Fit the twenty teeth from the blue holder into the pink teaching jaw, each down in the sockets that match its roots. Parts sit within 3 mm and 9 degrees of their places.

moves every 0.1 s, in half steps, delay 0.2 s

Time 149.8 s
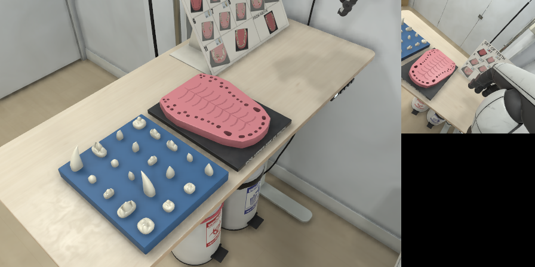C544 R595597439500600501421500561136t521485675i530648677m506649678r482650673l460647646e622540320

hold
Ri499500500m500498500
Ri497500500m500473498r500485502l500497502
Ri494500500m501437479r501441491l502469509
Ri493500499m502424446r502417458l509424494
Rm503448440r503433425l510416454
Rm502480459r502471437l506449436
Rm501496485l501487453
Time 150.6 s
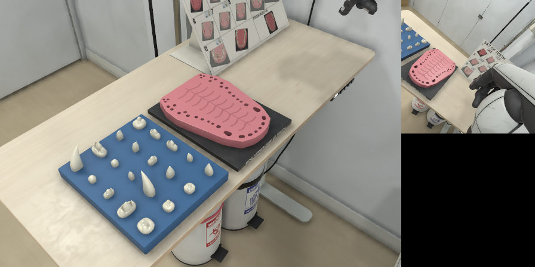C544 R595597439500600501421500561117t521484675i525648677m506597664r483604669l462624654e622540319

R500500500m500499491r501500493l500501482
Rr501500497l500502494
Rl501501496 B505502500
B517507500
Rl501500498 B531512500
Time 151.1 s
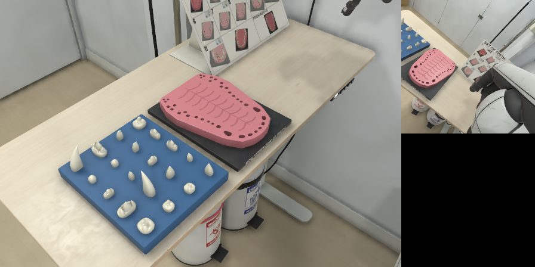C544 R595597439500600501421500561097t521484675i522643678m509562607r486557595l469555588e622540320

B542516500
B545517500
B541516500
B529512500
B514506500
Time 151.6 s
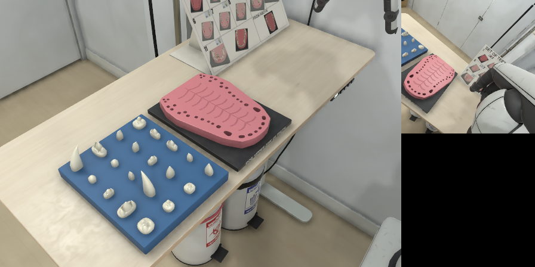C544 R578597444500600501421499561097t521484675i522643678m509562606r486557594l470555585e604540325

hold
hold
hold
hold
hold
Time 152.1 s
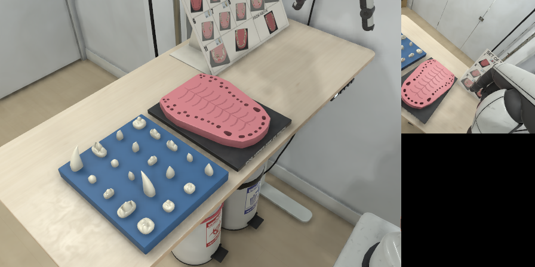C544 R570597446500600501421500561097t521484675i522643678m509562606r486557594l470555585e596540327

hold
hold
R500508500e500508500
R500522500e500524500
R500538500e500538500
R500542497e500542500
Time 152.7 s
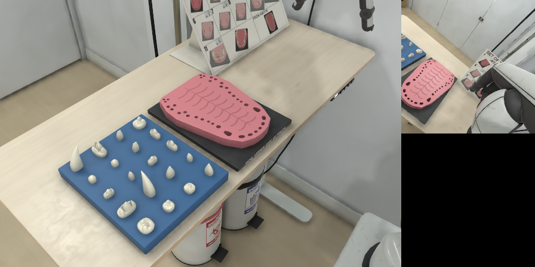C544 R570598446500600501421500561097t521484675i522643678m509562606r486557594l470555585e596541327

R500538497e500542500
R500522500e500528500
R500508500
hold
hold
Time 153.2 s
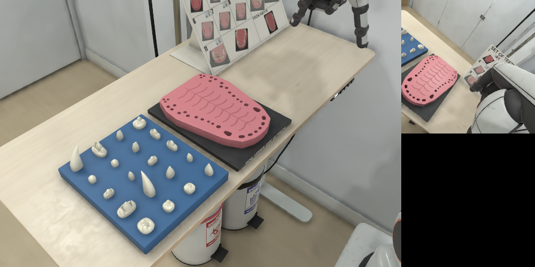C544 R570607446500600500420500561097t521484675i522643678m509562606r486557594l470555585e596551327

hold
hold
R497498497t500504501i500497500
R491496495t500510501i500492500
R481494488t500514501i500492499
R469494480500502500500t500513500i500494498
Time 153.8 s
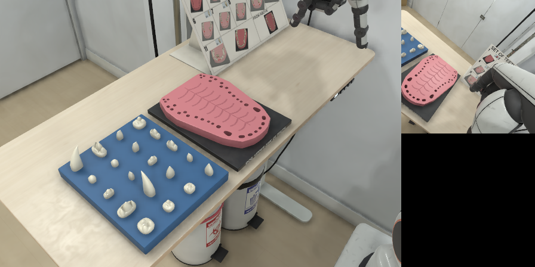C544 R569607446500600500421500561095t521485676i522641679m509562606r486557594l470555585e596551327

R459494474t500512500i500492499
R453496471500502500500t500512500i500488500
R452500470500502500500t500513500i500486500
R452500470t500512500i500487498
R452498470500502500500t500510499i499487490
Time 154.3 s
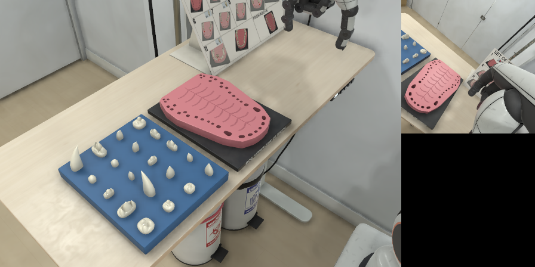C544 R561606440500600500421500562065t522507677i522625678m509562606r486557594l470555585e597551322

R452498470t500509494i501487482
R452498470500502503500t500510486i502489482
R453500471500502503500t500508484i502490490
R451500471501502501500t500503491i502490497
R452500470500502500500t501506492i501489500
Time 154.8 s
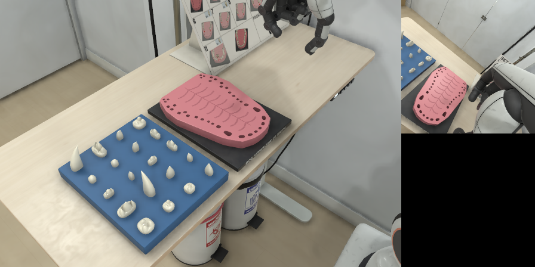C544 R549606433501600500422501563038t522523673i522603663m509562606r486557594l470555585e601552316

R452498470t502510494i500495500
R453498471500502503500t502511496i500495500
R453500471t501508499
R452500470501502501500t501503500
R451498471500502500500t500502499
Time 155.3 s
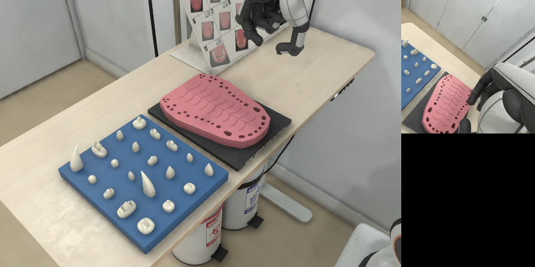C544 R535606425501600500424500565018t523537655i524590657m509561605r486557594l470555585e605553314

R451498471t500502499
R452500470499502501500t500504500
R452500470t500501500i500498499
R452498470500502503500t501503499i501495498m500500497r499501497l500501498
R452498472t500500499i500499499m500501500r499501500l500500499
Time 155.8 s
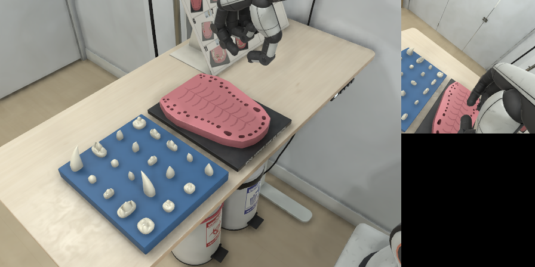C544 R520606416501600500425501567009t524544654i525588657m509561605r486557594l470555585e609553315

R453500471t500502499i500498499m500500499r500500499l500500499
R452500470500502500500t500501501i500502501m500500502r500500502l500499501
R453500471r500500501
R452502470499502501500t500500501
R453514471
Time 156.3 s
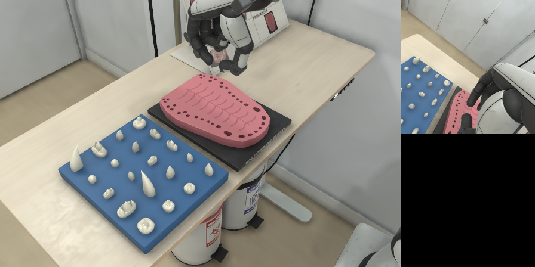C544 R508606409500600500426500568006t524546654i525586656m509561604r486557593l470556584e610552320

R452528472500502503500
R452554472
R452574470500502500500
R455588470500502500500
R458590472
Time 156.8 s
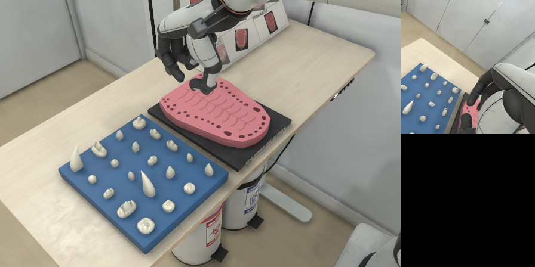C544 R495611401500600500428500569006t525546655i525587657m509561605r486557594l469555584e608552325

R468592479
R480590487500502503500
R493582493
R500574497
R503550500
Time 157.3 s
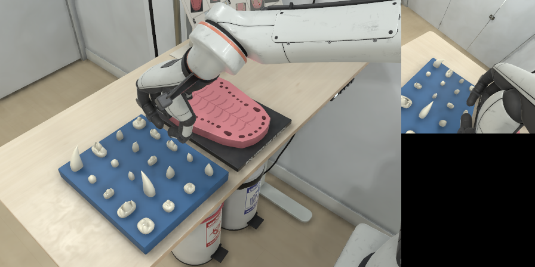C544 R483637394501600500429501570007t525546655i525587657m509561605r486557594l469555584e600551330

R501526501
hold
hold
R503498500
hold
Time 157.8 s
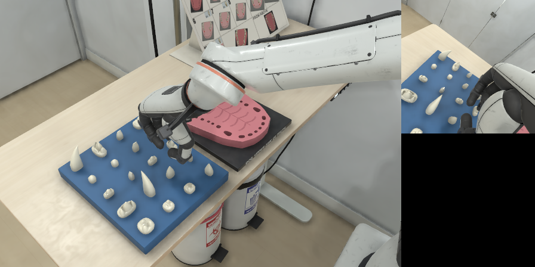C544 R482649393500600500429500571007t525546655i525587657m509561605r486557594l469555584e597551332

hold
hold
hold
R504498501
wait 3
R501504501
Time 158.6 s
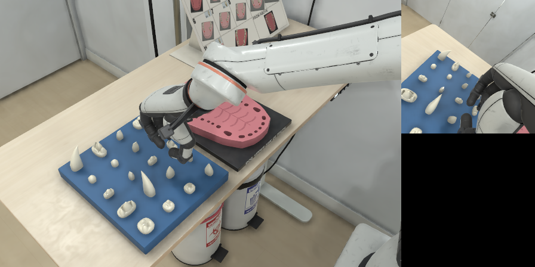C544 R483649393500600500429500571007t525546655i525587657m509561605r486557594l469555584e598551332

R501512501
R501524501499498499500
R503532503
R502536504
R500534503
R501538501500500503500
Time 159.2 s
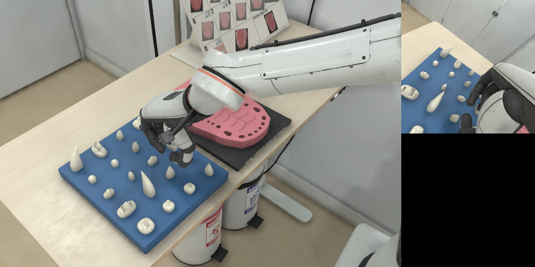C544 R483653394501600500429501570007t525546655i525587657m509561605r486557594l469555584e596551333

R503542500
R503538500
R503528500
R503520500500500500500
R500510500
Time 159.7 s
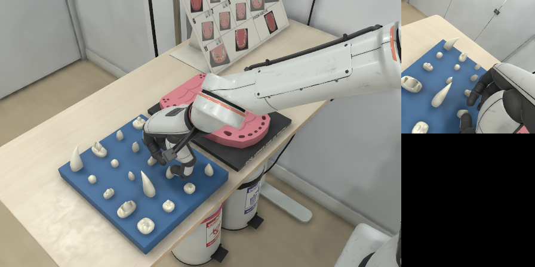C544 R483665394500600499429501570007t525546655i525587657m509561605r486557594l469555584e591551335

R501504499
R503500500
hold
hold
Rt500503500i500497500
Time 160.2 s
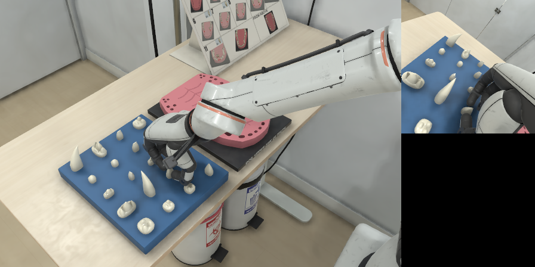C544 R483668394500600499429501570007t525546655i525587657m509561605r486557594l469555584e590551336

Rt500505500i500495500
Ri500495500
Rt500503500i501494500
Rt500503500i501494500
Ri501494500
Rt500501499i500497498m500501499r500500499
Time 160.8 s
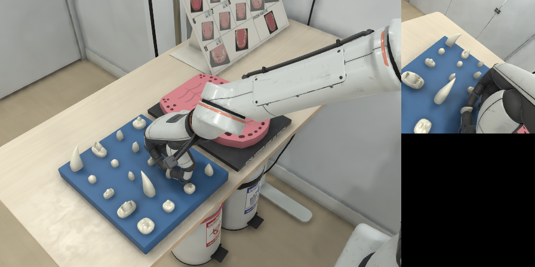C544 R483668394500600499429501570000t525551655i526582657m509561605r486557594l469555584e590551336

Rt501505497i501495496m500500496r500500496l501501497
Rt501508495i501493494m500500495l502501496
R500492500m500500495r500500496
R503482500t501509496i502491495m500500495r500500496l501501496
R504462501i502491496m500500496r500500496
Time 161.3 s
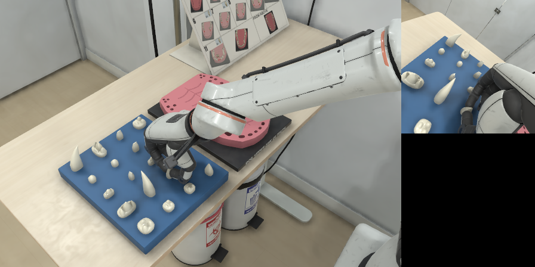C544 R483668394500600499429501570000t525552654i526580657m509562602r486557591l470556582e590551336

R510446507500504500500m500500496r500501496l500501497
R531440520500516500500m500500496r500501496l500501497
R556446537500528500500m500500496r500501496l500501497
R583464554500540500500m500500496r500501496l500501497
R604484567500550497500
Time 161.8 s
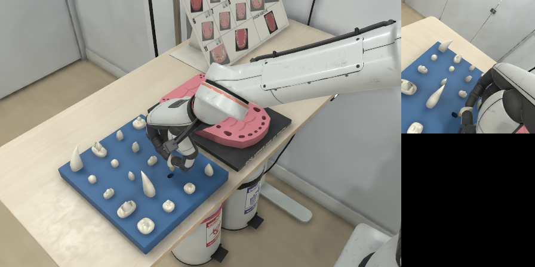C544 R486658396500600500432500574000t525552654i527580657m509562594r486558585l470557576e596551333

R612496573500554497500m500502498r499502498l500501498
R612502576503554497500
R601512568503550497500
R586522557501544496500m500501499r500502499
R556524537503528494500
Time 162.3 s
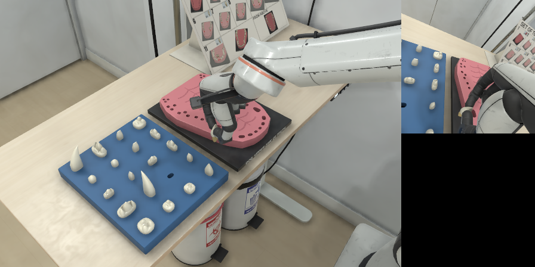C544 R512653413498600499470500596000t525552654i526580657m509563590r486560580l469559573e605551326

R531518520503514494500
R513508506503506497500
hold
hold
hold
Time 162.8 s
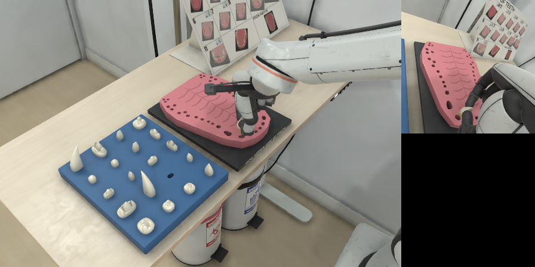C544 R525657422499600499493501600000t525552654i526580657m509564589r486561580l469559572e603551326

R501504499503502494500
R503506497507504493500
R501508499505502494500
R501510499
R500512500
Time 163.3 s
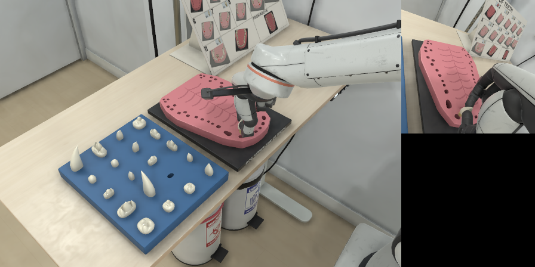C544 R526658422503600502495498600000t525552654i526580657m509564589r486561580l469559572e602551327

R500514500
R503516500
R503518500
R500516500
R500514500
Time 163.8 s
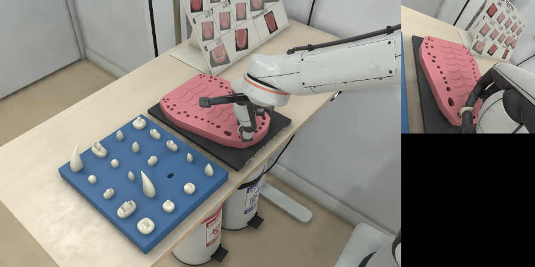C544 R526662422504600503495497600000t525552654i526580657m509564589r486561580l469559572e601551329

R501508499
R503506500
hold
R500500500
hold
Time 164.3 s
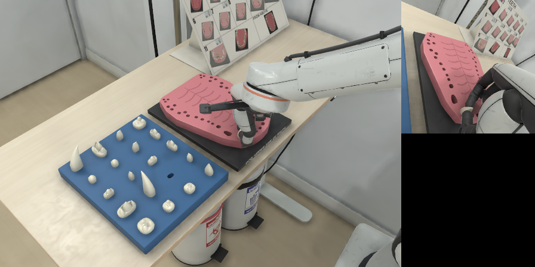C544 R526665422504600503495497600000t525552654i526580657m509564589r486561580l469559572e599551330

hold
Rt501504499i501495498
Rt500501500i500499500
Rt500499500i500501500
Rt500498500i500502500
Rt500497500i500503500
Rt500497500i500503500
Rt500495500i499506500m500498506r500497504l501498504
Rt500497500m500497510r500496505l500498504
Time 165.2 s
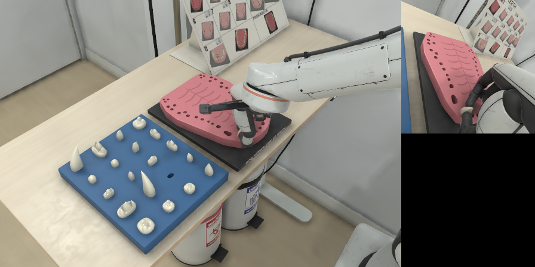C544 R526665422504600503495497600002t525550654i527582657m509564589r486561580l469559572e599551330

Ri499503499m500497511r500498508l501497505
Rm500500509r500499505l501499507
R501496501m500501506l501499505
R501488501m500500503r500500503l500500505
R496478499m500500502r500500503
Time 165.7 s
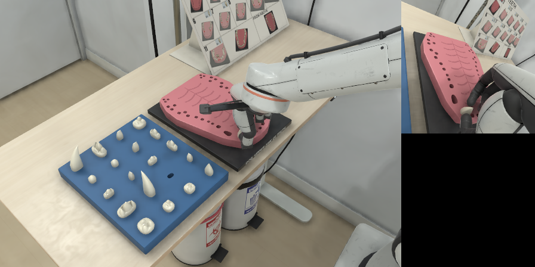C544 R526665422504600503495497600008t525546654i525588656m509561603r486557588l470556581e599551330

R486466498499496501500r500500503
R463466496499488501500r500500503
R432478492499478501500l501500501
R403494487499470501500
R388498487499466501500
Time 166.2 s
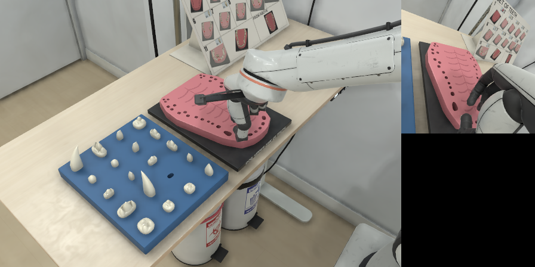C544 R520658421503600503489498599008t525546654i525588656m509562605r486557593l469556584e601551329

R380500486497464503500
R378500486496462504500
R378500486496462504500
R378498486496462504500
R388500487497466506500
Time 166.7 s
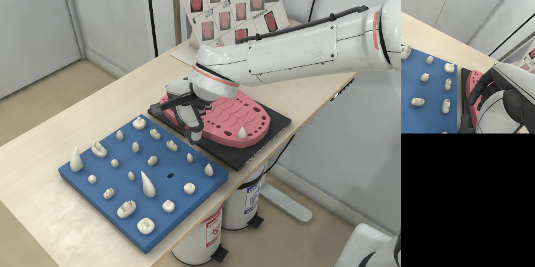C544 R488658417503600501457500590008t525546654i525588656m509562605r486557593l470556585e587551338

R400504490497470506500
R426508492499476504500
R457508496499486504500
R483502498
hold
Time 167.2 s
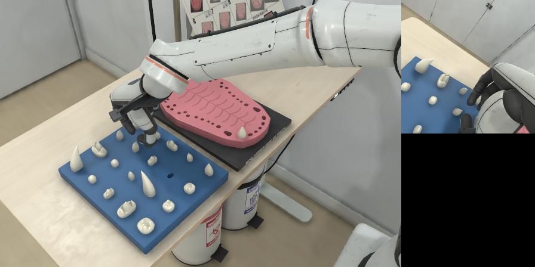C544 R462660414502600500434502575008t525546654i525588656m509562605r486557593l470556585e571556346

hold
R503500500500500503500
hold
hold
R504504501t500501500i500499500
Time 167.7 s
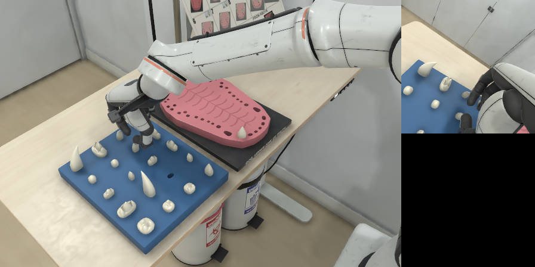C544 R460660414500600500433501574008t525546654i525588656m509562605r486557593l470556585e570556347

R504512501t500504499i500497499m500500498r500500498l500500498
R504522501t500501500i500499500m499500500r499500500l500500499
R504528501t500504499i500496499m500500498r500500498l500500498
R503528500t500499500i500499500m500500501r500500501l500500501
R503522500t500502499i500497499m500500499r500500499l500500499
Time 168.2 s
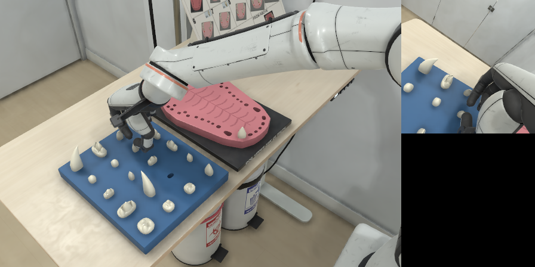C544 R460663414500600499433501574004t525548654i525586656m509561604r486557592l470556584e569556348

R503516500t500498501i500501501m500501502r500500502l500500501
R503508500
Rl501500501
Rm500500501
hold
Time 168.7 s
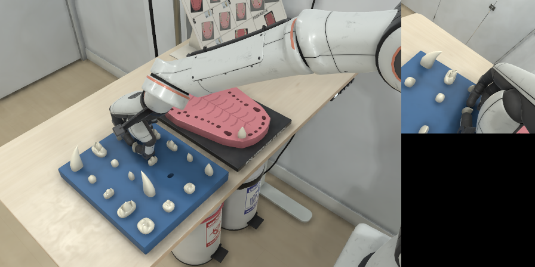C544 R461669415500600499433501574004t525548654i525586657m509562605r486557593l469556584e567557349

hold
hold
Rt499505500i500495500
hold
Rt500505500i501495500
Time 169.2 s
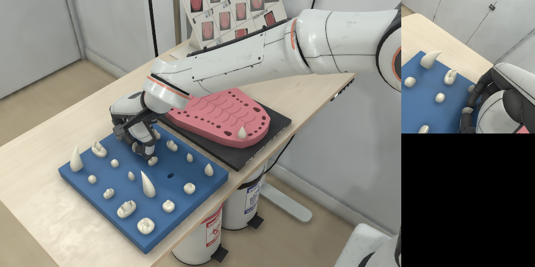C544 R461669415500600500433500574005t525547655i525586657m509562606r486557594l470556584e567557349

Ri501495500
Rt500498500i500495500
Rt501501498i500497498m500500499r500500499
Rt501506496i501496496m500500496r500500496l500500497
Rt501510495i501494495m500499495l501500496
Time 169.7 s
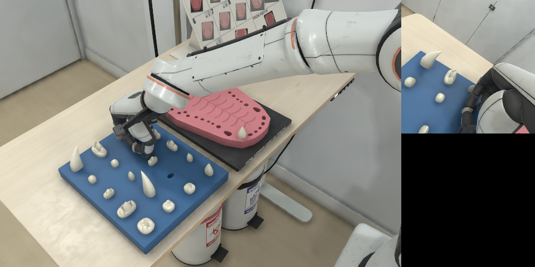C544 R461669415500600500433500574000t524551655i526580658m509562606r486557594l470556584e567557349

R501496499t501508497m500500495r500500496
R501490499t501508497i501492497m500500495r500500496l501501496
R504472501t501507498i501494498m500500496r500500496
R507452501t500504499i500496499m500500496r500501496l500501497
R523440505500496500500i501497498m500500496r500501496l500501497
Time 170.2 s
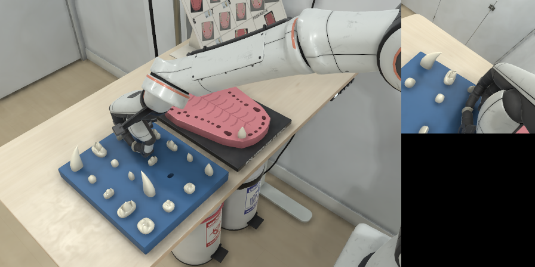C544 R461668414500600500433500574000t525552654i526579656m509562598r486557588l470556579e567557349

R552438512500492500500m500500496r499501496l500501497
R583452522500490500500i501496498m500500496r499501496l500501497
R610472527500488500500t501505498i501495498m500501497l500501497
R625488530499484499500t501506497i501494497m500501497r500502498l500501498
R626496531499484499500t501507497m500502498
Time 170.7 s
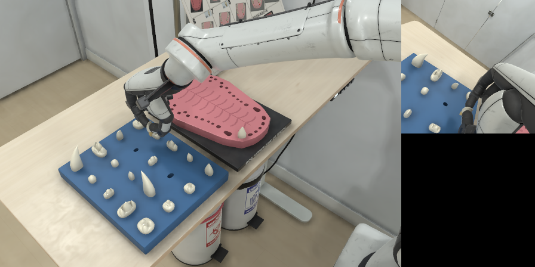C544 R474654418500600501429499570000t524552654i526580657m509562591r486558582l469558574e579553344

R623498531499484499500t501508496i501492496r500502499
R622500530497486497500r499502499
R625500530497486497500t501509496i502491496
R629502531497484497500i502491496
R627506532500484497500
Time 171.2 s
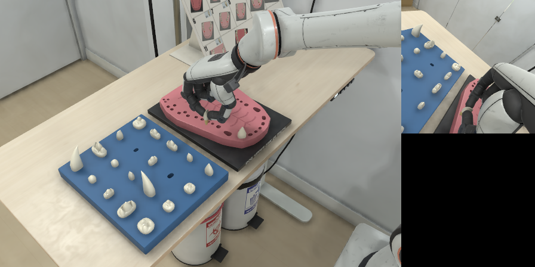C544 R504653425499600500420499560000t524553654i526579657m509564589r486561580l469559573e594551335

R616518530500486497500
R596528522498488496500
R562528516498492496500
R533520508
R511510502
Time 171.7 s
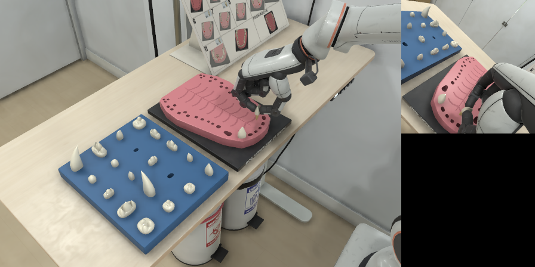C544 R537657433499600501412499548000t524552654i527579657m509564589r485561580l469559572e597551331

Rt501506497i501494497
Rt500504498i500496498
R501498499499500499500
Rm500500501
hold
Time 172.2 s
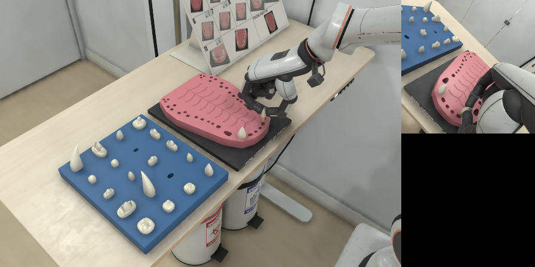C544 R539659434500600500412500548000t524552654i526579657m509564589r485561580l469559572e596551333

R500500500
R501502501500498500500
R501504501
R501508501
R500510500
R500512500
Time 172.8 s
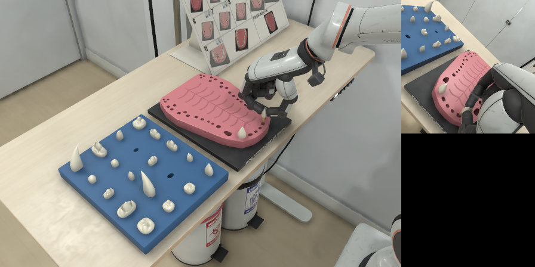C544 R539659434500600500412501547000t524552654i526579657m509564590r485561580l469559572e596551334

R500510500501500501500r500500501l501500501
R501506499
R501502499
R500500500
hold
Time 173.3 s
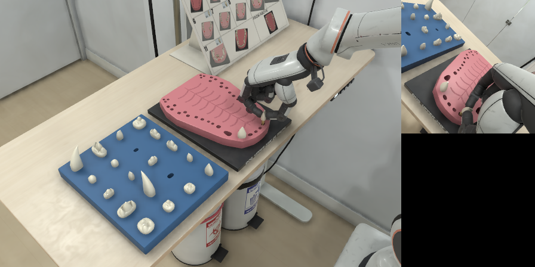C544 R539662434500600500412500547000t524552654i526579657m509564590r486561581l469559573e596551335

hold
R501500499
R501506499
R500514500
R500516500
R501514499
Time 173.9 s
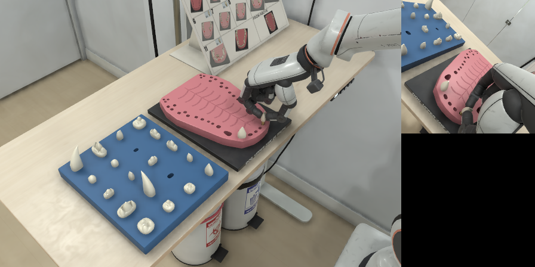C544 R539663434500600500412500547000t524552654i526579657m509564590r486561581l469559573e596551335

R501510499
R500506500
R500502500
Rt501505498i501495498r500500499
Rt501506498i501495497l500500499
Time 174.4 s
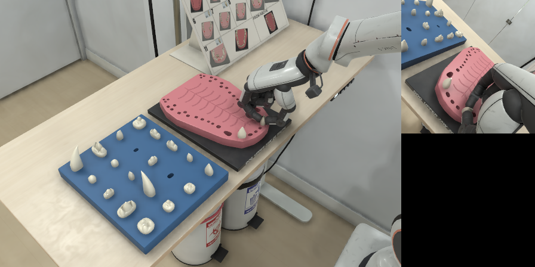C544 R539666434500600500412500547000t524552654i526579657m509564590r486561581l469559573e595551337

Rt501507497i501494497
Rt501506498i501495498
Rt500502499i500498499
Rt500499500i500501500l501500501
Rt500498500
Rt500498500i500502500
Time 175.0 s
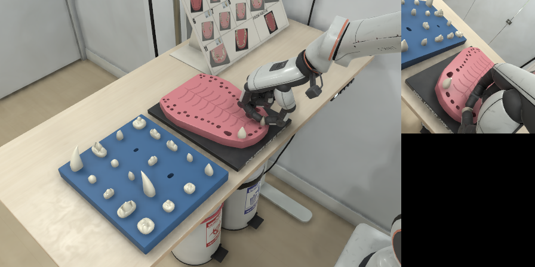C544 R539666434500600500412500547000t524552654i526579657m509564590r486561580l469559573e595551337

Rt500497500i500503500
Rt500494501i499507500m500499502r500499502l500499502
Rt500489500i499512500m500499508r500498506
Rt500492501i499510500m500499508r500498505l501496505
Rt500495500i499506500m499500509r500496506l501499504
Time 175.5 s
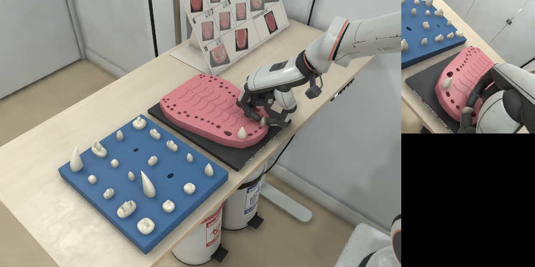C544 R539666434500600500412500547007t524546655i525586657m509563591r486560582l469559574e595551337

Rt500499500m499499507r500497505l501499503
Rm500499506r500498504l501500502
Rm500500503r500500503l500500502
Rm500500502l500500502
Rr500501502l500500502
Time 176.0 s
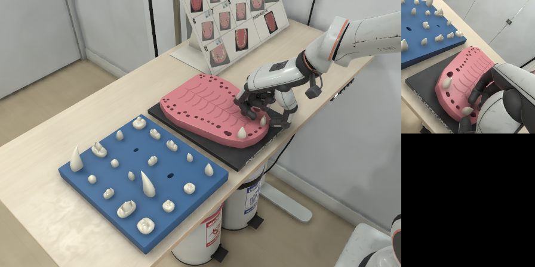C544 R539666434500600500412500547017t524539655i524594657m509562604r486555591l469556580e595551337

R501492499r500501502l501500502
R500482497r500501502l501500502
R491468489501498499500l501500502
R479460478501494499500
R458468454506488497500l500499501
R437482429508482497500
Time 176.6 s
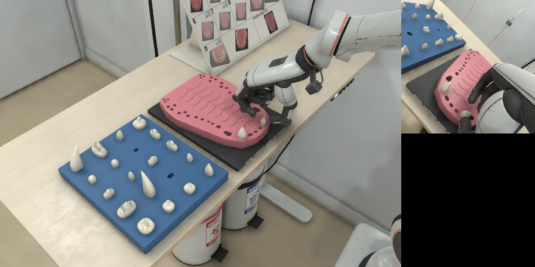C544 R538661433501600501411500546017t524539655i524594657m509561605r486557594l470556584e596551335

R421494412508480497500
R415498406508478497500
R415498406510476498500
R415500403511476499500
R413500402510476501500
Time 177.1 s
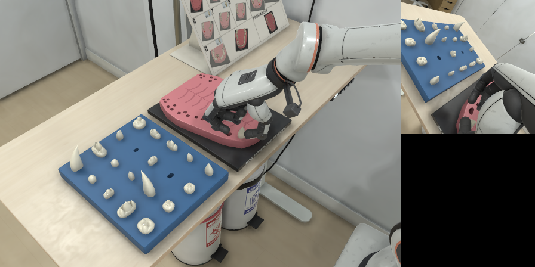C544 R519658412504599509404501530017t524539655i524594657m509561605r486557594l469555584e601551324

R413500402508476500500
R415498403509476502500
R415500403509476502500
R425504416507480504500
R436508428504482504500
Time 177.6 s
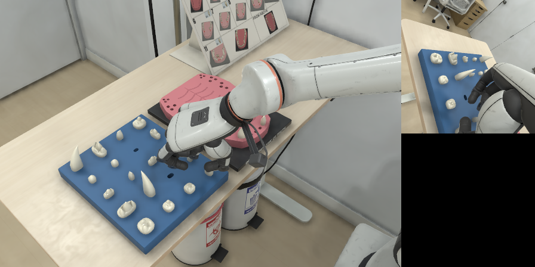C544 R497658389503598520400501510017t524539655i524594657m509561605r486557594l469555584e607551325

R460510452503488503500
R480508474500494503500
R494502489
R499500499
hold
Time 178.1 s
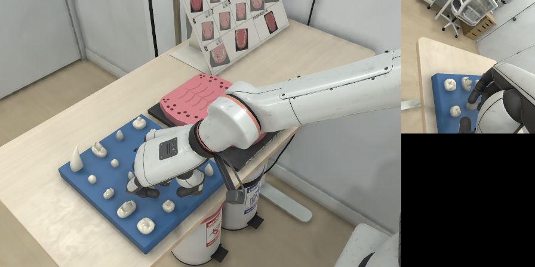C544 R483660373500597526400501497017t524539655i524594657m509561605r486557594l470555584e602551330

hold
R500506500
R500514500
R500524500
R500530500
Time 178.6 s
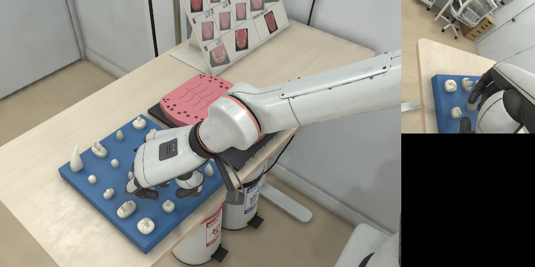C544 R482661373499597525400500497017t524539655i524594657m509561605r486557594l470555584e602551330

R500530500
R500524500
R503516500
R503508500501500501500
R501504501
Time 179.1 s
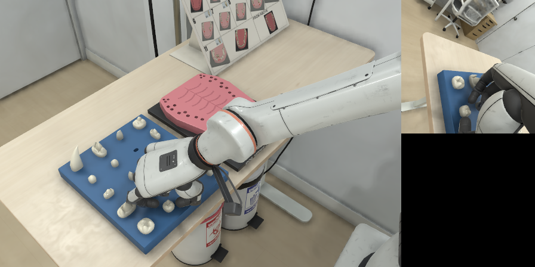C544 R482669373499597525400500497017t524539655i524594657m509561605r486557594l469555584e597551332

hold
hold
Rt500503500i500497500
Rt500505500i500495500
hold
Rt500503500i500495500
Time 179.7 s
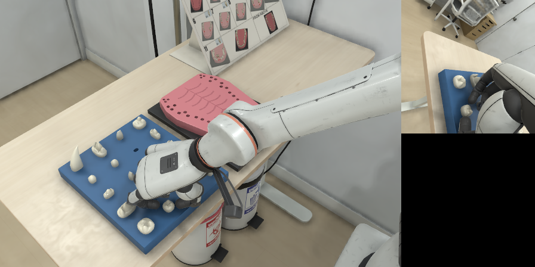C544 R482670373499597526400500497015t524541655i524593656m509561605r486557594l470555584e597551332

Ri500495500
Rt500498500i501495500
Rt500500499i500498499
Rt501507497i501494497m500500497r500501497l501501497
Rt502513495i502490495m500499495r500500496l501501496
Rt501514494i502488494r500500496
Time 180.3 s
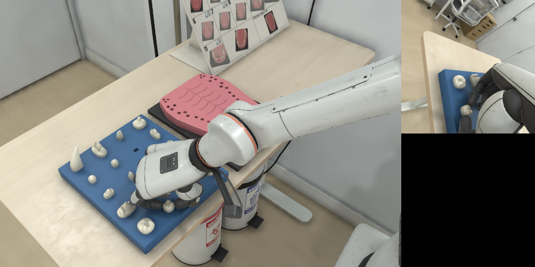C544 R482669373499597526400500497010t524543655i525586656m509561605r486557594l469555584e597551332

R501498499t501514494i502487494m500500495r500500496l501501496
R501494499m500500495r500500496
R501484501t502513495m500500496r500501496l501501497
R502462504t502514495i502486494m500500496r500501496l500501497
R502444510m500500496r500501496l500501497
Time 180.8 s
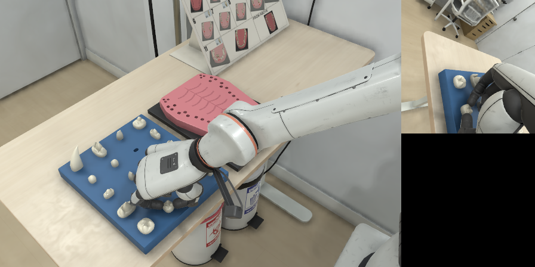C544 R482669373499597526400500497005t524546654i525585655m509561597r486557587l470557578e597551332

R506436535500496500500m500500496r499501496l500501497
R511442565499494499500i503486493m500501497r499501497l500501497
R514460591499492499500
R516478607500490500500m500502498r500502498l500501499
R518494619500490500500
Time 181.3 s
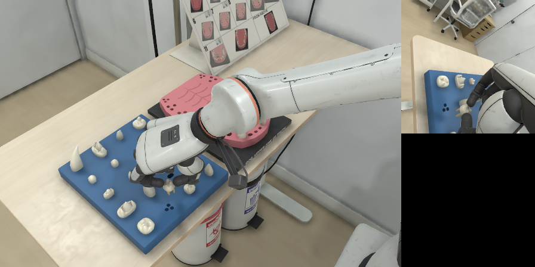C544 R483656381498597526400500494005t524547654i525585656m509561591r486558581l470559573e602551330

R522498631501490499500
R522500633501490499500
R522500633501488499500
R522500633501488499500
R522500631501490499500
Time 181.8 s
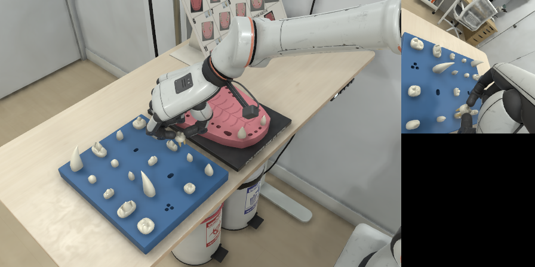C544 R488653413495597525401500484006t524547654i526585656m509563589r486560580l469560572e590551339

R522500631503490500500
R522500633501490501500
R523500632501490501500
R522500633503490500500
R520500626503490500500
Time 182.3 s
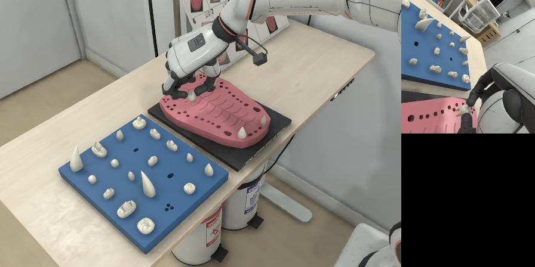C544 R493653450493597524404500472006t524547654i526585656m509563589r486560580l469560572e578558363

R519502615503490500500
R515510587503492500500
R510524555
R504526525
R500516506503500500500
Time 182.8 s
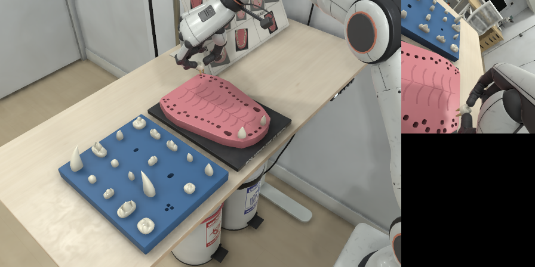C544 R499654480491597523407500463006t524547654i526585656m509563589r486560580l469560572e573576390

R499506499
hold
hold
hold
Rt503514494m500501499r499501499
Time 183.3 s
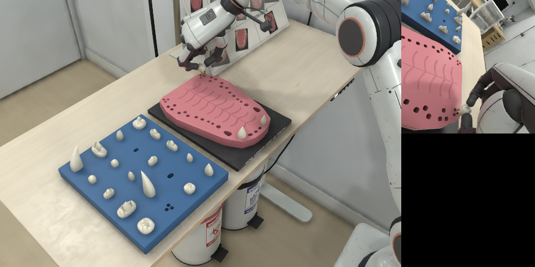C544 R499659486491597524407500462006t524547654i526585656m509563589r486560580l469560572e572579393

hold
R500496494
hold
hold
hold
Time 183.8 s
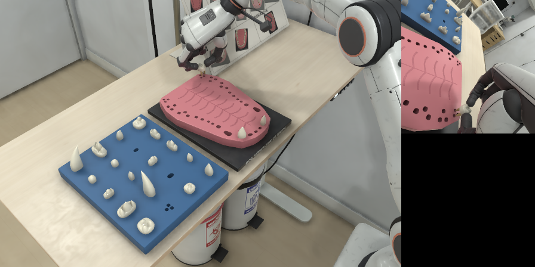C544 R499659485491597524407500462006t525547654i526585656m509564589r485561579l469560572e572579393

R503498500497504506500
R504498501495508512500
R507498501494508513500
R506500503495508512500
R504502501
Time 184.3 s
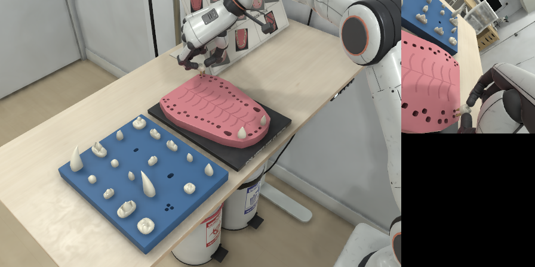C544 R499659486487597523406496465006t525547654i526585656m509564588r485561579l469560572e573578392

R501506499
R500508497499500501500
R500508497
R503506497
R501502499
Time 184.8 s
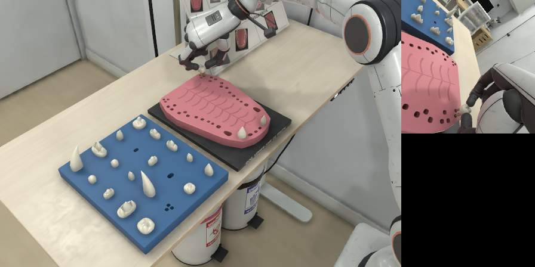C544 R500661486483596520406490469006t525547654i526585656m509564588r485561579l469560572e574578393

R501500499
hold
hold
hold
R500504497
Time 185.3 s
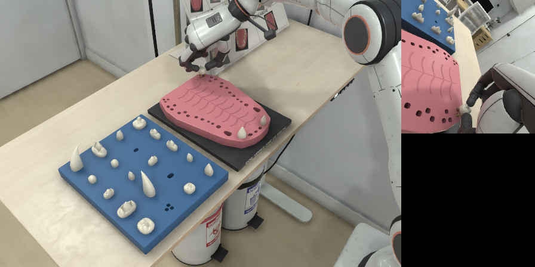C544 R500662486483596520406489469006t525547654i526585656m509564588r485561579l469560572e574579393

R500512497
R501516499
R501514499
R503508497
R501504496
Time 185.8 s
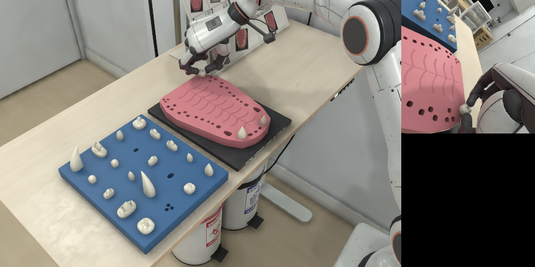C544 R500665486483596520406490469006t525547654i526585656m509564588r485561579l469560572e574579394

hold
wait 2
R501498499t502507497i501492496
Rt501500500i500499500
Rt500499500i500501500
Rt499498500i500502500
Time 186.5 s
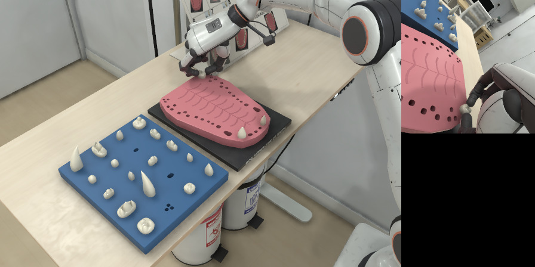C544 R500666486483596520406490469006t525547654i526585656m509564588r485561579l469560572e574580394

Rt500498500i500503500
Rt500497500i500503500
Rt500494500i499507500m500498506r500500504l501497503
Rt499495500m500497510r500498505l500498504
Rm500498512r500497510l501497508
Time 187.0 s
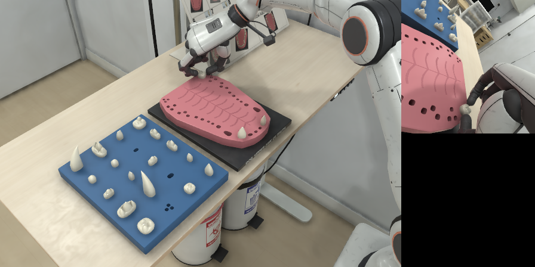C544 R500666486483596520406490469012t525543654i526589657m509564589r485561580l469560572e574580394

Rm500500509l500499505
Rm500501506r500500505
Rr500500503l501500502
R500494497m500500502r500500503l501500502
R500488497l501500502
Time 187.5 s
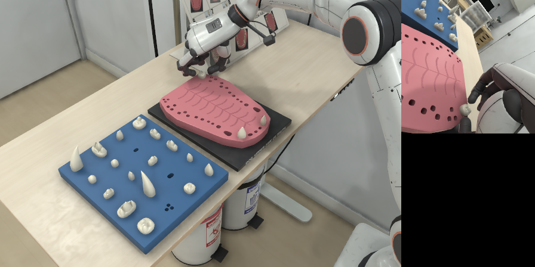C544 R500666486483596520406490469018t524539654i525594657m509562604r486558590l469556580e574580394

R498476493r500500502l500500502
R492462485500498500500
R480462463499494499500l501499502
R462476435496490496500
R446490413494486492500
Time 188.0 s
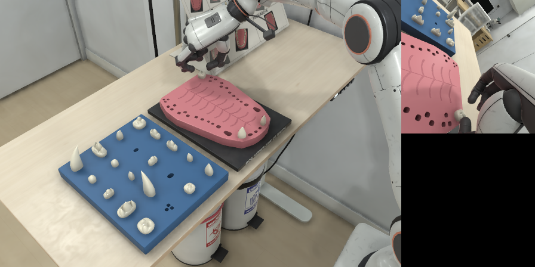C544 R498660484482596520406489468018t524539655i525594657m509562605r486558594l469556584e574578393

R437496397494484492500
R433496390493482493500
R433496387493482493500
R431496388491482492500
R431498388491482492500
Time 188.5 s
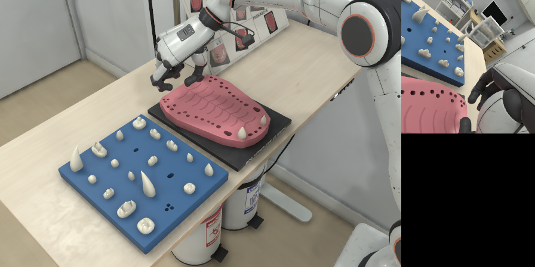C544 R482658458486598513411493455018t524539655i525594657m509562605r486558594l470555585e569572383

R431498389491482492500
R432498387493482493500
R431496389493482493500
R431498388494482492500
R436500395494484492500
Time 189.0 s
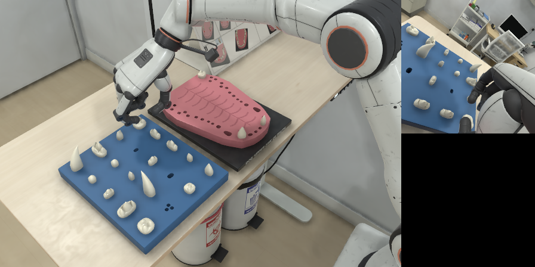C544 R463658427493600505419497441018t524539655i525594657m509562605r486558594l470555585e560570374

R445506406494486495500
R460510434496490496500
R477510460497492497500
R491506483
hold
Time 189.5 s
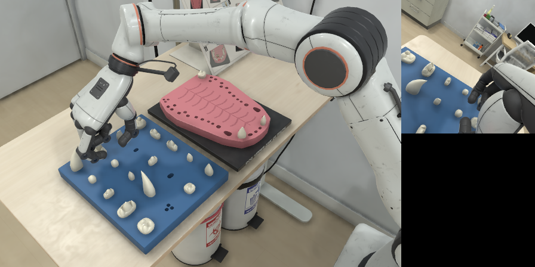C544 R449660403500600501428501431018t524539655i525594657m509562605r486558594l470555585e550573368

hold
hold
hold
hold
R504498504
hold
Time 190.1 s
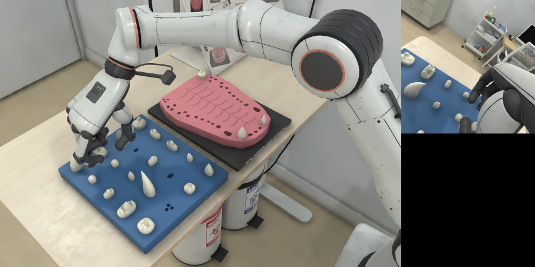C544 R448661401500600500428500430018t524539655i525594657m509562605r486558594l470555585e549573368

hold
hold
R503504500t500503500i500497500
R503514500t500505500i500495500
R503524500
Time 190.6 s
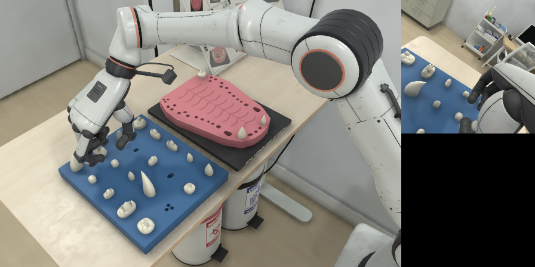C544 R448661402500600500428500430018t524539655i525594657m509562605r486558594l470555585e549573368

R503528500500502503500t500501500i500498499r500500499
R503528500t501504498i501495497m500500497r500500496l500501497
R504522498500500500500t500501500i500499500m500500501r500499500l500501500
R501516499t500501499i500496499m500500499r500500499l500500499
R501510499t500499501i500502501m500500502r500500502l501499502
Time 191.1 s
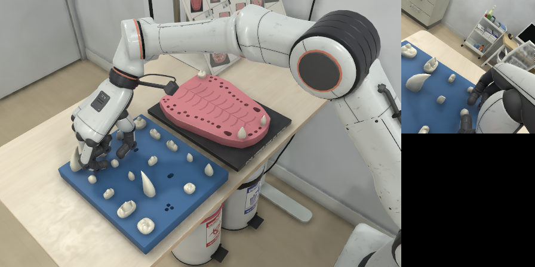C544 R448667402499600500428500431010t524544654i525589656m509562604r486558593l470555584e548574369

Ri500501501
hold
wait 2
Rt500503500i500497500
Rt500505500i500495500
Ri501495500
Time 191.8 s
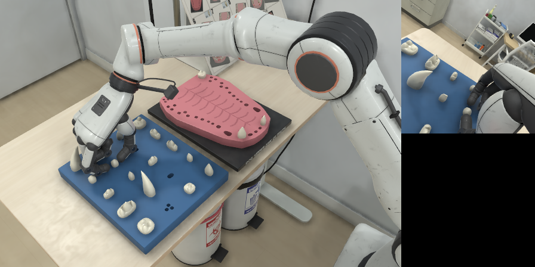C544 R448670402500600500428500431009t524545654i525589657m509561605r486557594l470555585e548575369

Rt500503500i501494499
Rt500497500i501494499
Ri500495500
Rt500502499i500498499m500500499r500500499l500501499
Rt501508497i501497497m500500496r500500496l500501497
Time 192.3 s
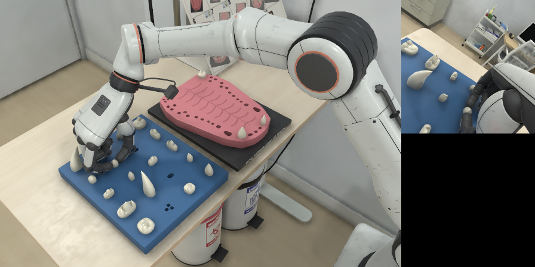C544 R448670402500600500428500431003t524547655i526581657m509561605r486557594l470555585e548575369

Rt501511496i501495496m500499495l501500496
R503492500m500500495r500500496l501501496
R503482500t501509497i501493497m500500495r500500496l501501496
R504462501m500500495r500500496l501501496
R512444505i501492497m500500496r500501496l500501497
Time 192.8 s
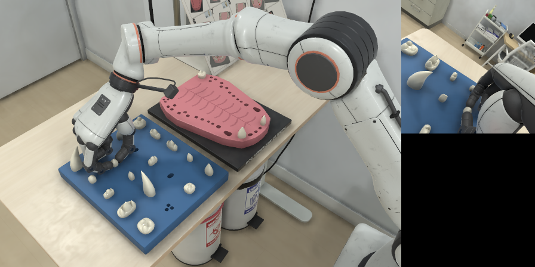C544 R448669402500600500428500431000t524550654i526581656m509561599r486557589l470556580e548575369

R535436515m500500496r500501496l500501497
R562438530m500500496r500501496l500501497
R593458544500502500500
R616478554499502499500m500501497r500501497l500501497
R626490558
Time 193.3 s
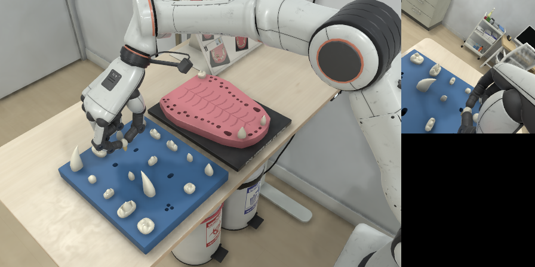C544 R458655407499600501428500431000t525550654i526581657m509561592r486558583l470558575e554569367

R627498559498502496500m500502498r499502498
R630502559
R627506559498502496500
R616518554r500502499
R595528544
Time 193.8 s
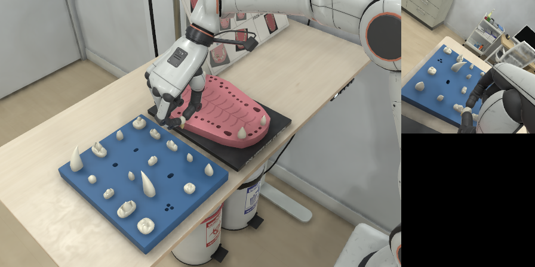C544 R491653423498600501426499432001t525550654i526581657m509563589r486560580l469559572e570562367

R565528527
R535520513
R513510504
hold
hold
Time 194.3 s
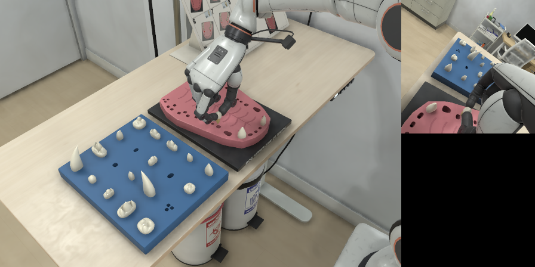C544 R510659431499600500426499433001t525550654i526581657m509564589r486561579l469559572e577562370

hold
hold
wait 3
R500500497497504500500
R501502499496506499500
R501508499497504500500
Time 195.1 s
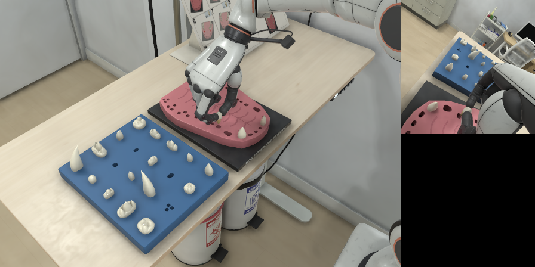C544 R510659431500600500426500433001t525550654i526581657m509564589r486561579l469559572e576562371

R501514499
R503518497
R503518497
R501518499
R501518499
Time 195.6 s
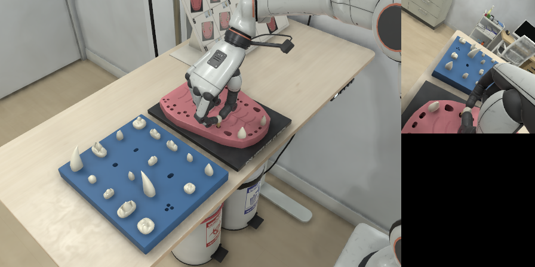C544 R510662431500600498424499435001t525550654i526581657m509564589r486561579l469559572e576563372

R501514499
R501508499
hold
hold
hold
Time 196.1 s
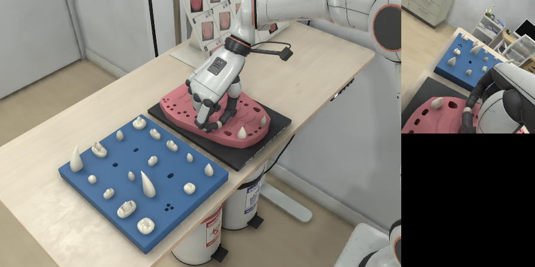C544 R510667431500600498424499435001t525550654i526581657m509564589r486561579l469559572e575563373

Rt500504498i501496498
Rt500499500i500499500
Ri500501500
Rt500499500i500502500
R501500499t500498500i500502500
Rt500497500i499503500
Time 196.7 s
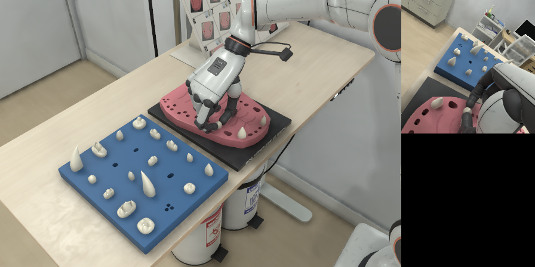C544 R510667431500600498424499435003t524548655i526581657m509564589r486561579l469559572e575563373

Rt500491501i499509500m500499506r500498505l501498505
Rt499488502i498513500m500498510l500498504
Rt500492501m500498511r500497509l501498508
Rt500497501m499500508r500499506l500499505
Rt500499500m499501506r500500505
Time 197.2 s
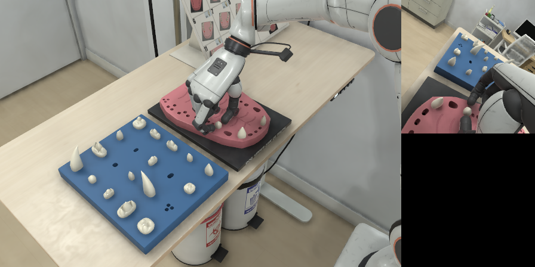C544 R510667431500600498424499435016t524539655i524592657m509562595r486559583l469557576e575563373

Rr500500503l500500502
Rt500500498m500500502r500500503l501500502
Rt500501499r500500503l501500502
R501494499i500499499r500499502l501500502
R501486499
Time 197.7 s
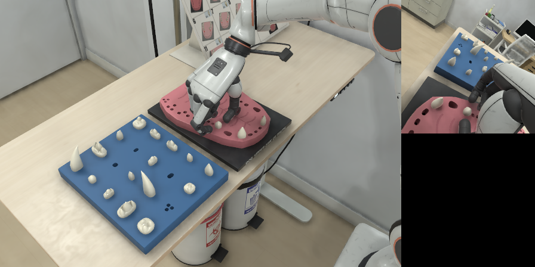C544 R510667431500600498424499435022t524536656i524597657m508562605r486558591l469556582e575563373

R498474493l500499501
R492460482501500501500
R480460460503498503500l500500501
R466472431506496505500
R453488406509496505500
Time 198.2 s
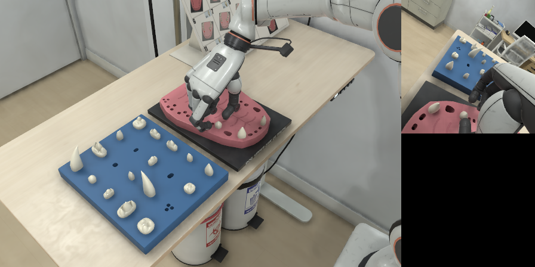C544 R509663430500600498424499435021t524537655i524596656m509562605r486557594l470555584e576562371

R447494395510494507500
R444496389509494508500
R445498391508494510500
R444498389508494512500
R444498389508494512500
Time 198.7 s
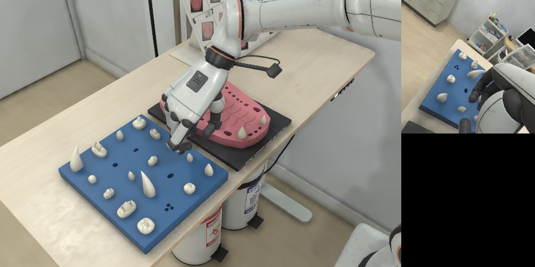C544 R497658408496600506427501432021t524537655i524596656m509562605r486557593l469556585e579555354

R444498389508494512500
R444498389508494512500
R447502398506494511500
R453506409506494511500
R467508432503496508500
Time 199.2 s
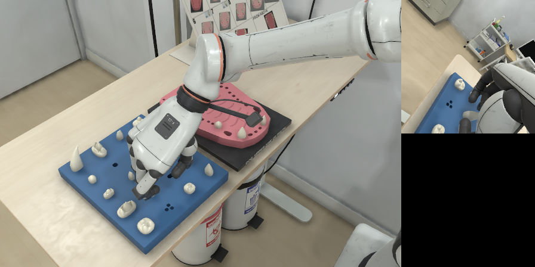C544 R479658376486598514431501428021t524537655i524596656m509562605r486557593l469556585e584552341

R480506460502498507500
R492504485
R498502496
hold
hold
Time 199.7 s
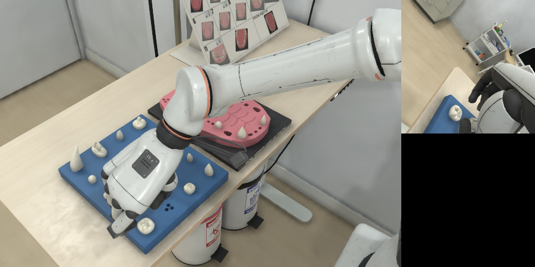C544 R470660361481597518433501426021t524537655i524596656m509562605r486557593l469556585e585551338

hold
hold
hold
R503498503
hold
hold
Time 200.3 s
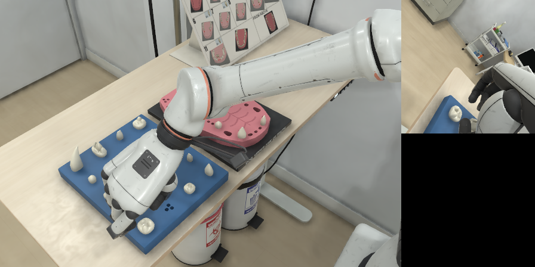C544 R470660360480596518433500426021t524537655i524596656m509562605r486557593l469556585e585551338

hold
R501506501
R500514500
R500524500
R500530500500498500500
R501530501
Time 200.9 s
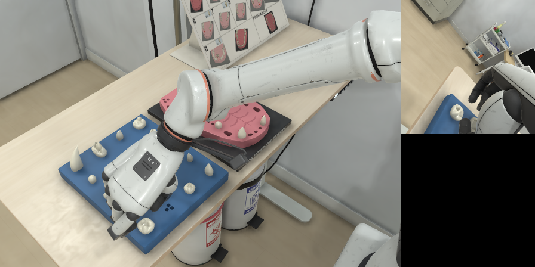C544 R470663361480596518433500426021t524537655i524596656m509562605r486557593l469556585e584552338

R503524500
R503516500
R503510500
hold
hold
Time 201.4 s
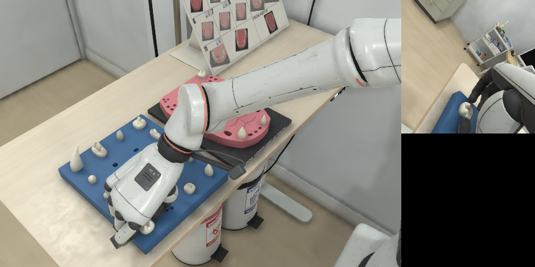C544 R470669361481597517433500425021t524537655i524596656m509562605r486557593l469556585e580552340

Rt500503500i500498501
Rt500505500i500496501
hold
Ri501495500
Ri501495500
Rt500497500i501495500
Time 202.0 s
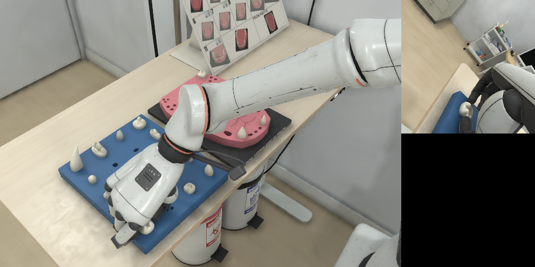C544 R470669361480597517433500425015t524541655i524593657m509562605r486557593l469556585e580552340

Rt500498500i499500500
Rt501505498i500496498m500500498r500500498l501500498
Rt501511496i501491496m500500495r500500496l501501496
Rt502514495i503487494r500500496
Rm500500495r500500496l501501496
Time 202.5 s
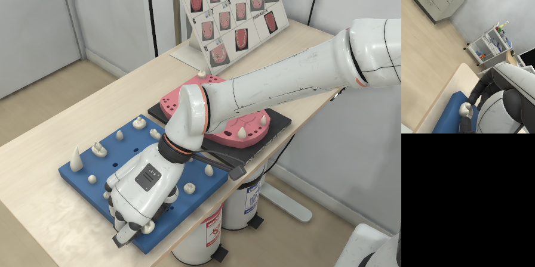C544 R470670361480597517433500425015t524540655i525590656m509562605r486557593l469556585e580552340

R501494501t501514495i502487494m500500496r500500496l501501497
R501484501m500500496r500500496l501501497
R501462501500502500500t502514495i502486495m500500496r500501496l500501497
R502442507500506500500i502487495m500500496r499501496l500500497
R504430528500516500500m500500496r499501496l500501497
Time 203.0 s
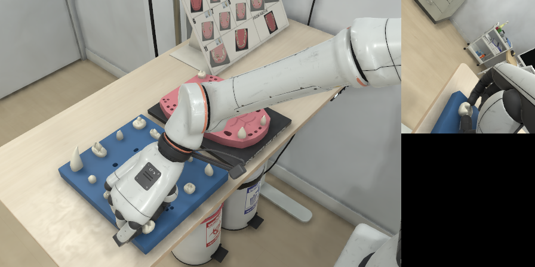C544 R470668361480596518433500425010t524543655i525587655m509562597r486557586l470557578e581552340

R508426556500528500500m500501496l500501497
R511430589500546500500r500502498l500501497
R512442611500560500500m500502498r500502498
R513462625501566499500
R514484627501566499500t502515493r499502499
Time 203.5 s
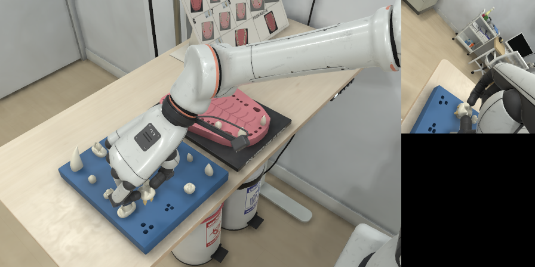C544 R472651373484596521419500442011t524543655i525587656m509563590r486558581l469559573e590551336

R511494627503568500500
R513498620506564500500
R512498617506562500500
R512500611506558500500
R511506610506556500500
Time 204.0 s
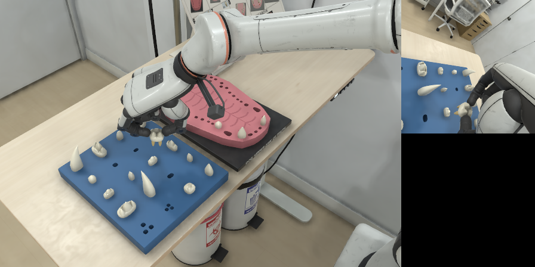C544 R476646407500597524400500500011t524543655i525587656m509564589r485561580l469559572e588551338

R511516607506556500500
R512526606504554498500
R510542601504552498500
R510556596507548498500
R507548566507534498500
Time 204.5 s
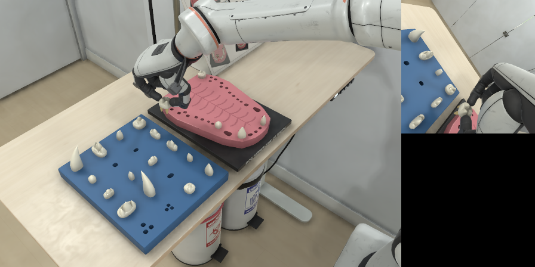C544 R479648434512597521412501547011t524543655i525587656m509564589r485561580l469559572e578554348

R506528535506518500500
R503510511506506500500
hold
hold
hold
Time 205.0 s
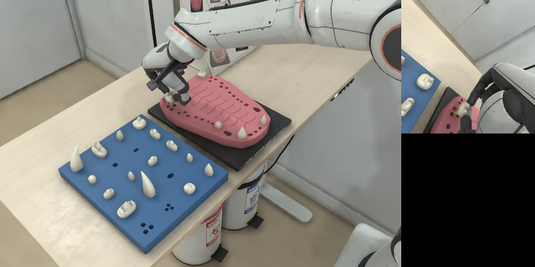C544 R481659452519597517432501573011t524543655i525587656m509564589r485561580l469559572e569558356

hold
hold
hold
R503498497
hold
R501498499
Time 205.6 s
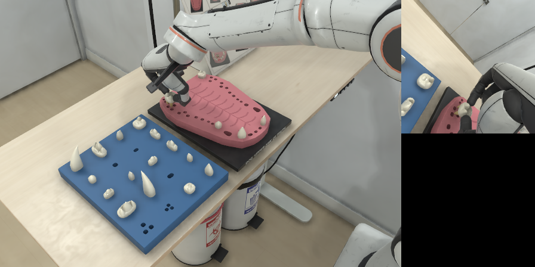C544 R481659452519596518431500573011t524543655i525587656m509564589r485561580l469559572e569558356

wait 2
R502498504488502495500
R500500506480504492500
R500504503484502494500
R501506499
R501506499
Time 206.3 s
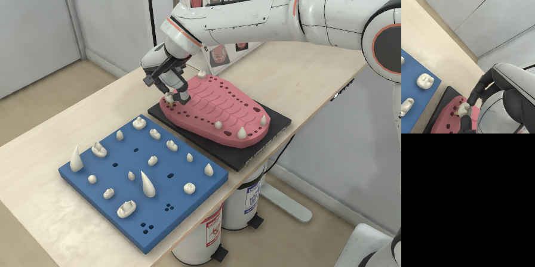C544 R481659452522597511433507574011t524543655i525587656m509564589r485561580l469559572e566560359

R503508500
R503506500
R503504500
hold
hold
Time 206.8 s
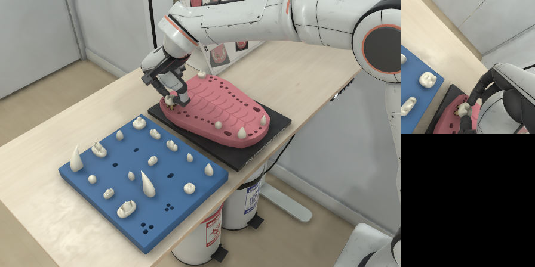C544 R481662452524597508433510573011t524543655i525587656m509564589r485561580l469559572e565561360

R501498499
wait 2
R501504499
R501512499
R501516499
R501516499
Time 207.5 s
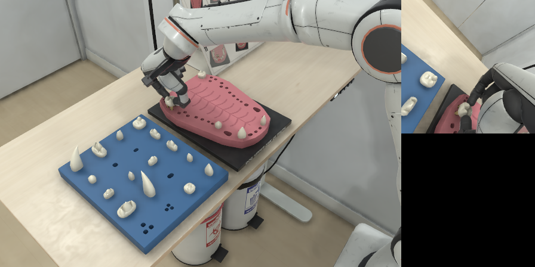C544 R481662452523597508433510573011t524543655i525587656m509564589r485561580l469559572e565561360

R501510499
R501504499
R501500499
hold
hold
hold
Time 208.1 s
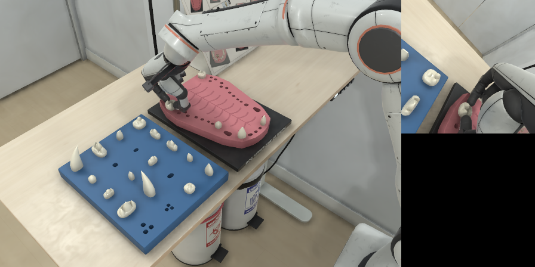C544 R481666452523597508433510573011t524543655i525587656m509564589r485561580l469559572e564562361

Rt501508497i501494498
Rt500499500i500499500
Ri500501500
Rt500498500i500502500
Rt500498500i500502500
Rt500497500i500503500
R503498500t500495500i499507500m500498506r500499502l501498504
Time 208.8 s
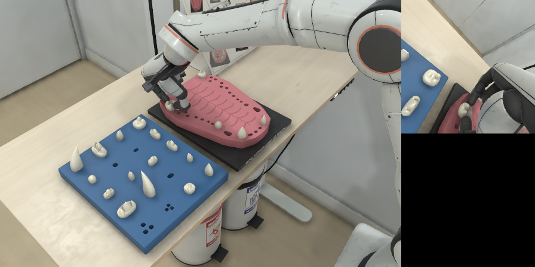C544 R481666452523597508433510573013t524541655i525588656m509564589r485561580l469559572e564562361

Rm500499508r500497509l500498505
Rt500498500m500500508r500499507l501497505
Rm500500508r500499503l501499506
Rm500499507r500500503
Rm500499506l500501504
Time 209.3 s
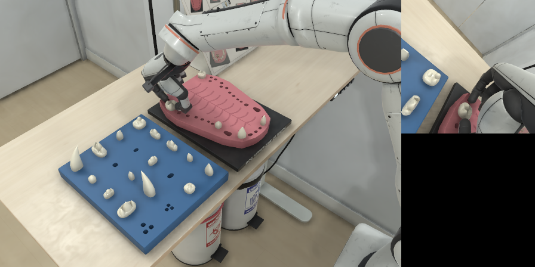C544 R481666452523597508433510573021t524536655i524595656m509563596r486558586l469557576e564562361

R501494499r500500503l500500503
R501488499r500500503
R498476496499500501500
R491464489499500504500r500499502l501499501
R470462473499502507500r500499502
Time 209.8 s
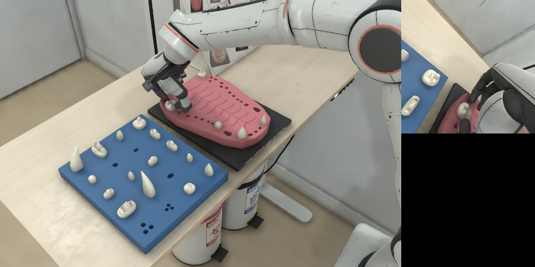C544 R481665452523597508433510573021t524536655i524596656m509562605r486558591l469556583e564562361

R445474450496502513500
R423490430494500516500
R411498419492500520500
R411502419492502520500
R420506427494502519500
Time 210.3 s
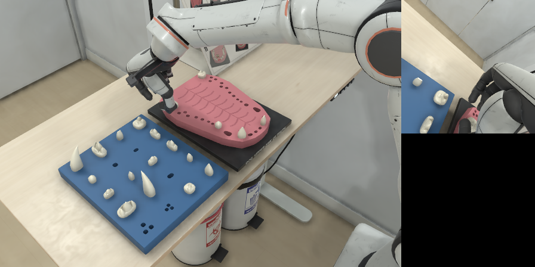C544 R469658441515599505433506574021t524536655i524596656m509562605r486557594l470555585e564560357

R441508446494500516500
R467508468496500510500
R488506486
R498502496499500504500
hold
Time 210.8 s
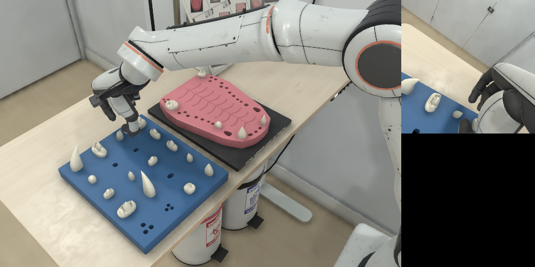C544 R450660425501600500433501574021t524536655i524596656m509562605r486557594l470555585e560561354

hold
hold
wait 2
R501498501
hold
hold
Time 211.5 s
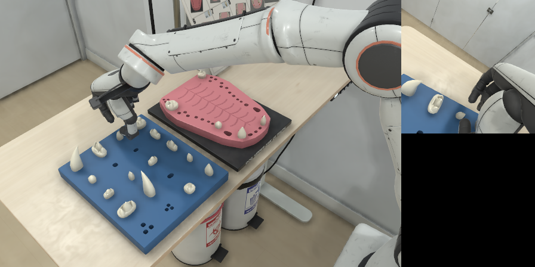C544 R449661424499600500433500574021t524536655i524596656m509562605r486557594l470555585e560561354

R503498500
hold
Rt500503499i500497500
R503502500t501506499i501495500
R503508500t501505500
R503516500i500495500
R503522500t500501500i500496500
R503526500t500502500
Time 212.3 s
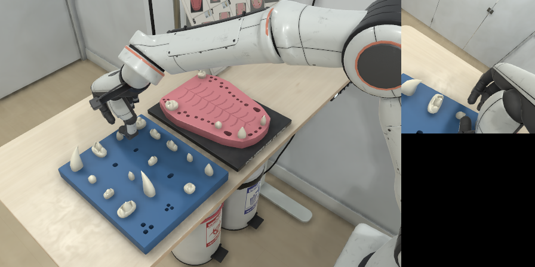C544 R449662424499600500433500574014t524541654i525592656m509562605r486557594l470555585e560562354

R503526500500500500500t500503500
R503520500t500499500
R503514500t500502499i501496499m500500499r500500499l500501499
R503508500t500501500i500499500m500500501r500500501l501500500
Rt500503499i500498499m500501500r500500499
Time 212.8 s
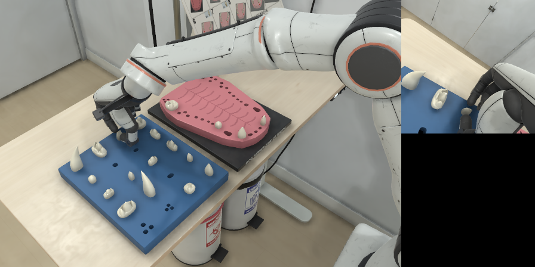C544 R450668425500600500433500574010t525544655i525589656m509562605r486557594l470555585e558563355

R501500499t500501500i500501500m500500501r500500501l500500501
hold
Ri500501501
hold
Rt500502500i500498500
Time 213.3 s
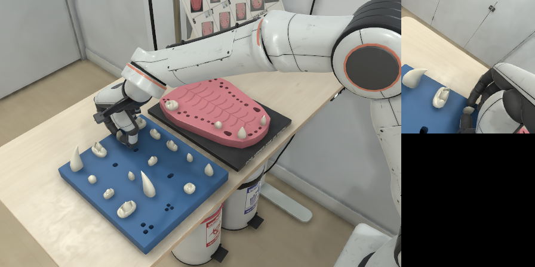C544 R449670424500600500433500574008t525545654i525588657m509561606r486557594l469555585e557563355

Rt499505501i500495500
Ri500495500
Rt500504500i500495500
Rt500503500i500495500
Rt501503500i501495500
Rt500500499i500498499
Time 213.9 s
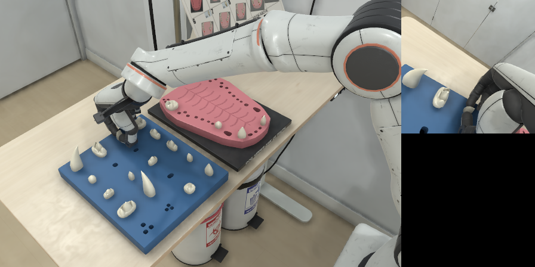C544 R450670424500600500433500574000t524551655i525582657m509561606r486557594l469555585e557563355

Rt501503497i501496497m500500497r500500497l501500498
Rt501506496i501493496m500499495r500500496l501501496
Rt501508496i501493496r500500496
R503496500t501508497i501492497m500500495r500500496l501501496
R503492500t501508497m500500495r500500496l501501496
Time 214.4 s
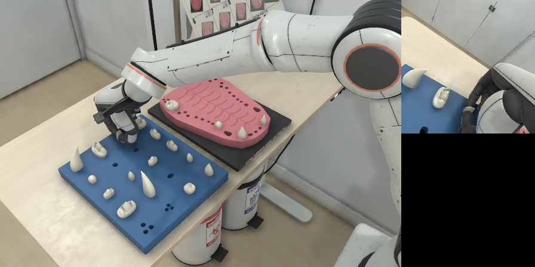C544 R450670424500600500433500574000t524552654i526580656m509561602r486557591l470556582e557563355

R503482500m500500495r500501496
R504462501i502492496m500500496r500501496l500501497
R510442501m500500496r500501496l500501497
R531430499500504500500m500501496r500501496l500501497
R558430499500508500500m500501497r500501496l500501497
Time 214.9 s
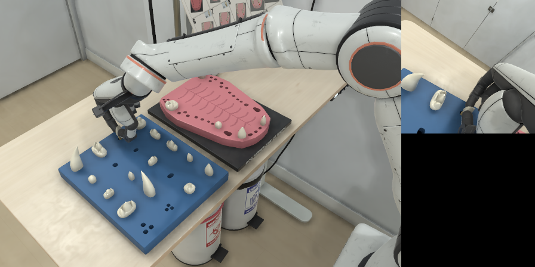C544 R450666425500600500433500574000t524552654i526580657m509561595r486558585l470558577e558562355

R592442500499512499500
R619460500499514499500m500502498r499502498l500501498
R630480500499516499500
R636492499500516497500
R633500500498516496500
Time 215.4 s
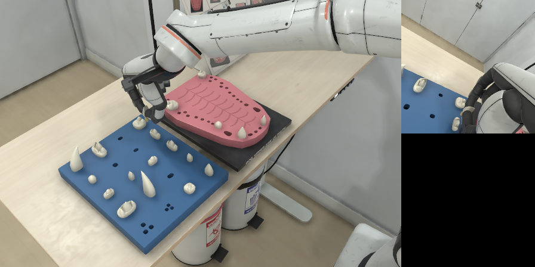C544 R472650424499600500441499580000t524552654i527580657m509563590r486560580l469560572e575554346

R633500500498516496500
R637500498498518496500
R637502498498518496500
R627508500498516496500
R613518500500514494500
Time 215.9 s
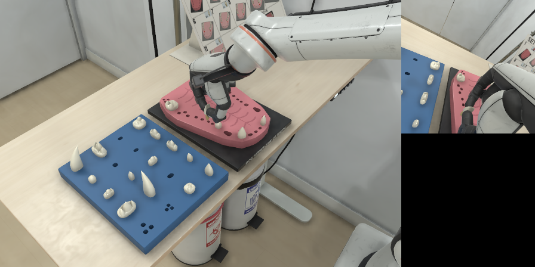C544 R508649424498600500454499589000t524552654i527580657m509564589r486560580l469560572e597551331

R582536499500510494500
R550548499
R524542500500502497500
R508524500
R503510500
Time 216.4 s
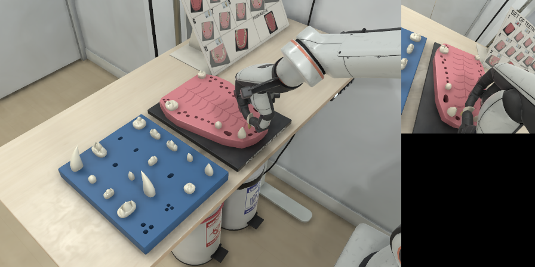C544 R530657424499600500462500592000t524552654i527580657m509564589r486560580l469560572e606552320

hold
hold
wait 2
R500500500
hold
R500500500
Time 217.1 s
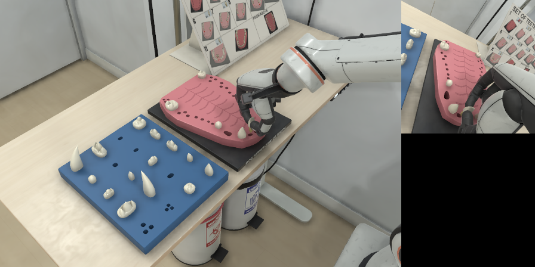C544 R531660424500600500462500593000t524552654i527580657m509564589r486560580l469560572e605552321

R500500500
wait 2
R501500499507504498500
R501502499514508499500
R500506497511506499500
R500510497
R500512500
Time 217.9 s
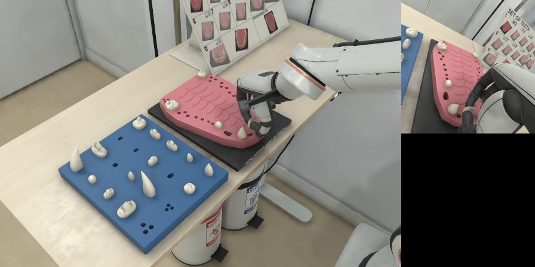C544 R531660424501600506466495594000t524552654i527580657m509564589r486560580l469560572e606552320

R500512500
R501508501
R503504500
R501502499
R500500500
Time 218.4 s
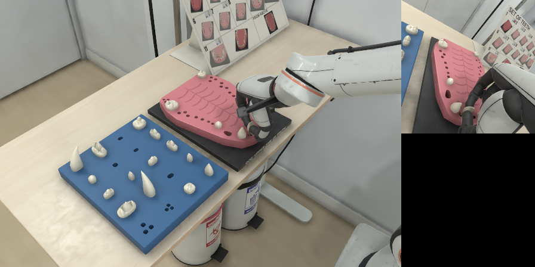C544 R531663424501600507466494594000t524552654i527580657m509564589r486560580l469560572e606552322

hold
Rt502507497i501492495r500501499
hold
R501506499
R501514499
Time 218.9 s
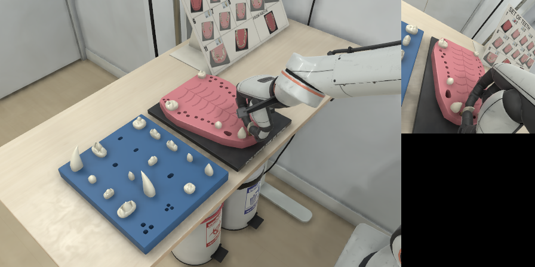C544 R531663424501600507466494594000t525552654i527580657m509564589r486561580l469560572e606552322

R500518500
R500514500
R500510500
R500506500
hold
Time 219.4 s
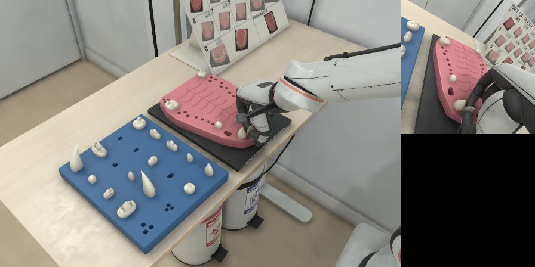C544 R531667424501600506466494594000t525552654i526579656m509564589r486561579l469560572e604551323

hold
Rt501506498i501494497
Rt500502499i500498499
Rt500499500i500501500
Rt500499500i500501500
Rt500498500i500502500
Rt501497500i500502500
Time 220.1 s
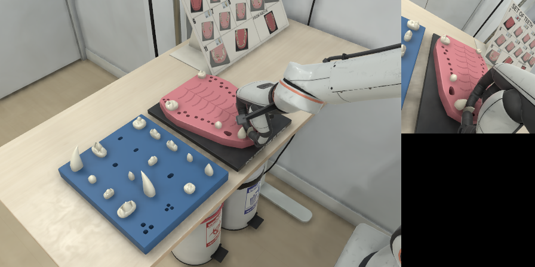C544 R531667424501600507466494594000t525551654i526580657m509564589r486561579l469560572e604551324

Rt500494501i499507500m500499502r500499502l500499502
Rt500491501i499510500m500499508
Rt500494500m500497510r500497509l501497507
Rt499496500i499504500m500499510r500498506l502496506
Rm499500507l501498507
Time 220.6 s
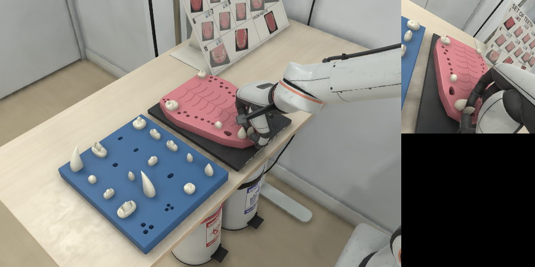C544 R531667424501600507466494594010t525544655i525588657m509563593r486560581l468559573e604551324

Rm499501505r500500503l501499505
Rl500501504
R503492500r500500503l501500503
R500480497m500500501r500500503
R492460490500496500500r500500503
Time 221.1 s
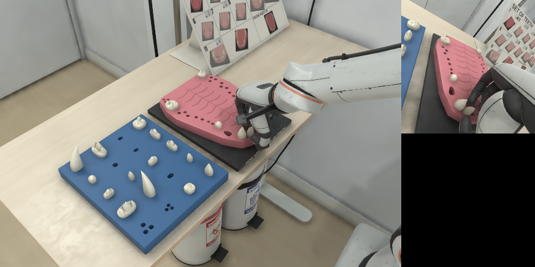C544 R531667424501600507466494594015t524540655i524593657m509562604r486558589l470555583e604551324

R481444480499492501500
R458448457497484500500r500499502
R436462434496476499500
R423482419494472500500
R415494412494470500500
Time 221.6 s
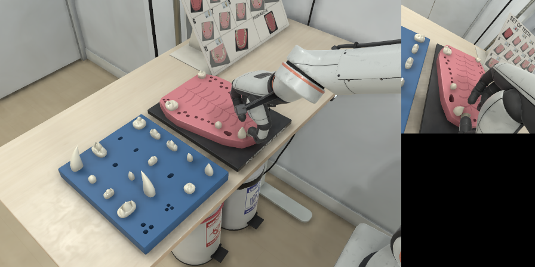C544 R526657419500600506460494591015t524540655i524593657m509561605r486557593l470555585e610553319

R411502408492468500500
R414508408492468500500
R424520420492470500500
R436530431493474502500
R458530454494484503500
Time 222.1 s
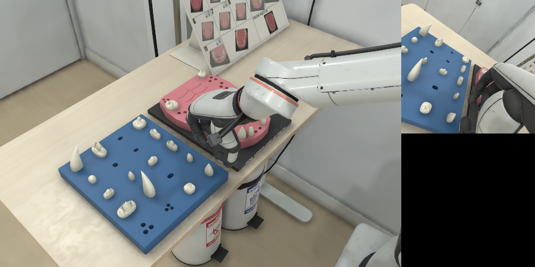C544 R504655395501600503437498577015t524540655i524593657m509561605r486557594l470555585e611552324

R478520474494492503500
R492510490
hold
hold
hold
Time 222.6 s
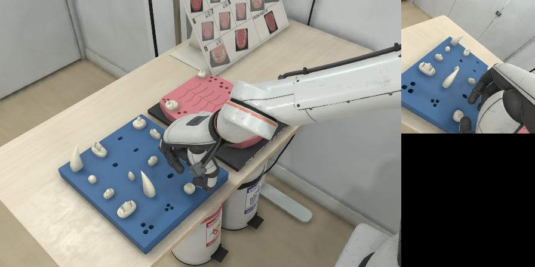C544 R494661384501600500427501568015t524540655i524593657m509561605r486557594l470555585e606551328

R501506499
R500514497
R500524497
R501528499500500503500
R503528500
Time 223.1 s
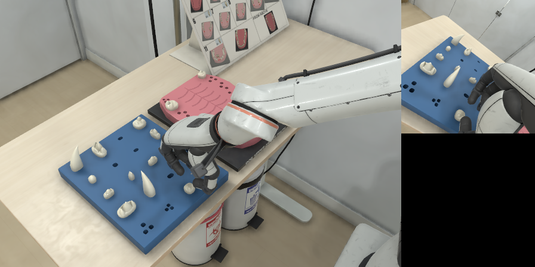C544 R493662384500600499427501568015t524540655i524593657m509561605r486557594l470555585e605551328

R503524500
R501518501
R500510500
hold
hold
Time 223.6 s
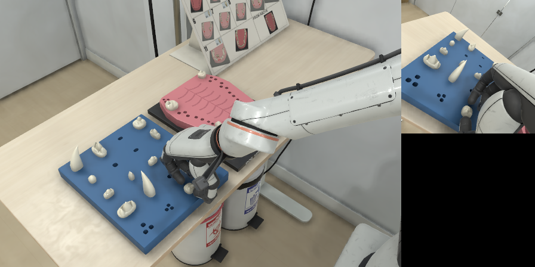C544 R494669384499600499427500568015t524540655i524593657m509561605r486557594l470555585e602551330

R501498501
hold
Rt501503500i501497500
Rt501505500i501495500
Ri500494500
Rt500503500i500494500
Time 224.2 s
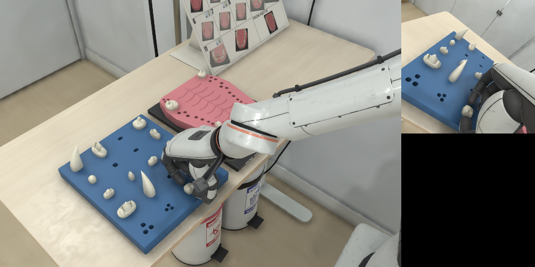C544 R493670384499600499427500568013t524542655i525591657m509561605r486557594l470555585e602551330

Ri501494500
Rt500502500i501494500
Rt500501499i500497498r500500499l500500499
Rt501507496i501493495m500500497r500501496l500501497
Rt501513493i502488492m500500495r500500496l501500496
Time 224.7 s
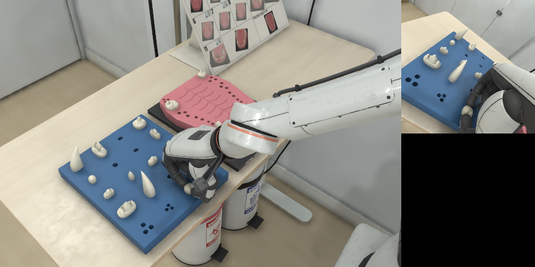C544 R493670384499600500427500568006t525545655i526585658m509561605r486557594l470555585e602551330

Rt501513494i502488494r500500496l501501496
Rt501515494i502486494m500500495r500500496l501501496
R501494501t501513495i502488495m500500496r500500496l501501496
R501484501t500508497i501492497m500500496r500501496l500501497
R500464503t500506497i501494497m500500496r500501496l500501497
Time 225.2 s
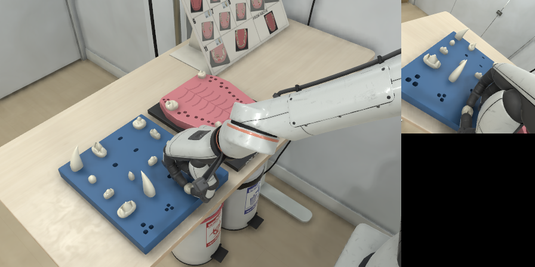C544 R493670384499600500427500568005t525546654i525584656m509561599r486557588l470557579e602551330

R499444507500504500500m500500496r499501496l500501497
R496436526500520500500t500507497i501493497m500500496r499501496l500501497
R489442547499536499500t501509496i502492496m500501497l500501497
R482458570500552497500t501511496i502491496m500501497r500502498
R478478586501564499500t501512495i502489495m500502498l500501499
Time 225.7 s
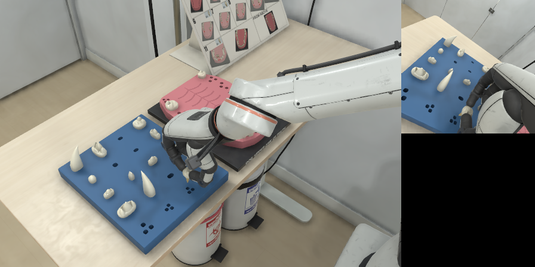C544 R493658388498600499434499575005t525546654i525583656m509562592r486558581l469559574e606551328

R479492594503570497500t502513494i502488494r500502499
R478498599503574497500t501515494i502486493r499502499
R476500597504574498500
R476500597504574498500t502516493i503485493
R478500599504574498500
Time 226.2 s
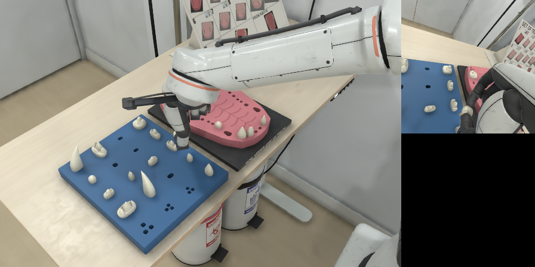C544 R487653411499600498490502600006t525546655i525583657m509564589r486561579l469560572e586551337

R479502597503572497500
R480502590503568497500
R481500583503562497500
R485500573503554497500
R489502563501546499500
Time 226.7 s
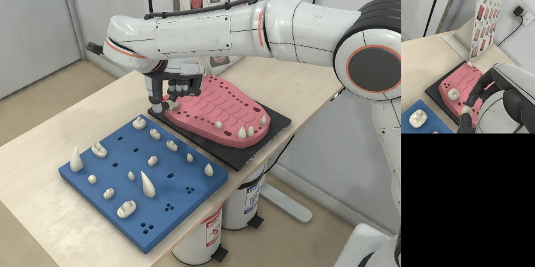C544 R481653437500600499554501584006t525546655i526583657m509564589r485561579l469560572e557563354

R488502554503540500500
R490500553503540500500
R491502549500536500500
R493508540500528500500
R497520521500516500500
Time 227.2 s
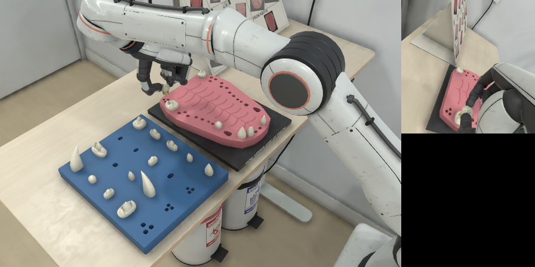C544 R478653451500600500582500557006t525546655i526583657m509564589r485561579l469560572e539583370

R500530508
R501526501
R501516499
R501506499
Rt501512495i501489495
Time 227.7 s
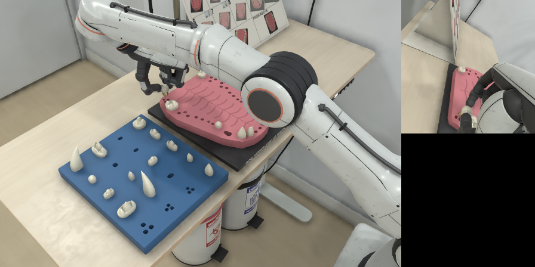C544 R476659457500600499589500546006t525546655i526583657m509564589r485561579l469560572e533596377

R503498500t500508497i500493497m500501499
hold
hold
R504500501495500509500
R507502501489500515500
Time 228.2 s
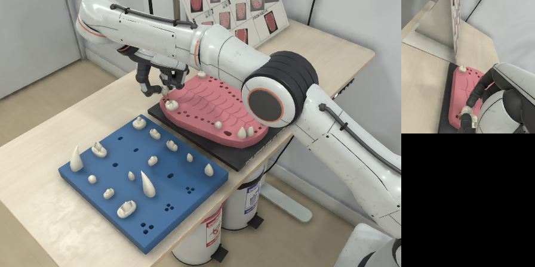C544 R476659457500600500589500546007t525546655i525583657m509565588r485561579l469560572e533596377

R507504501t501509496m500499501
R503508500t501510496i501491496
R501512499499500501500t502511495i502490495
R503514500
R503514500t501511495
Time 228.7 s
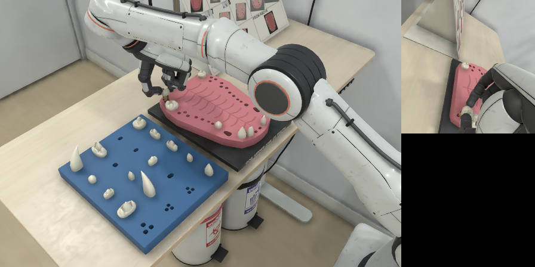C544 R476661457494600495589508546006t525546655i525583657m509564589r485561579l469560572e536593378

R501516499
R501516499
R504512498
R503506500
R503502500t501509496i501492497m500500499
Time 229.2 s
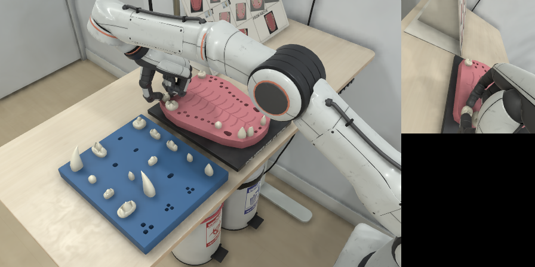C544 R477666457494600494589508545006t525546655i525583657m509564589r485561579l469560572e536593378

R501502499t501508496i501494497
hold
hold
Rm500500501
hold
R504498498
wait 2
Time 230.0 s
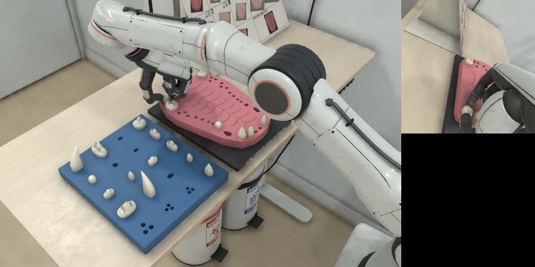C544 R477667457494600494589508545006t525546655i525584657m509564589r485561579l469560572e536593378

hold
Rt500504499i500497499
Rt500499500i500499500
Ri500501500
R501500499t500498500i500502500
Rt500498500i500503500
Rt500497500i499503500
Rt500494500i499509500m500499506r500498505l501497503
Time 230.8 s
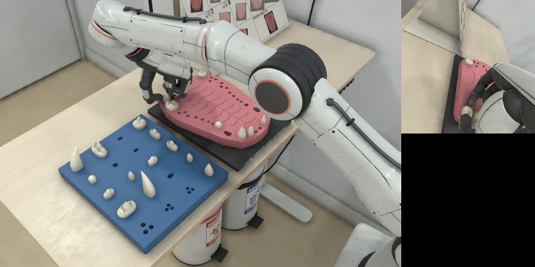C544 R477667457494600494589508545009t525544655i525585657m509564589r485561579l469560572e536593378

Rt499497500i498509500m500499508l500498504
Rt499499500i499508500m500500508r501496506l501497508
Rt499501500m500500508r500498508l501499505
R503496500m500499507
R503488500t500501500m500499506r500501505l500500502
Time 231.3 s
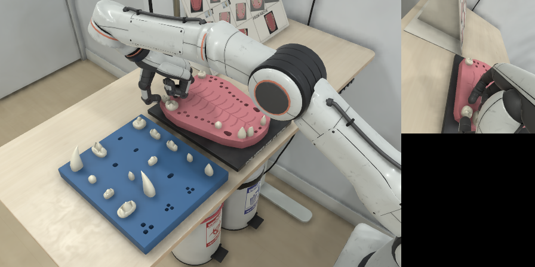C544 R477667457494600494589508546017t524540655i524594656m509563598r486557586l469556579e536593378

R500474492i500500501r500500503l500500502
R492458479500498500500i500497500r500500503l500500502
R477458457501494499500l501500502
R461474427503490497500i500497500
R447490400503488497500l501499502
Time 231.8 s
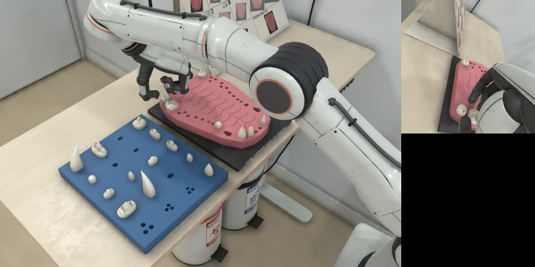C544 R476662455493600494588508546016t524541655i524595657m509562605r486557593l469556582e536592377

R441496387503486497500i500499500
R438496381503486497500
R436498380503486497500
R436498380501484499500
R439500382501484499500
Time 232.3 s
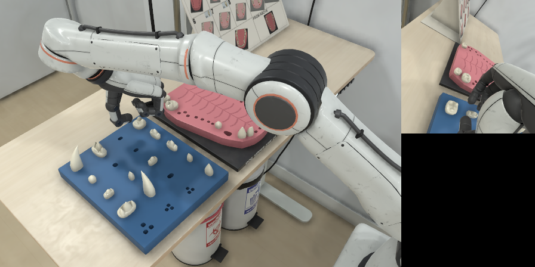C544 R460658426497600497582504557015t524541655i524593657m509562605r486557594l470555585e532586363

R441500389501486499500
R443500394501488499500
R455502413500490497500
R470508443499492499500
R486512474
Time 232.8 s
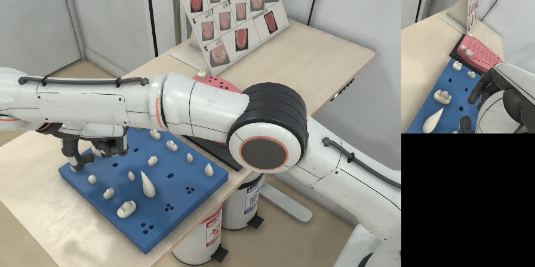C544 R443658395500600500574500567015t524541655i524593657m509562605r486557594l470555585e524590348

R497510492499498501500
R501504501
hold
hold
hold
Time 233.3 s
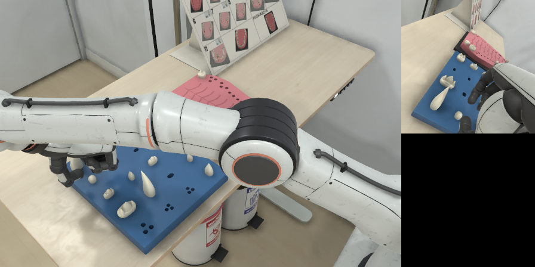C544 R440661389500600500572500570015t524541655i524593657m509562605r486557594l470555585e521594345

hold
hold
R504498501
R506496503
hold
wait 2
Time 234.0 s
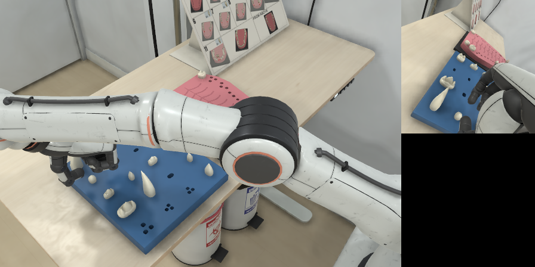C544 R440661390500600500572500570015t524541655i524593657m509562605r486557594l470555585e522593345

R500506500
R500514500500500503500t500503498i501496498m500500499r500500498l500500499
R500524500t500501500i500497500m500500501r500500499l501500500
R501526501t500502499i500497499m500501500l501500500
R501528501t501507498i501493497m500500496r500501497l500501497
R503524500t500499500i500499500m500500501r500500501l500500501
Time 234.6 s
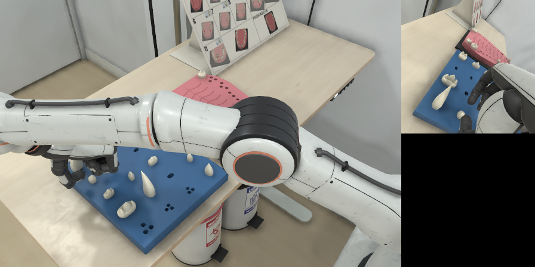C544 R439664390499600500572501570012t524543654i525590656m509562605r486557593l470555584e522593345

R503516500t500503499i500496499m500500499r500500499l500500499
R503508500t499498502i499503502m500500503r500500502l500500502
hold
hold
hold
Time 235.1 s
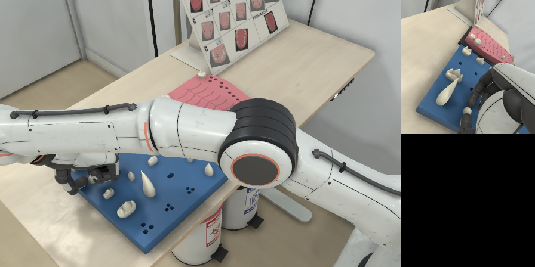C544 R439670390499600500572501570007t525545653i525587655m509562604r486557593l470556583e521594345

Rt500506500i500495500
hold
Ri500495500
Rt500498500i500495500
Ri500495500
Ri500498500
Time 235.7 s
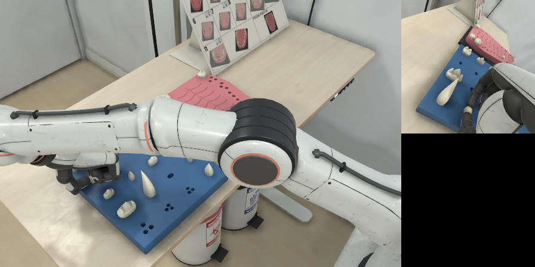C544 R439670390499600500572501570002t524550655i525585657m509561606r486557594l469556585e521594345

Rt501503498i501498498m500500499r500500499l501500499
Rt501507497i501495496m500500496r500500496l501500496
Rt501509497i501493496m500499495
Rm500500495r500500496l501501496
R503496500t501508497i501493497m500500495r500500496l501501496
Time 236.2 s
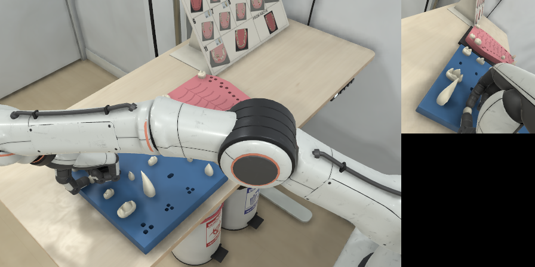C544 R439670390499600500572501570001t524549654i526581656m509561604r486557592l470556583e521594345

R503490500i502492497m500500495r500500496
R504472501m500500496r500501496l500501497
R507450504500498500500m500500496r500501496l500501497
R520438513500490500500i501492496m500500496r499501496l500501497
R544434529500480500500m500501496r499501496l500501497
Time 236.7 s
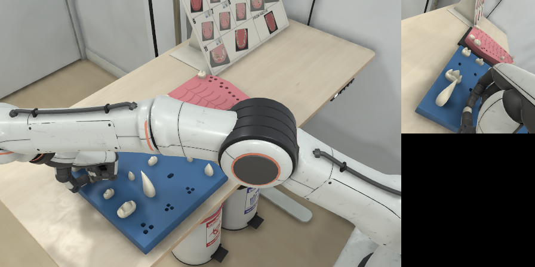C544 R439669390499600500572501570000t525550654i526581656m509561596r486557586l470557577e521594345

R564446542500472500500
R573466550500466500500m500502498r500502498l500501498
R576486550500466500500
R583492554500462500500
R594494564501456499500m500501499r499502499
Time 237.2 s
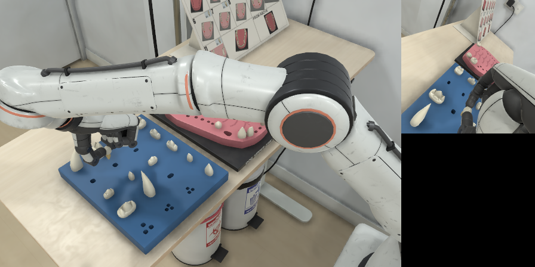C544 R451654399499600499556501583001t525550654i526581656m509563590r486559580l469559573e538574346

R607496570501452499500
R611498574500448500500
R614496577501446501500
R617496577501448501500
R612498573503450500500
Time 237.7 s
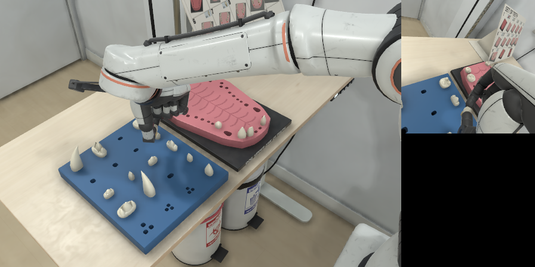C544 R477654416500600498515502599001t525550654i526581656m509564589r485561579l469559572e567556345

R599498566503456500500
R585498558501460501500
R575498552501466501500
R563498544503472500500
R554498536503476500500
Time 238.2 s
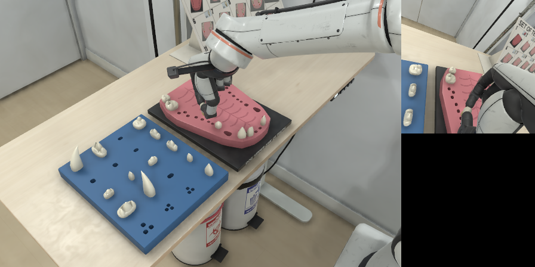C544 R502654433500600498474502596001t525550654i526581656m509564589r485561579l469559572e589551339

R553500534501478501500
R551504536500478500500
R551512536500476500500
R551518533500476500500
R550518532501478501500
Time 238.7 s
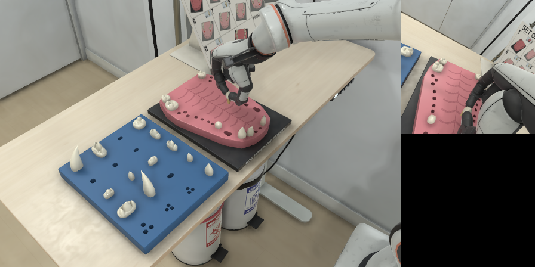C544 R519654445500600499448501585001t525550654i526581656m509564589r485561579l469559572e592551339

R535516524501484501500
R522514515503490500500
R510506507
R504502501
hold
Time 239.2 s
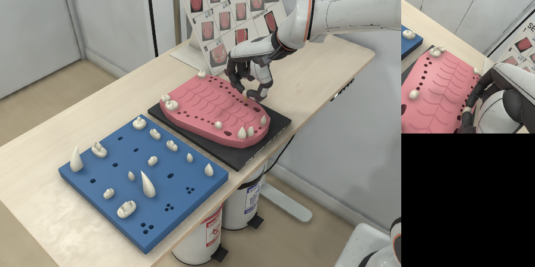C544 R530659453500600500433500575001t525550654i526581656m509564589r485561579l469559572e591552344

hold
hold
hold
R500498497
R498500496
hold
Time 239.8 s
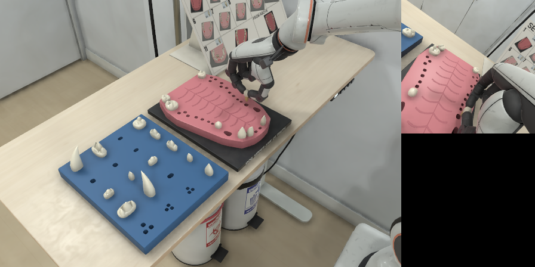C544 R530659453500600501433500575001t525550654i526581656m509564589r485561579l469559572e591552345

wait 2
R503500497
R506502497501502501500
R504506498503502503500
R501510499
R501512499
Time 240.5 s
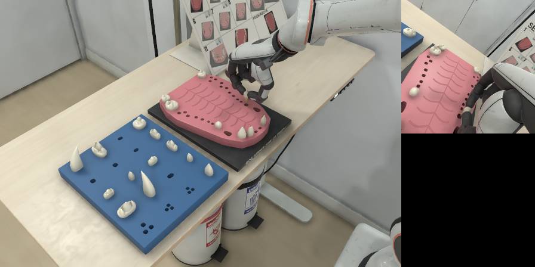C544 R530660453500600501433499575001t525550654i526581656m509564589r485561579l469559572e592551344

R500514497
R501518499
R500518500
R501516499
R501514499
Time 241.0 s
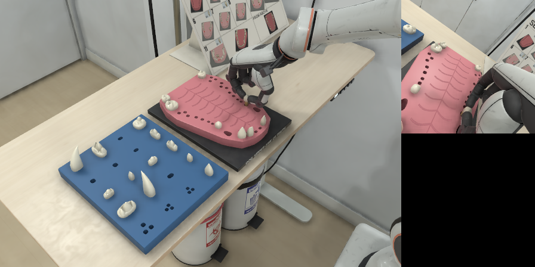C544 R530664452499600502434498575001t525550654i526581656m509564589r485561579l469559572e591552345

R501508499
R501504499
hold
hold
hold
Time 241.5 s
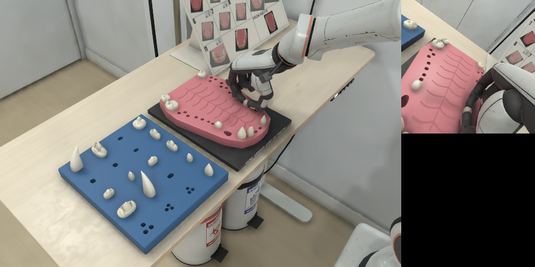C544 R531667452499600502434498575001t525550654i526581656m509564589r485561579l469559572e591552347

Rt500504499i500496498
Rt500501500i500499500
Rt500499500i500501500
Rt500498500i500502500
Rt500498499i500502499
Rt500497500i500503500
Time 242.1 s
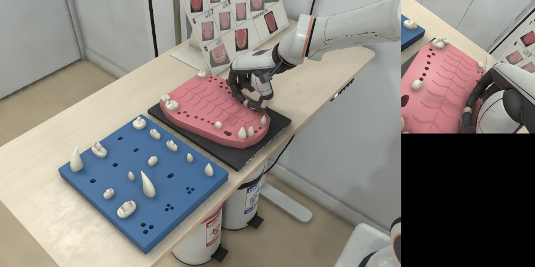C544 R531667452499600502434498575003t524549654i526582657m509564589r485561579l469559572e591552347

Rt500495500i499506500m500498506r500498505l501498505
Rt500497500m500497510l500498504
Rt500499500m500497511r500498509l501497508
Rm499500509r500498507l500499505
R500496500m499501506r500501505l500500504
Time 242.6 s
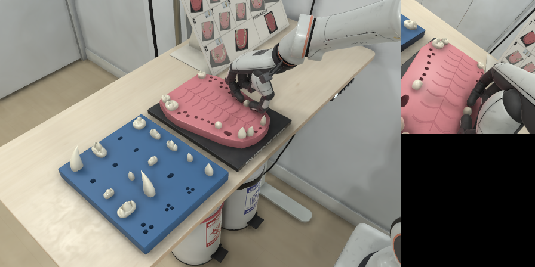C544 R531667452499600502434498575010t524544654i525588656m509562595r486559584l469558576e591552347

R500488500m500501503r500500503l501500502
R494474495m500500502r500500503l501500502
R484460485l501500502
R465460468500498500500r500499502l500500502
R438474446499496499500
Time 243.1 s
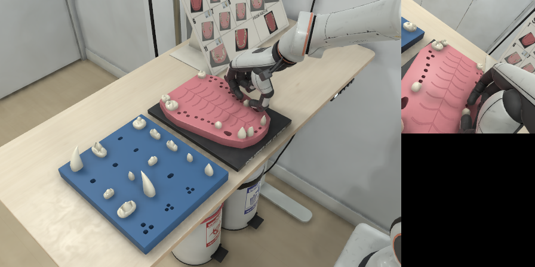C544 R530664452499600502434498575010t524544654i525590656m509561604r486558592l469556582e591552345

R416488429l501499501
R403496420499496499500
R398498415
R397498414499496501500
R398498415497494503500
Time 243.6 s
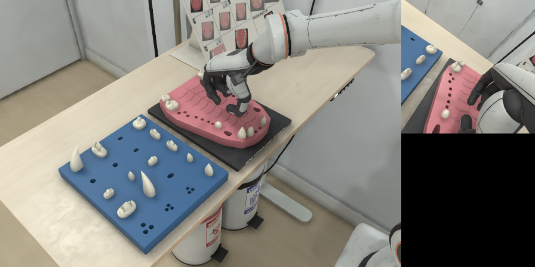C544 R512658437500600501432499573010t524544654i525590656m509561605r486557594l470555584e592551339

R398498415
R400500417496496502500
R406500422499496501500
R426504438499496501500
R451506458
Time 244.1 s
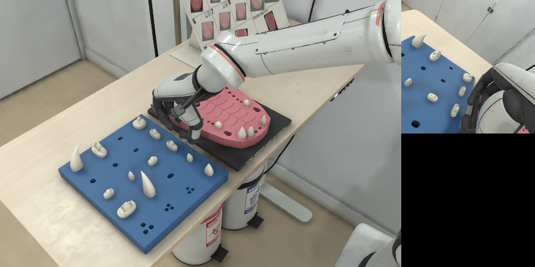C544 R484658414501600501429500571010t524544654i525590656m509561605r486557594l470555584e587551339

R476510478
R493510493
hold
hold
R503498500
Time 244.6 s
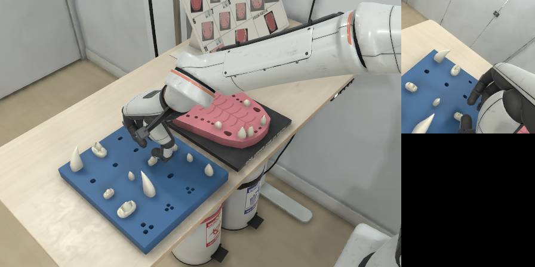C544 R471660404501600500428500570010t524544654i525590656m509561605r486557594l470555584e581552340

hold
hold
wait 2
R503498503
hold
hold
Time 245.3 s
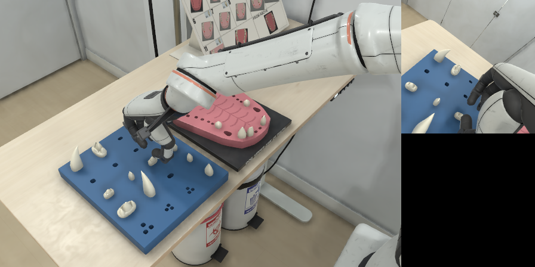C544 R471661404500600500428500570010t524544654i525590656m509561605r486557594l470555584e581552340

hold
R503506500
R503514500t500503499i500496498m500501499r500500498l500500499
R501522499499498501500t500501500i500499500m500501500r500500499l500500501
R501528499t500503499i500497499m500500499r500500498l500500499
R503528500t501506498i501494498m500500495r500500496l501501496
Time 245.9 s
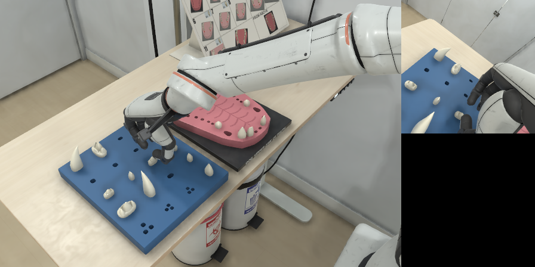C544 R472662404500600500428500570010t524544654i525590656m509561605r486557594l470555584e580552341

R503524500t500500501i500499501m500500501r500500501l501500500
R503516500t500500501i500499501m500500502r500500502
R503510500t499497502i499502502r500500503l500500503
Rt500498501i500501500m500501502l500500501
hold
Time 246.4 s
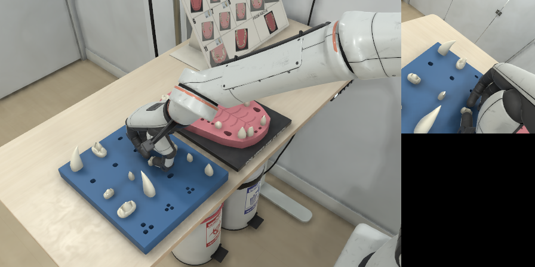C544 R471669404500600499427500569005t525548654i525586656m509561604r486557593l470555584e578553343

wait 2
Rt500504500i500497500
Rt500506500i500495500
Ri500495500
Rt500503500i501495500
Rt500502500i501495500
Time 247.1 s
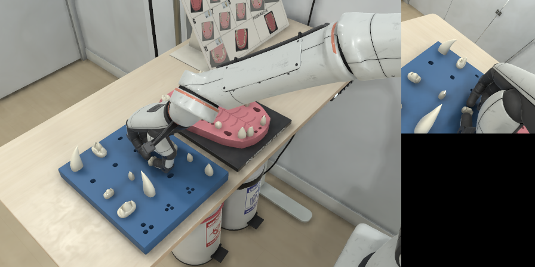C544 R472670404499600499428500569003t525549655i525585657m509562605r486557594l470555585e578553343

Rt500498499i500499499
Rt500502498i500497498m500500498r500500498l500500498
Rt501506496i501494496m500499495r500500496l501500496
Rt501508496i501493496r500500496
R501492499m500500495r500500496l501501496
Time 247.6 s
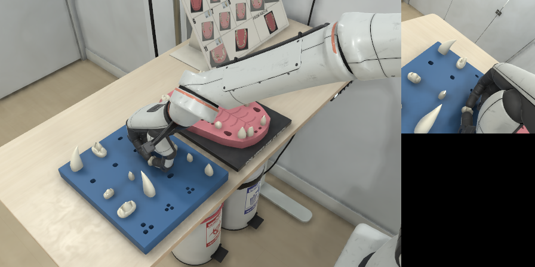C544 R472670404499600499428500569000t524550654i526581656m509562605r486557593l470555584e578553343

R503484500t501508497i501493497m500500495r500500496l501501496
R503462503r500501496
R507446507500496500500m500500496r500501496l500501497
R518444516500486500500t501508497i502492497m500500496r500501496l500501497
R528456526499480499500
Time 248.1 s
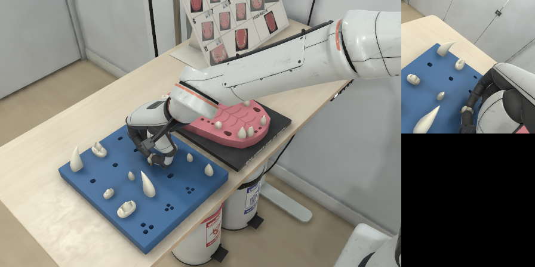C544 R472666404499600499428500569000t525552654i526580656m509562597r486557586l470556578e579553342

R534460531499476499500m500501496r499501497l500501497
R535472532500474500500
R537486534500472500500i501492496m500501497r499502498l500501498
R537494537499472499500
R536494535499472499500
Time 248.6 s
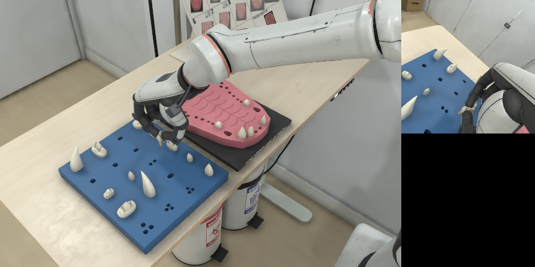C544 R478654411500600500416500554000t525552654i527580657m509563591r486558581l469558573e586552340

R536494535499472501500m500501500r500502499l500501499
R542496541500468500500
R552500547500462500500
R553500551500458500500
R558500555499454499500
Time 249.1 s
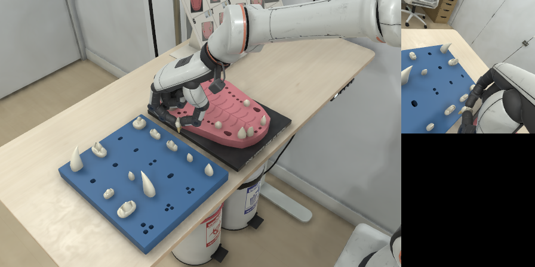C544 R488653421500600500404500529000t525552654i527580657m509564589r486561580l469560572e586552344

R570500566499446499500
R580502576499440499500
R587504585497434497500
R589508587498432496500
R583522578498438496500
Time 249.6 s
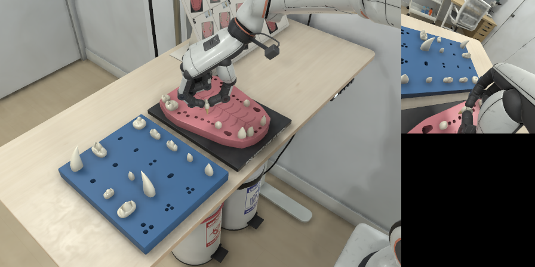C544 R505653438499600501402499482000t525552654i527580657m509564589r486561580l468560572e582556360

R569532563498448496500
R543530539497468494500
R522520517497484494500
R510510504
hold
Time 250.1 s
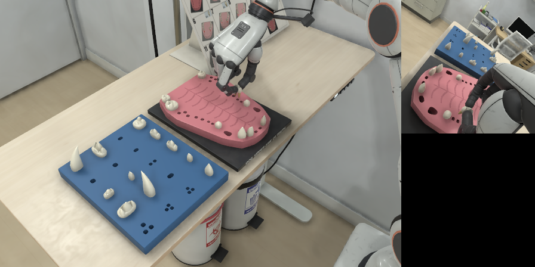C544 R524658456498600501423499437000t525552654i527580657m509564589r486561580l468560572e579570385

hold
hold
R501498499501500499500
hold
R501500499497504503500
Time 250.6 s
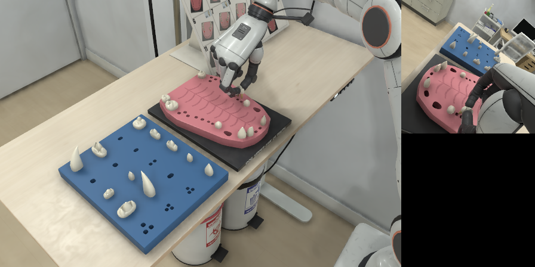C544 R525659457500600500424500435000t525552654i527580657m509564589r486561580l468560572e578572387

R503502500497508506500
R504508498499506504500
R503512497
R501518499
R501518499
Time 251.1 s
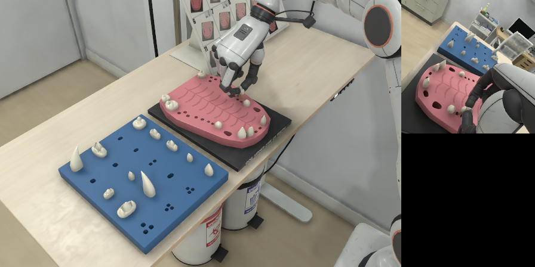C544 R525660457498600499422497437000t525552654i527580657m509564589r486561580l468560572e579572387

R503518497
R501518499
R501514499
R501508499
Rt502508497
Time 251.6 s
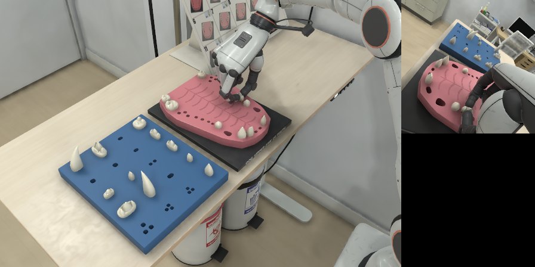C544 R525665457498600499422497437000t525552654i527580657m509564589r486561580l468560572e579573388

hold
hold
Rt501506498i500494497
Rt500502499i500498499
Rt500499500i500501500
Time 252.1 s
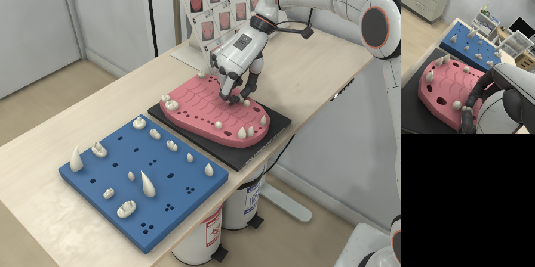C544 R525667457498600499422497437000t525552654i527580657m509564589r486561580l468560572e579573389

Rt500498500i501501500
Rt500498500i500502500
Rt500497500i500502500
Rt500494500i499507500m500499503r500499502l500499502
Rt500495500m500499508r500496505l500499504
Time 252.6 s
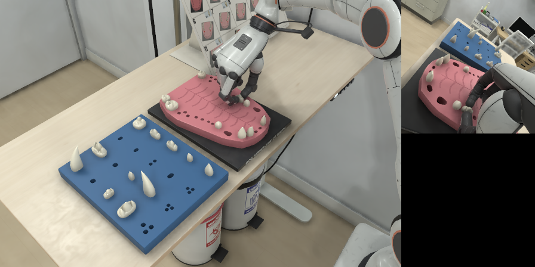C544 R525667457498600499422497437001t525550654i527582657m509564589r486561580l468560572e579573389

Ri499504500m500499508r500497509l501497508
Rm500500509r500499506l501498505
Rm499499508r500500503l502497505
R500490497r500500503l501498504
R498478496m500500503
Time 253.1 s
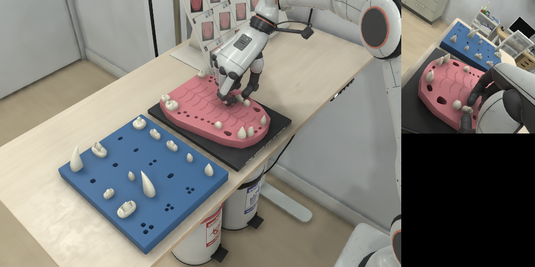C544 R525667457498600499422497437010t525544654i525589657m509562600r486558588l469557579e579573389

R488462489r500500503l501500502
R469456480500498500500r500500503l501501502
R438466465500496500500m500500501r500500503
R410482448501494499500
R391494436501492499500
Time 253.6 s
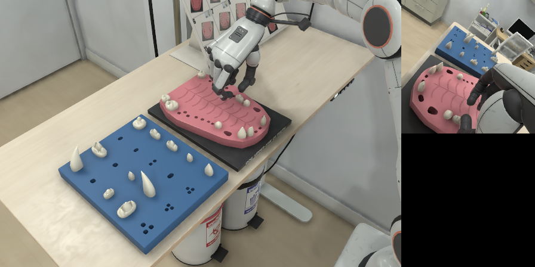C544 R520660454497600499423497437010t525544654i525589657m509562605r486557593l470555584e578571386

R385496433501492499500
R381498429501492501500
R382498430501492501500
R391498436501492501500
R403500444501494501500
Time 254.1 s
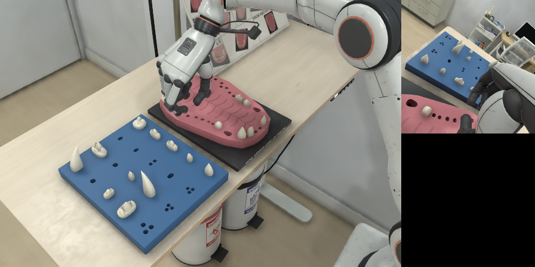C544 R490658437500600499427499431010t525544654i525589657m509562605r486557594l470556585e567571380

R432504459500496503500
R462508476
R487508491
R497508497500500503500
hold
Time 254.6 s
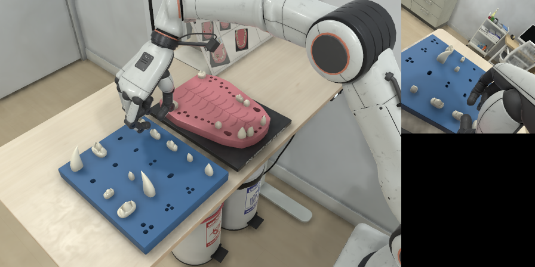C544 R470660426501600500430500428010t525544654i525589657m509562605r486557594l470556585e556575378

hold
hold
R503506500501500501500
R506514500
R504524498
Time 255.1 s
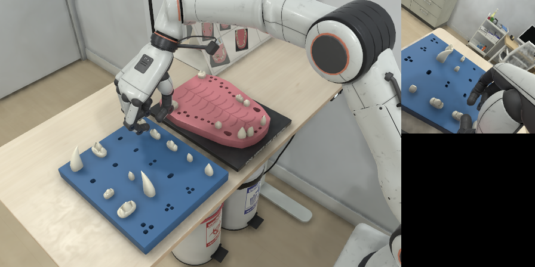C544 R470661426500600500430500428010t525544654i525589657m509562605r486557594l470556585e556575378

R503528500
R503530500
R503524500
R501516499
R501508499
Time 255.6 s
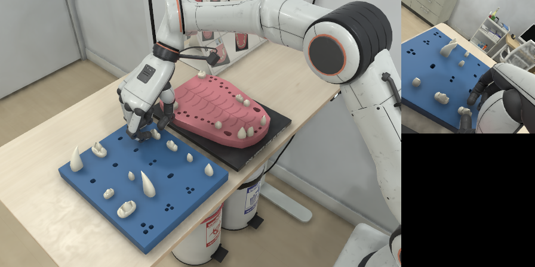C544 R470668426500600500430500428010t525544654i525589657m509562605r486557594l470556585e556576379

hold
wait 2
Rt499505500i500495500
hold
Rt500504500i501494500
Rt500502500i500494499
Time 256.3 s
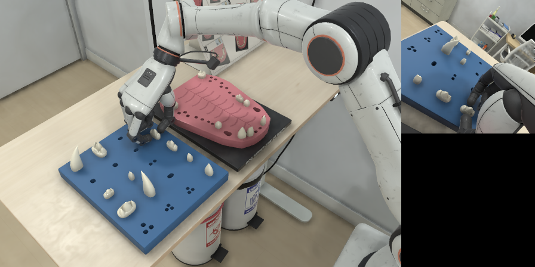C544 R470670426500600500430500428008t525546654i525588657m509562605r486557594l470556585e555576379

Rt500502500i500494499
Rt500499499i500499499
Rt501502498i501496498m500500497r500500497l500500498
Rt501506496i501493496m500499495r500500496l500500496
R503496500t501508497i501493496r500500496l501500496
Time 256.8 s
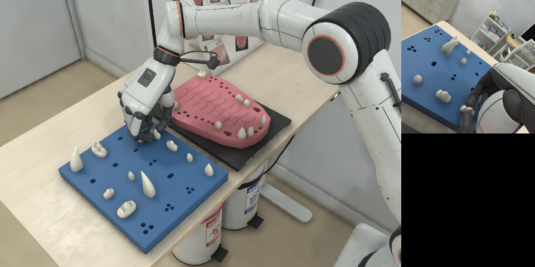C544 R470670426500600500430500428001t524549655i526581657m509562605r486557594l470556585e555576379

R503490500t501509497i502492497m500500495r500500496l501501496
R503474500m500500495r500500496l501501496
R504452501m500500496r500501496
R518436513i501492496m500500496r500501496l500501497
R540434528500504500500m500500496r500501496l500501497
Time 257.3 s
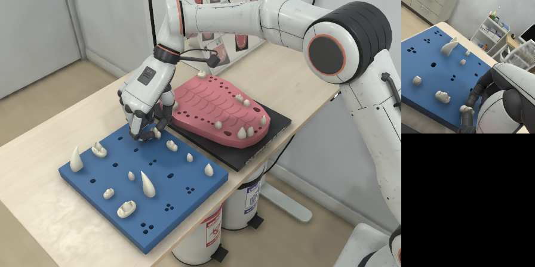C544 R470669426500600500430500428000t525550654i526580656m509561599r486557588l470556579e556575379

R565450548500510500500m500500496r499501496l500501497
R584470563499512499500m500501496r499501497l500501497
R600486575499514499500
R603494575499514499500m500502498r500502498l500501499
R603500575500514497500
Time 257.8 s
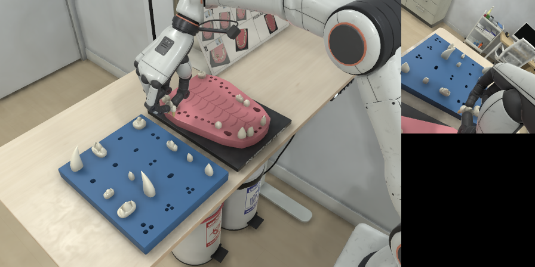C544 R483654436499600501426500432000t525550654i526580657m509562591r486559581l469558574e563571379

R604504576500514497500
R598512573500514497500
R586526563500512497500
R564530545500508497500
R538524527501506499500
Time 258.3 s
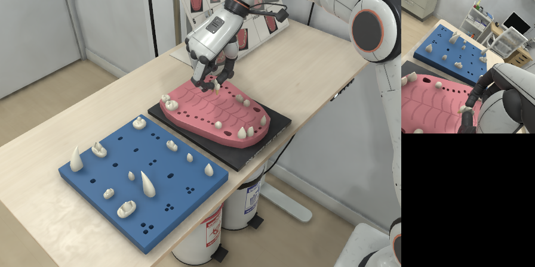C544 R511654457499600500418499443000t525550654i526580657m509564589r486560580l469559572e574572386

R515514511
hold
R501500499
hold
hold
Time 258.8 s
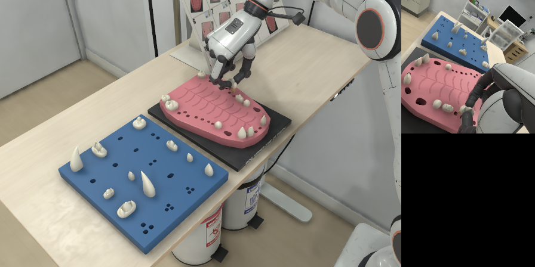C544 R520660464499600500415500447000t525550654i526580657m509564589r486560580l469559572e577574390

R500498497
hold
R498498496
hold
hold
hold
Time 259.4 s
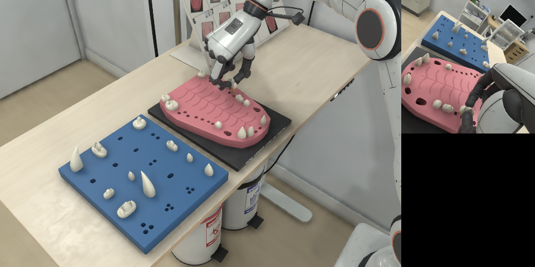C544 R520660464500600501415500447000t525550654i526580657m509564589r486560580l469559572e577574389

R503498497499502499500
R503500497499504499500
R501504499
R501508499
R501512499
R500514497
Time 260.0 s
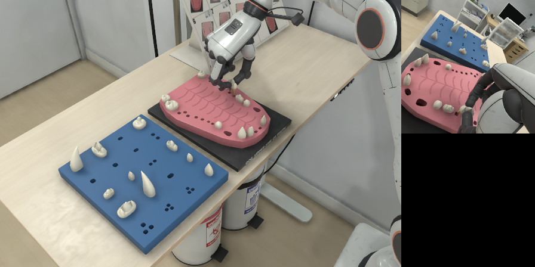C544 R520660464501600500414501449000t525550654i526580657m509564589r486560580l469559572e577574389

R500516497
R500516497
R503514497
R503512497
R501508499
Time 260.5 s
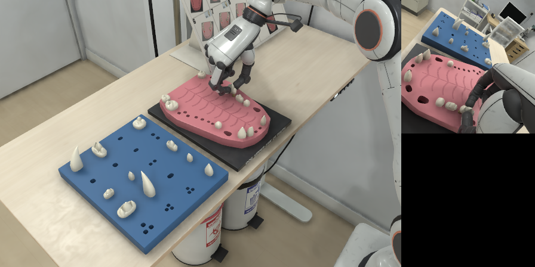C544 R520665464501600500414501449000t525550654i526580657m509564589r486560580l469559572e577575390

R500506497
hold
hold
Rt501506498i500494497r500501499
Rt500502499i500498499
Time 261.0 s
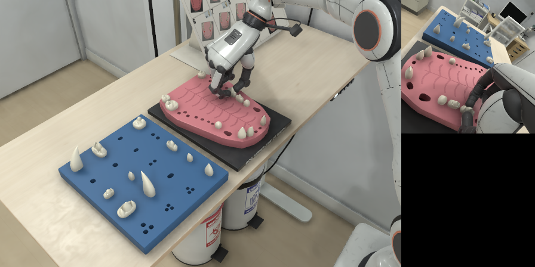C544 R520667464501600500414501449000t524550654i526580657m509564589r486560580l469559572e577575391

R501498499t500499500i500501500r500499500
R501498499t500499500r500499500
Rt500498500i500502500
Rt500497500i500502500
Rt500494501i499507500m500499503r500500502l500499502
Rt500496500m500499508r500499502l500500504
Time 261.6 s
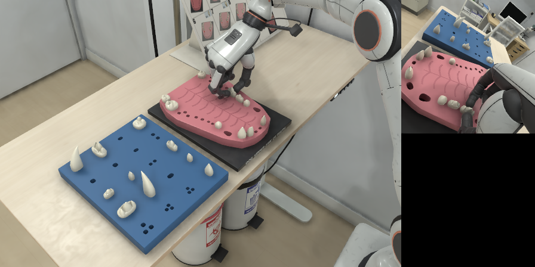C544 R520667464501600500414501449004t524548654i526582657m509564589r486560580l469559573e577575391

Rt500499500m500499508r500498508l500499505
Rm500500509r500498506l502496506
R501496499m500500508l502497505
R501490499r500500503l501499505
R498482496r500500503
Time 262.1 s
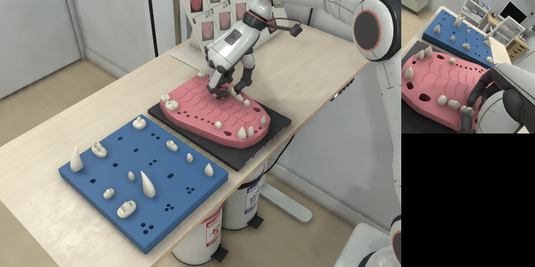C544 R520667464501600500414501449010t524544654i525589657m509562600r486557587l470556579e577575391

R491466486m499500502r500500503l500500503
R479456473503500500500r500500503
R459466447506498503500r499500503
R437480421507498504500
R419492402509498505500r500500501
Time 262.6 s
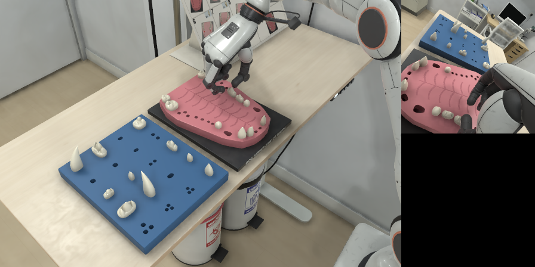C544 R517660460500600502414501449010t524545654i525589657m509562605r486557592l470556584e577572387

R414496395509496508500
R414498392509496508500
R414498392509496508500
R413498391509496508500
R413498391509496511500
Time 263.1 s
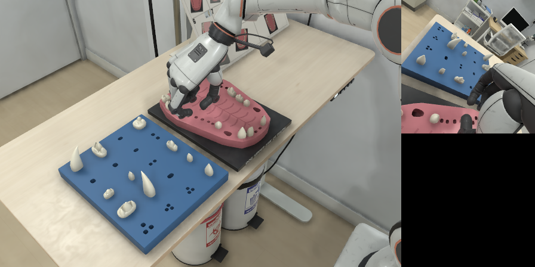C544 R494659433496599510416501446010t524545654i525589657m508562605r486557593l470556584e574561369

R414496392509498511500
R416498393508498510500
R420498400508496510500
R428500410508496510500
R447502433506498508500
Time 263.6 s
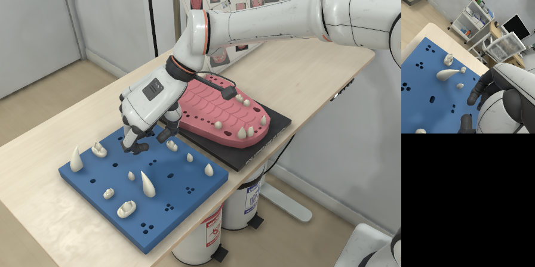C544 R472658408490598517417501444009t524545654i525589657m508562605r486557593l470556584e573556354

R470506462503498506500
R488506484
R497506497
hold
R503500500
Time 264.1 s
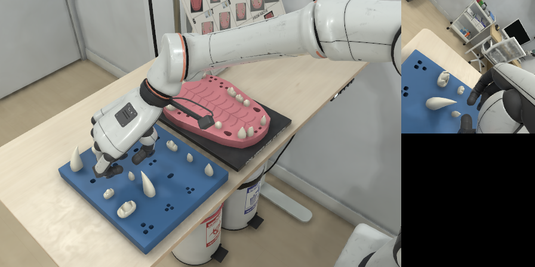C544 R459660392486597522418501443009t524545654i525589657m508562605r486557593l470556584e571556349

hold
hold
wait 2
R503498503
hold
hold
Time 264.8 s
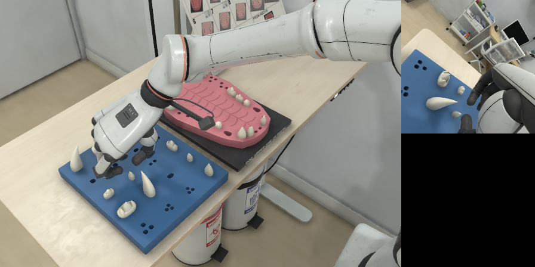C544 R459660393485597521418500443009t524545654i525589657m508562605r486557593l470556584e571556349

R503498500
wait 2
R503506500
R504514501
R504522501
R504526501
R503526500
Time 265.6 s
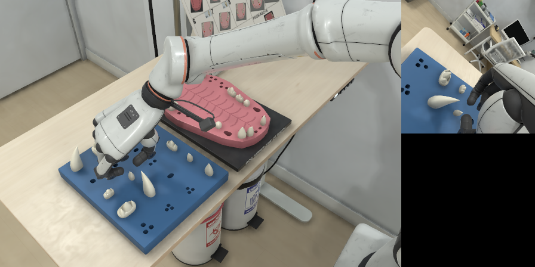C544 R459662393485597521418500443009t524545654i525589657m508562605r486557593l470556584e571556350

R503524500
R503516500
R503508500
R503502500
hold
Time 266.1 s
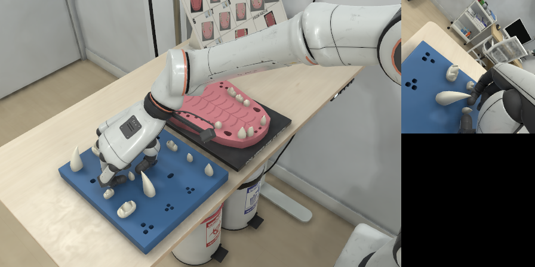C544 R459669393486597521418500443009t524545654i525589657m508562605r486557593l470556584e568557351

hold
Rt500505500i500495500
hold
Ri500495500
Rt500502500i500495500
Rt500502500i500495500
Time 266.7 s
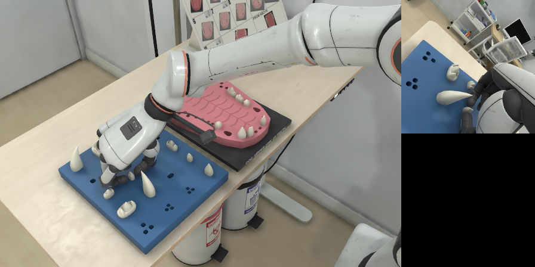C544 R459669393485597521418500443003t524549654i525586657m508562605r486557593l470556584e568557351

Rt500503500i501495500
Rt500503500i501495500
Rt500504500i500495500
Rt501501499i500498499
Rt501504497i501496497m500500497r500500497l500500497
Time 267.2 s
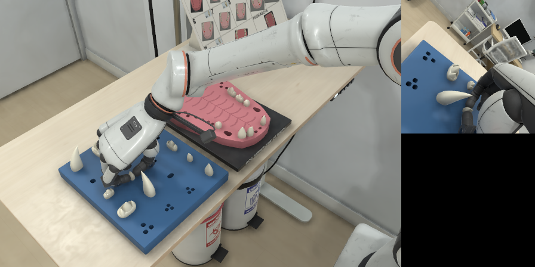C544 R459669393485597521418500443000t524552655i526580657m508562605r486557593l470556584e568557351

Rt501507496i501493495m500500495r500500496l501501496
Rt501506497i501494496r500500496
R501494499t501507498i501493497m500500495r500500496l501501496
R503488500m500500496r500500496
R503472500m500500496r500501496l501501497
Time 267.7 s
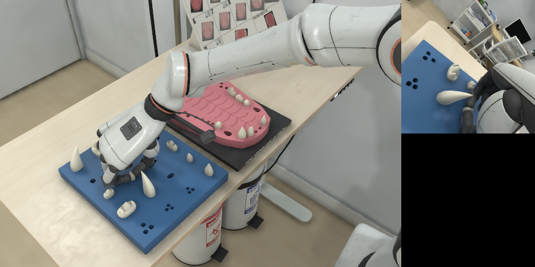C544 R459670393485597521418500443000t525553654i526579656m509562600r486557589l470557580e568557351

R504452501501502501500t500505498i501494497m500500496r500501496l500501497
R517436508500510500500t500502499i501496498m500500496r499501496l500501497
R540428518500520500500m500500496r499501496l500501497
R568436532500536500500m500501496l500501497
R594452545500552500500t501504498i501495497r500502498l500501498
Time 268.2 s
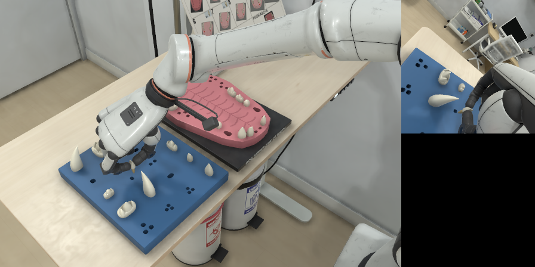C544 R462658394486596522415500447000t524553654i526579657m509562593r486558583l470558575e573555348

R611472553500560497500t501505498i501494497m500502498
R622488557500564497500t501506497i501493496r500502499
R622498560501566499500t501507497i501492496
R620500558503566497500t501508497
R622500560501568496500
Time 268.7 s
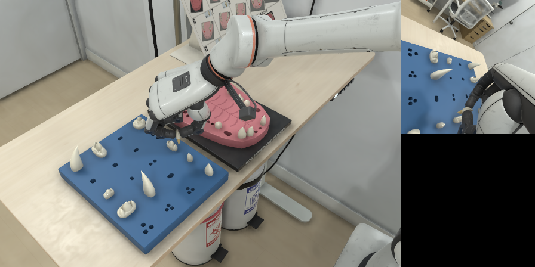C544 R490649408498597525400499496000t525553654i526579657m509564589r486560580l469559573e594551334

R622500560501568496500t501508496i502491495
R620500561503566494500
R616498560503564494500
R600502553503554494500
R575510539503540494500
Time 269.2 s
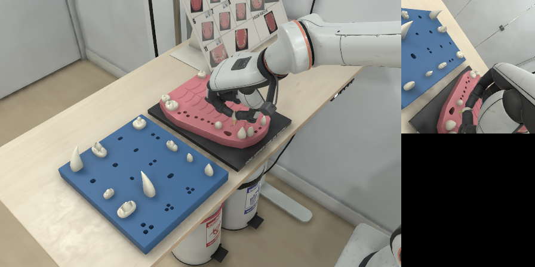C544 R523649423512597520417499555000t525553654i526579657m509564589r486561580l469559573e606552321

R546524523503524494500
R522540509503510494500
R507546501
R501534501
R501516501
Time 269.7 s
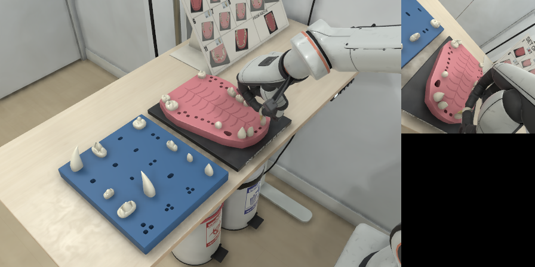C544 R538654430518597516434500575000t525553654i526579657m509564589r486561580l469559573e605552319

R501506499501500499500
hold
hold
hold
hold
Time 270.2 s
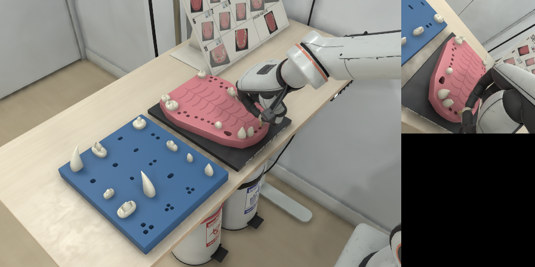C544 R538659430520597517434500575000t525553654i526579657m509564589r486561580l469559573e604552321

hold
R500500500
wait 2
R500500500
hold
R501500501500502500500
R503500500503504503500
R501502499506504505500
R501506499
R501510499501502501500
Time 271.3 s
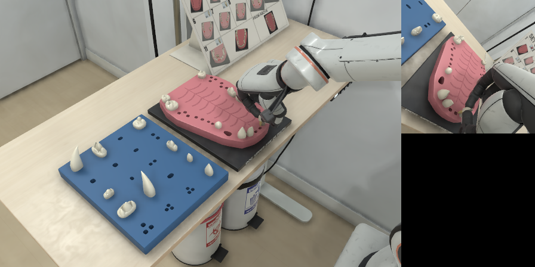C544 R538659430519597517435499576000t525553654i526579657m509564589r486561580l469559573e604552321

R501512501
R500510500
R500506500
R500504500
hold
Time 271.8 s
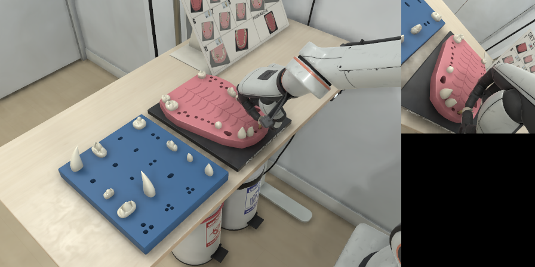C544 R538662430518597519437497577000t525553654i526579657m509564589r486561580l469559573e604552321

hold
hold
R503506500
R503514500
R500516500
R500514500
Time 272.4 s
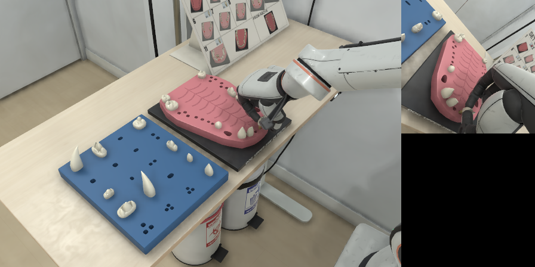C544 R538664430518597519437497577000t525553654i526579657m509564589r486561580l469559573e604551322

R501510499
R501506499
R500502500
hold
hold
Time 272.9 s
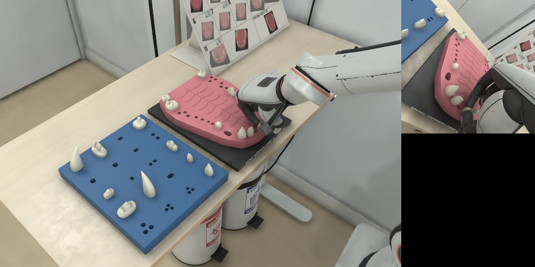C544 R538666430518597519437497577000t525553654i526579657m509564589r486561580l469559573e603551323

Rt500504499i500495498
Rt500501500i500499500
Rt500499500i500501500
Rt500498500i500502500
Rt500497500i500502500
Rt500497500i500503500
Rt500492500i499510499m500498506r500499502l501498503
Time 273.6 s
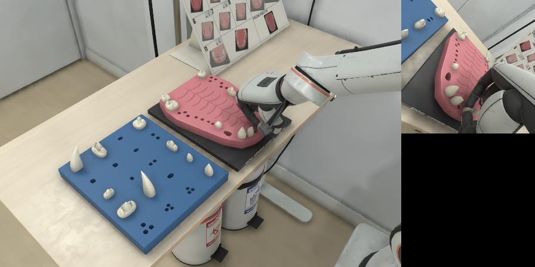C544 R538666430518597519436497577000t524551654i526581657m509564589r486561580l469559573e603551324

Rt500491500i498514499m500497510r500497509l500498504
Ri498509499m500498511r500499507l501497508
Ri499502500m500500508r500499504l500499505
Rm500501505r500500503
Rm500500503l500500502
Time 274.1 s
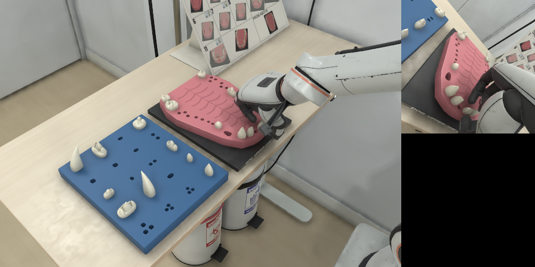C544 R538667430518597519436497577015t524541654i524594656m509561599r486558587l469557578e603551324

R500494500m500500502r500500503l501500502
R500488500r500500503l501500502
R496470496r500500503l501500502
R487446488500498500500m500500501r500499502
R463434472501498499500r500499502l500499502
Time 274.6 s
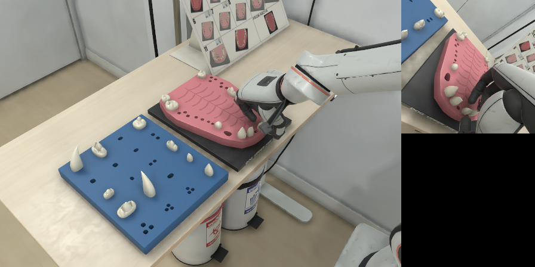C544 R538665430518597519436496577016t524540654i524593656m509562605r486558591l469556582e603551323

R435440449501496496500
R416460434501496493500
R403480425503494494500
R399496421503494494500
R396502418500494494500
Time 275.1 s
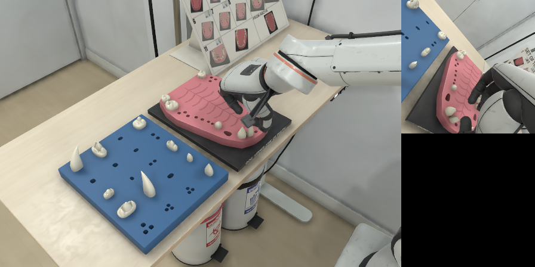C544 R525651420520596521435497576015t524540654i524593656m509561605r486557594l469555585e610552321

R396502418500494494500
R399502418501494496500
R399502418501494496500
R396502418501494496500
R397506420501492496500
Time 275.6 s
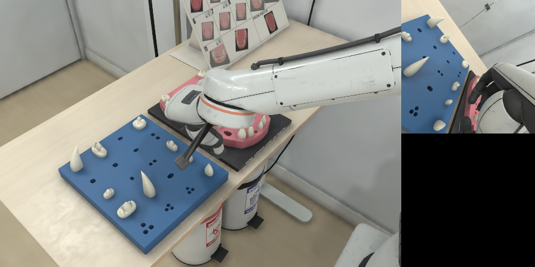C544 R500650401524594525431498573015t524540654i524593656m509561605r486557594l469555585e600551331

R399512418501492496500
R404524424501494496500
R419540434503496497500
R440542450501496499500
R466532472
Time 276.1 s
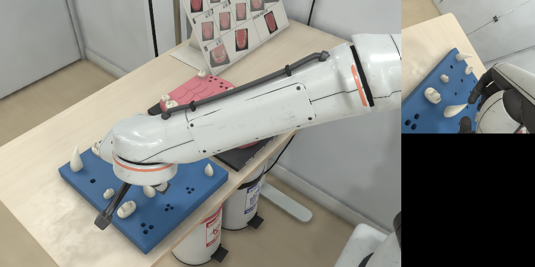C544 R470653377528591530427500568015t524540654i524593656m509561605r486557594l469555585e575553333

R487516491
R497504497
hold
hold
hold
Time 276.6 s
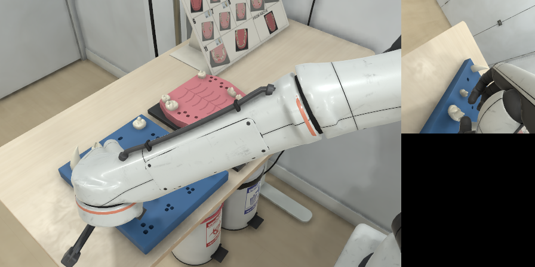C544 R461660370529591531426500567015t524540654i524593656m509561605r486557594l469555585e564557332

hold
hold
R504498501
hold
hold
hold
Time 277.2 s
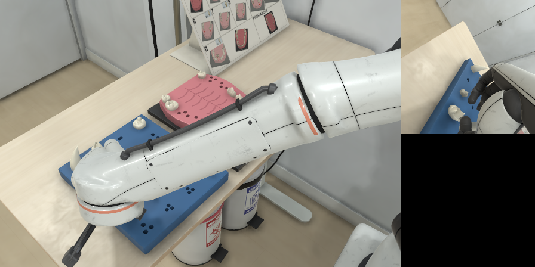C544 R461660370528591531426500567015t524540654i524593656m509561605r486557594l469555585e565556332

R503504503
R504512501
R504522501499498499500
R503530500
R501530501500500500500
R503524500
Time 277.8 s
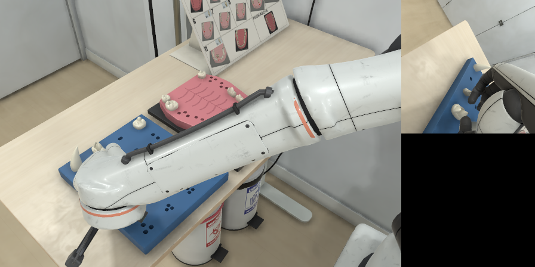C544 R461664370528591531425501566015t524540654i524593656m509561605r486557594l469555585e564557332

R503516500
R503510500
hold
hold
hold
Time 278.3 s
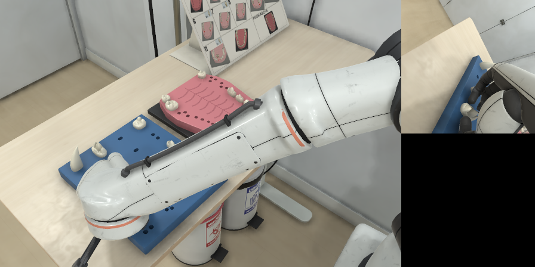C544 R461669370529591531425501567015t524540654i524593656m509561605r486557594l469555585e561558332

Rt500505500i500496500
hold
Ri500496500
Rt500502500i500496500
Ri500496500
Rt500502500i500495500
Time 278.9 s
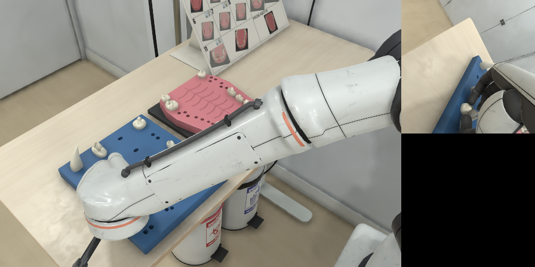C544 R461669370528591531425501567010t524545654i525590656m509561605r486557594l469555585e561558332

Rt500500499i500498499
Rt501504498i501495498m500500497r500500497l501501497
R503496503t501502499i501498499m500500496r500500496
R503490503t501503499i501497499m500500496r500500496l501501497
R501474501t500504499i500496499m500500496r500501496l500500497
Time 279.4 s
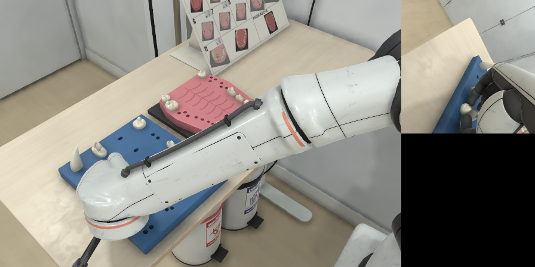C544 R461669370528591531425501567007t524546654i525587656m509561605r486557594l469555585e561558332

R503452500t500505499m500500496r500500496l500500497
R503432503500502500500t500506498i500495498m500500496r499500496l500501497
R505422507500504500500t501507498i501494498m500500496r499501496l501501497
R511428526500512500500t501507497i501493497m500500496r500501496l501501497
R520436556500526500500t501508497i501492497m500500496r500501497l500501497
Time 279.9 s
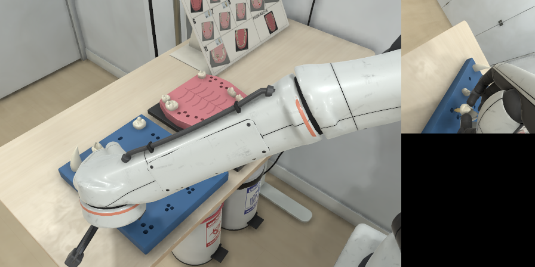C544 R461660370528591531426500567006t524546655i525586657m509562597r486557587l470557578e565556332

R529454586499542499500t501509496m500501497r500502498
R538474610500552497500i502491496m500502498
R544492621501558499500t501510496m500501500
R547498627503560497500t501511495i502490495
R548500628503562497500
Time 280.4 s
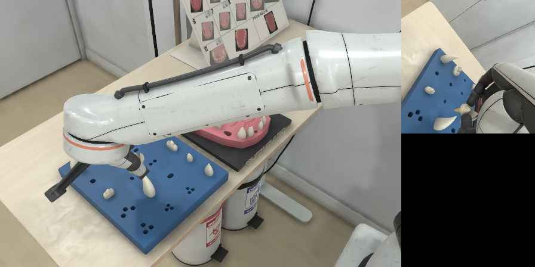C544 R466646384534591522444501583007t524546655i525586657m509562592r486559582l469558575e565556336

R548500628503562497500t501512495i501489495
R548508628503560497500t501513495i502488495
R548522628503560497500
R547540621503558497500t502514494i503487494m500500499r499501499
R544556606503550497500
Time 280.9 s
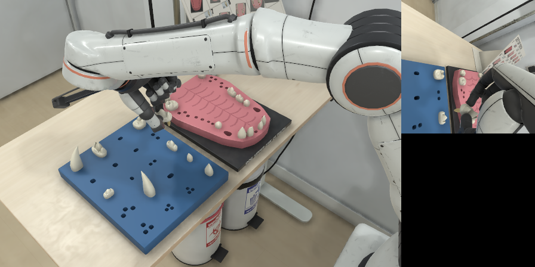C544 R480646419541591497502502600007t524546655i525586657m509563592r486560582l469558575e552565350

R533552576503536497500t502515493i502486493m500501498r500501498l500501499
R522536544504520498500
R511516521503508500500t502516492i502485492l500501498
R503504506503502500500
R501500501t502514493i503487493m500500499r499501499
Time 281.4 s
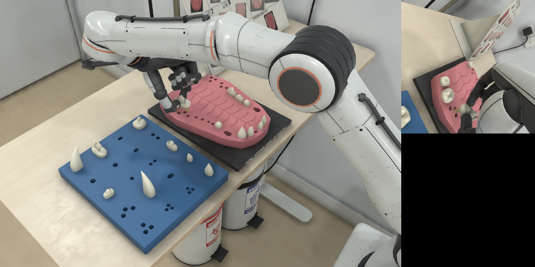C544 R489658443538590481541501591007t524546655i525586657m509564590r486561581l469559574e541579367

Rt501510496i501491496m500500498r499501498
Rt501508496i501493496
Rr500500499
R501498499
Ri501493497
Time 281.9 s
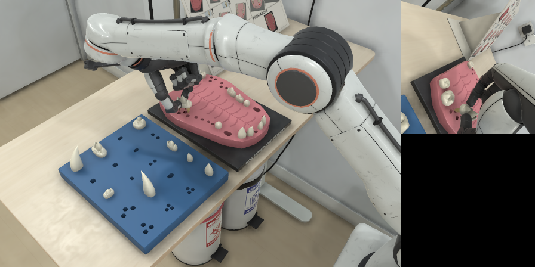C544 R489659443538591482542500591007t525546655i525586657m509564588r485561579l468560572e541580368

R501498499
R501498499
hold
hold
R503500500492500506500
R506502500486500512500
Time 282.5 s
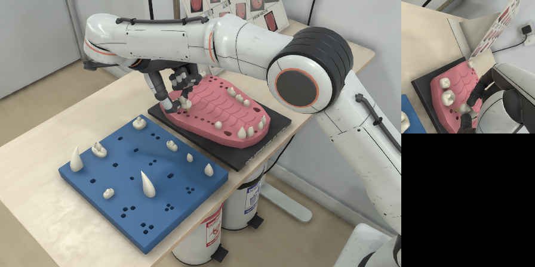C544 R489659443538591482542500591007t525546655i525586657m509564588r486561579l468560572e541580368

R506504503t501509496i502492496m500500501
R504508501497500503500t501510496i502491496
R501512499t501512495i502489495
R501514499t501508497i501493497
R501516499
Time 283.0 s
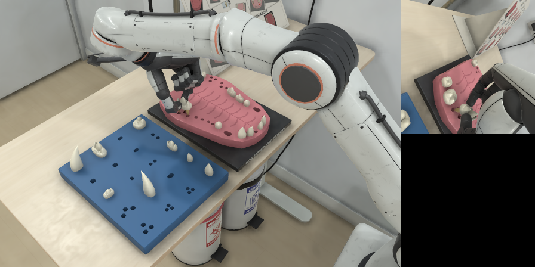C544 R489660443534591476542508590007t525546655i526586657m509564589r486561579l468560572e542579369

R503516500
R503514500
R501512499
R501508499
R501504499
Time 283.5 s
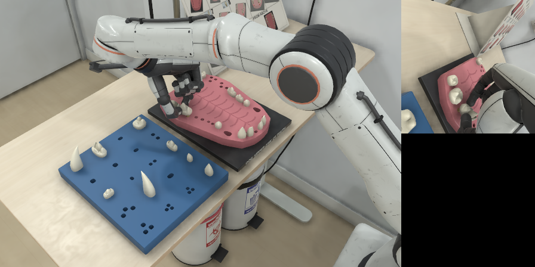C544 R489665443534591476542508590007t525546655i526586657m509564589r486561579l468560572e542580369

hold
hold
Rt500507497i500494498
Rt500502499i500498499
Rt500499500i500501500
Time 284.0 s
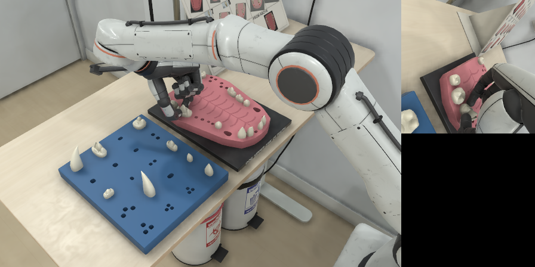C544 R489666443534591476542508590007t525546655i526586657m509564589r486561579l468560572e541580369

R503500500t500498500
Rt500497500i500502500
Rt500497500i500503500
Rt500495500i499507500m500499502r500499502l500499502
Rt500497500m500499508l501496504
Ri499506500m500497510r500497508l501498504
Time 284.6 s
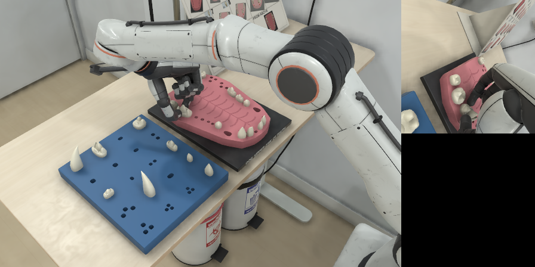C544 R489666443534591476542508590011t525544655i525588656m509564589r486561579l468560572e541580369

Rm500499510r500498505l501498507
Rm500500507r500496506l501499506
R501490499m500501505r500497505l501500503
R501480496500498500500i500500501l501500502
R495460487500492503500i500498500r500500503l501500502
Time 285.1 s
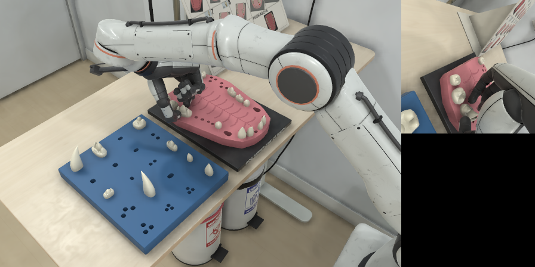C544 R489666443534591476542508590016t525540655i524595656m509561602r486557587l469556580e541580369

R486446471503484506500i500497500r500501502l500500503
R466448439505468510500m500500501r500501502l500500502
R451466409506454514500r500501502
R438482390507444520500r500501501
R437492383507438522500r500501501
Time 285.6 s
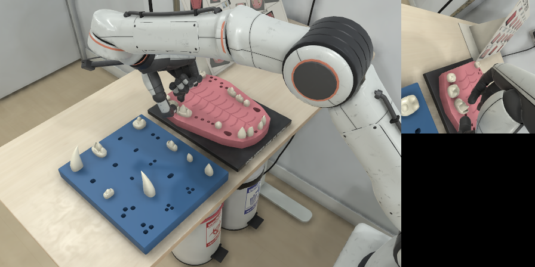C544 R485656437533593482529508595016t525541655i524593657m509562605r486556592l469556584e546573362

R434496380503436524500
R435498381498436526500
R435502381494436527500
R437504385493438526500
R443516396490444523500
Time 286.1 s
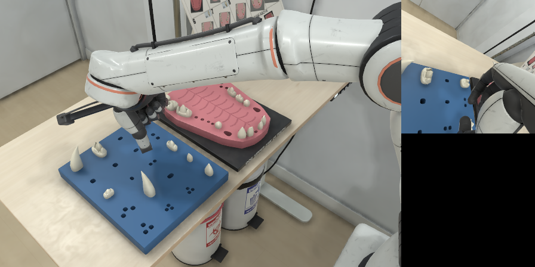C544 R466654406519598502471504596015t525541655i524593657m509562605r486557594l469556584e562558344

R452526416488452519500
R469526445489468515500
R486516474493484510500l501500501
R497508492
hold
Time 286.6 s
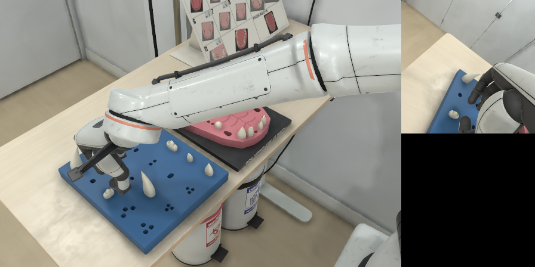C544 R451659382502600501430501571015t525541655i524593657m509562605r486557594l469556584e569555339

hold
hold
hold
hold
hold
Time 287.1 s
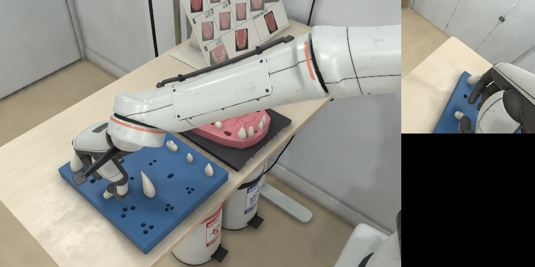C544 R450661380500600500428500570015t525541655i524593657m509562605r486557594l470556585e570555339

hold
R503502503t500505499i501495500
R503508503500498500500
R504516501499498499500
R503522500t500500499i500499499r500500499l500500499
R503526500t500504498i500495497m500500496r500500496l500500497
R503526500t500501500i500499500m499500500r500500499l500499500
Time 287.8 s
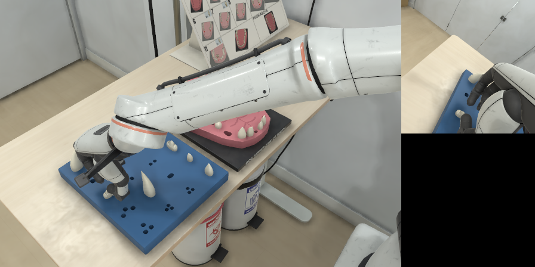C544 R450663381500600499428501569009t525545654i525588657m509562605r486557594l470556585e569555339

R503520500t500501500i500497500m499500500l501500500
R501514501t500499502i500502502m500500502r500500502l500500502
R503506500l500500501
R503504500
hold
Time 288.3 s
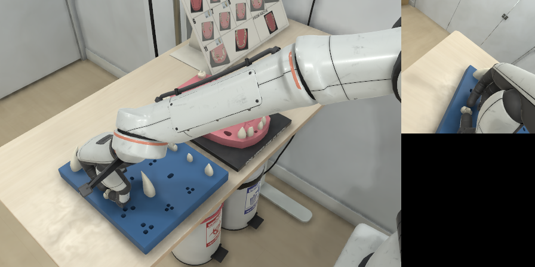C544 R450670381501600499428501569006t525547654i525587656m509562605r486557593l470556584e566556340

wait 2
Rt500506500i500495500
hold
Ri500495500
Rt500499500i501495500
Rt499498500i500498500
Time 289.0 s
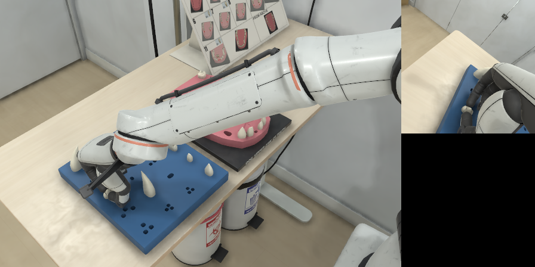C544 R450670381500600499428501569003t525549655i525585657m509562605r486557594l470555585e566556340

Rt500502498i500497498m500500499r500500499l501500499
Rt501507496i501495496m500500496r500500496l501500496
Rt501509496i501493496m500500495
R503494500m500500495r500500496l501501496
R503488500t501508497i501493497m500500495r500500496l501501496
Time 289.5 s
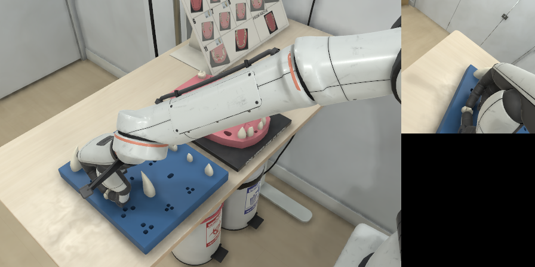C544 R450670381500600499428501569000t525551654i526580656m509562603r486557592l470555583e566556340

R503472503m500500496r500500496
R504452504500502500500t501508497i501492497m500500496r500501496l500501497
R516438515500512500500m500500496r500501496l500501497
R538436532500526500500m500500496r500501496l500501497
R561448555500544500500m500501496r499501497l500501497
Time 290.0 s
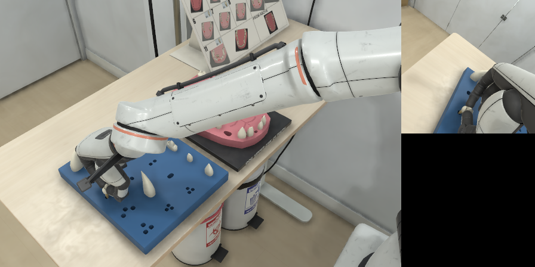C544 R450666381500600499428501569000t525552654i526580656m509562596r486557586l470557578e568555339

R581468574501560499500
R593486588500568497500m500502498r499502498l500501498
R596496590500570497500
R598500592501574496500
R598500589504574496500r500502499
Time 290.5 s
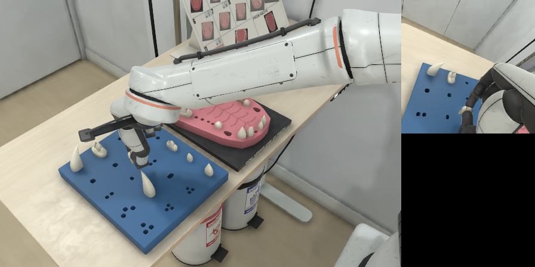C544 R467653397499600498464501593000t525552654i526580657m509563590r486558581l469559573e577553339

R599502593504574496500
R599504593501572496500
R593512588501568496500
R583526575501560496500
R563532555501546496500
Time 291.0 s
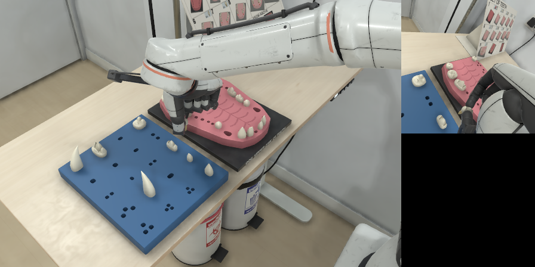C544 R493653421498600499531502595000t525552654i526580657m509564589r486561580l469559572e575554343

R538526532501528496500
R519514515
R506506505503504497500
hold
hold
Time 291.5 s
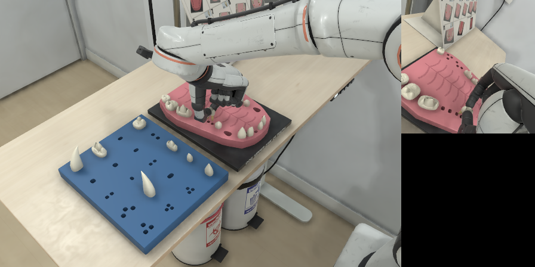C544 R507659434499600499562502578000t525552654i526580657m509564589r486561580l469559572e570557351

hold
R503500497504502498500
R503504494507506498500
R501510496
R501514499
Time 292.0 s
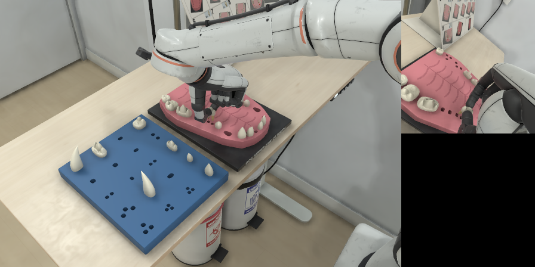C544 R507660434500600501564499577000t525552654i526580657m509564589r486561580l469559572e569557351

R503516500
R503518500
R503520500
R503518500
R501514499
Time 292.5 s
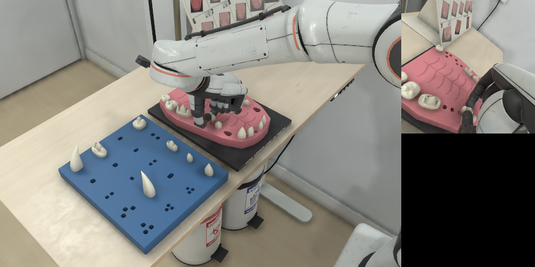C544 R507664434501600503565497576000t525552654i526580657m509564589r486561580l469559572e567558352

R501508499
hold
R503500500
hold
hold
Rt501504499i501496498
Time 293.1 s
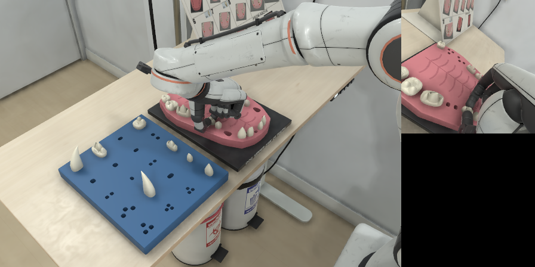C544 R507667434501600503565497576000t525552654i526580657m509564589r486561580l469559572e566558352

Rt499500500i500499500
Rt500499500i500501500
Rt500498500i500502500
Rt500498500i500502500
Rt500497500i499503500
Rt500492500i498509500m500498506r500500504l501498504
Rt500493500i498511500m500499508r500499506l500498505
Rt500497500i499509500m499500508r500495507l501498508
Ri499505500m499500508r500498507l501499506
R501494499m500499507r500501505l500500504
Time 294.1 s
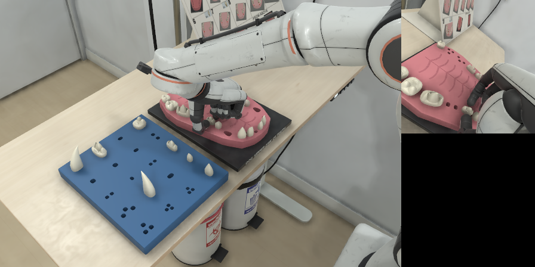C544 R507668434501600503565498576011t524543654i525590656m509563595r486560583l469557576e566558352

R501486499i500501500m500500503r500501505l500500502
R498468493t500502500i500499500m500500503r500499504l501499503
R491444483t501505499i501495499m500500499r500499500l501500500
R474432460499500501500t500499500i500496500m500500502r500499501l501500502
R456436430497502500500t500500499i500498499m500500501r500499500l500500501
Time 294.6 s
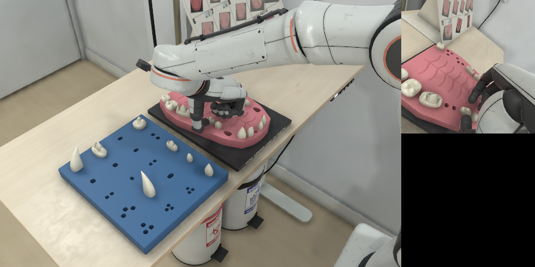C544 R506664433501600503565498576013t524544654i524595656m509562603r486558593l469556583e567558351

R440454405t500497501i500499501m500500502r500500501
R430478393497502500500t501500500i500498500m500499500
R425494386t500503499i501495498m500500496r500501496l501501497
R425500383497502500500t500499500i500499500m500500501r500500501l501500500
R428504389496502502500
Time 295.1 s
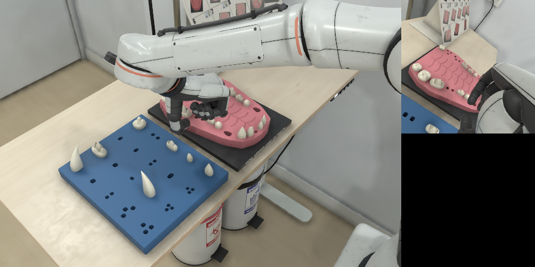C544 R493651414500600502566498575011t525544654i525591657m509562605r486557593l470556584e566557345

R434510397l500499502
R448522417496502502500
R465538444
R482540470496500502500
R497530489
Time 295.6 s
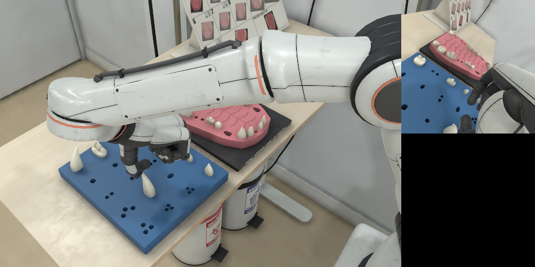C544 R475653385500600502568499573011t525543654i525590657m509561605r486557594l470555585e554561339

R503516500
hold
hold
hold
R503498500
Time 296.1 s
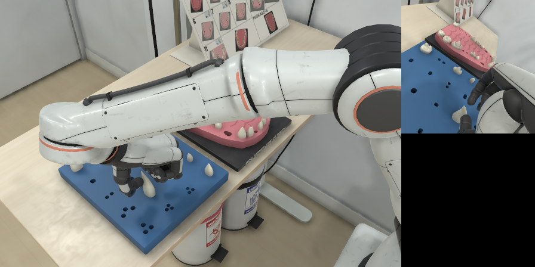C544 R472660381500600500568500573011t525543654i525590657m509561605r486557594l470555585e551563339

R503502500
R503508500
R501514499
R501522499
R503524500
R504522501
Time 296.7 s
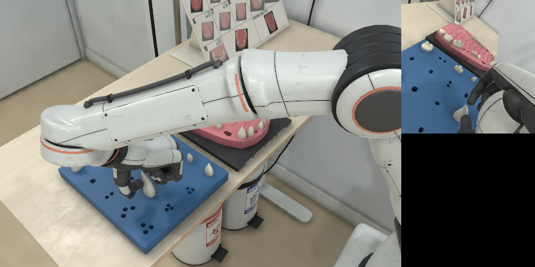C544 R472662381499600500568501573011t525543654i525590657m509561605r486557594l470555585e550564339

R504516501
R503510500
R503504500
R503500500
hold
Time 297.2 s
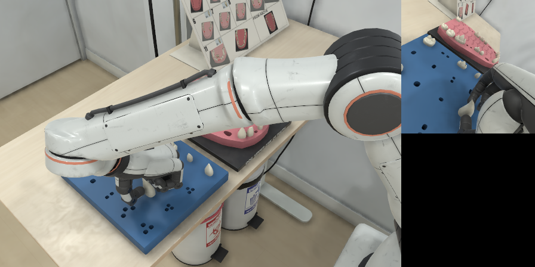C544 R472667381499600500568501573011t525543654i525590657m509561605r486557594l470555585e549565339

hold
Rt500506500i501495500
hold
Ri501495500
Ri500495500
Rt500497500i500499499
Rt500501499i500497498m500500498r500500498l500500499
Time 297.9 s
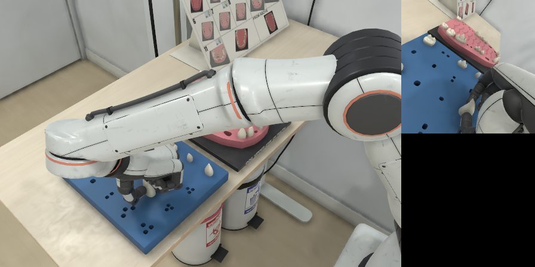C544 R472668381499600500568501573004t525548654i526586657m509561606r486557594l470555585e549565339

Rt501505497i501495496m500499495r500500496l501500496
Rt501508497i501493497r500500496l501501496
R503496500t500506497m500500495r500500496l501501496
R503490500t500507497i501492497m500500495r500500496l501501496
R503472503t500508498m500500495r500500496
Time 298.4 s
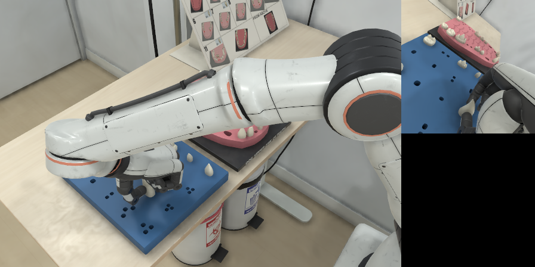C544 R472668381499600500568501573002t525548654i526583655m509561601r486557591l470556581e549565339

R504452504m500500496r499501496l500501497
R519444515t501508497m500500496r499501496l500501497
R537446534499498499500m500500496r500501496l500501497
R558458555
R577478573500498500500i502491496m500502498r500501497l500501498
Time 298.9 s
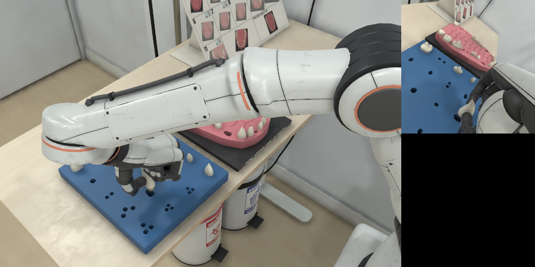C544 R473659382499600500568501573002t524549654i525583656m509561594r486557584l470557576e552563339

R592490584500496500500
R596496588501496499500m500502498r499502498l500501498
R595498589501496499500
R595500589
R587504582504498498500r500502499
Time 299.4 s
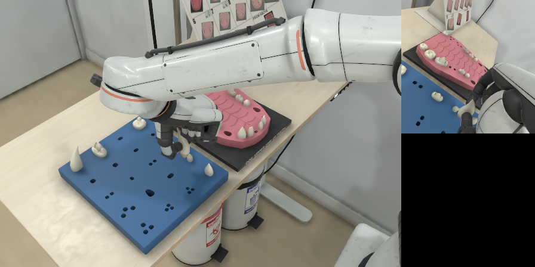C544 R493653402499600498565502576003t525549654i526583656m509563590r486559580l469559573e569556342

R578512571504496498500
R559518554
R535516532
R515510513
hold
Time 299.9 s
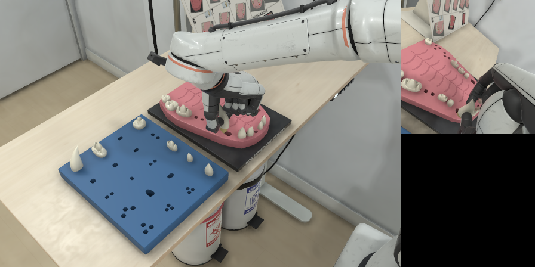C544 R515656422499600498563502578003t525549654i526583656m509564589r486561579l469559572e580553343

hold
hold
hold
R503500500501500496500
R503502500
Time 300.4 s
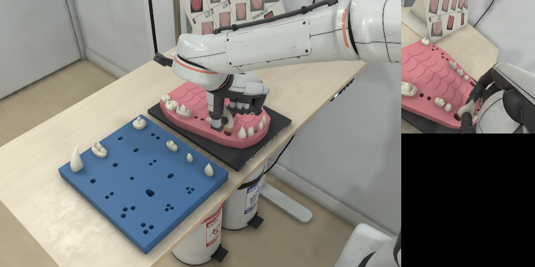C544 R517657424500600499563501578003t525549654i526583656m509564589r486561579l469559572e580553343

R500508500500500497500
R500514500
R500518500
R503518500
R503518500
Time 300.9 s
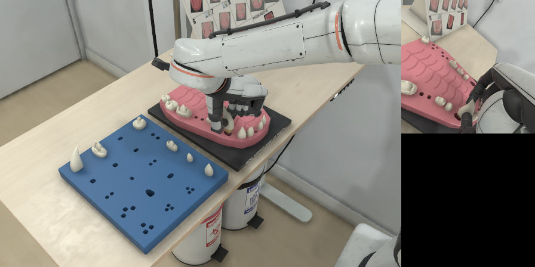C544 R517659424502600500563499578003t525549654i526583656m509564589r486561579l469559572e578553344

R503518500
R501514499
R501508499
hold
hold
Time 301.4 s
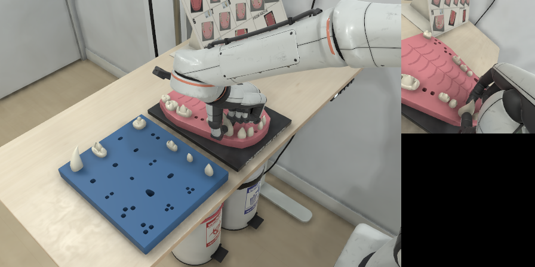C544 R517664424502600500563499578003t525548654i526583656m509564589r486561579l469559572e576554345

Rt500504498i500496498
Rt499500500i500499500
Rt500499500i500501500
R503500500t500498500i500502500
Rt500498500i500503500
Rt500497500i500503500
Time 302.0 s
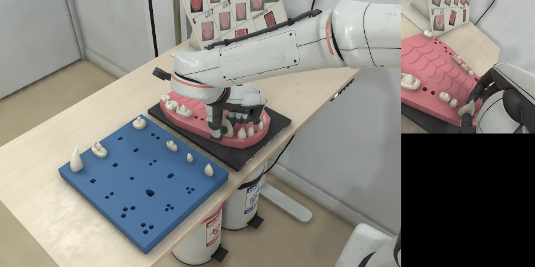C544 R517665424502600500563499578005t524547654i526584657m509564589r486561579l469559572e576554345

Rt500496500i499505500m500499506r500498505l501498505
Rt500498500m500498510l500498504
Rm500498511r500498510l501498508
Rm500500508r500498507l500499505
R500494500m500501506r499500505
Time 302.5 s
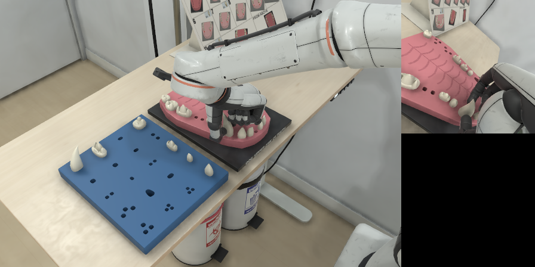C544 R517665424502600500563499578011t524543654i525590657m509562597r486559584l469557576e576554345

R500488500m500500503r500500503l500500502
R501470499m499500502r500500503l501500502
R501446499l501500502
R497438489500502500500r500499502l501500502
R490450469500504500500m500500501
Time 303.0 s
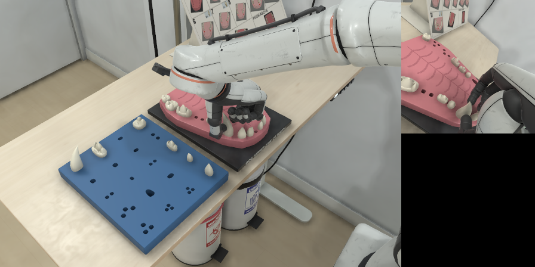C544 R517662424502600500563499578011t524543654i525590657m509561604r486558592l469556582e577554345

R476472440499504501500l500499502
R466498410499508501500l500499501
R460524396500510503500
R461544400500508503500
R472546423497506503500
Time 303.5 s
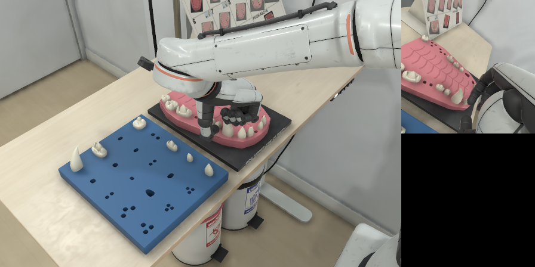C544 R512651412501600500566499575011t524543654i525590657m509561605r486557594l469555584e580552340

R485534454
R496518480
hold
R501500499497500500500
hold
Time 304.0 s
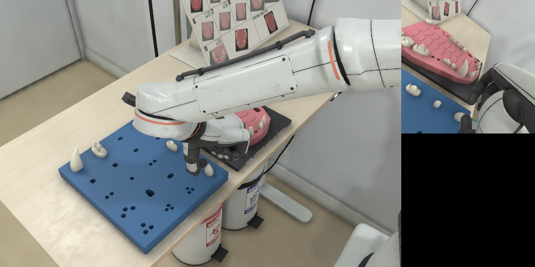C544 R505661395499600501570500572011t524543654i525590657m509561605r486557594l469555584e576553339

hold
hold
R500508500
R500516500
R501526499500502500500
R501528499
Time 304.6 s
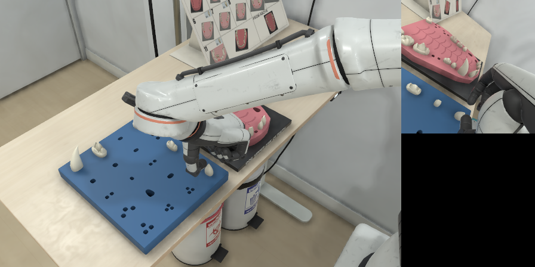C544 R505661395499600500570501572011t524543654i525590657m509561605r486557594l469555584e575553339

R501528499
R503526500
R503518500
R503508500
R503502500
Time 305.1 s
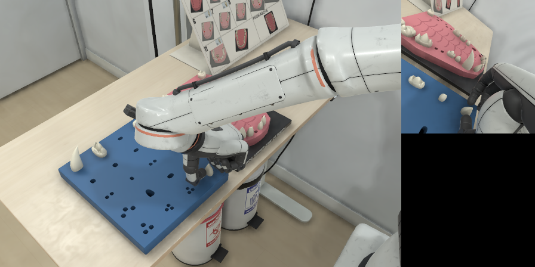C544 R505668394500600500570501571011t524543654i525590657m509561605r486557594l470555584e571555340

hold
hold
Rt500502500i500497500
Rt500505500i500495500
hold
Ri501495500
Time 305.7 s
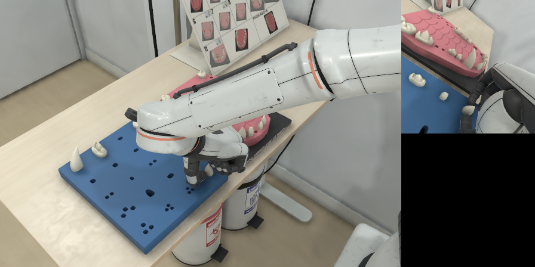C544 R505670394499600500570501571010t524544654i525590657m509561605r486557594l470555584e571555340

Rt500502500i501495500
Ri500495500
Rt500503500i500495500
Rt500503500i500495500
Rt500500499i500498499
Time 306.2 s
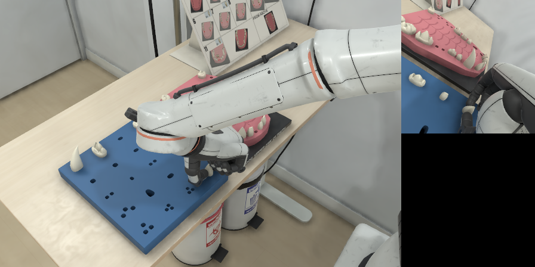C544 R505670394499600500570501571001t524549654i526582657m509561605r486557594l470555584e571555340

Rt501503498i501496497m500501497r500501497l501501498
Rt501507496i501493495m500499495r500500496l501501496
Rt501508497i501492496m500500495r500500496
Rt501508497i502492496m500500495r500500496l501501496
R501492501m500500495r500500496l501501497
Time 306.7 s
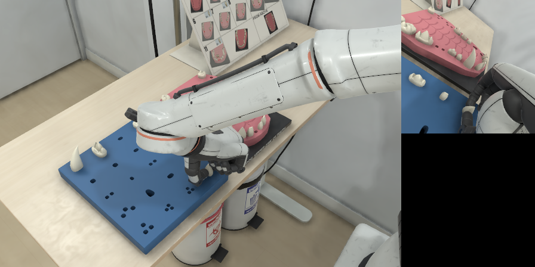C544 R505670394499600500570501571000t525550654i526580656m509561601r486557591l470556581e571555340

R501484501m500500496r500500496l501501497
R503464503m500500496r500501496l500501497
R506444505500504500500m500500496r500501496l500500497
R521430522500512500500m500500496r499501496l500501497
R537428545500524500500m500501497r499501497l500501497
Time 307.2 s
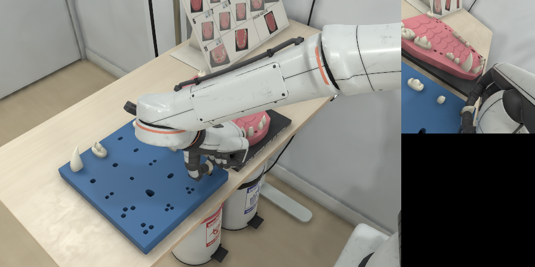C544 R505665395499600500570501571000t525551654i527580656m509562594r486558585l470558576e573554340

R560442571500540500500
R575460590499550499500m500502498r500502498l500501498
R584478601500556497500
R588490605500558497500
R585500599500556497500r499502499
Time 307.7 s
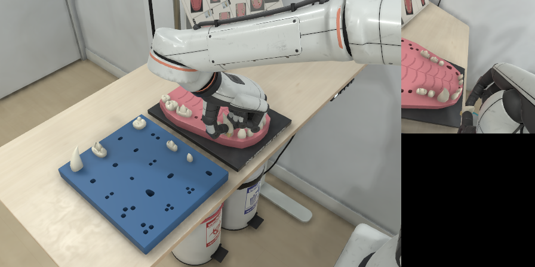C544 R519650412498600499589502545000t525551654i527580656m509563590r486559580l469559572e578553342

R579502594503552497500
R564510575503542497500
R545520549503528497500
R525536526503516497500
R509546508501506499500
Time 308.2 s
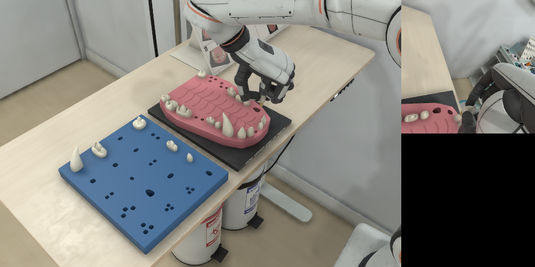C544 R537650434498600499600502503000t525551654i527580656m509564589r485561579l469560572e573557356

R503540500
R503524497
hold
R501500499
hold
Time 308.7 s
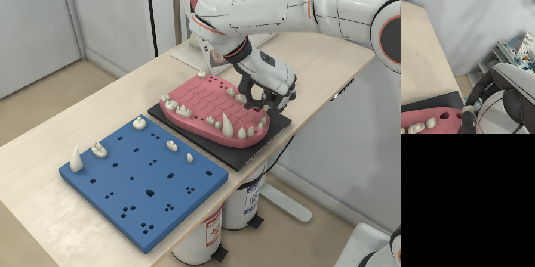C544 R541660438500600500600500496000t525551654i527580656m509564589r485561579l469560572e571559361

hold
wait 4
R500500497497502497500
R499502499494504497500
R499506499496502499500
R501508499
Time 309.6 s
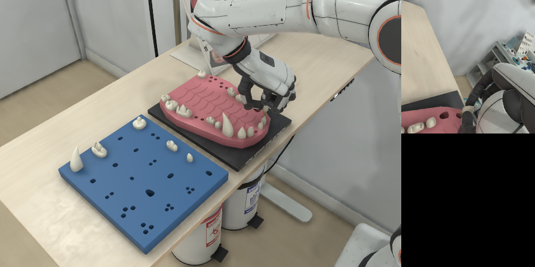C544 R540660437501600499600499495000t525551654i527580656m509564589r485561579l469560572e570560362

R501512499
R501514499
R501516499
R501516499
R501516499
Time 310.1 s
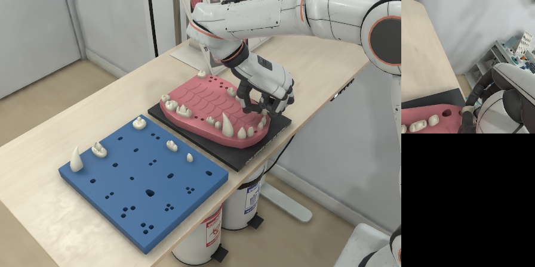C544 R540663437501600497600499494000t525551654i527580656m509564589r485561579l469560572e569561364

R501514499
R501508499
R500504500
hold
hold
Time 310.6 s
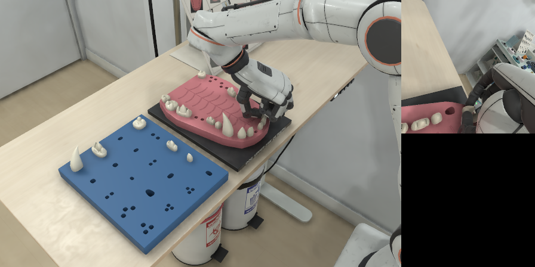C544 R540667437501600497600499494000t525551654i527580656m509564589r485561579l469560572e568562364

hold
Rt501504498i500496498
Rt500501500i500499500
Rt500499500i500501500
Rt500498500i500502500
Rt500497500
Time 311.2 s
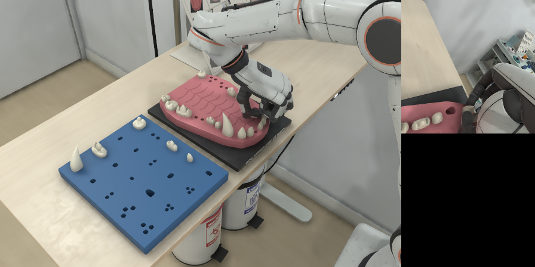C544 R540667437501600497600499494001t525551654i526581657m509564589r485561579l469560572e568562365

Rt500497500i500502500
Rt500496500i499506500m500499506r500498505l501498505
Rm500499508l500498505
Rm500500508r500497509l501497508
Rt500499501m500500508r500499506l500499505
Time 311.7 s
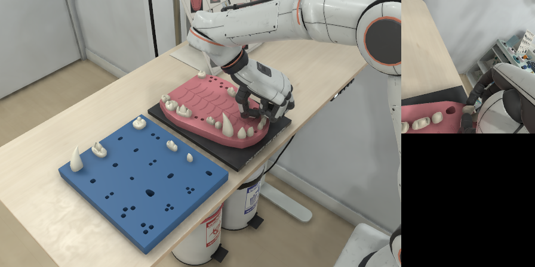C544 R540667437501600497600499494007t524546654i526587657m509563593r486560582l469558575e568562365

R501494499m500499507r500500505l500501504
R501488499m500499505r500500503l501500502
R497468494500498500500m500500503r500500503l501500502
R487444488497492500500m500500502
R463432472494484500500r500499502l500499502
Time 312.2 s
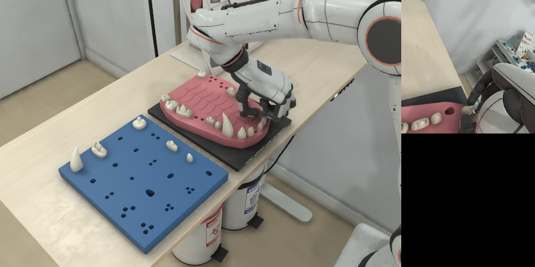C544 R540666437501600497600499494009t524544655i525589657m509562604r486558591l469557582e568561364

R436438452490474499500
R411456438487464499500l501499501
R399480430484458499500
R393498424483456498500
R390510422484454496500
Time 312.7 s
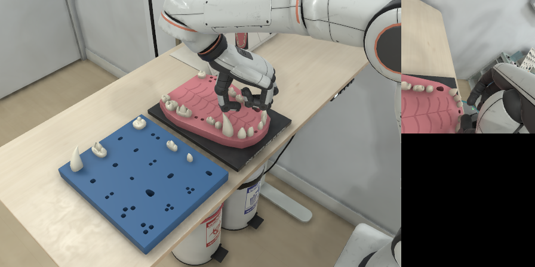C544 R524651426503599490598499518009t524544655i525589657m509562605r486557593l470555584e567559358

R399526427486458498500
R409544433486462498500
R435546452490472499500
R460532469493484502500
R485514487497494503500
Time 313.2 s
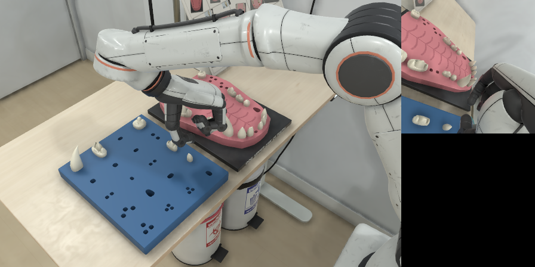C544 R498657406514597480584499554009t524544655i525589657m509562605r486557594l470555584e554564354

hold
R503502500
R503500500499500501500
hold
R501498501
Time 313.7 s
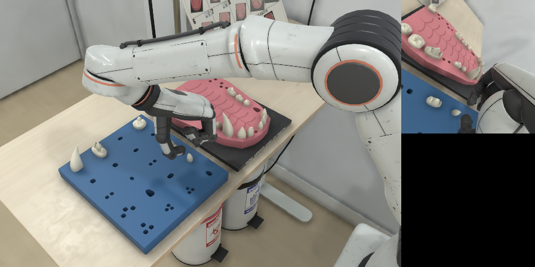C544 R494661404514597479582501558009t524544655i525589657m509562605r486557594l470555584e550566353

hold
R503502500t500502499i500498499
R503510500t500504498i500496498m500500498r500500498l500500498
R503518503t500501500i500499500m499500500r501500500l500500501
R503526503t500502499i500498499m500500498r500500499l500500499
R503528500t501504499i501496499m500500495r500500496l501501496
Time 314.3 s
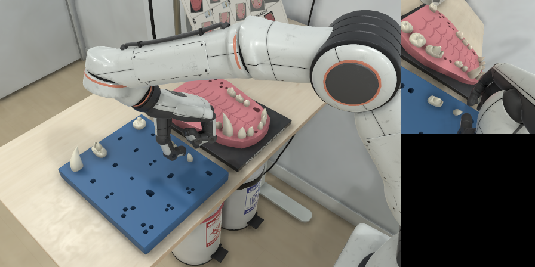C544 R494662404514597478582501558007t524546654i525587656m509562605r486557593l470555584e550566353

R503528500t500499501i500500501m500500501r500500501l500500501
R503520500
R503512500l500500503
R503504500
hold
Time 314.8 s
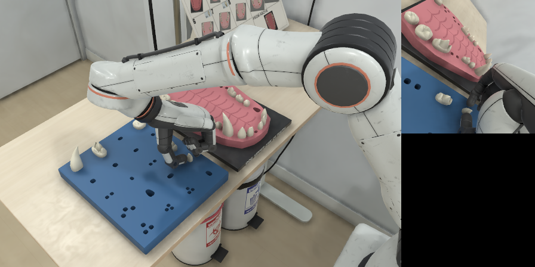C544 R494669404514597478582501558005t525547654i525586657m509561604r486557593l469555584e548568354

hold
Rt500504500i500497500
Rt500507500i500495500
Ri500495500
Ri501495500
Rt500502500i501495500
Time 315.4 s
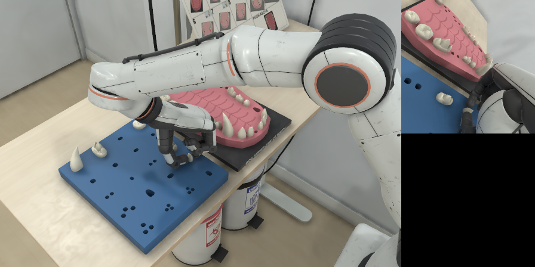C544 R494670404514597479582501558000t524551655i525583657m509561605r486557594l470556585e548568354

R501500499t500499499i500498499
Rt500503497i500496497m500500497r500501497l501500497
Rt501507496i501494496m500500495r500500496
R503498500t501508496i501494497r500500496l501501496
R503492500t501507497m500500495r499500496l501501496
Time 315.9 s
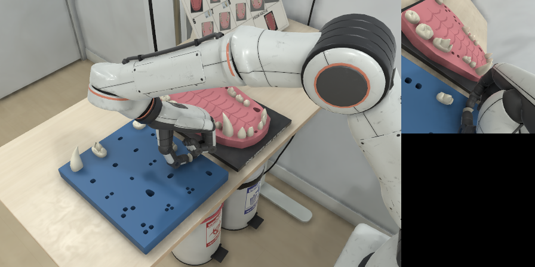C544 R494670404514597478582501558000t524552654i526580656m509561603r486558592l470556583e548568354

R503482500t500504499i500497499m500500496r499500496
R503462500t500503499m500500496r500501496l500501497
R506444503500496500500m500500496r500501496l500501497
R516430509500484500500m500500496r500501496l500501497
R529430516500470500500t501504498m500501496r500501496l500501497
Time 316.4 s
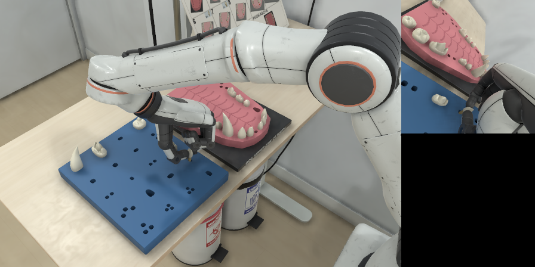C544 R494664404514597479582501558000t524553654i526580656m509562596r486558586l470557577e549567354

R546442523500454500500t501505498i501495498m500501497l500501497
R559460530500440500500m500501497r499502498
R564478534500432500500t501507497i501494497m500502498r499502498
R567490534501430499500i501493497
R570498534503430500500t501508496r500502499
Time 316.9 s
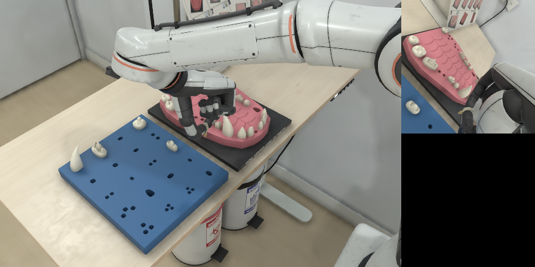C544 R505650410521597485552502585000t525553654i526580656m509563590r486559581l469559573e566557347

R567500531504432501500i501492496
R568500532503430503500t501509496
R570500534501430501500
R567506531503434503500
R559516527503442503500
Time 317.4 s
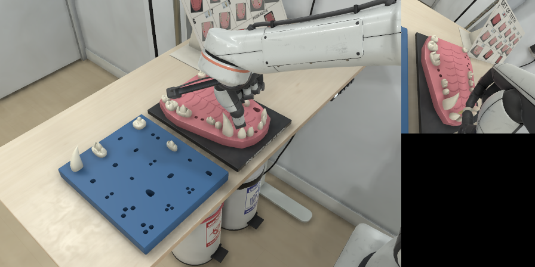C544 R524649421526597502487502599000t525553654i526580656m509564589r486561580l469559573e594551334

R543530518503460503500
R526542513503476503500
R513538506501488501500
R504524501
R500510500
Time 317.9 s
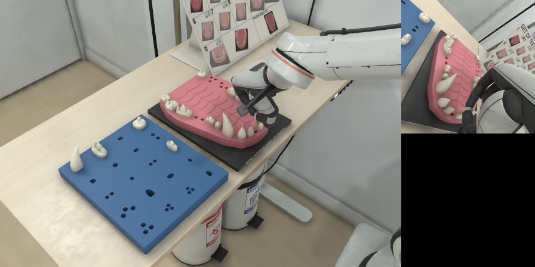C544 R535657427523597513449501586000t524553654i526580656m509564589r486561580l469559573e605551323

R500504500t501506497i501495498l500500499
Rt501503498i501497499
hold
Rm500499501r500499500l501500501
Ri500497499
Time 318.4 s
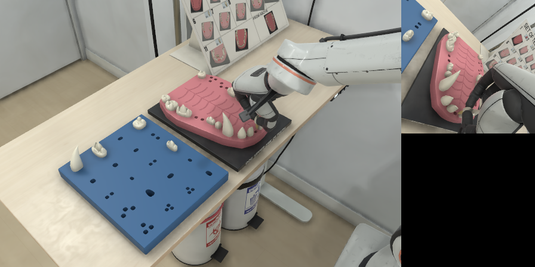C544 R535659427522597513449500586000t525553654i526580656m509564589r486562580l469559572e604551323

hold
hold
R501500501
hold
hold
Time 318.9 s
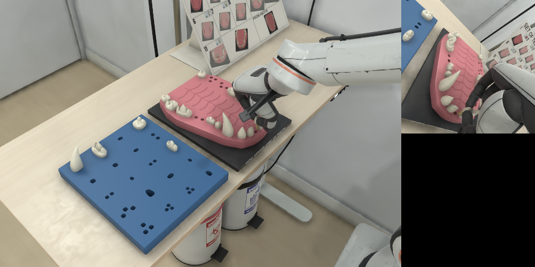C544 R535659427522597513449500586000t525552654i526580657m509563590r486561580l469559573e604551323

hold
R501500499509500508500
R501504496515500516500
R501508493512498514500t501504499i501496498
R501512496
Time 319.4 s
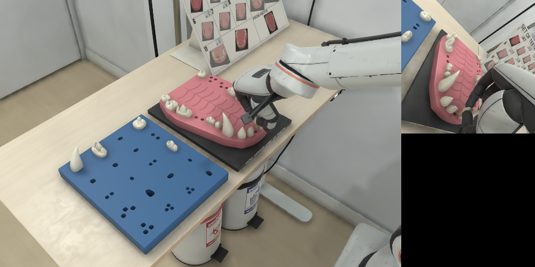C544 R535659427519597517449495586000t525552654i526580657m509563590r486561580l469559573e605552322

R500512500
R500512500t500504499
R500506500
R500504500
hold
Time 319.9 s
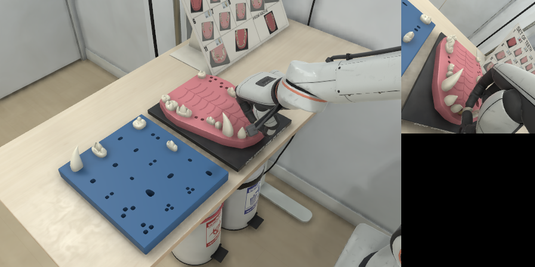C544 R535662427514597521449490585000t525553655i526580657m509563590r486561580l469559573e607552321

hold
hold
R501506501
R501514501
R501516499
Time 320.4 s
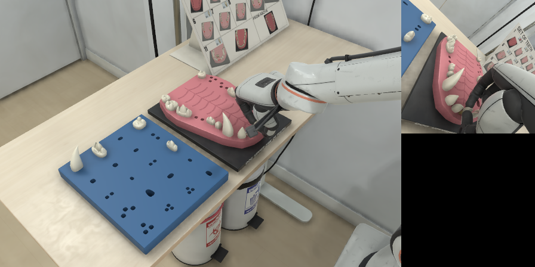C544 R535663427514597521448489585000t525553655i526580657m509563590r486561580l469559573e606552321

R500514500
R500510500
R500508500
hold
Rt501504498
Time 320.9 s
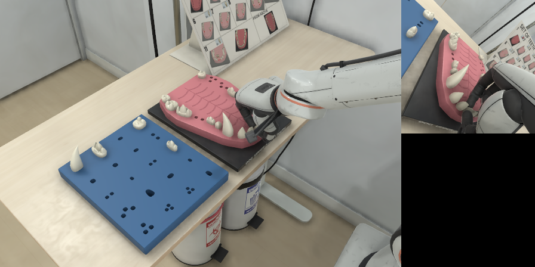C544 R535667427514597521449490585000t525553655i526580657m509563590r486561580l469559573e605551323

Rt501505498i500495498
Rt502506497i501494497m500501499
Rt501505498i501495498
Rt500502499i500499499m500499500
Rt500499500i500501500m500499501
Rt500498500i500502500
Rt500498500i500502500
Rt500497500i500503500
Rt500493501i499506500m500500502r500499502l500499502
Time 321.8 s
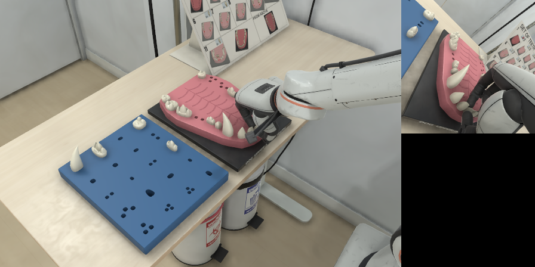C544 R535667427514597521448489585000t524551654i526581657m509563590r486561580l469559573e605551323

Rt500491501i499507500m500499508r500498506l501498505
Rt500491502m500500508l500499504
Rt501492501m500500509r500496506l501498507
Rm500499507r500497505l501499506
Rt501497501r500498504l501499505
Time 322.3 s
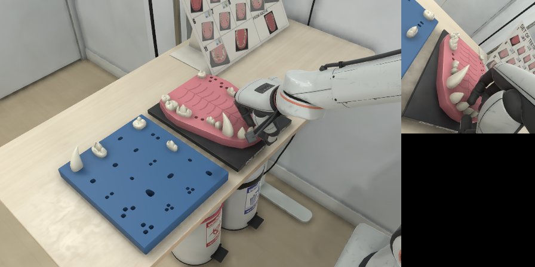C544 R535667427514597521449490585011t524544654i525590657m509563598r486558586l469557577e605551323

Rt500503500m500500503r500500503
R500490500t500505500r500501502l500500502
R499478499r500501502
R489456498r500501502
R474438496497498503500
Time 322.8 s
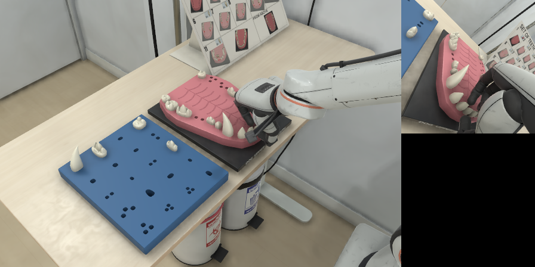C544 R535666427514597521449490585013t525542655i525590657m509562605r486556592l470556584e605551323

R443434488495496506500
R414444481490492508500
R396468475488490510500
R386486474486490512500
R384496473486490512500
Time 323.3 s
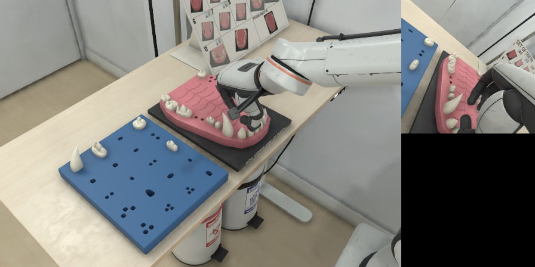C544 R523652424510598518446490584011t525544655i525590657m509562605r486557593l469556585e607552322

R381498473488490513500
R383500474487490515500
R383500474487490515500
R383500474487490515500
R383500474487490515500
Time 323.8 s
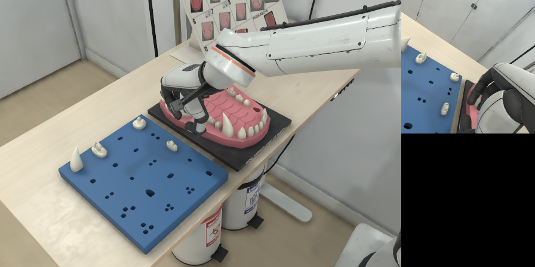C544 R487650416499600505439495579011t525544655i525590657m509562605r486557593l469556585e594551334

R383500474488490513500
R383500474486490512500
R383500474485490513500
R384500476487490515500
R391502477488490513500
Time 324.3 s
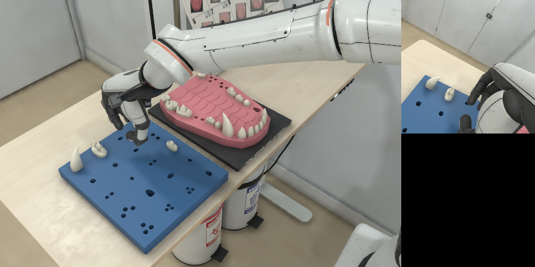C544 R455651408490599492432499574011t525544655i525590657m509562605r486557593l469556585e575554344

R404510480489492512500
R431526486491496510500
R458538489493498507500
R484532496
R496520502500500506500
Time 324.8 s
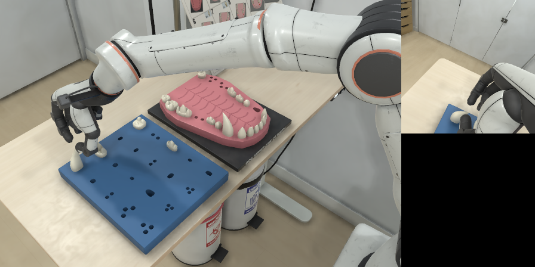C544 R429655402484597481427501568011t525544655i525590657m509562605r486557593l469556585e557562351

hold
R503502500
hold
hold
hold
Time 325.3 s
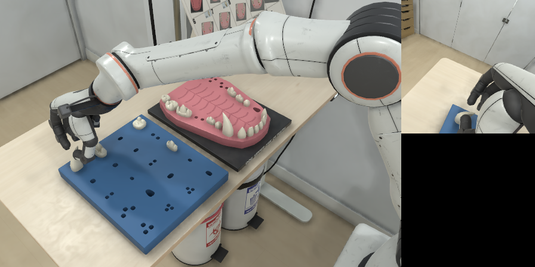C544 R428659401482596481427500568011t525544655i525590657m509562605r486557593l469556585e555563352

hold
R504498501
hold
R504496501
hold
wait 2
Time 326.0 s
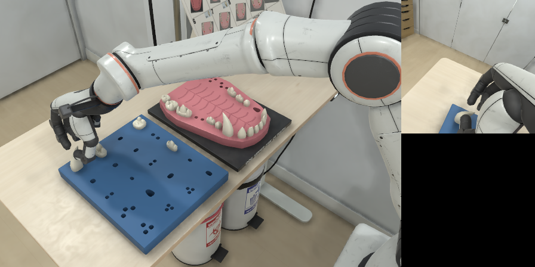C544 R428658401482596481427500568011t525544655i525590657m509562605r486557593l469556585e555563352

R501504499
R501512499
R503520497
R503524497
R501524499
R503520500
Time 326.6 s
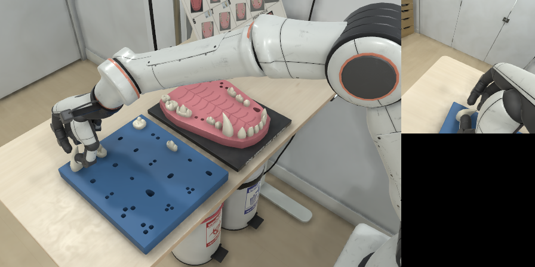C544 R428662401482596481427500568011t525544655i525590657m509562605r486557593l469556585e554564352

R503514500
R503508500
hold
hold
hold
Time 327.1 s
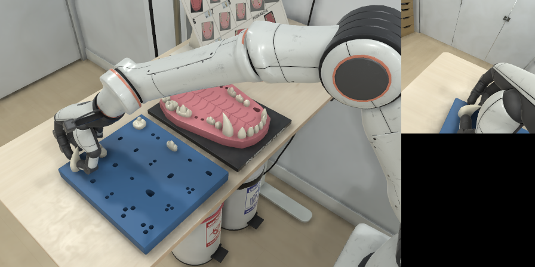C544 R428667401482596481427500568011t525544655i525590657m509562605r486557593l469556585e553565353

hold
Rt499502500i500497500
Rt499504500i500495500
hold
Rt500504500i501495500
Ri501495500
Rt500503500i500495500
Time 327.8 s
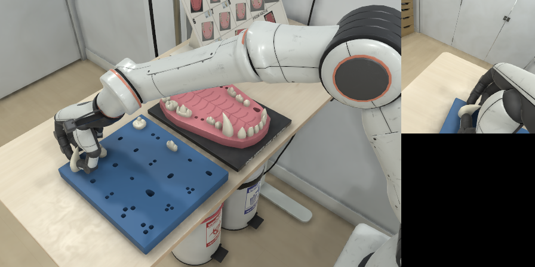C544 R428667401482596481427500568006t524547655i525586657m509562605r486557593l469556585e553565353

Rt500500499i500498499
Rt501504497i501496497m500500497r500501497l501500497
Rt501507495i501493495m500500495r500500496l501501496
Rt501508496i501493496r500500496
Rt501509496i501491496m500500495r500500496l501501496
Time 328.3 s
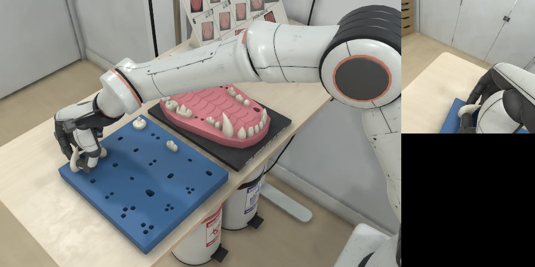C544 R428667401482596481427500568003t524548655i526583657m509562604r486557593l470556584e553565353

R503492500t501509497m500500496r500500496
R503482500m500500496r500501496l500501497
R504460501m500500496r499501496l500501497
R509442502500496500500m500500496r499501496l500501497
R529434513499488499500m500500496r500501496l500501497
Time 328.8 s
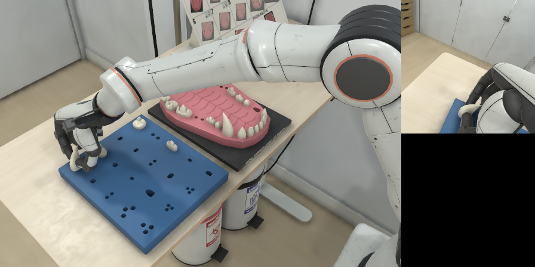C544 R428665401482596481427500568002t524548655i526582656m509562596r486557586l470558578e553564353

R549436523499480499500m500501496r500501497l500501497
R567456531500474500500
R575476533500470500500m500502498r499502498
R581488536497468500500
R588492540497464500500
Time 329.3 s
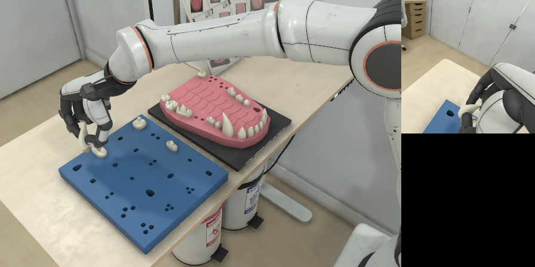C544 R437650405485597480418499558003t524549655i526582656m509563590r486559580l469559573e562560352

R595498544499462499500
R606500548499458499500
R616500551497454497500
R621500554497452497500
R617500553497452497500
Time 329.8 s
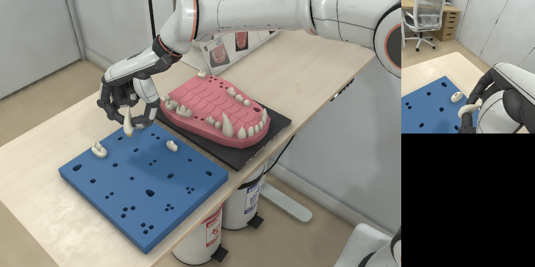C544 R459649414491597477405499532003t524548655i526582656m509564589r486560580l469560573e571558357

R618500551497452497500
R618500551497452497500
R618500551496452496500
R620502553497450494500
R620504553497450494500
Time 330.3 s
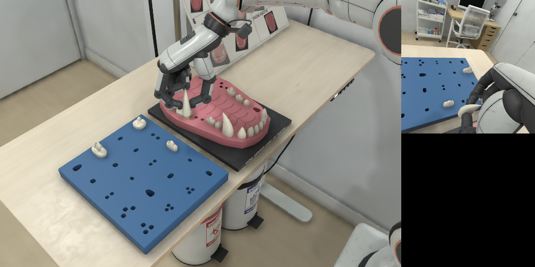C544 R494649430502597476401498484003t524548655i526582656m509564589r485560580l469560573e575562369

R615506548496452496500
R610516546497456494500
R594530540497462494500
R569534528497470494500
R539526514498484496500
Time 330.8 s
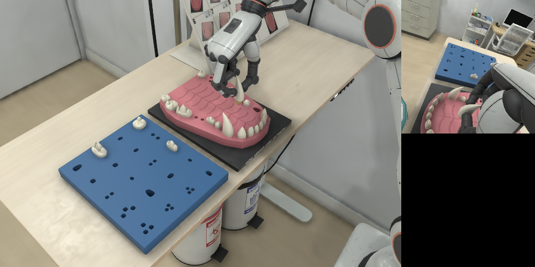C544 R525650444512597480418499443003t524548655i526582656m509564589r485560580l469560573e577570384

R516514504498492496500
hold
hold
hold
R503498497501500499500
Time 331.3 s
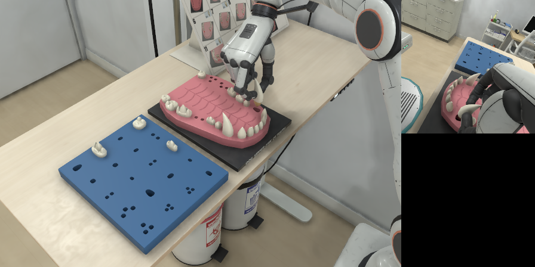C544 R536656448516597481427499432003t524548655i526582656m509564589r485560580l469560573e577575390

hold
hold
R500500494501504499500
R498504493503506497500
R500506494
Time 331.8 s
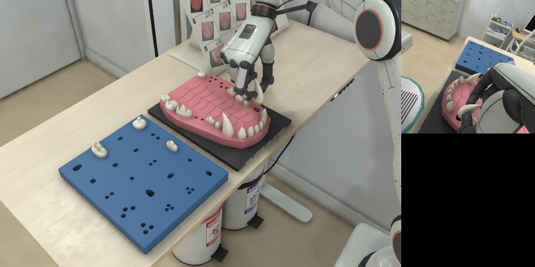C544 R536656448517597482427500432003t524548655i526582656m509564589r485560580l469560573e577575390

R503508497
R503512497
R501514499
R501516499501500501500
R501516499
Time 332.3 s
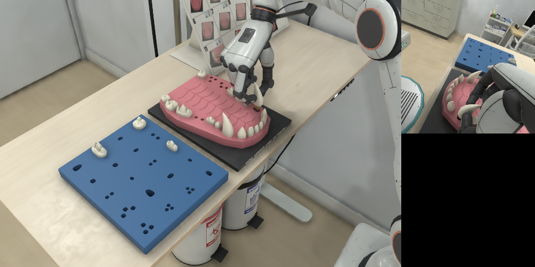C544 R536659447518597482425502434003t524548655i526582656m509564589r485560580l469560573e577574389

R501514499
R501512499
R501508499
hold
hold
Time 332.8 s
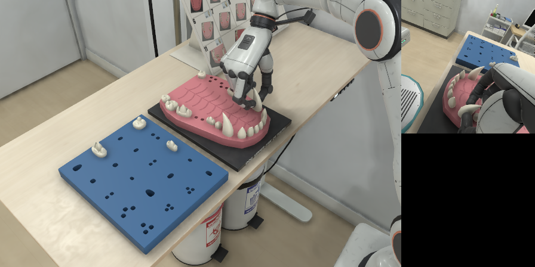C544 R536663447518597482425502434003t524549655i526582656m509564589r485560580l469560573e577575390

hold
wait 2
R501498496
hold
hold
Rt501508496i501492496r500501500
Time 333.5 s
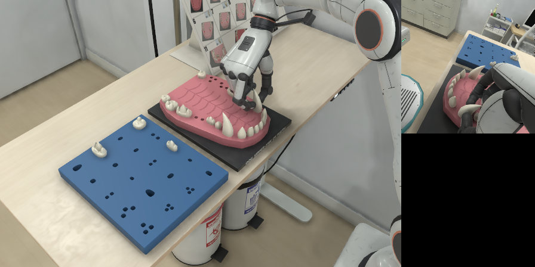C544 R536664447518597483425502434003t524549655i526582657m509564589r485560580l469560573e577575390

Rt501504498i501496498
Rt500499500i500501500r500500499
Rr500499500
Rt500498500i500502500
Rt500498500i500502500
Rt500496500i499504500
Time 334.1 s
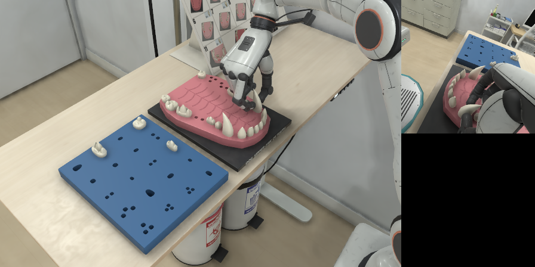C544 R536664447518597483425502434005t524547655i525584657m509564589r486560580l469559573e577575390

Ri499505500m500498507r500500505l501497503
Rm500497510r500499505l501496505
Rm499498511r500498510l501498508
Rm499500508l500499506
R500492497m500500506r500499506l500500505
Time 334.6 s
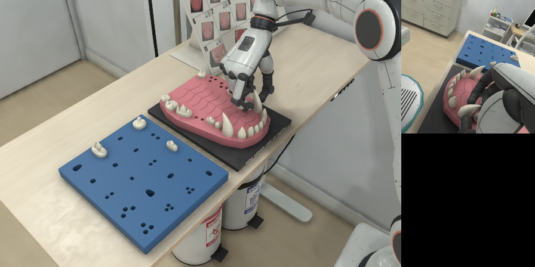C544 R536664447518597483425502434011t524543655i525589657m509562597r486559585l470556577e577575390

R500484497t500501500r500500503
R500464497r500500503l501500502
R500444497l501500502
R487442491501500501500
R468456479503498503500
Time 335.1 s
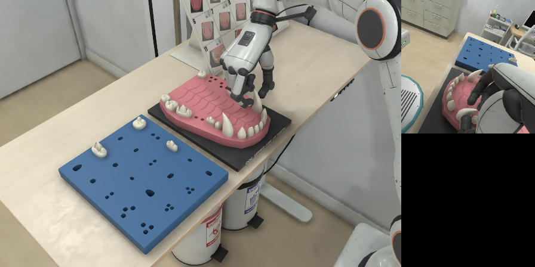C544 R535660447518597483425502434011t524544655i525590657m509561605r486557593l469556583e577574389

R439474460506496505500m499501501
R411488443509496508500
R394496433509496511500
R386498429510496512500
R388502430511496515500
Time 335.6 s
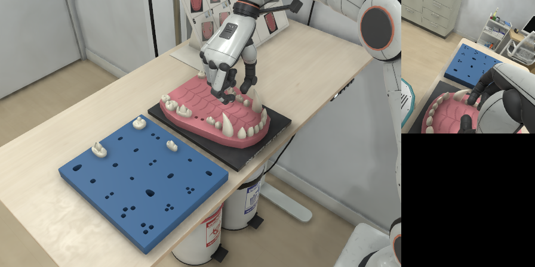C544 R519651438514598488427502432011t524544655i525590657m508562605r486557594l470556585e575569381

R385508427512496516500
R394526433511496515500
R411540443509496514500
R437542459508498512500
R466526477505498510500
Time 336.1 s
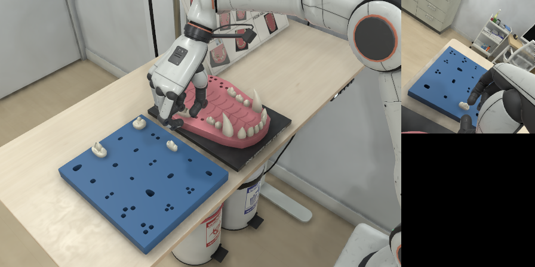C544 R488655420504600498430502429011t524544655i525590657m508562605r486557594l470556585e568565371

R488512489
hold
hold
hold
hold
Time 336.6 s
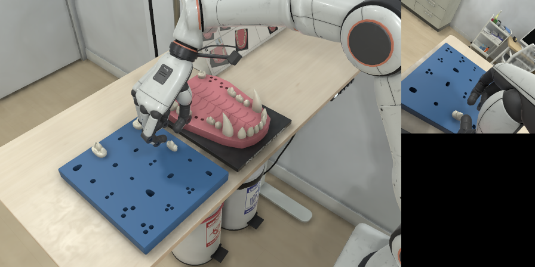C544 R481660416500600501431501428011t524544655i525590657m508562605r486557594l470556585e565565369

hold
hold
R501498501
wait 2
R501506499
R503516497
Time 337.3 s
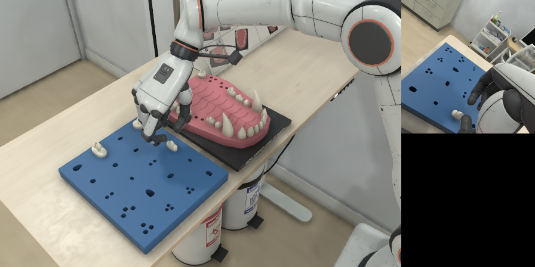C544 R481660416499600501431500428011t524544655i525590657m508562605r486557594l470556585e565565369

R503526497
R503528497
R501528499
R501526499
R501518499
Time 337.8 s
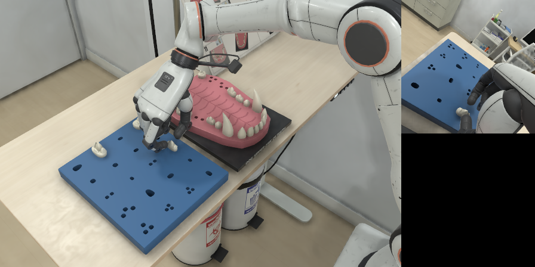C544 R481666416500600501431500428011t524544655i525590657m508562605r486557594l470556585e564566370

R501508499
R501502499
hold
hold
hold
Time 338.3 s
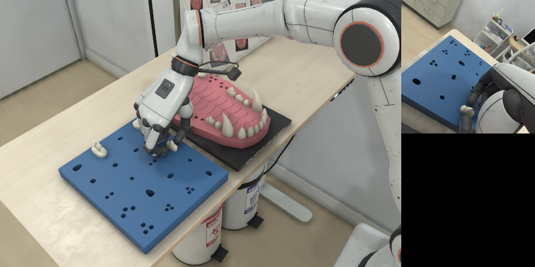C544 R481670416500600501431500428011t524544655i525590657m508562605r486557594l470556585e563567371

Rt500505500i500495500
hold
Ri500495500
Rt500502500i501494500
Rt500502500i501494500
Rt500503500i501494500
Rt500499499i500499499
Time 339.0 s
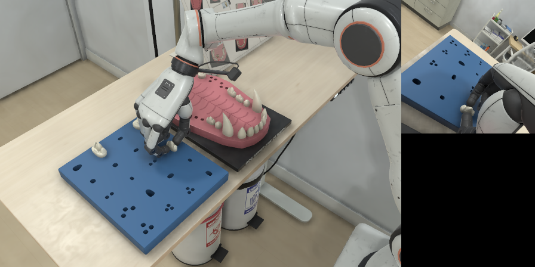C544 R481670416499600501431500428003t524549655i525585657m508562605r486557594l470556585e563567371

Rt501502498i501496497m500500498r500500498l500500499
Rt501506497i501493496m501500495r500500496l500500496
Rt501508496i501492496r500500496l501501496
R503494500m500500495r500500496l501501496
R503488500t501509497i501492497m500500496r500500496l501501496
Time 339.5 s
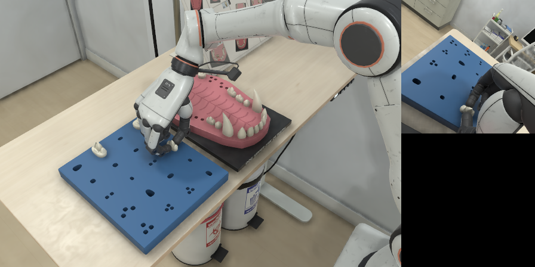C544 R481670416499600501431500428001t524549654i526580656m509562603r486557592l470556583e563567371

R503474500m500500496r500500496
R503454500m500500496r500501496l500501497
R509438511500498500500m500500496r500501496l500501497
R523434529499492499500m500500496r499501496l500501497
R538448551499484499500m500500496r499501496l500501497
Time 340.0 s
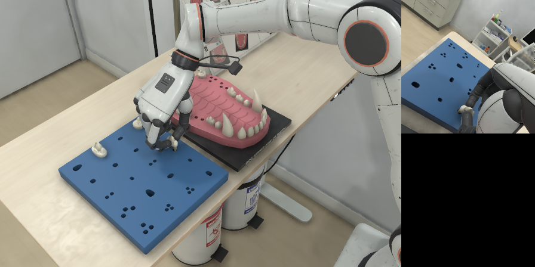C544 R481665416499600501431500428000t524550654i526580657m509562596r486557586l470557577e564565369

R551470571499478499500
R557498579499476499500m500502498r500502498l500501498
R555522577500478497500
R542532558500484497500
R524524530500490497500m500500499r499502499
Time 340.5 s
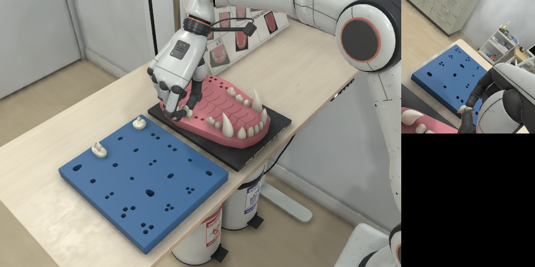C544 R492654431498600501442500418000t524550654i526580657m509563590r486559580l469559573e565569377

R512514514
R504506504501498499500
hold
R501498499501500499500
hold
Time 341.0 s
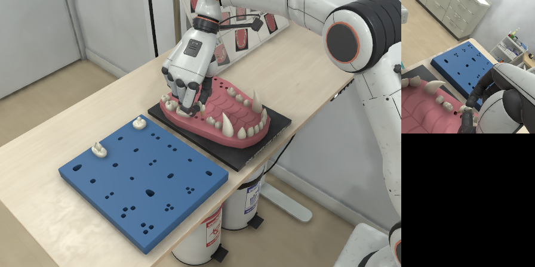C544 R498659439499600500450500414000t524550654i526580657m509564589r485561579l469560572e564575384

R501500496500498500500
R501500496499494501500
R501502496497494500500
R500506497
R501512499
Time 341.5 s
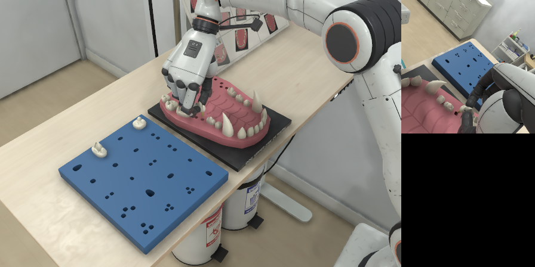C544 R498659439499600501451500413000t524550654i526580657m509564589r485561579l469559572e564575384

R501514499
R501516499
R501516499
R501516499
R501514499500500503500
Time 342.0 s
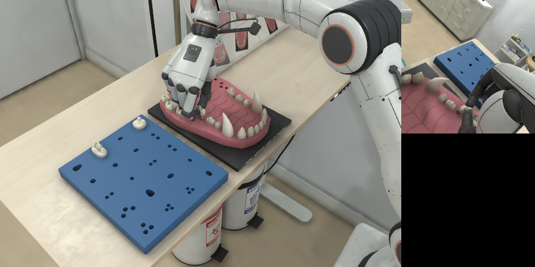C544 R498662439500600500453499412000t524550654i526580657m509564589r485561579l469559572e563577386

R501510499
R503504497
R501502499
hold
hold
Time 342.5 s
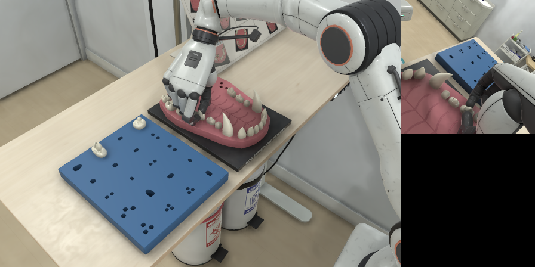C544 R498667439499600499453499412000t524550654i526580657m509564589r485561579l469559572e563577386

hold
Rt500506497i501494497
Rt500502499i500498499
Rt500499500i500501500
Rt500499500i500501500
Rt500498500i500502500
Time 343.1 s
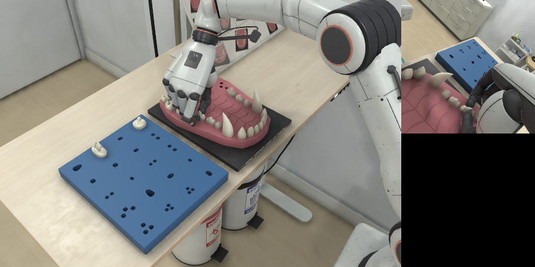C544 R498667439499600499453499412001t524550654i526580657m509564589r485561579l469559572e563577386

Rt500498500i500502500
Rt500494500i499507500m500499503r500499502l500499502
Rt500489501i499511499m500499508
Rt499489500i498512499m500497510r500497508l501497507
Rt500494500m500499510r500498505l501499504
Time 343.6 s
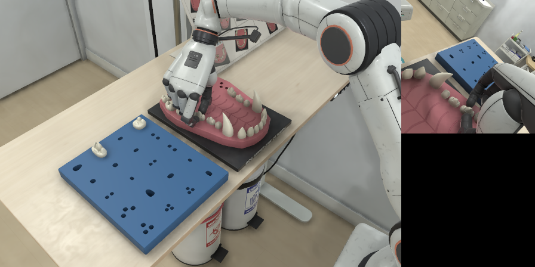C544 R498667439499600499453499412007t524546655i525585657m509563589r485561580l469559572e563577386

Rm499500508r501496506l501498507
Ri500501500r501498505l501499506
R501496499m500501503
R501490499r500500503
R500480497m500500501r499501502l501500501
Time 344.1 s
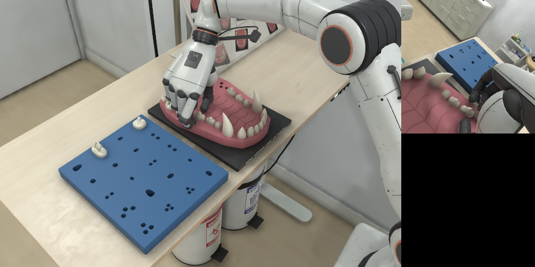C544 R498667439499600499453499412022t524536655i524597656m509562604r486556589l469556582e563577386

R490460496501502501500r499501502
R473444497504506504500l500500501
R445448495508510510500
R416464491509514514500
R398484491512518516500
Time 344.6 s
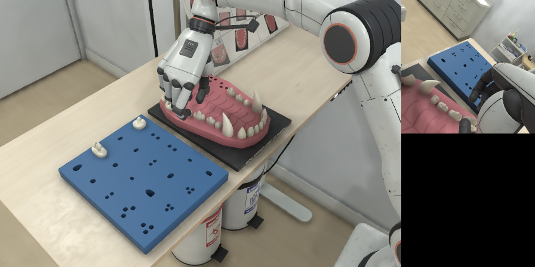C544 R493657439496600502450500413022t524536655i524597656m509562605r486557593l470556585e563576384

R389500491514520521500
R395516491514520521500
R412528490514518518500
R444526493512512514500
R473516497
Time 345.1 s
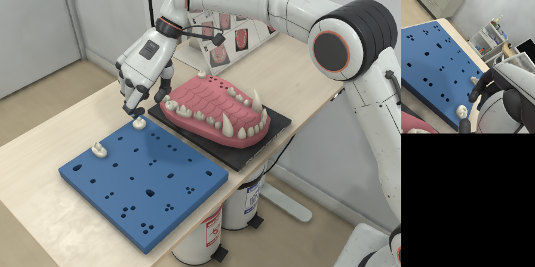C544 R465657437485598513436500423022t524536655i524597656m509562605r486557593l469556585e558575380

R492506500505502507500
R499502499
hold
hold
R503506500
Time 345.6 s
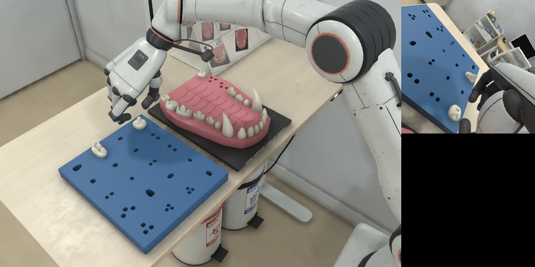C544 R458660437481596518433500426022t524536655i524597656m509562605r486557593l469556585e556575378

R503514500
R503526497500498500500
R503530497
R501530499
R501524499
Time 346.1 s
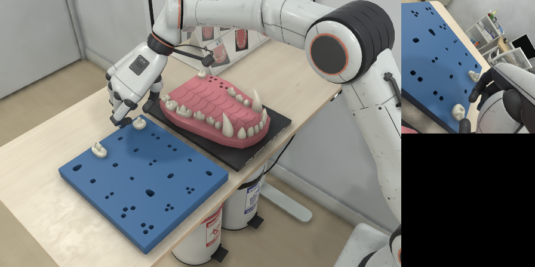C544 R459664437480596518433500425022t524536655i524597656m509562605r486557593l469556585e556575378

R501516499
R501508499
hold
hold
Rt500503500i500498500
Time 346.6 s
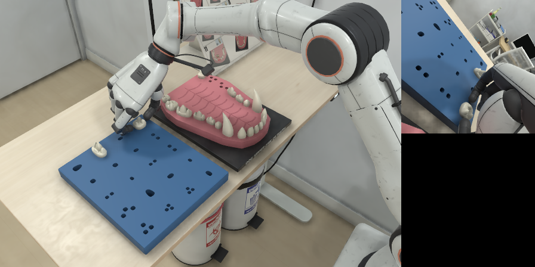C544 R458670437480596518433500425022t524536655i524597656m509562605r486557593l469556585e555576379

Rt500505500i500495500
hold
Rt500503500i500495500
Ri500495500
Rt500498500i501495500
R501500499t500500499i500498499
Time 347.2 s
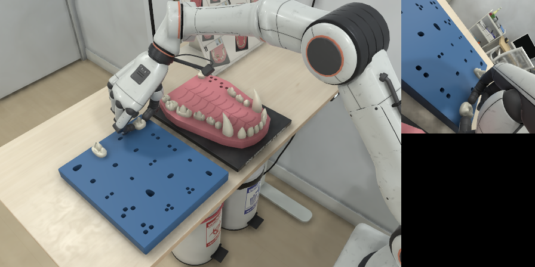C544 R458670437480596518433500425014t524541655i524592656m509562605r486557593l469556585e555576379

Rt501506497i501494497m500500497r500501497l501500497
Rt502513495i502490495m500500495r500500496
Rt501514495i502488495r500500496l501501496
Rt501515495i502487495m500500495r500500496l501501496
R503494500m500500496r500501496
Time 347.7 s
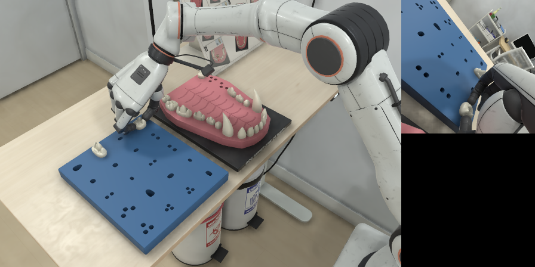C544 R458670437480596518433500425011t524542653i525588655m509562601r486557590l470556582e555576379

R503484500t502514495i502487495m500500496r500501496l501501497
R504464501m500500496r500501496l500501497
R509444505m500500496r500501496l500501497
R527434524m500500496r500501496l500501497
R549438544500498500500m500501496l500501497
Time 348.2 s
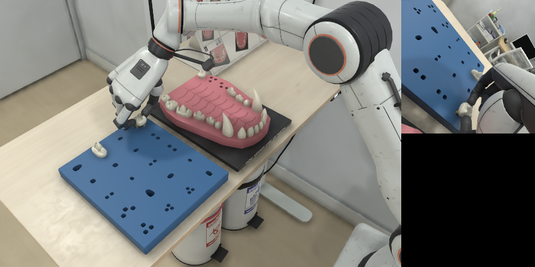C544 R459665437480596518434500425011t524542655i525587656m509562594r486558584l470558576e556575379

R574456567499496499500t502515493r499502498l500501497
R592476584499496499500m500502498r499502498
R598494592499496499500
R599500593499494499500
R599502590499494499500
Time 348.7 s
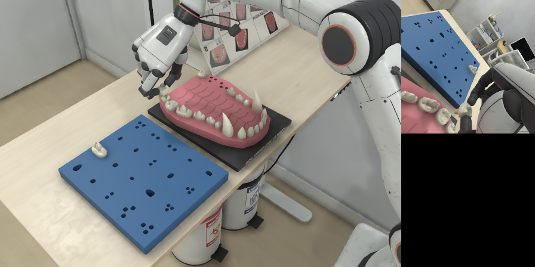C544 R476653453479596518436500423012t524543655i525587656m509564589r486560580l469560572e562575383

R599506590500496497500
R590518582500496497500
R575528569
R549528544
R525518523
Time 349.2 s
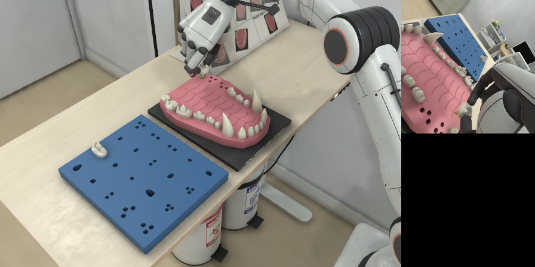C544 R501655477478596516440499420012t524543655i525587656m509564589r486560579l469560572e569587398

R510508507
R503504500501498499500
R500498497
R500498497501500499500
hold
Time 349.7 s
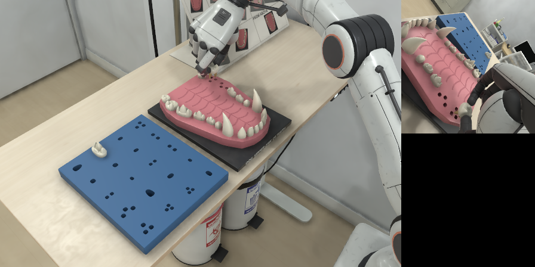C544 R506659481478596516440500420012t524543655i525587656m509564589r486560579l469560572e571593404

hold
R501498499
hold
R501498496504502496500
R498498493512504490500
R497500492514504488500
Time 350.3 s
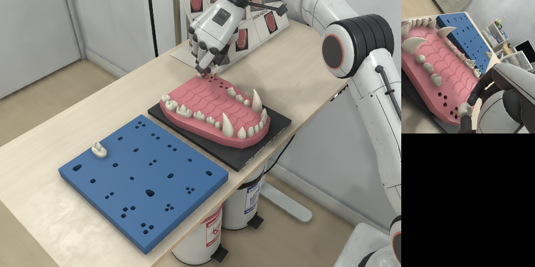C544 R506659481479596516440500420012t524543655i525587656m509564589r486560579l469560572e571593403

R500506494508502491500
R503510497
R501510499500500500500
R501506499
R500504497
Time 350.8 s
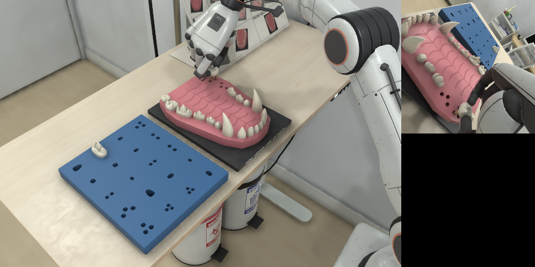C544 R506661481487596524439511422012t524543655i525587656m509564589r486560579l469560572e569587399

hold
hold
R501498499
Rt503515493i502488495r500501500
hold
R501502499
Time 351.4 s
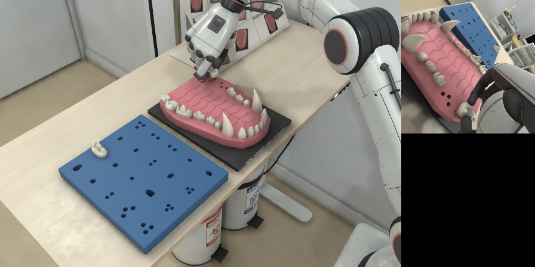C544 R506662481487596524438511422012t524543655i525587656m509564589r486560579l469560572e569588399

R501508499
R500514497
R501514496
R503512497
R501506499
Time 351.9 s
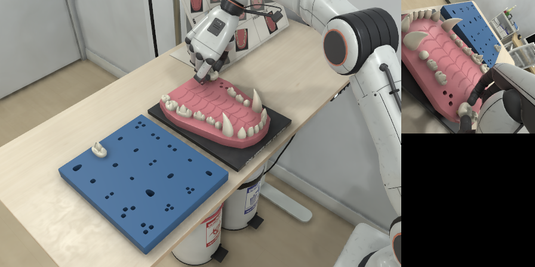C544 R506665481487596523438511422012t525543655i525588656m509564589r486561580l469560572e569588399

R501502499
hold
hold
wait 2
R501496496
hold
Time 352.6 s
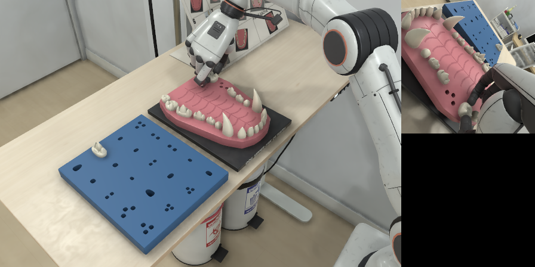C544 R506666481487596524438511422012t524543655i525588656m509564589r486561580l469560572e569588400

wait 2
Rt502508497i501494498
Rt501500500i500499500
Rt500499500i500501500
Rt500498500i500502500
Rt500498500i500503500
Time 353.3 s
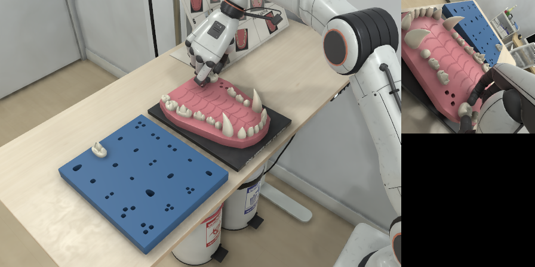C544 R506666481487596524439511422012t524542655i525588656m509564589r486561580l469560572e569588399

Rt500497500i500503500
Rt499495500i499507500m500499506r500499502l501498504
Rm500499508r500497509l500498504
Rm500500508r500499507l501497508
Rm500500508r500499504l500499505
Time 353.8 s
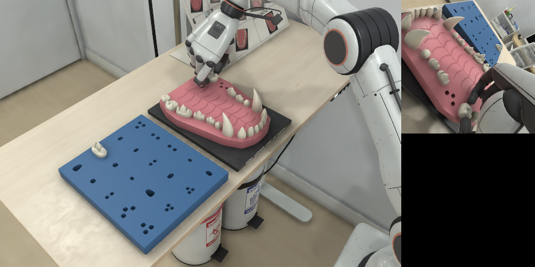C544 R506666481487596524438511422019t524538655i525593656m509564591r486560580l469559573e569588399

Rm500499507r500500503l500500504
Rm500499506l501500502
R500494497r500500503l501500502
R500488497r500500503l501500502
R497474494r500500503l500500502
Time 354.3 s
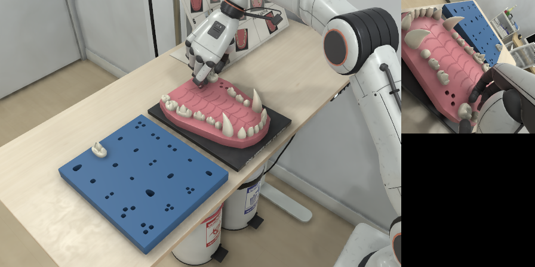C544 R506666481487596524438511422023t523535655i524597656m509562603r486558589l469557581e569588399

R491462486r500499502
R473462470499500501500t500501499r500499502l501499501
R448474447499502501500l501499501
R429488427499502501500t500501500
R417494413497502503500
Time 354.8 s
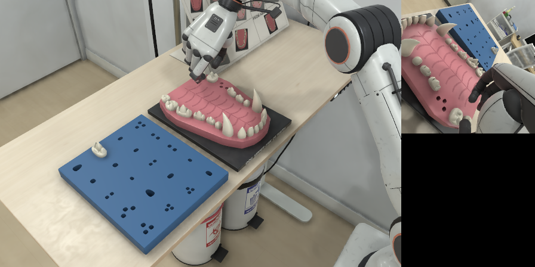C544 R503659478486596523438510422022t523536655i524597656m509562605r486557593l469556584e569585397

R412496409496502504500
R409498409497502506500
R409498406497502506500
R409496406499502504500
R411496408497502506500
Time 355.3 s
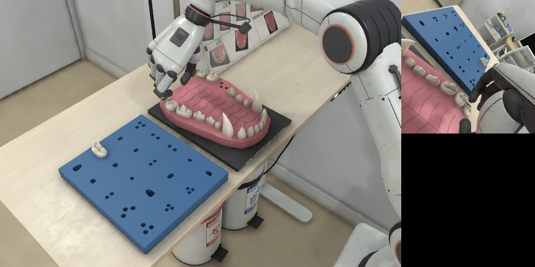C544 R480658456485597521436507423022t524537655i524597656m509562605r486557594l470555585e562576385

R411498408497502506500
R411498411497502506500
R408498408497502506500
R415502415497502506500
R427506425497502506500
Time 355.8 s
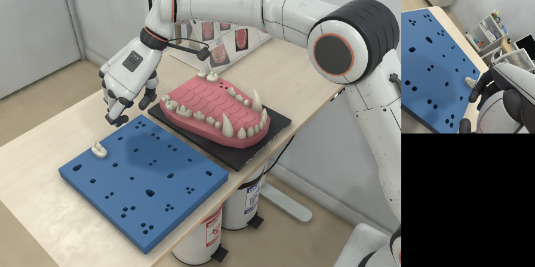C544 R455658431483597520434504425022t524537655i524597656m509562605r486557594l470555585e555573374

R445508444
R469506469499500504500
R488504486
hold
hold
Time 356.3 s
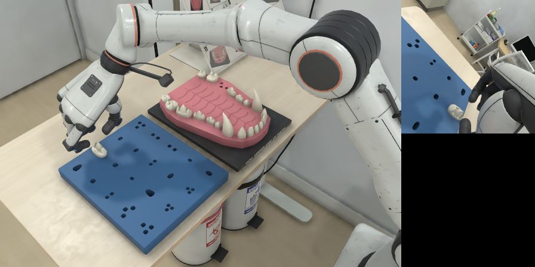C544 R438660414482597518433502426021t524537655i524597656m509562605r486557594l470555585e548574368

hold
hold
hold
R503498503
hold
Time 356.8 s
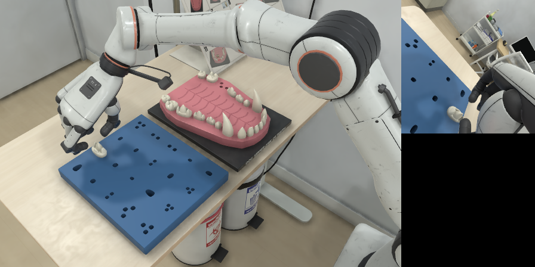C544 R437660413480596518433500426021t524537655i524597656m509562605r486557594l470555585e548574368

R501498501
hold
hold
R503506500t500503500i500497500
R503514500t500502499i500498499r500500499
R501524499t501506498i501494498m500500497r500500497l500501497
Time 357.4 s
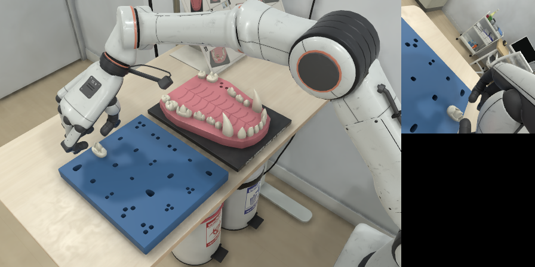C544 R437660413480596518433500426021t524537655i524597656m509562605r486557594l470555585e548574369

R501530499t500499500i500499500m500500501r499500500l501500500
R504530498t501503499i501496499m500500499r500500499l500500499
R503524500t500499501i500501501m500500502r500500502l500500502
R503514500t500502500i500498500m500500499r501500500l501500500
R503510500t500499501i499502501m500500501r500500501l500500501
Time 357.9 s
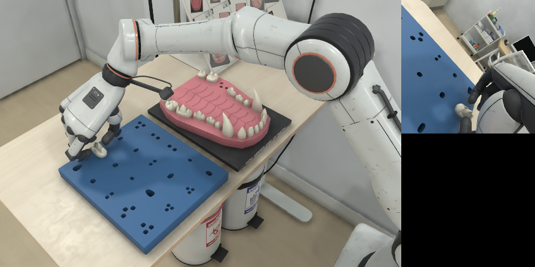C544 R437668413481596518433500426015t524541654i525592655m509562604r486557593l470556583e547576369

hold
Rl500500501
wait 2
Rt500505500i500496501
hold
Ri500495500
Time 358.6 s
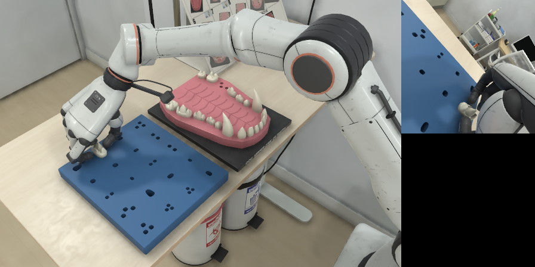C544 R437670413480596518433500426016t524540655i524593656m509562605r486557594l470555585e547576370

Rt500497500i501495500
Rt500497500i501495500
Ri500495500
Ri500495500
Ri500499500
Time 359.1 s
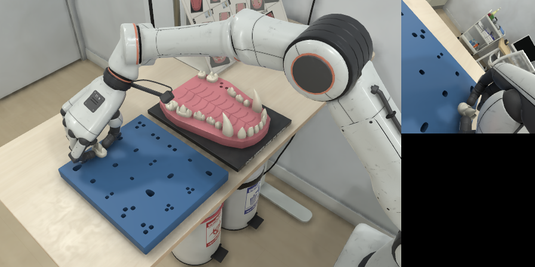C544 R437670413480596518433500426011t524541655i525586657m509562605r486557594l470555585e547576370

Rt501507498i501496498m500500499r500500499l500500498
Rt501513496i502491495m500500496r500500496l501500496
Rt502516494i503487493m500500495l501501496
Rt501513495i502488494m500500495r500500496l501501496
R501496499t502514495i502486494m500500495r500500496l501501496
R501490499t501513495i501487494m500500496r500500496
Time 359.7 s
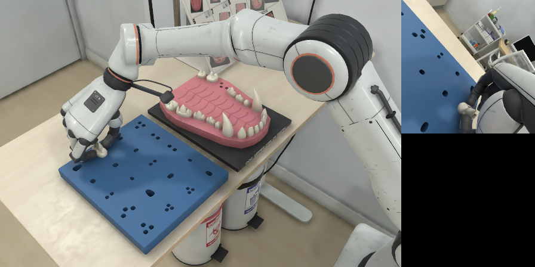C544 R437670413480596518433500426007t524544654i526584656m509562601r486557590l470556581e547576370

R503474500t501508497i501492497m500500496r500501496l500501497
R506450503t501507497i501494497m500500496r500501496l500501497
R520434513500502500500m500500496r500501496l500501497
R540434531500506500500i501493497m500501496r499501496l500501497
R565448551500508500500m500501497r499501497
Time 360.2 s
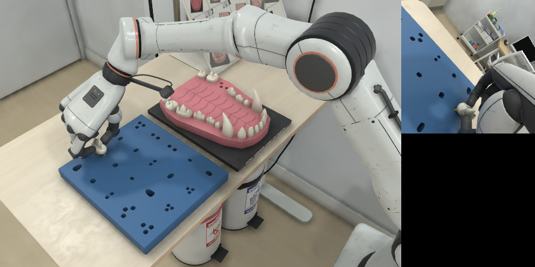C544 R437664413480596518433500426007t524544655i525584656m509562594r486558584l470558576e548575369

R588468570499508499500t501509496i502492496m500502498r499502498l500501498
R603486580499510499500t501511495i502490495
R607494584499512499500t501512495i502489495m500501499r500502499
R609498583499512499500t501513494i502487494r500502499
R606500583499512499500t502515494i503486493
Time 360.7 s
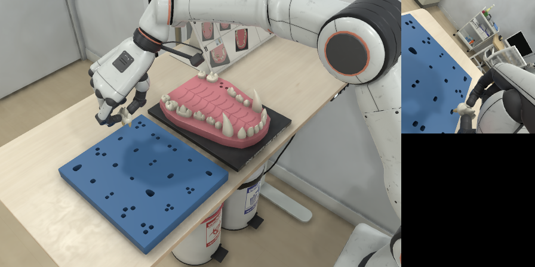C544 R456653428481596520428500431008t524544655i526584656m509564589r486559580l469559572e559568370

R606502583500512497500
R607500584500512497500t502515493
R609500583500512497500
R606500583500512497500
R601502579500512497500
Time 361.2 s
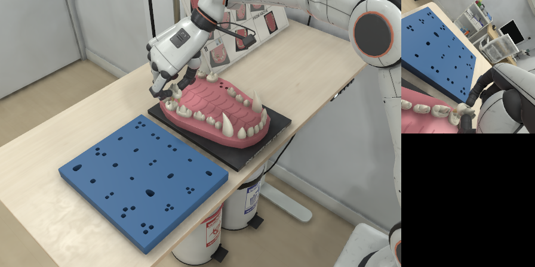C544 R484653451483596521421499439008t524545655i527583657m509564589r486561579l469559572e570566375

R598502576500510497500
R579510561501508499500
R551522539501506499500
R526528519
R510522507
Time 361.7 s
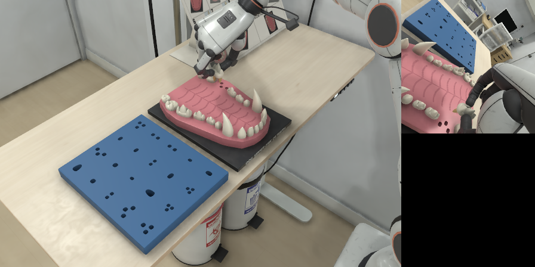C544 R511654471485596522415498447008t524545655i527583657m509564589r486561579l469559572e579569384

R503510500t502513494i501488493
Rt501509496i500491496
R500500497501502499500t501506497i500494497
hold
Rt501507497
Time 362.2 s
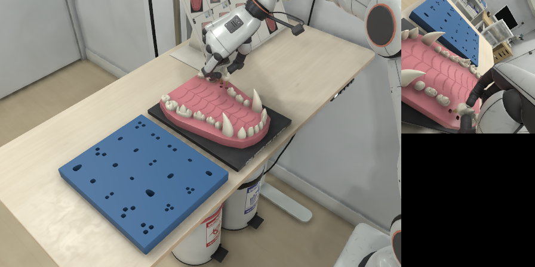C544 R514659474486596522415499448008t524544655i526583657m509564589r486561579l469559572e579571386

R500498497500498494500
R498500496499498486500
R496504496499500486500
R497508497
R501510499
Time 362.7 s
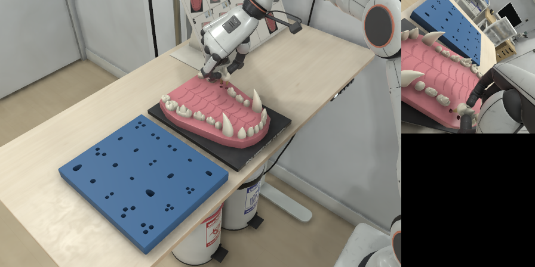C544 R514659474491597522415504448008t524544655i525583656m509564589r486561579l469559572e578571386

R503512497
R500514497
R500516497
R501516499
R501514499
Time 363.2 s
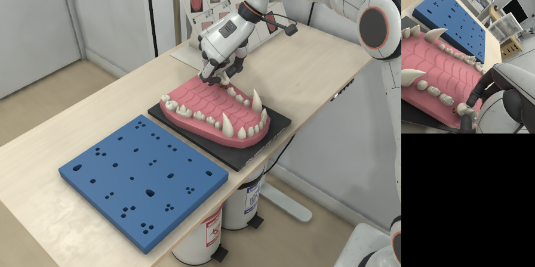C544 R514663474494597522415506448008t524544655i525583656m509564589r486561579l469559572e577572387

R501510499
R501506499
R501502499
hold
hold
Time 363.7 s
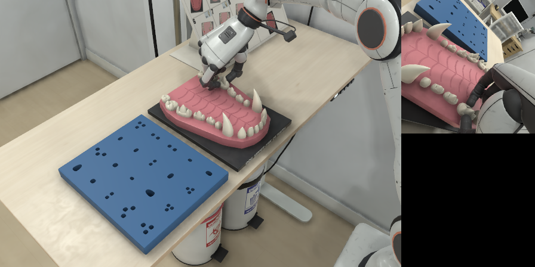C544 R514666474494597522415506448008t525544655i525583656m509564589r486561579l469559572e577573388

hold
R500500497
R500500494
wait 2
Rt501509497i501493497
Rt501510496i501492496
Rt501509497i501493497
Rt500503499i500498499
Rt500499500i500501500
Rt500498500
Rt500498500i500502500
Rt501498500i500503500
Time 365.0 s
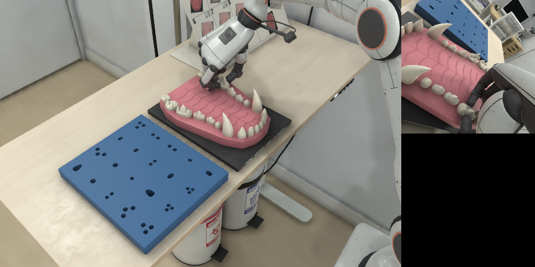C544 R514667473494597522415506448010t524542655i525584656m509564589r486561579l469559572e577573387

Rt500495500i499508500m500499503r500499502l500499502
Rt499489500i498515500m500499508
Rt499490502i498518500m500499508r500497508l500499506
Rt500496500i498515500m500500509r500498506l502496506
Rt500501499i498509500m500499508r500496506l501498508
Rt500502499i499505501m500499506r500498505
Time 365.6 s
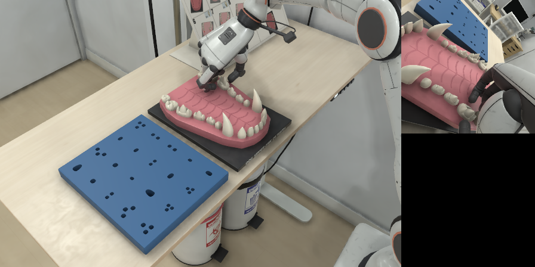C544 R514667473494597522415506448027t524532655i524599655m509563596r486559583l468558575e577573387

R501498499i500501501m500499504l500501504
R501492499i500500501r500500503l501500502
R501480499i500498502r500501502
R501454499500500500500i500496501r500501502l501499501
R504428498499502499500i501495500r500501502
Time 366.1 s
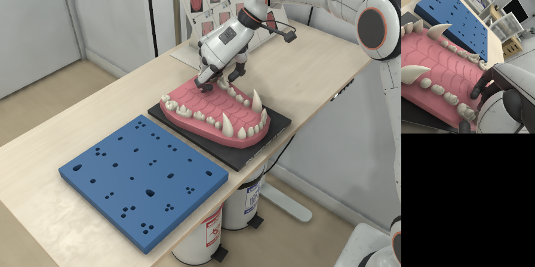C544 R514666473494597522415506448030t524533655i523606656m509562605r486556591l469556584e577573387

R516412504496510499500i501496499
R533406508491522498500
R560404517483538498500
R582408523477550498500
R586430524476552500500
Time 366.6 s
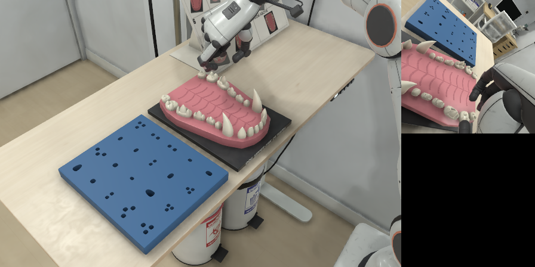C544 R517648474496598519411505455027t524533655i524601656m509562605r486557594l470555585e579569384

R576450521479548502500
R550476513486532501500
R527490506493518499500
R510500501
hold
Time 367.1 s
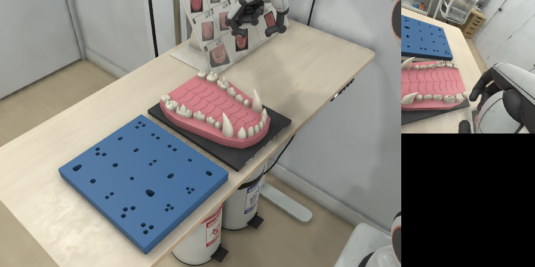C544 R537631479499600501400499495027t524533655i524600656m509562605r486557594l470555585e587567384

hold
hold
hold
hold
hold
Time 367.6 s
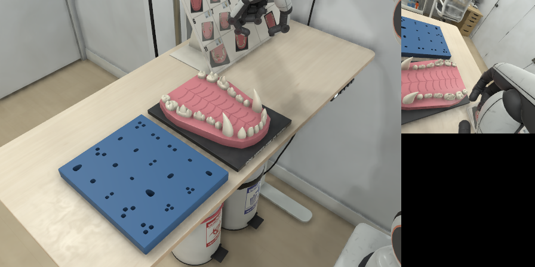C544 R538631479500600500400500497027t524533655i524600656m509562605r486557594l470555585e588567384

hold
hold
hold
hold
hold
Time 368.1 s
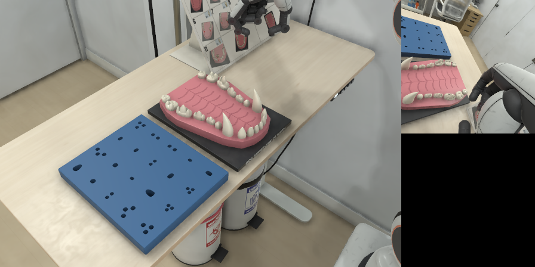C544 R538631479500600500400500497027t524533655i524600656m509562605r486557594l470555585e588567384

done
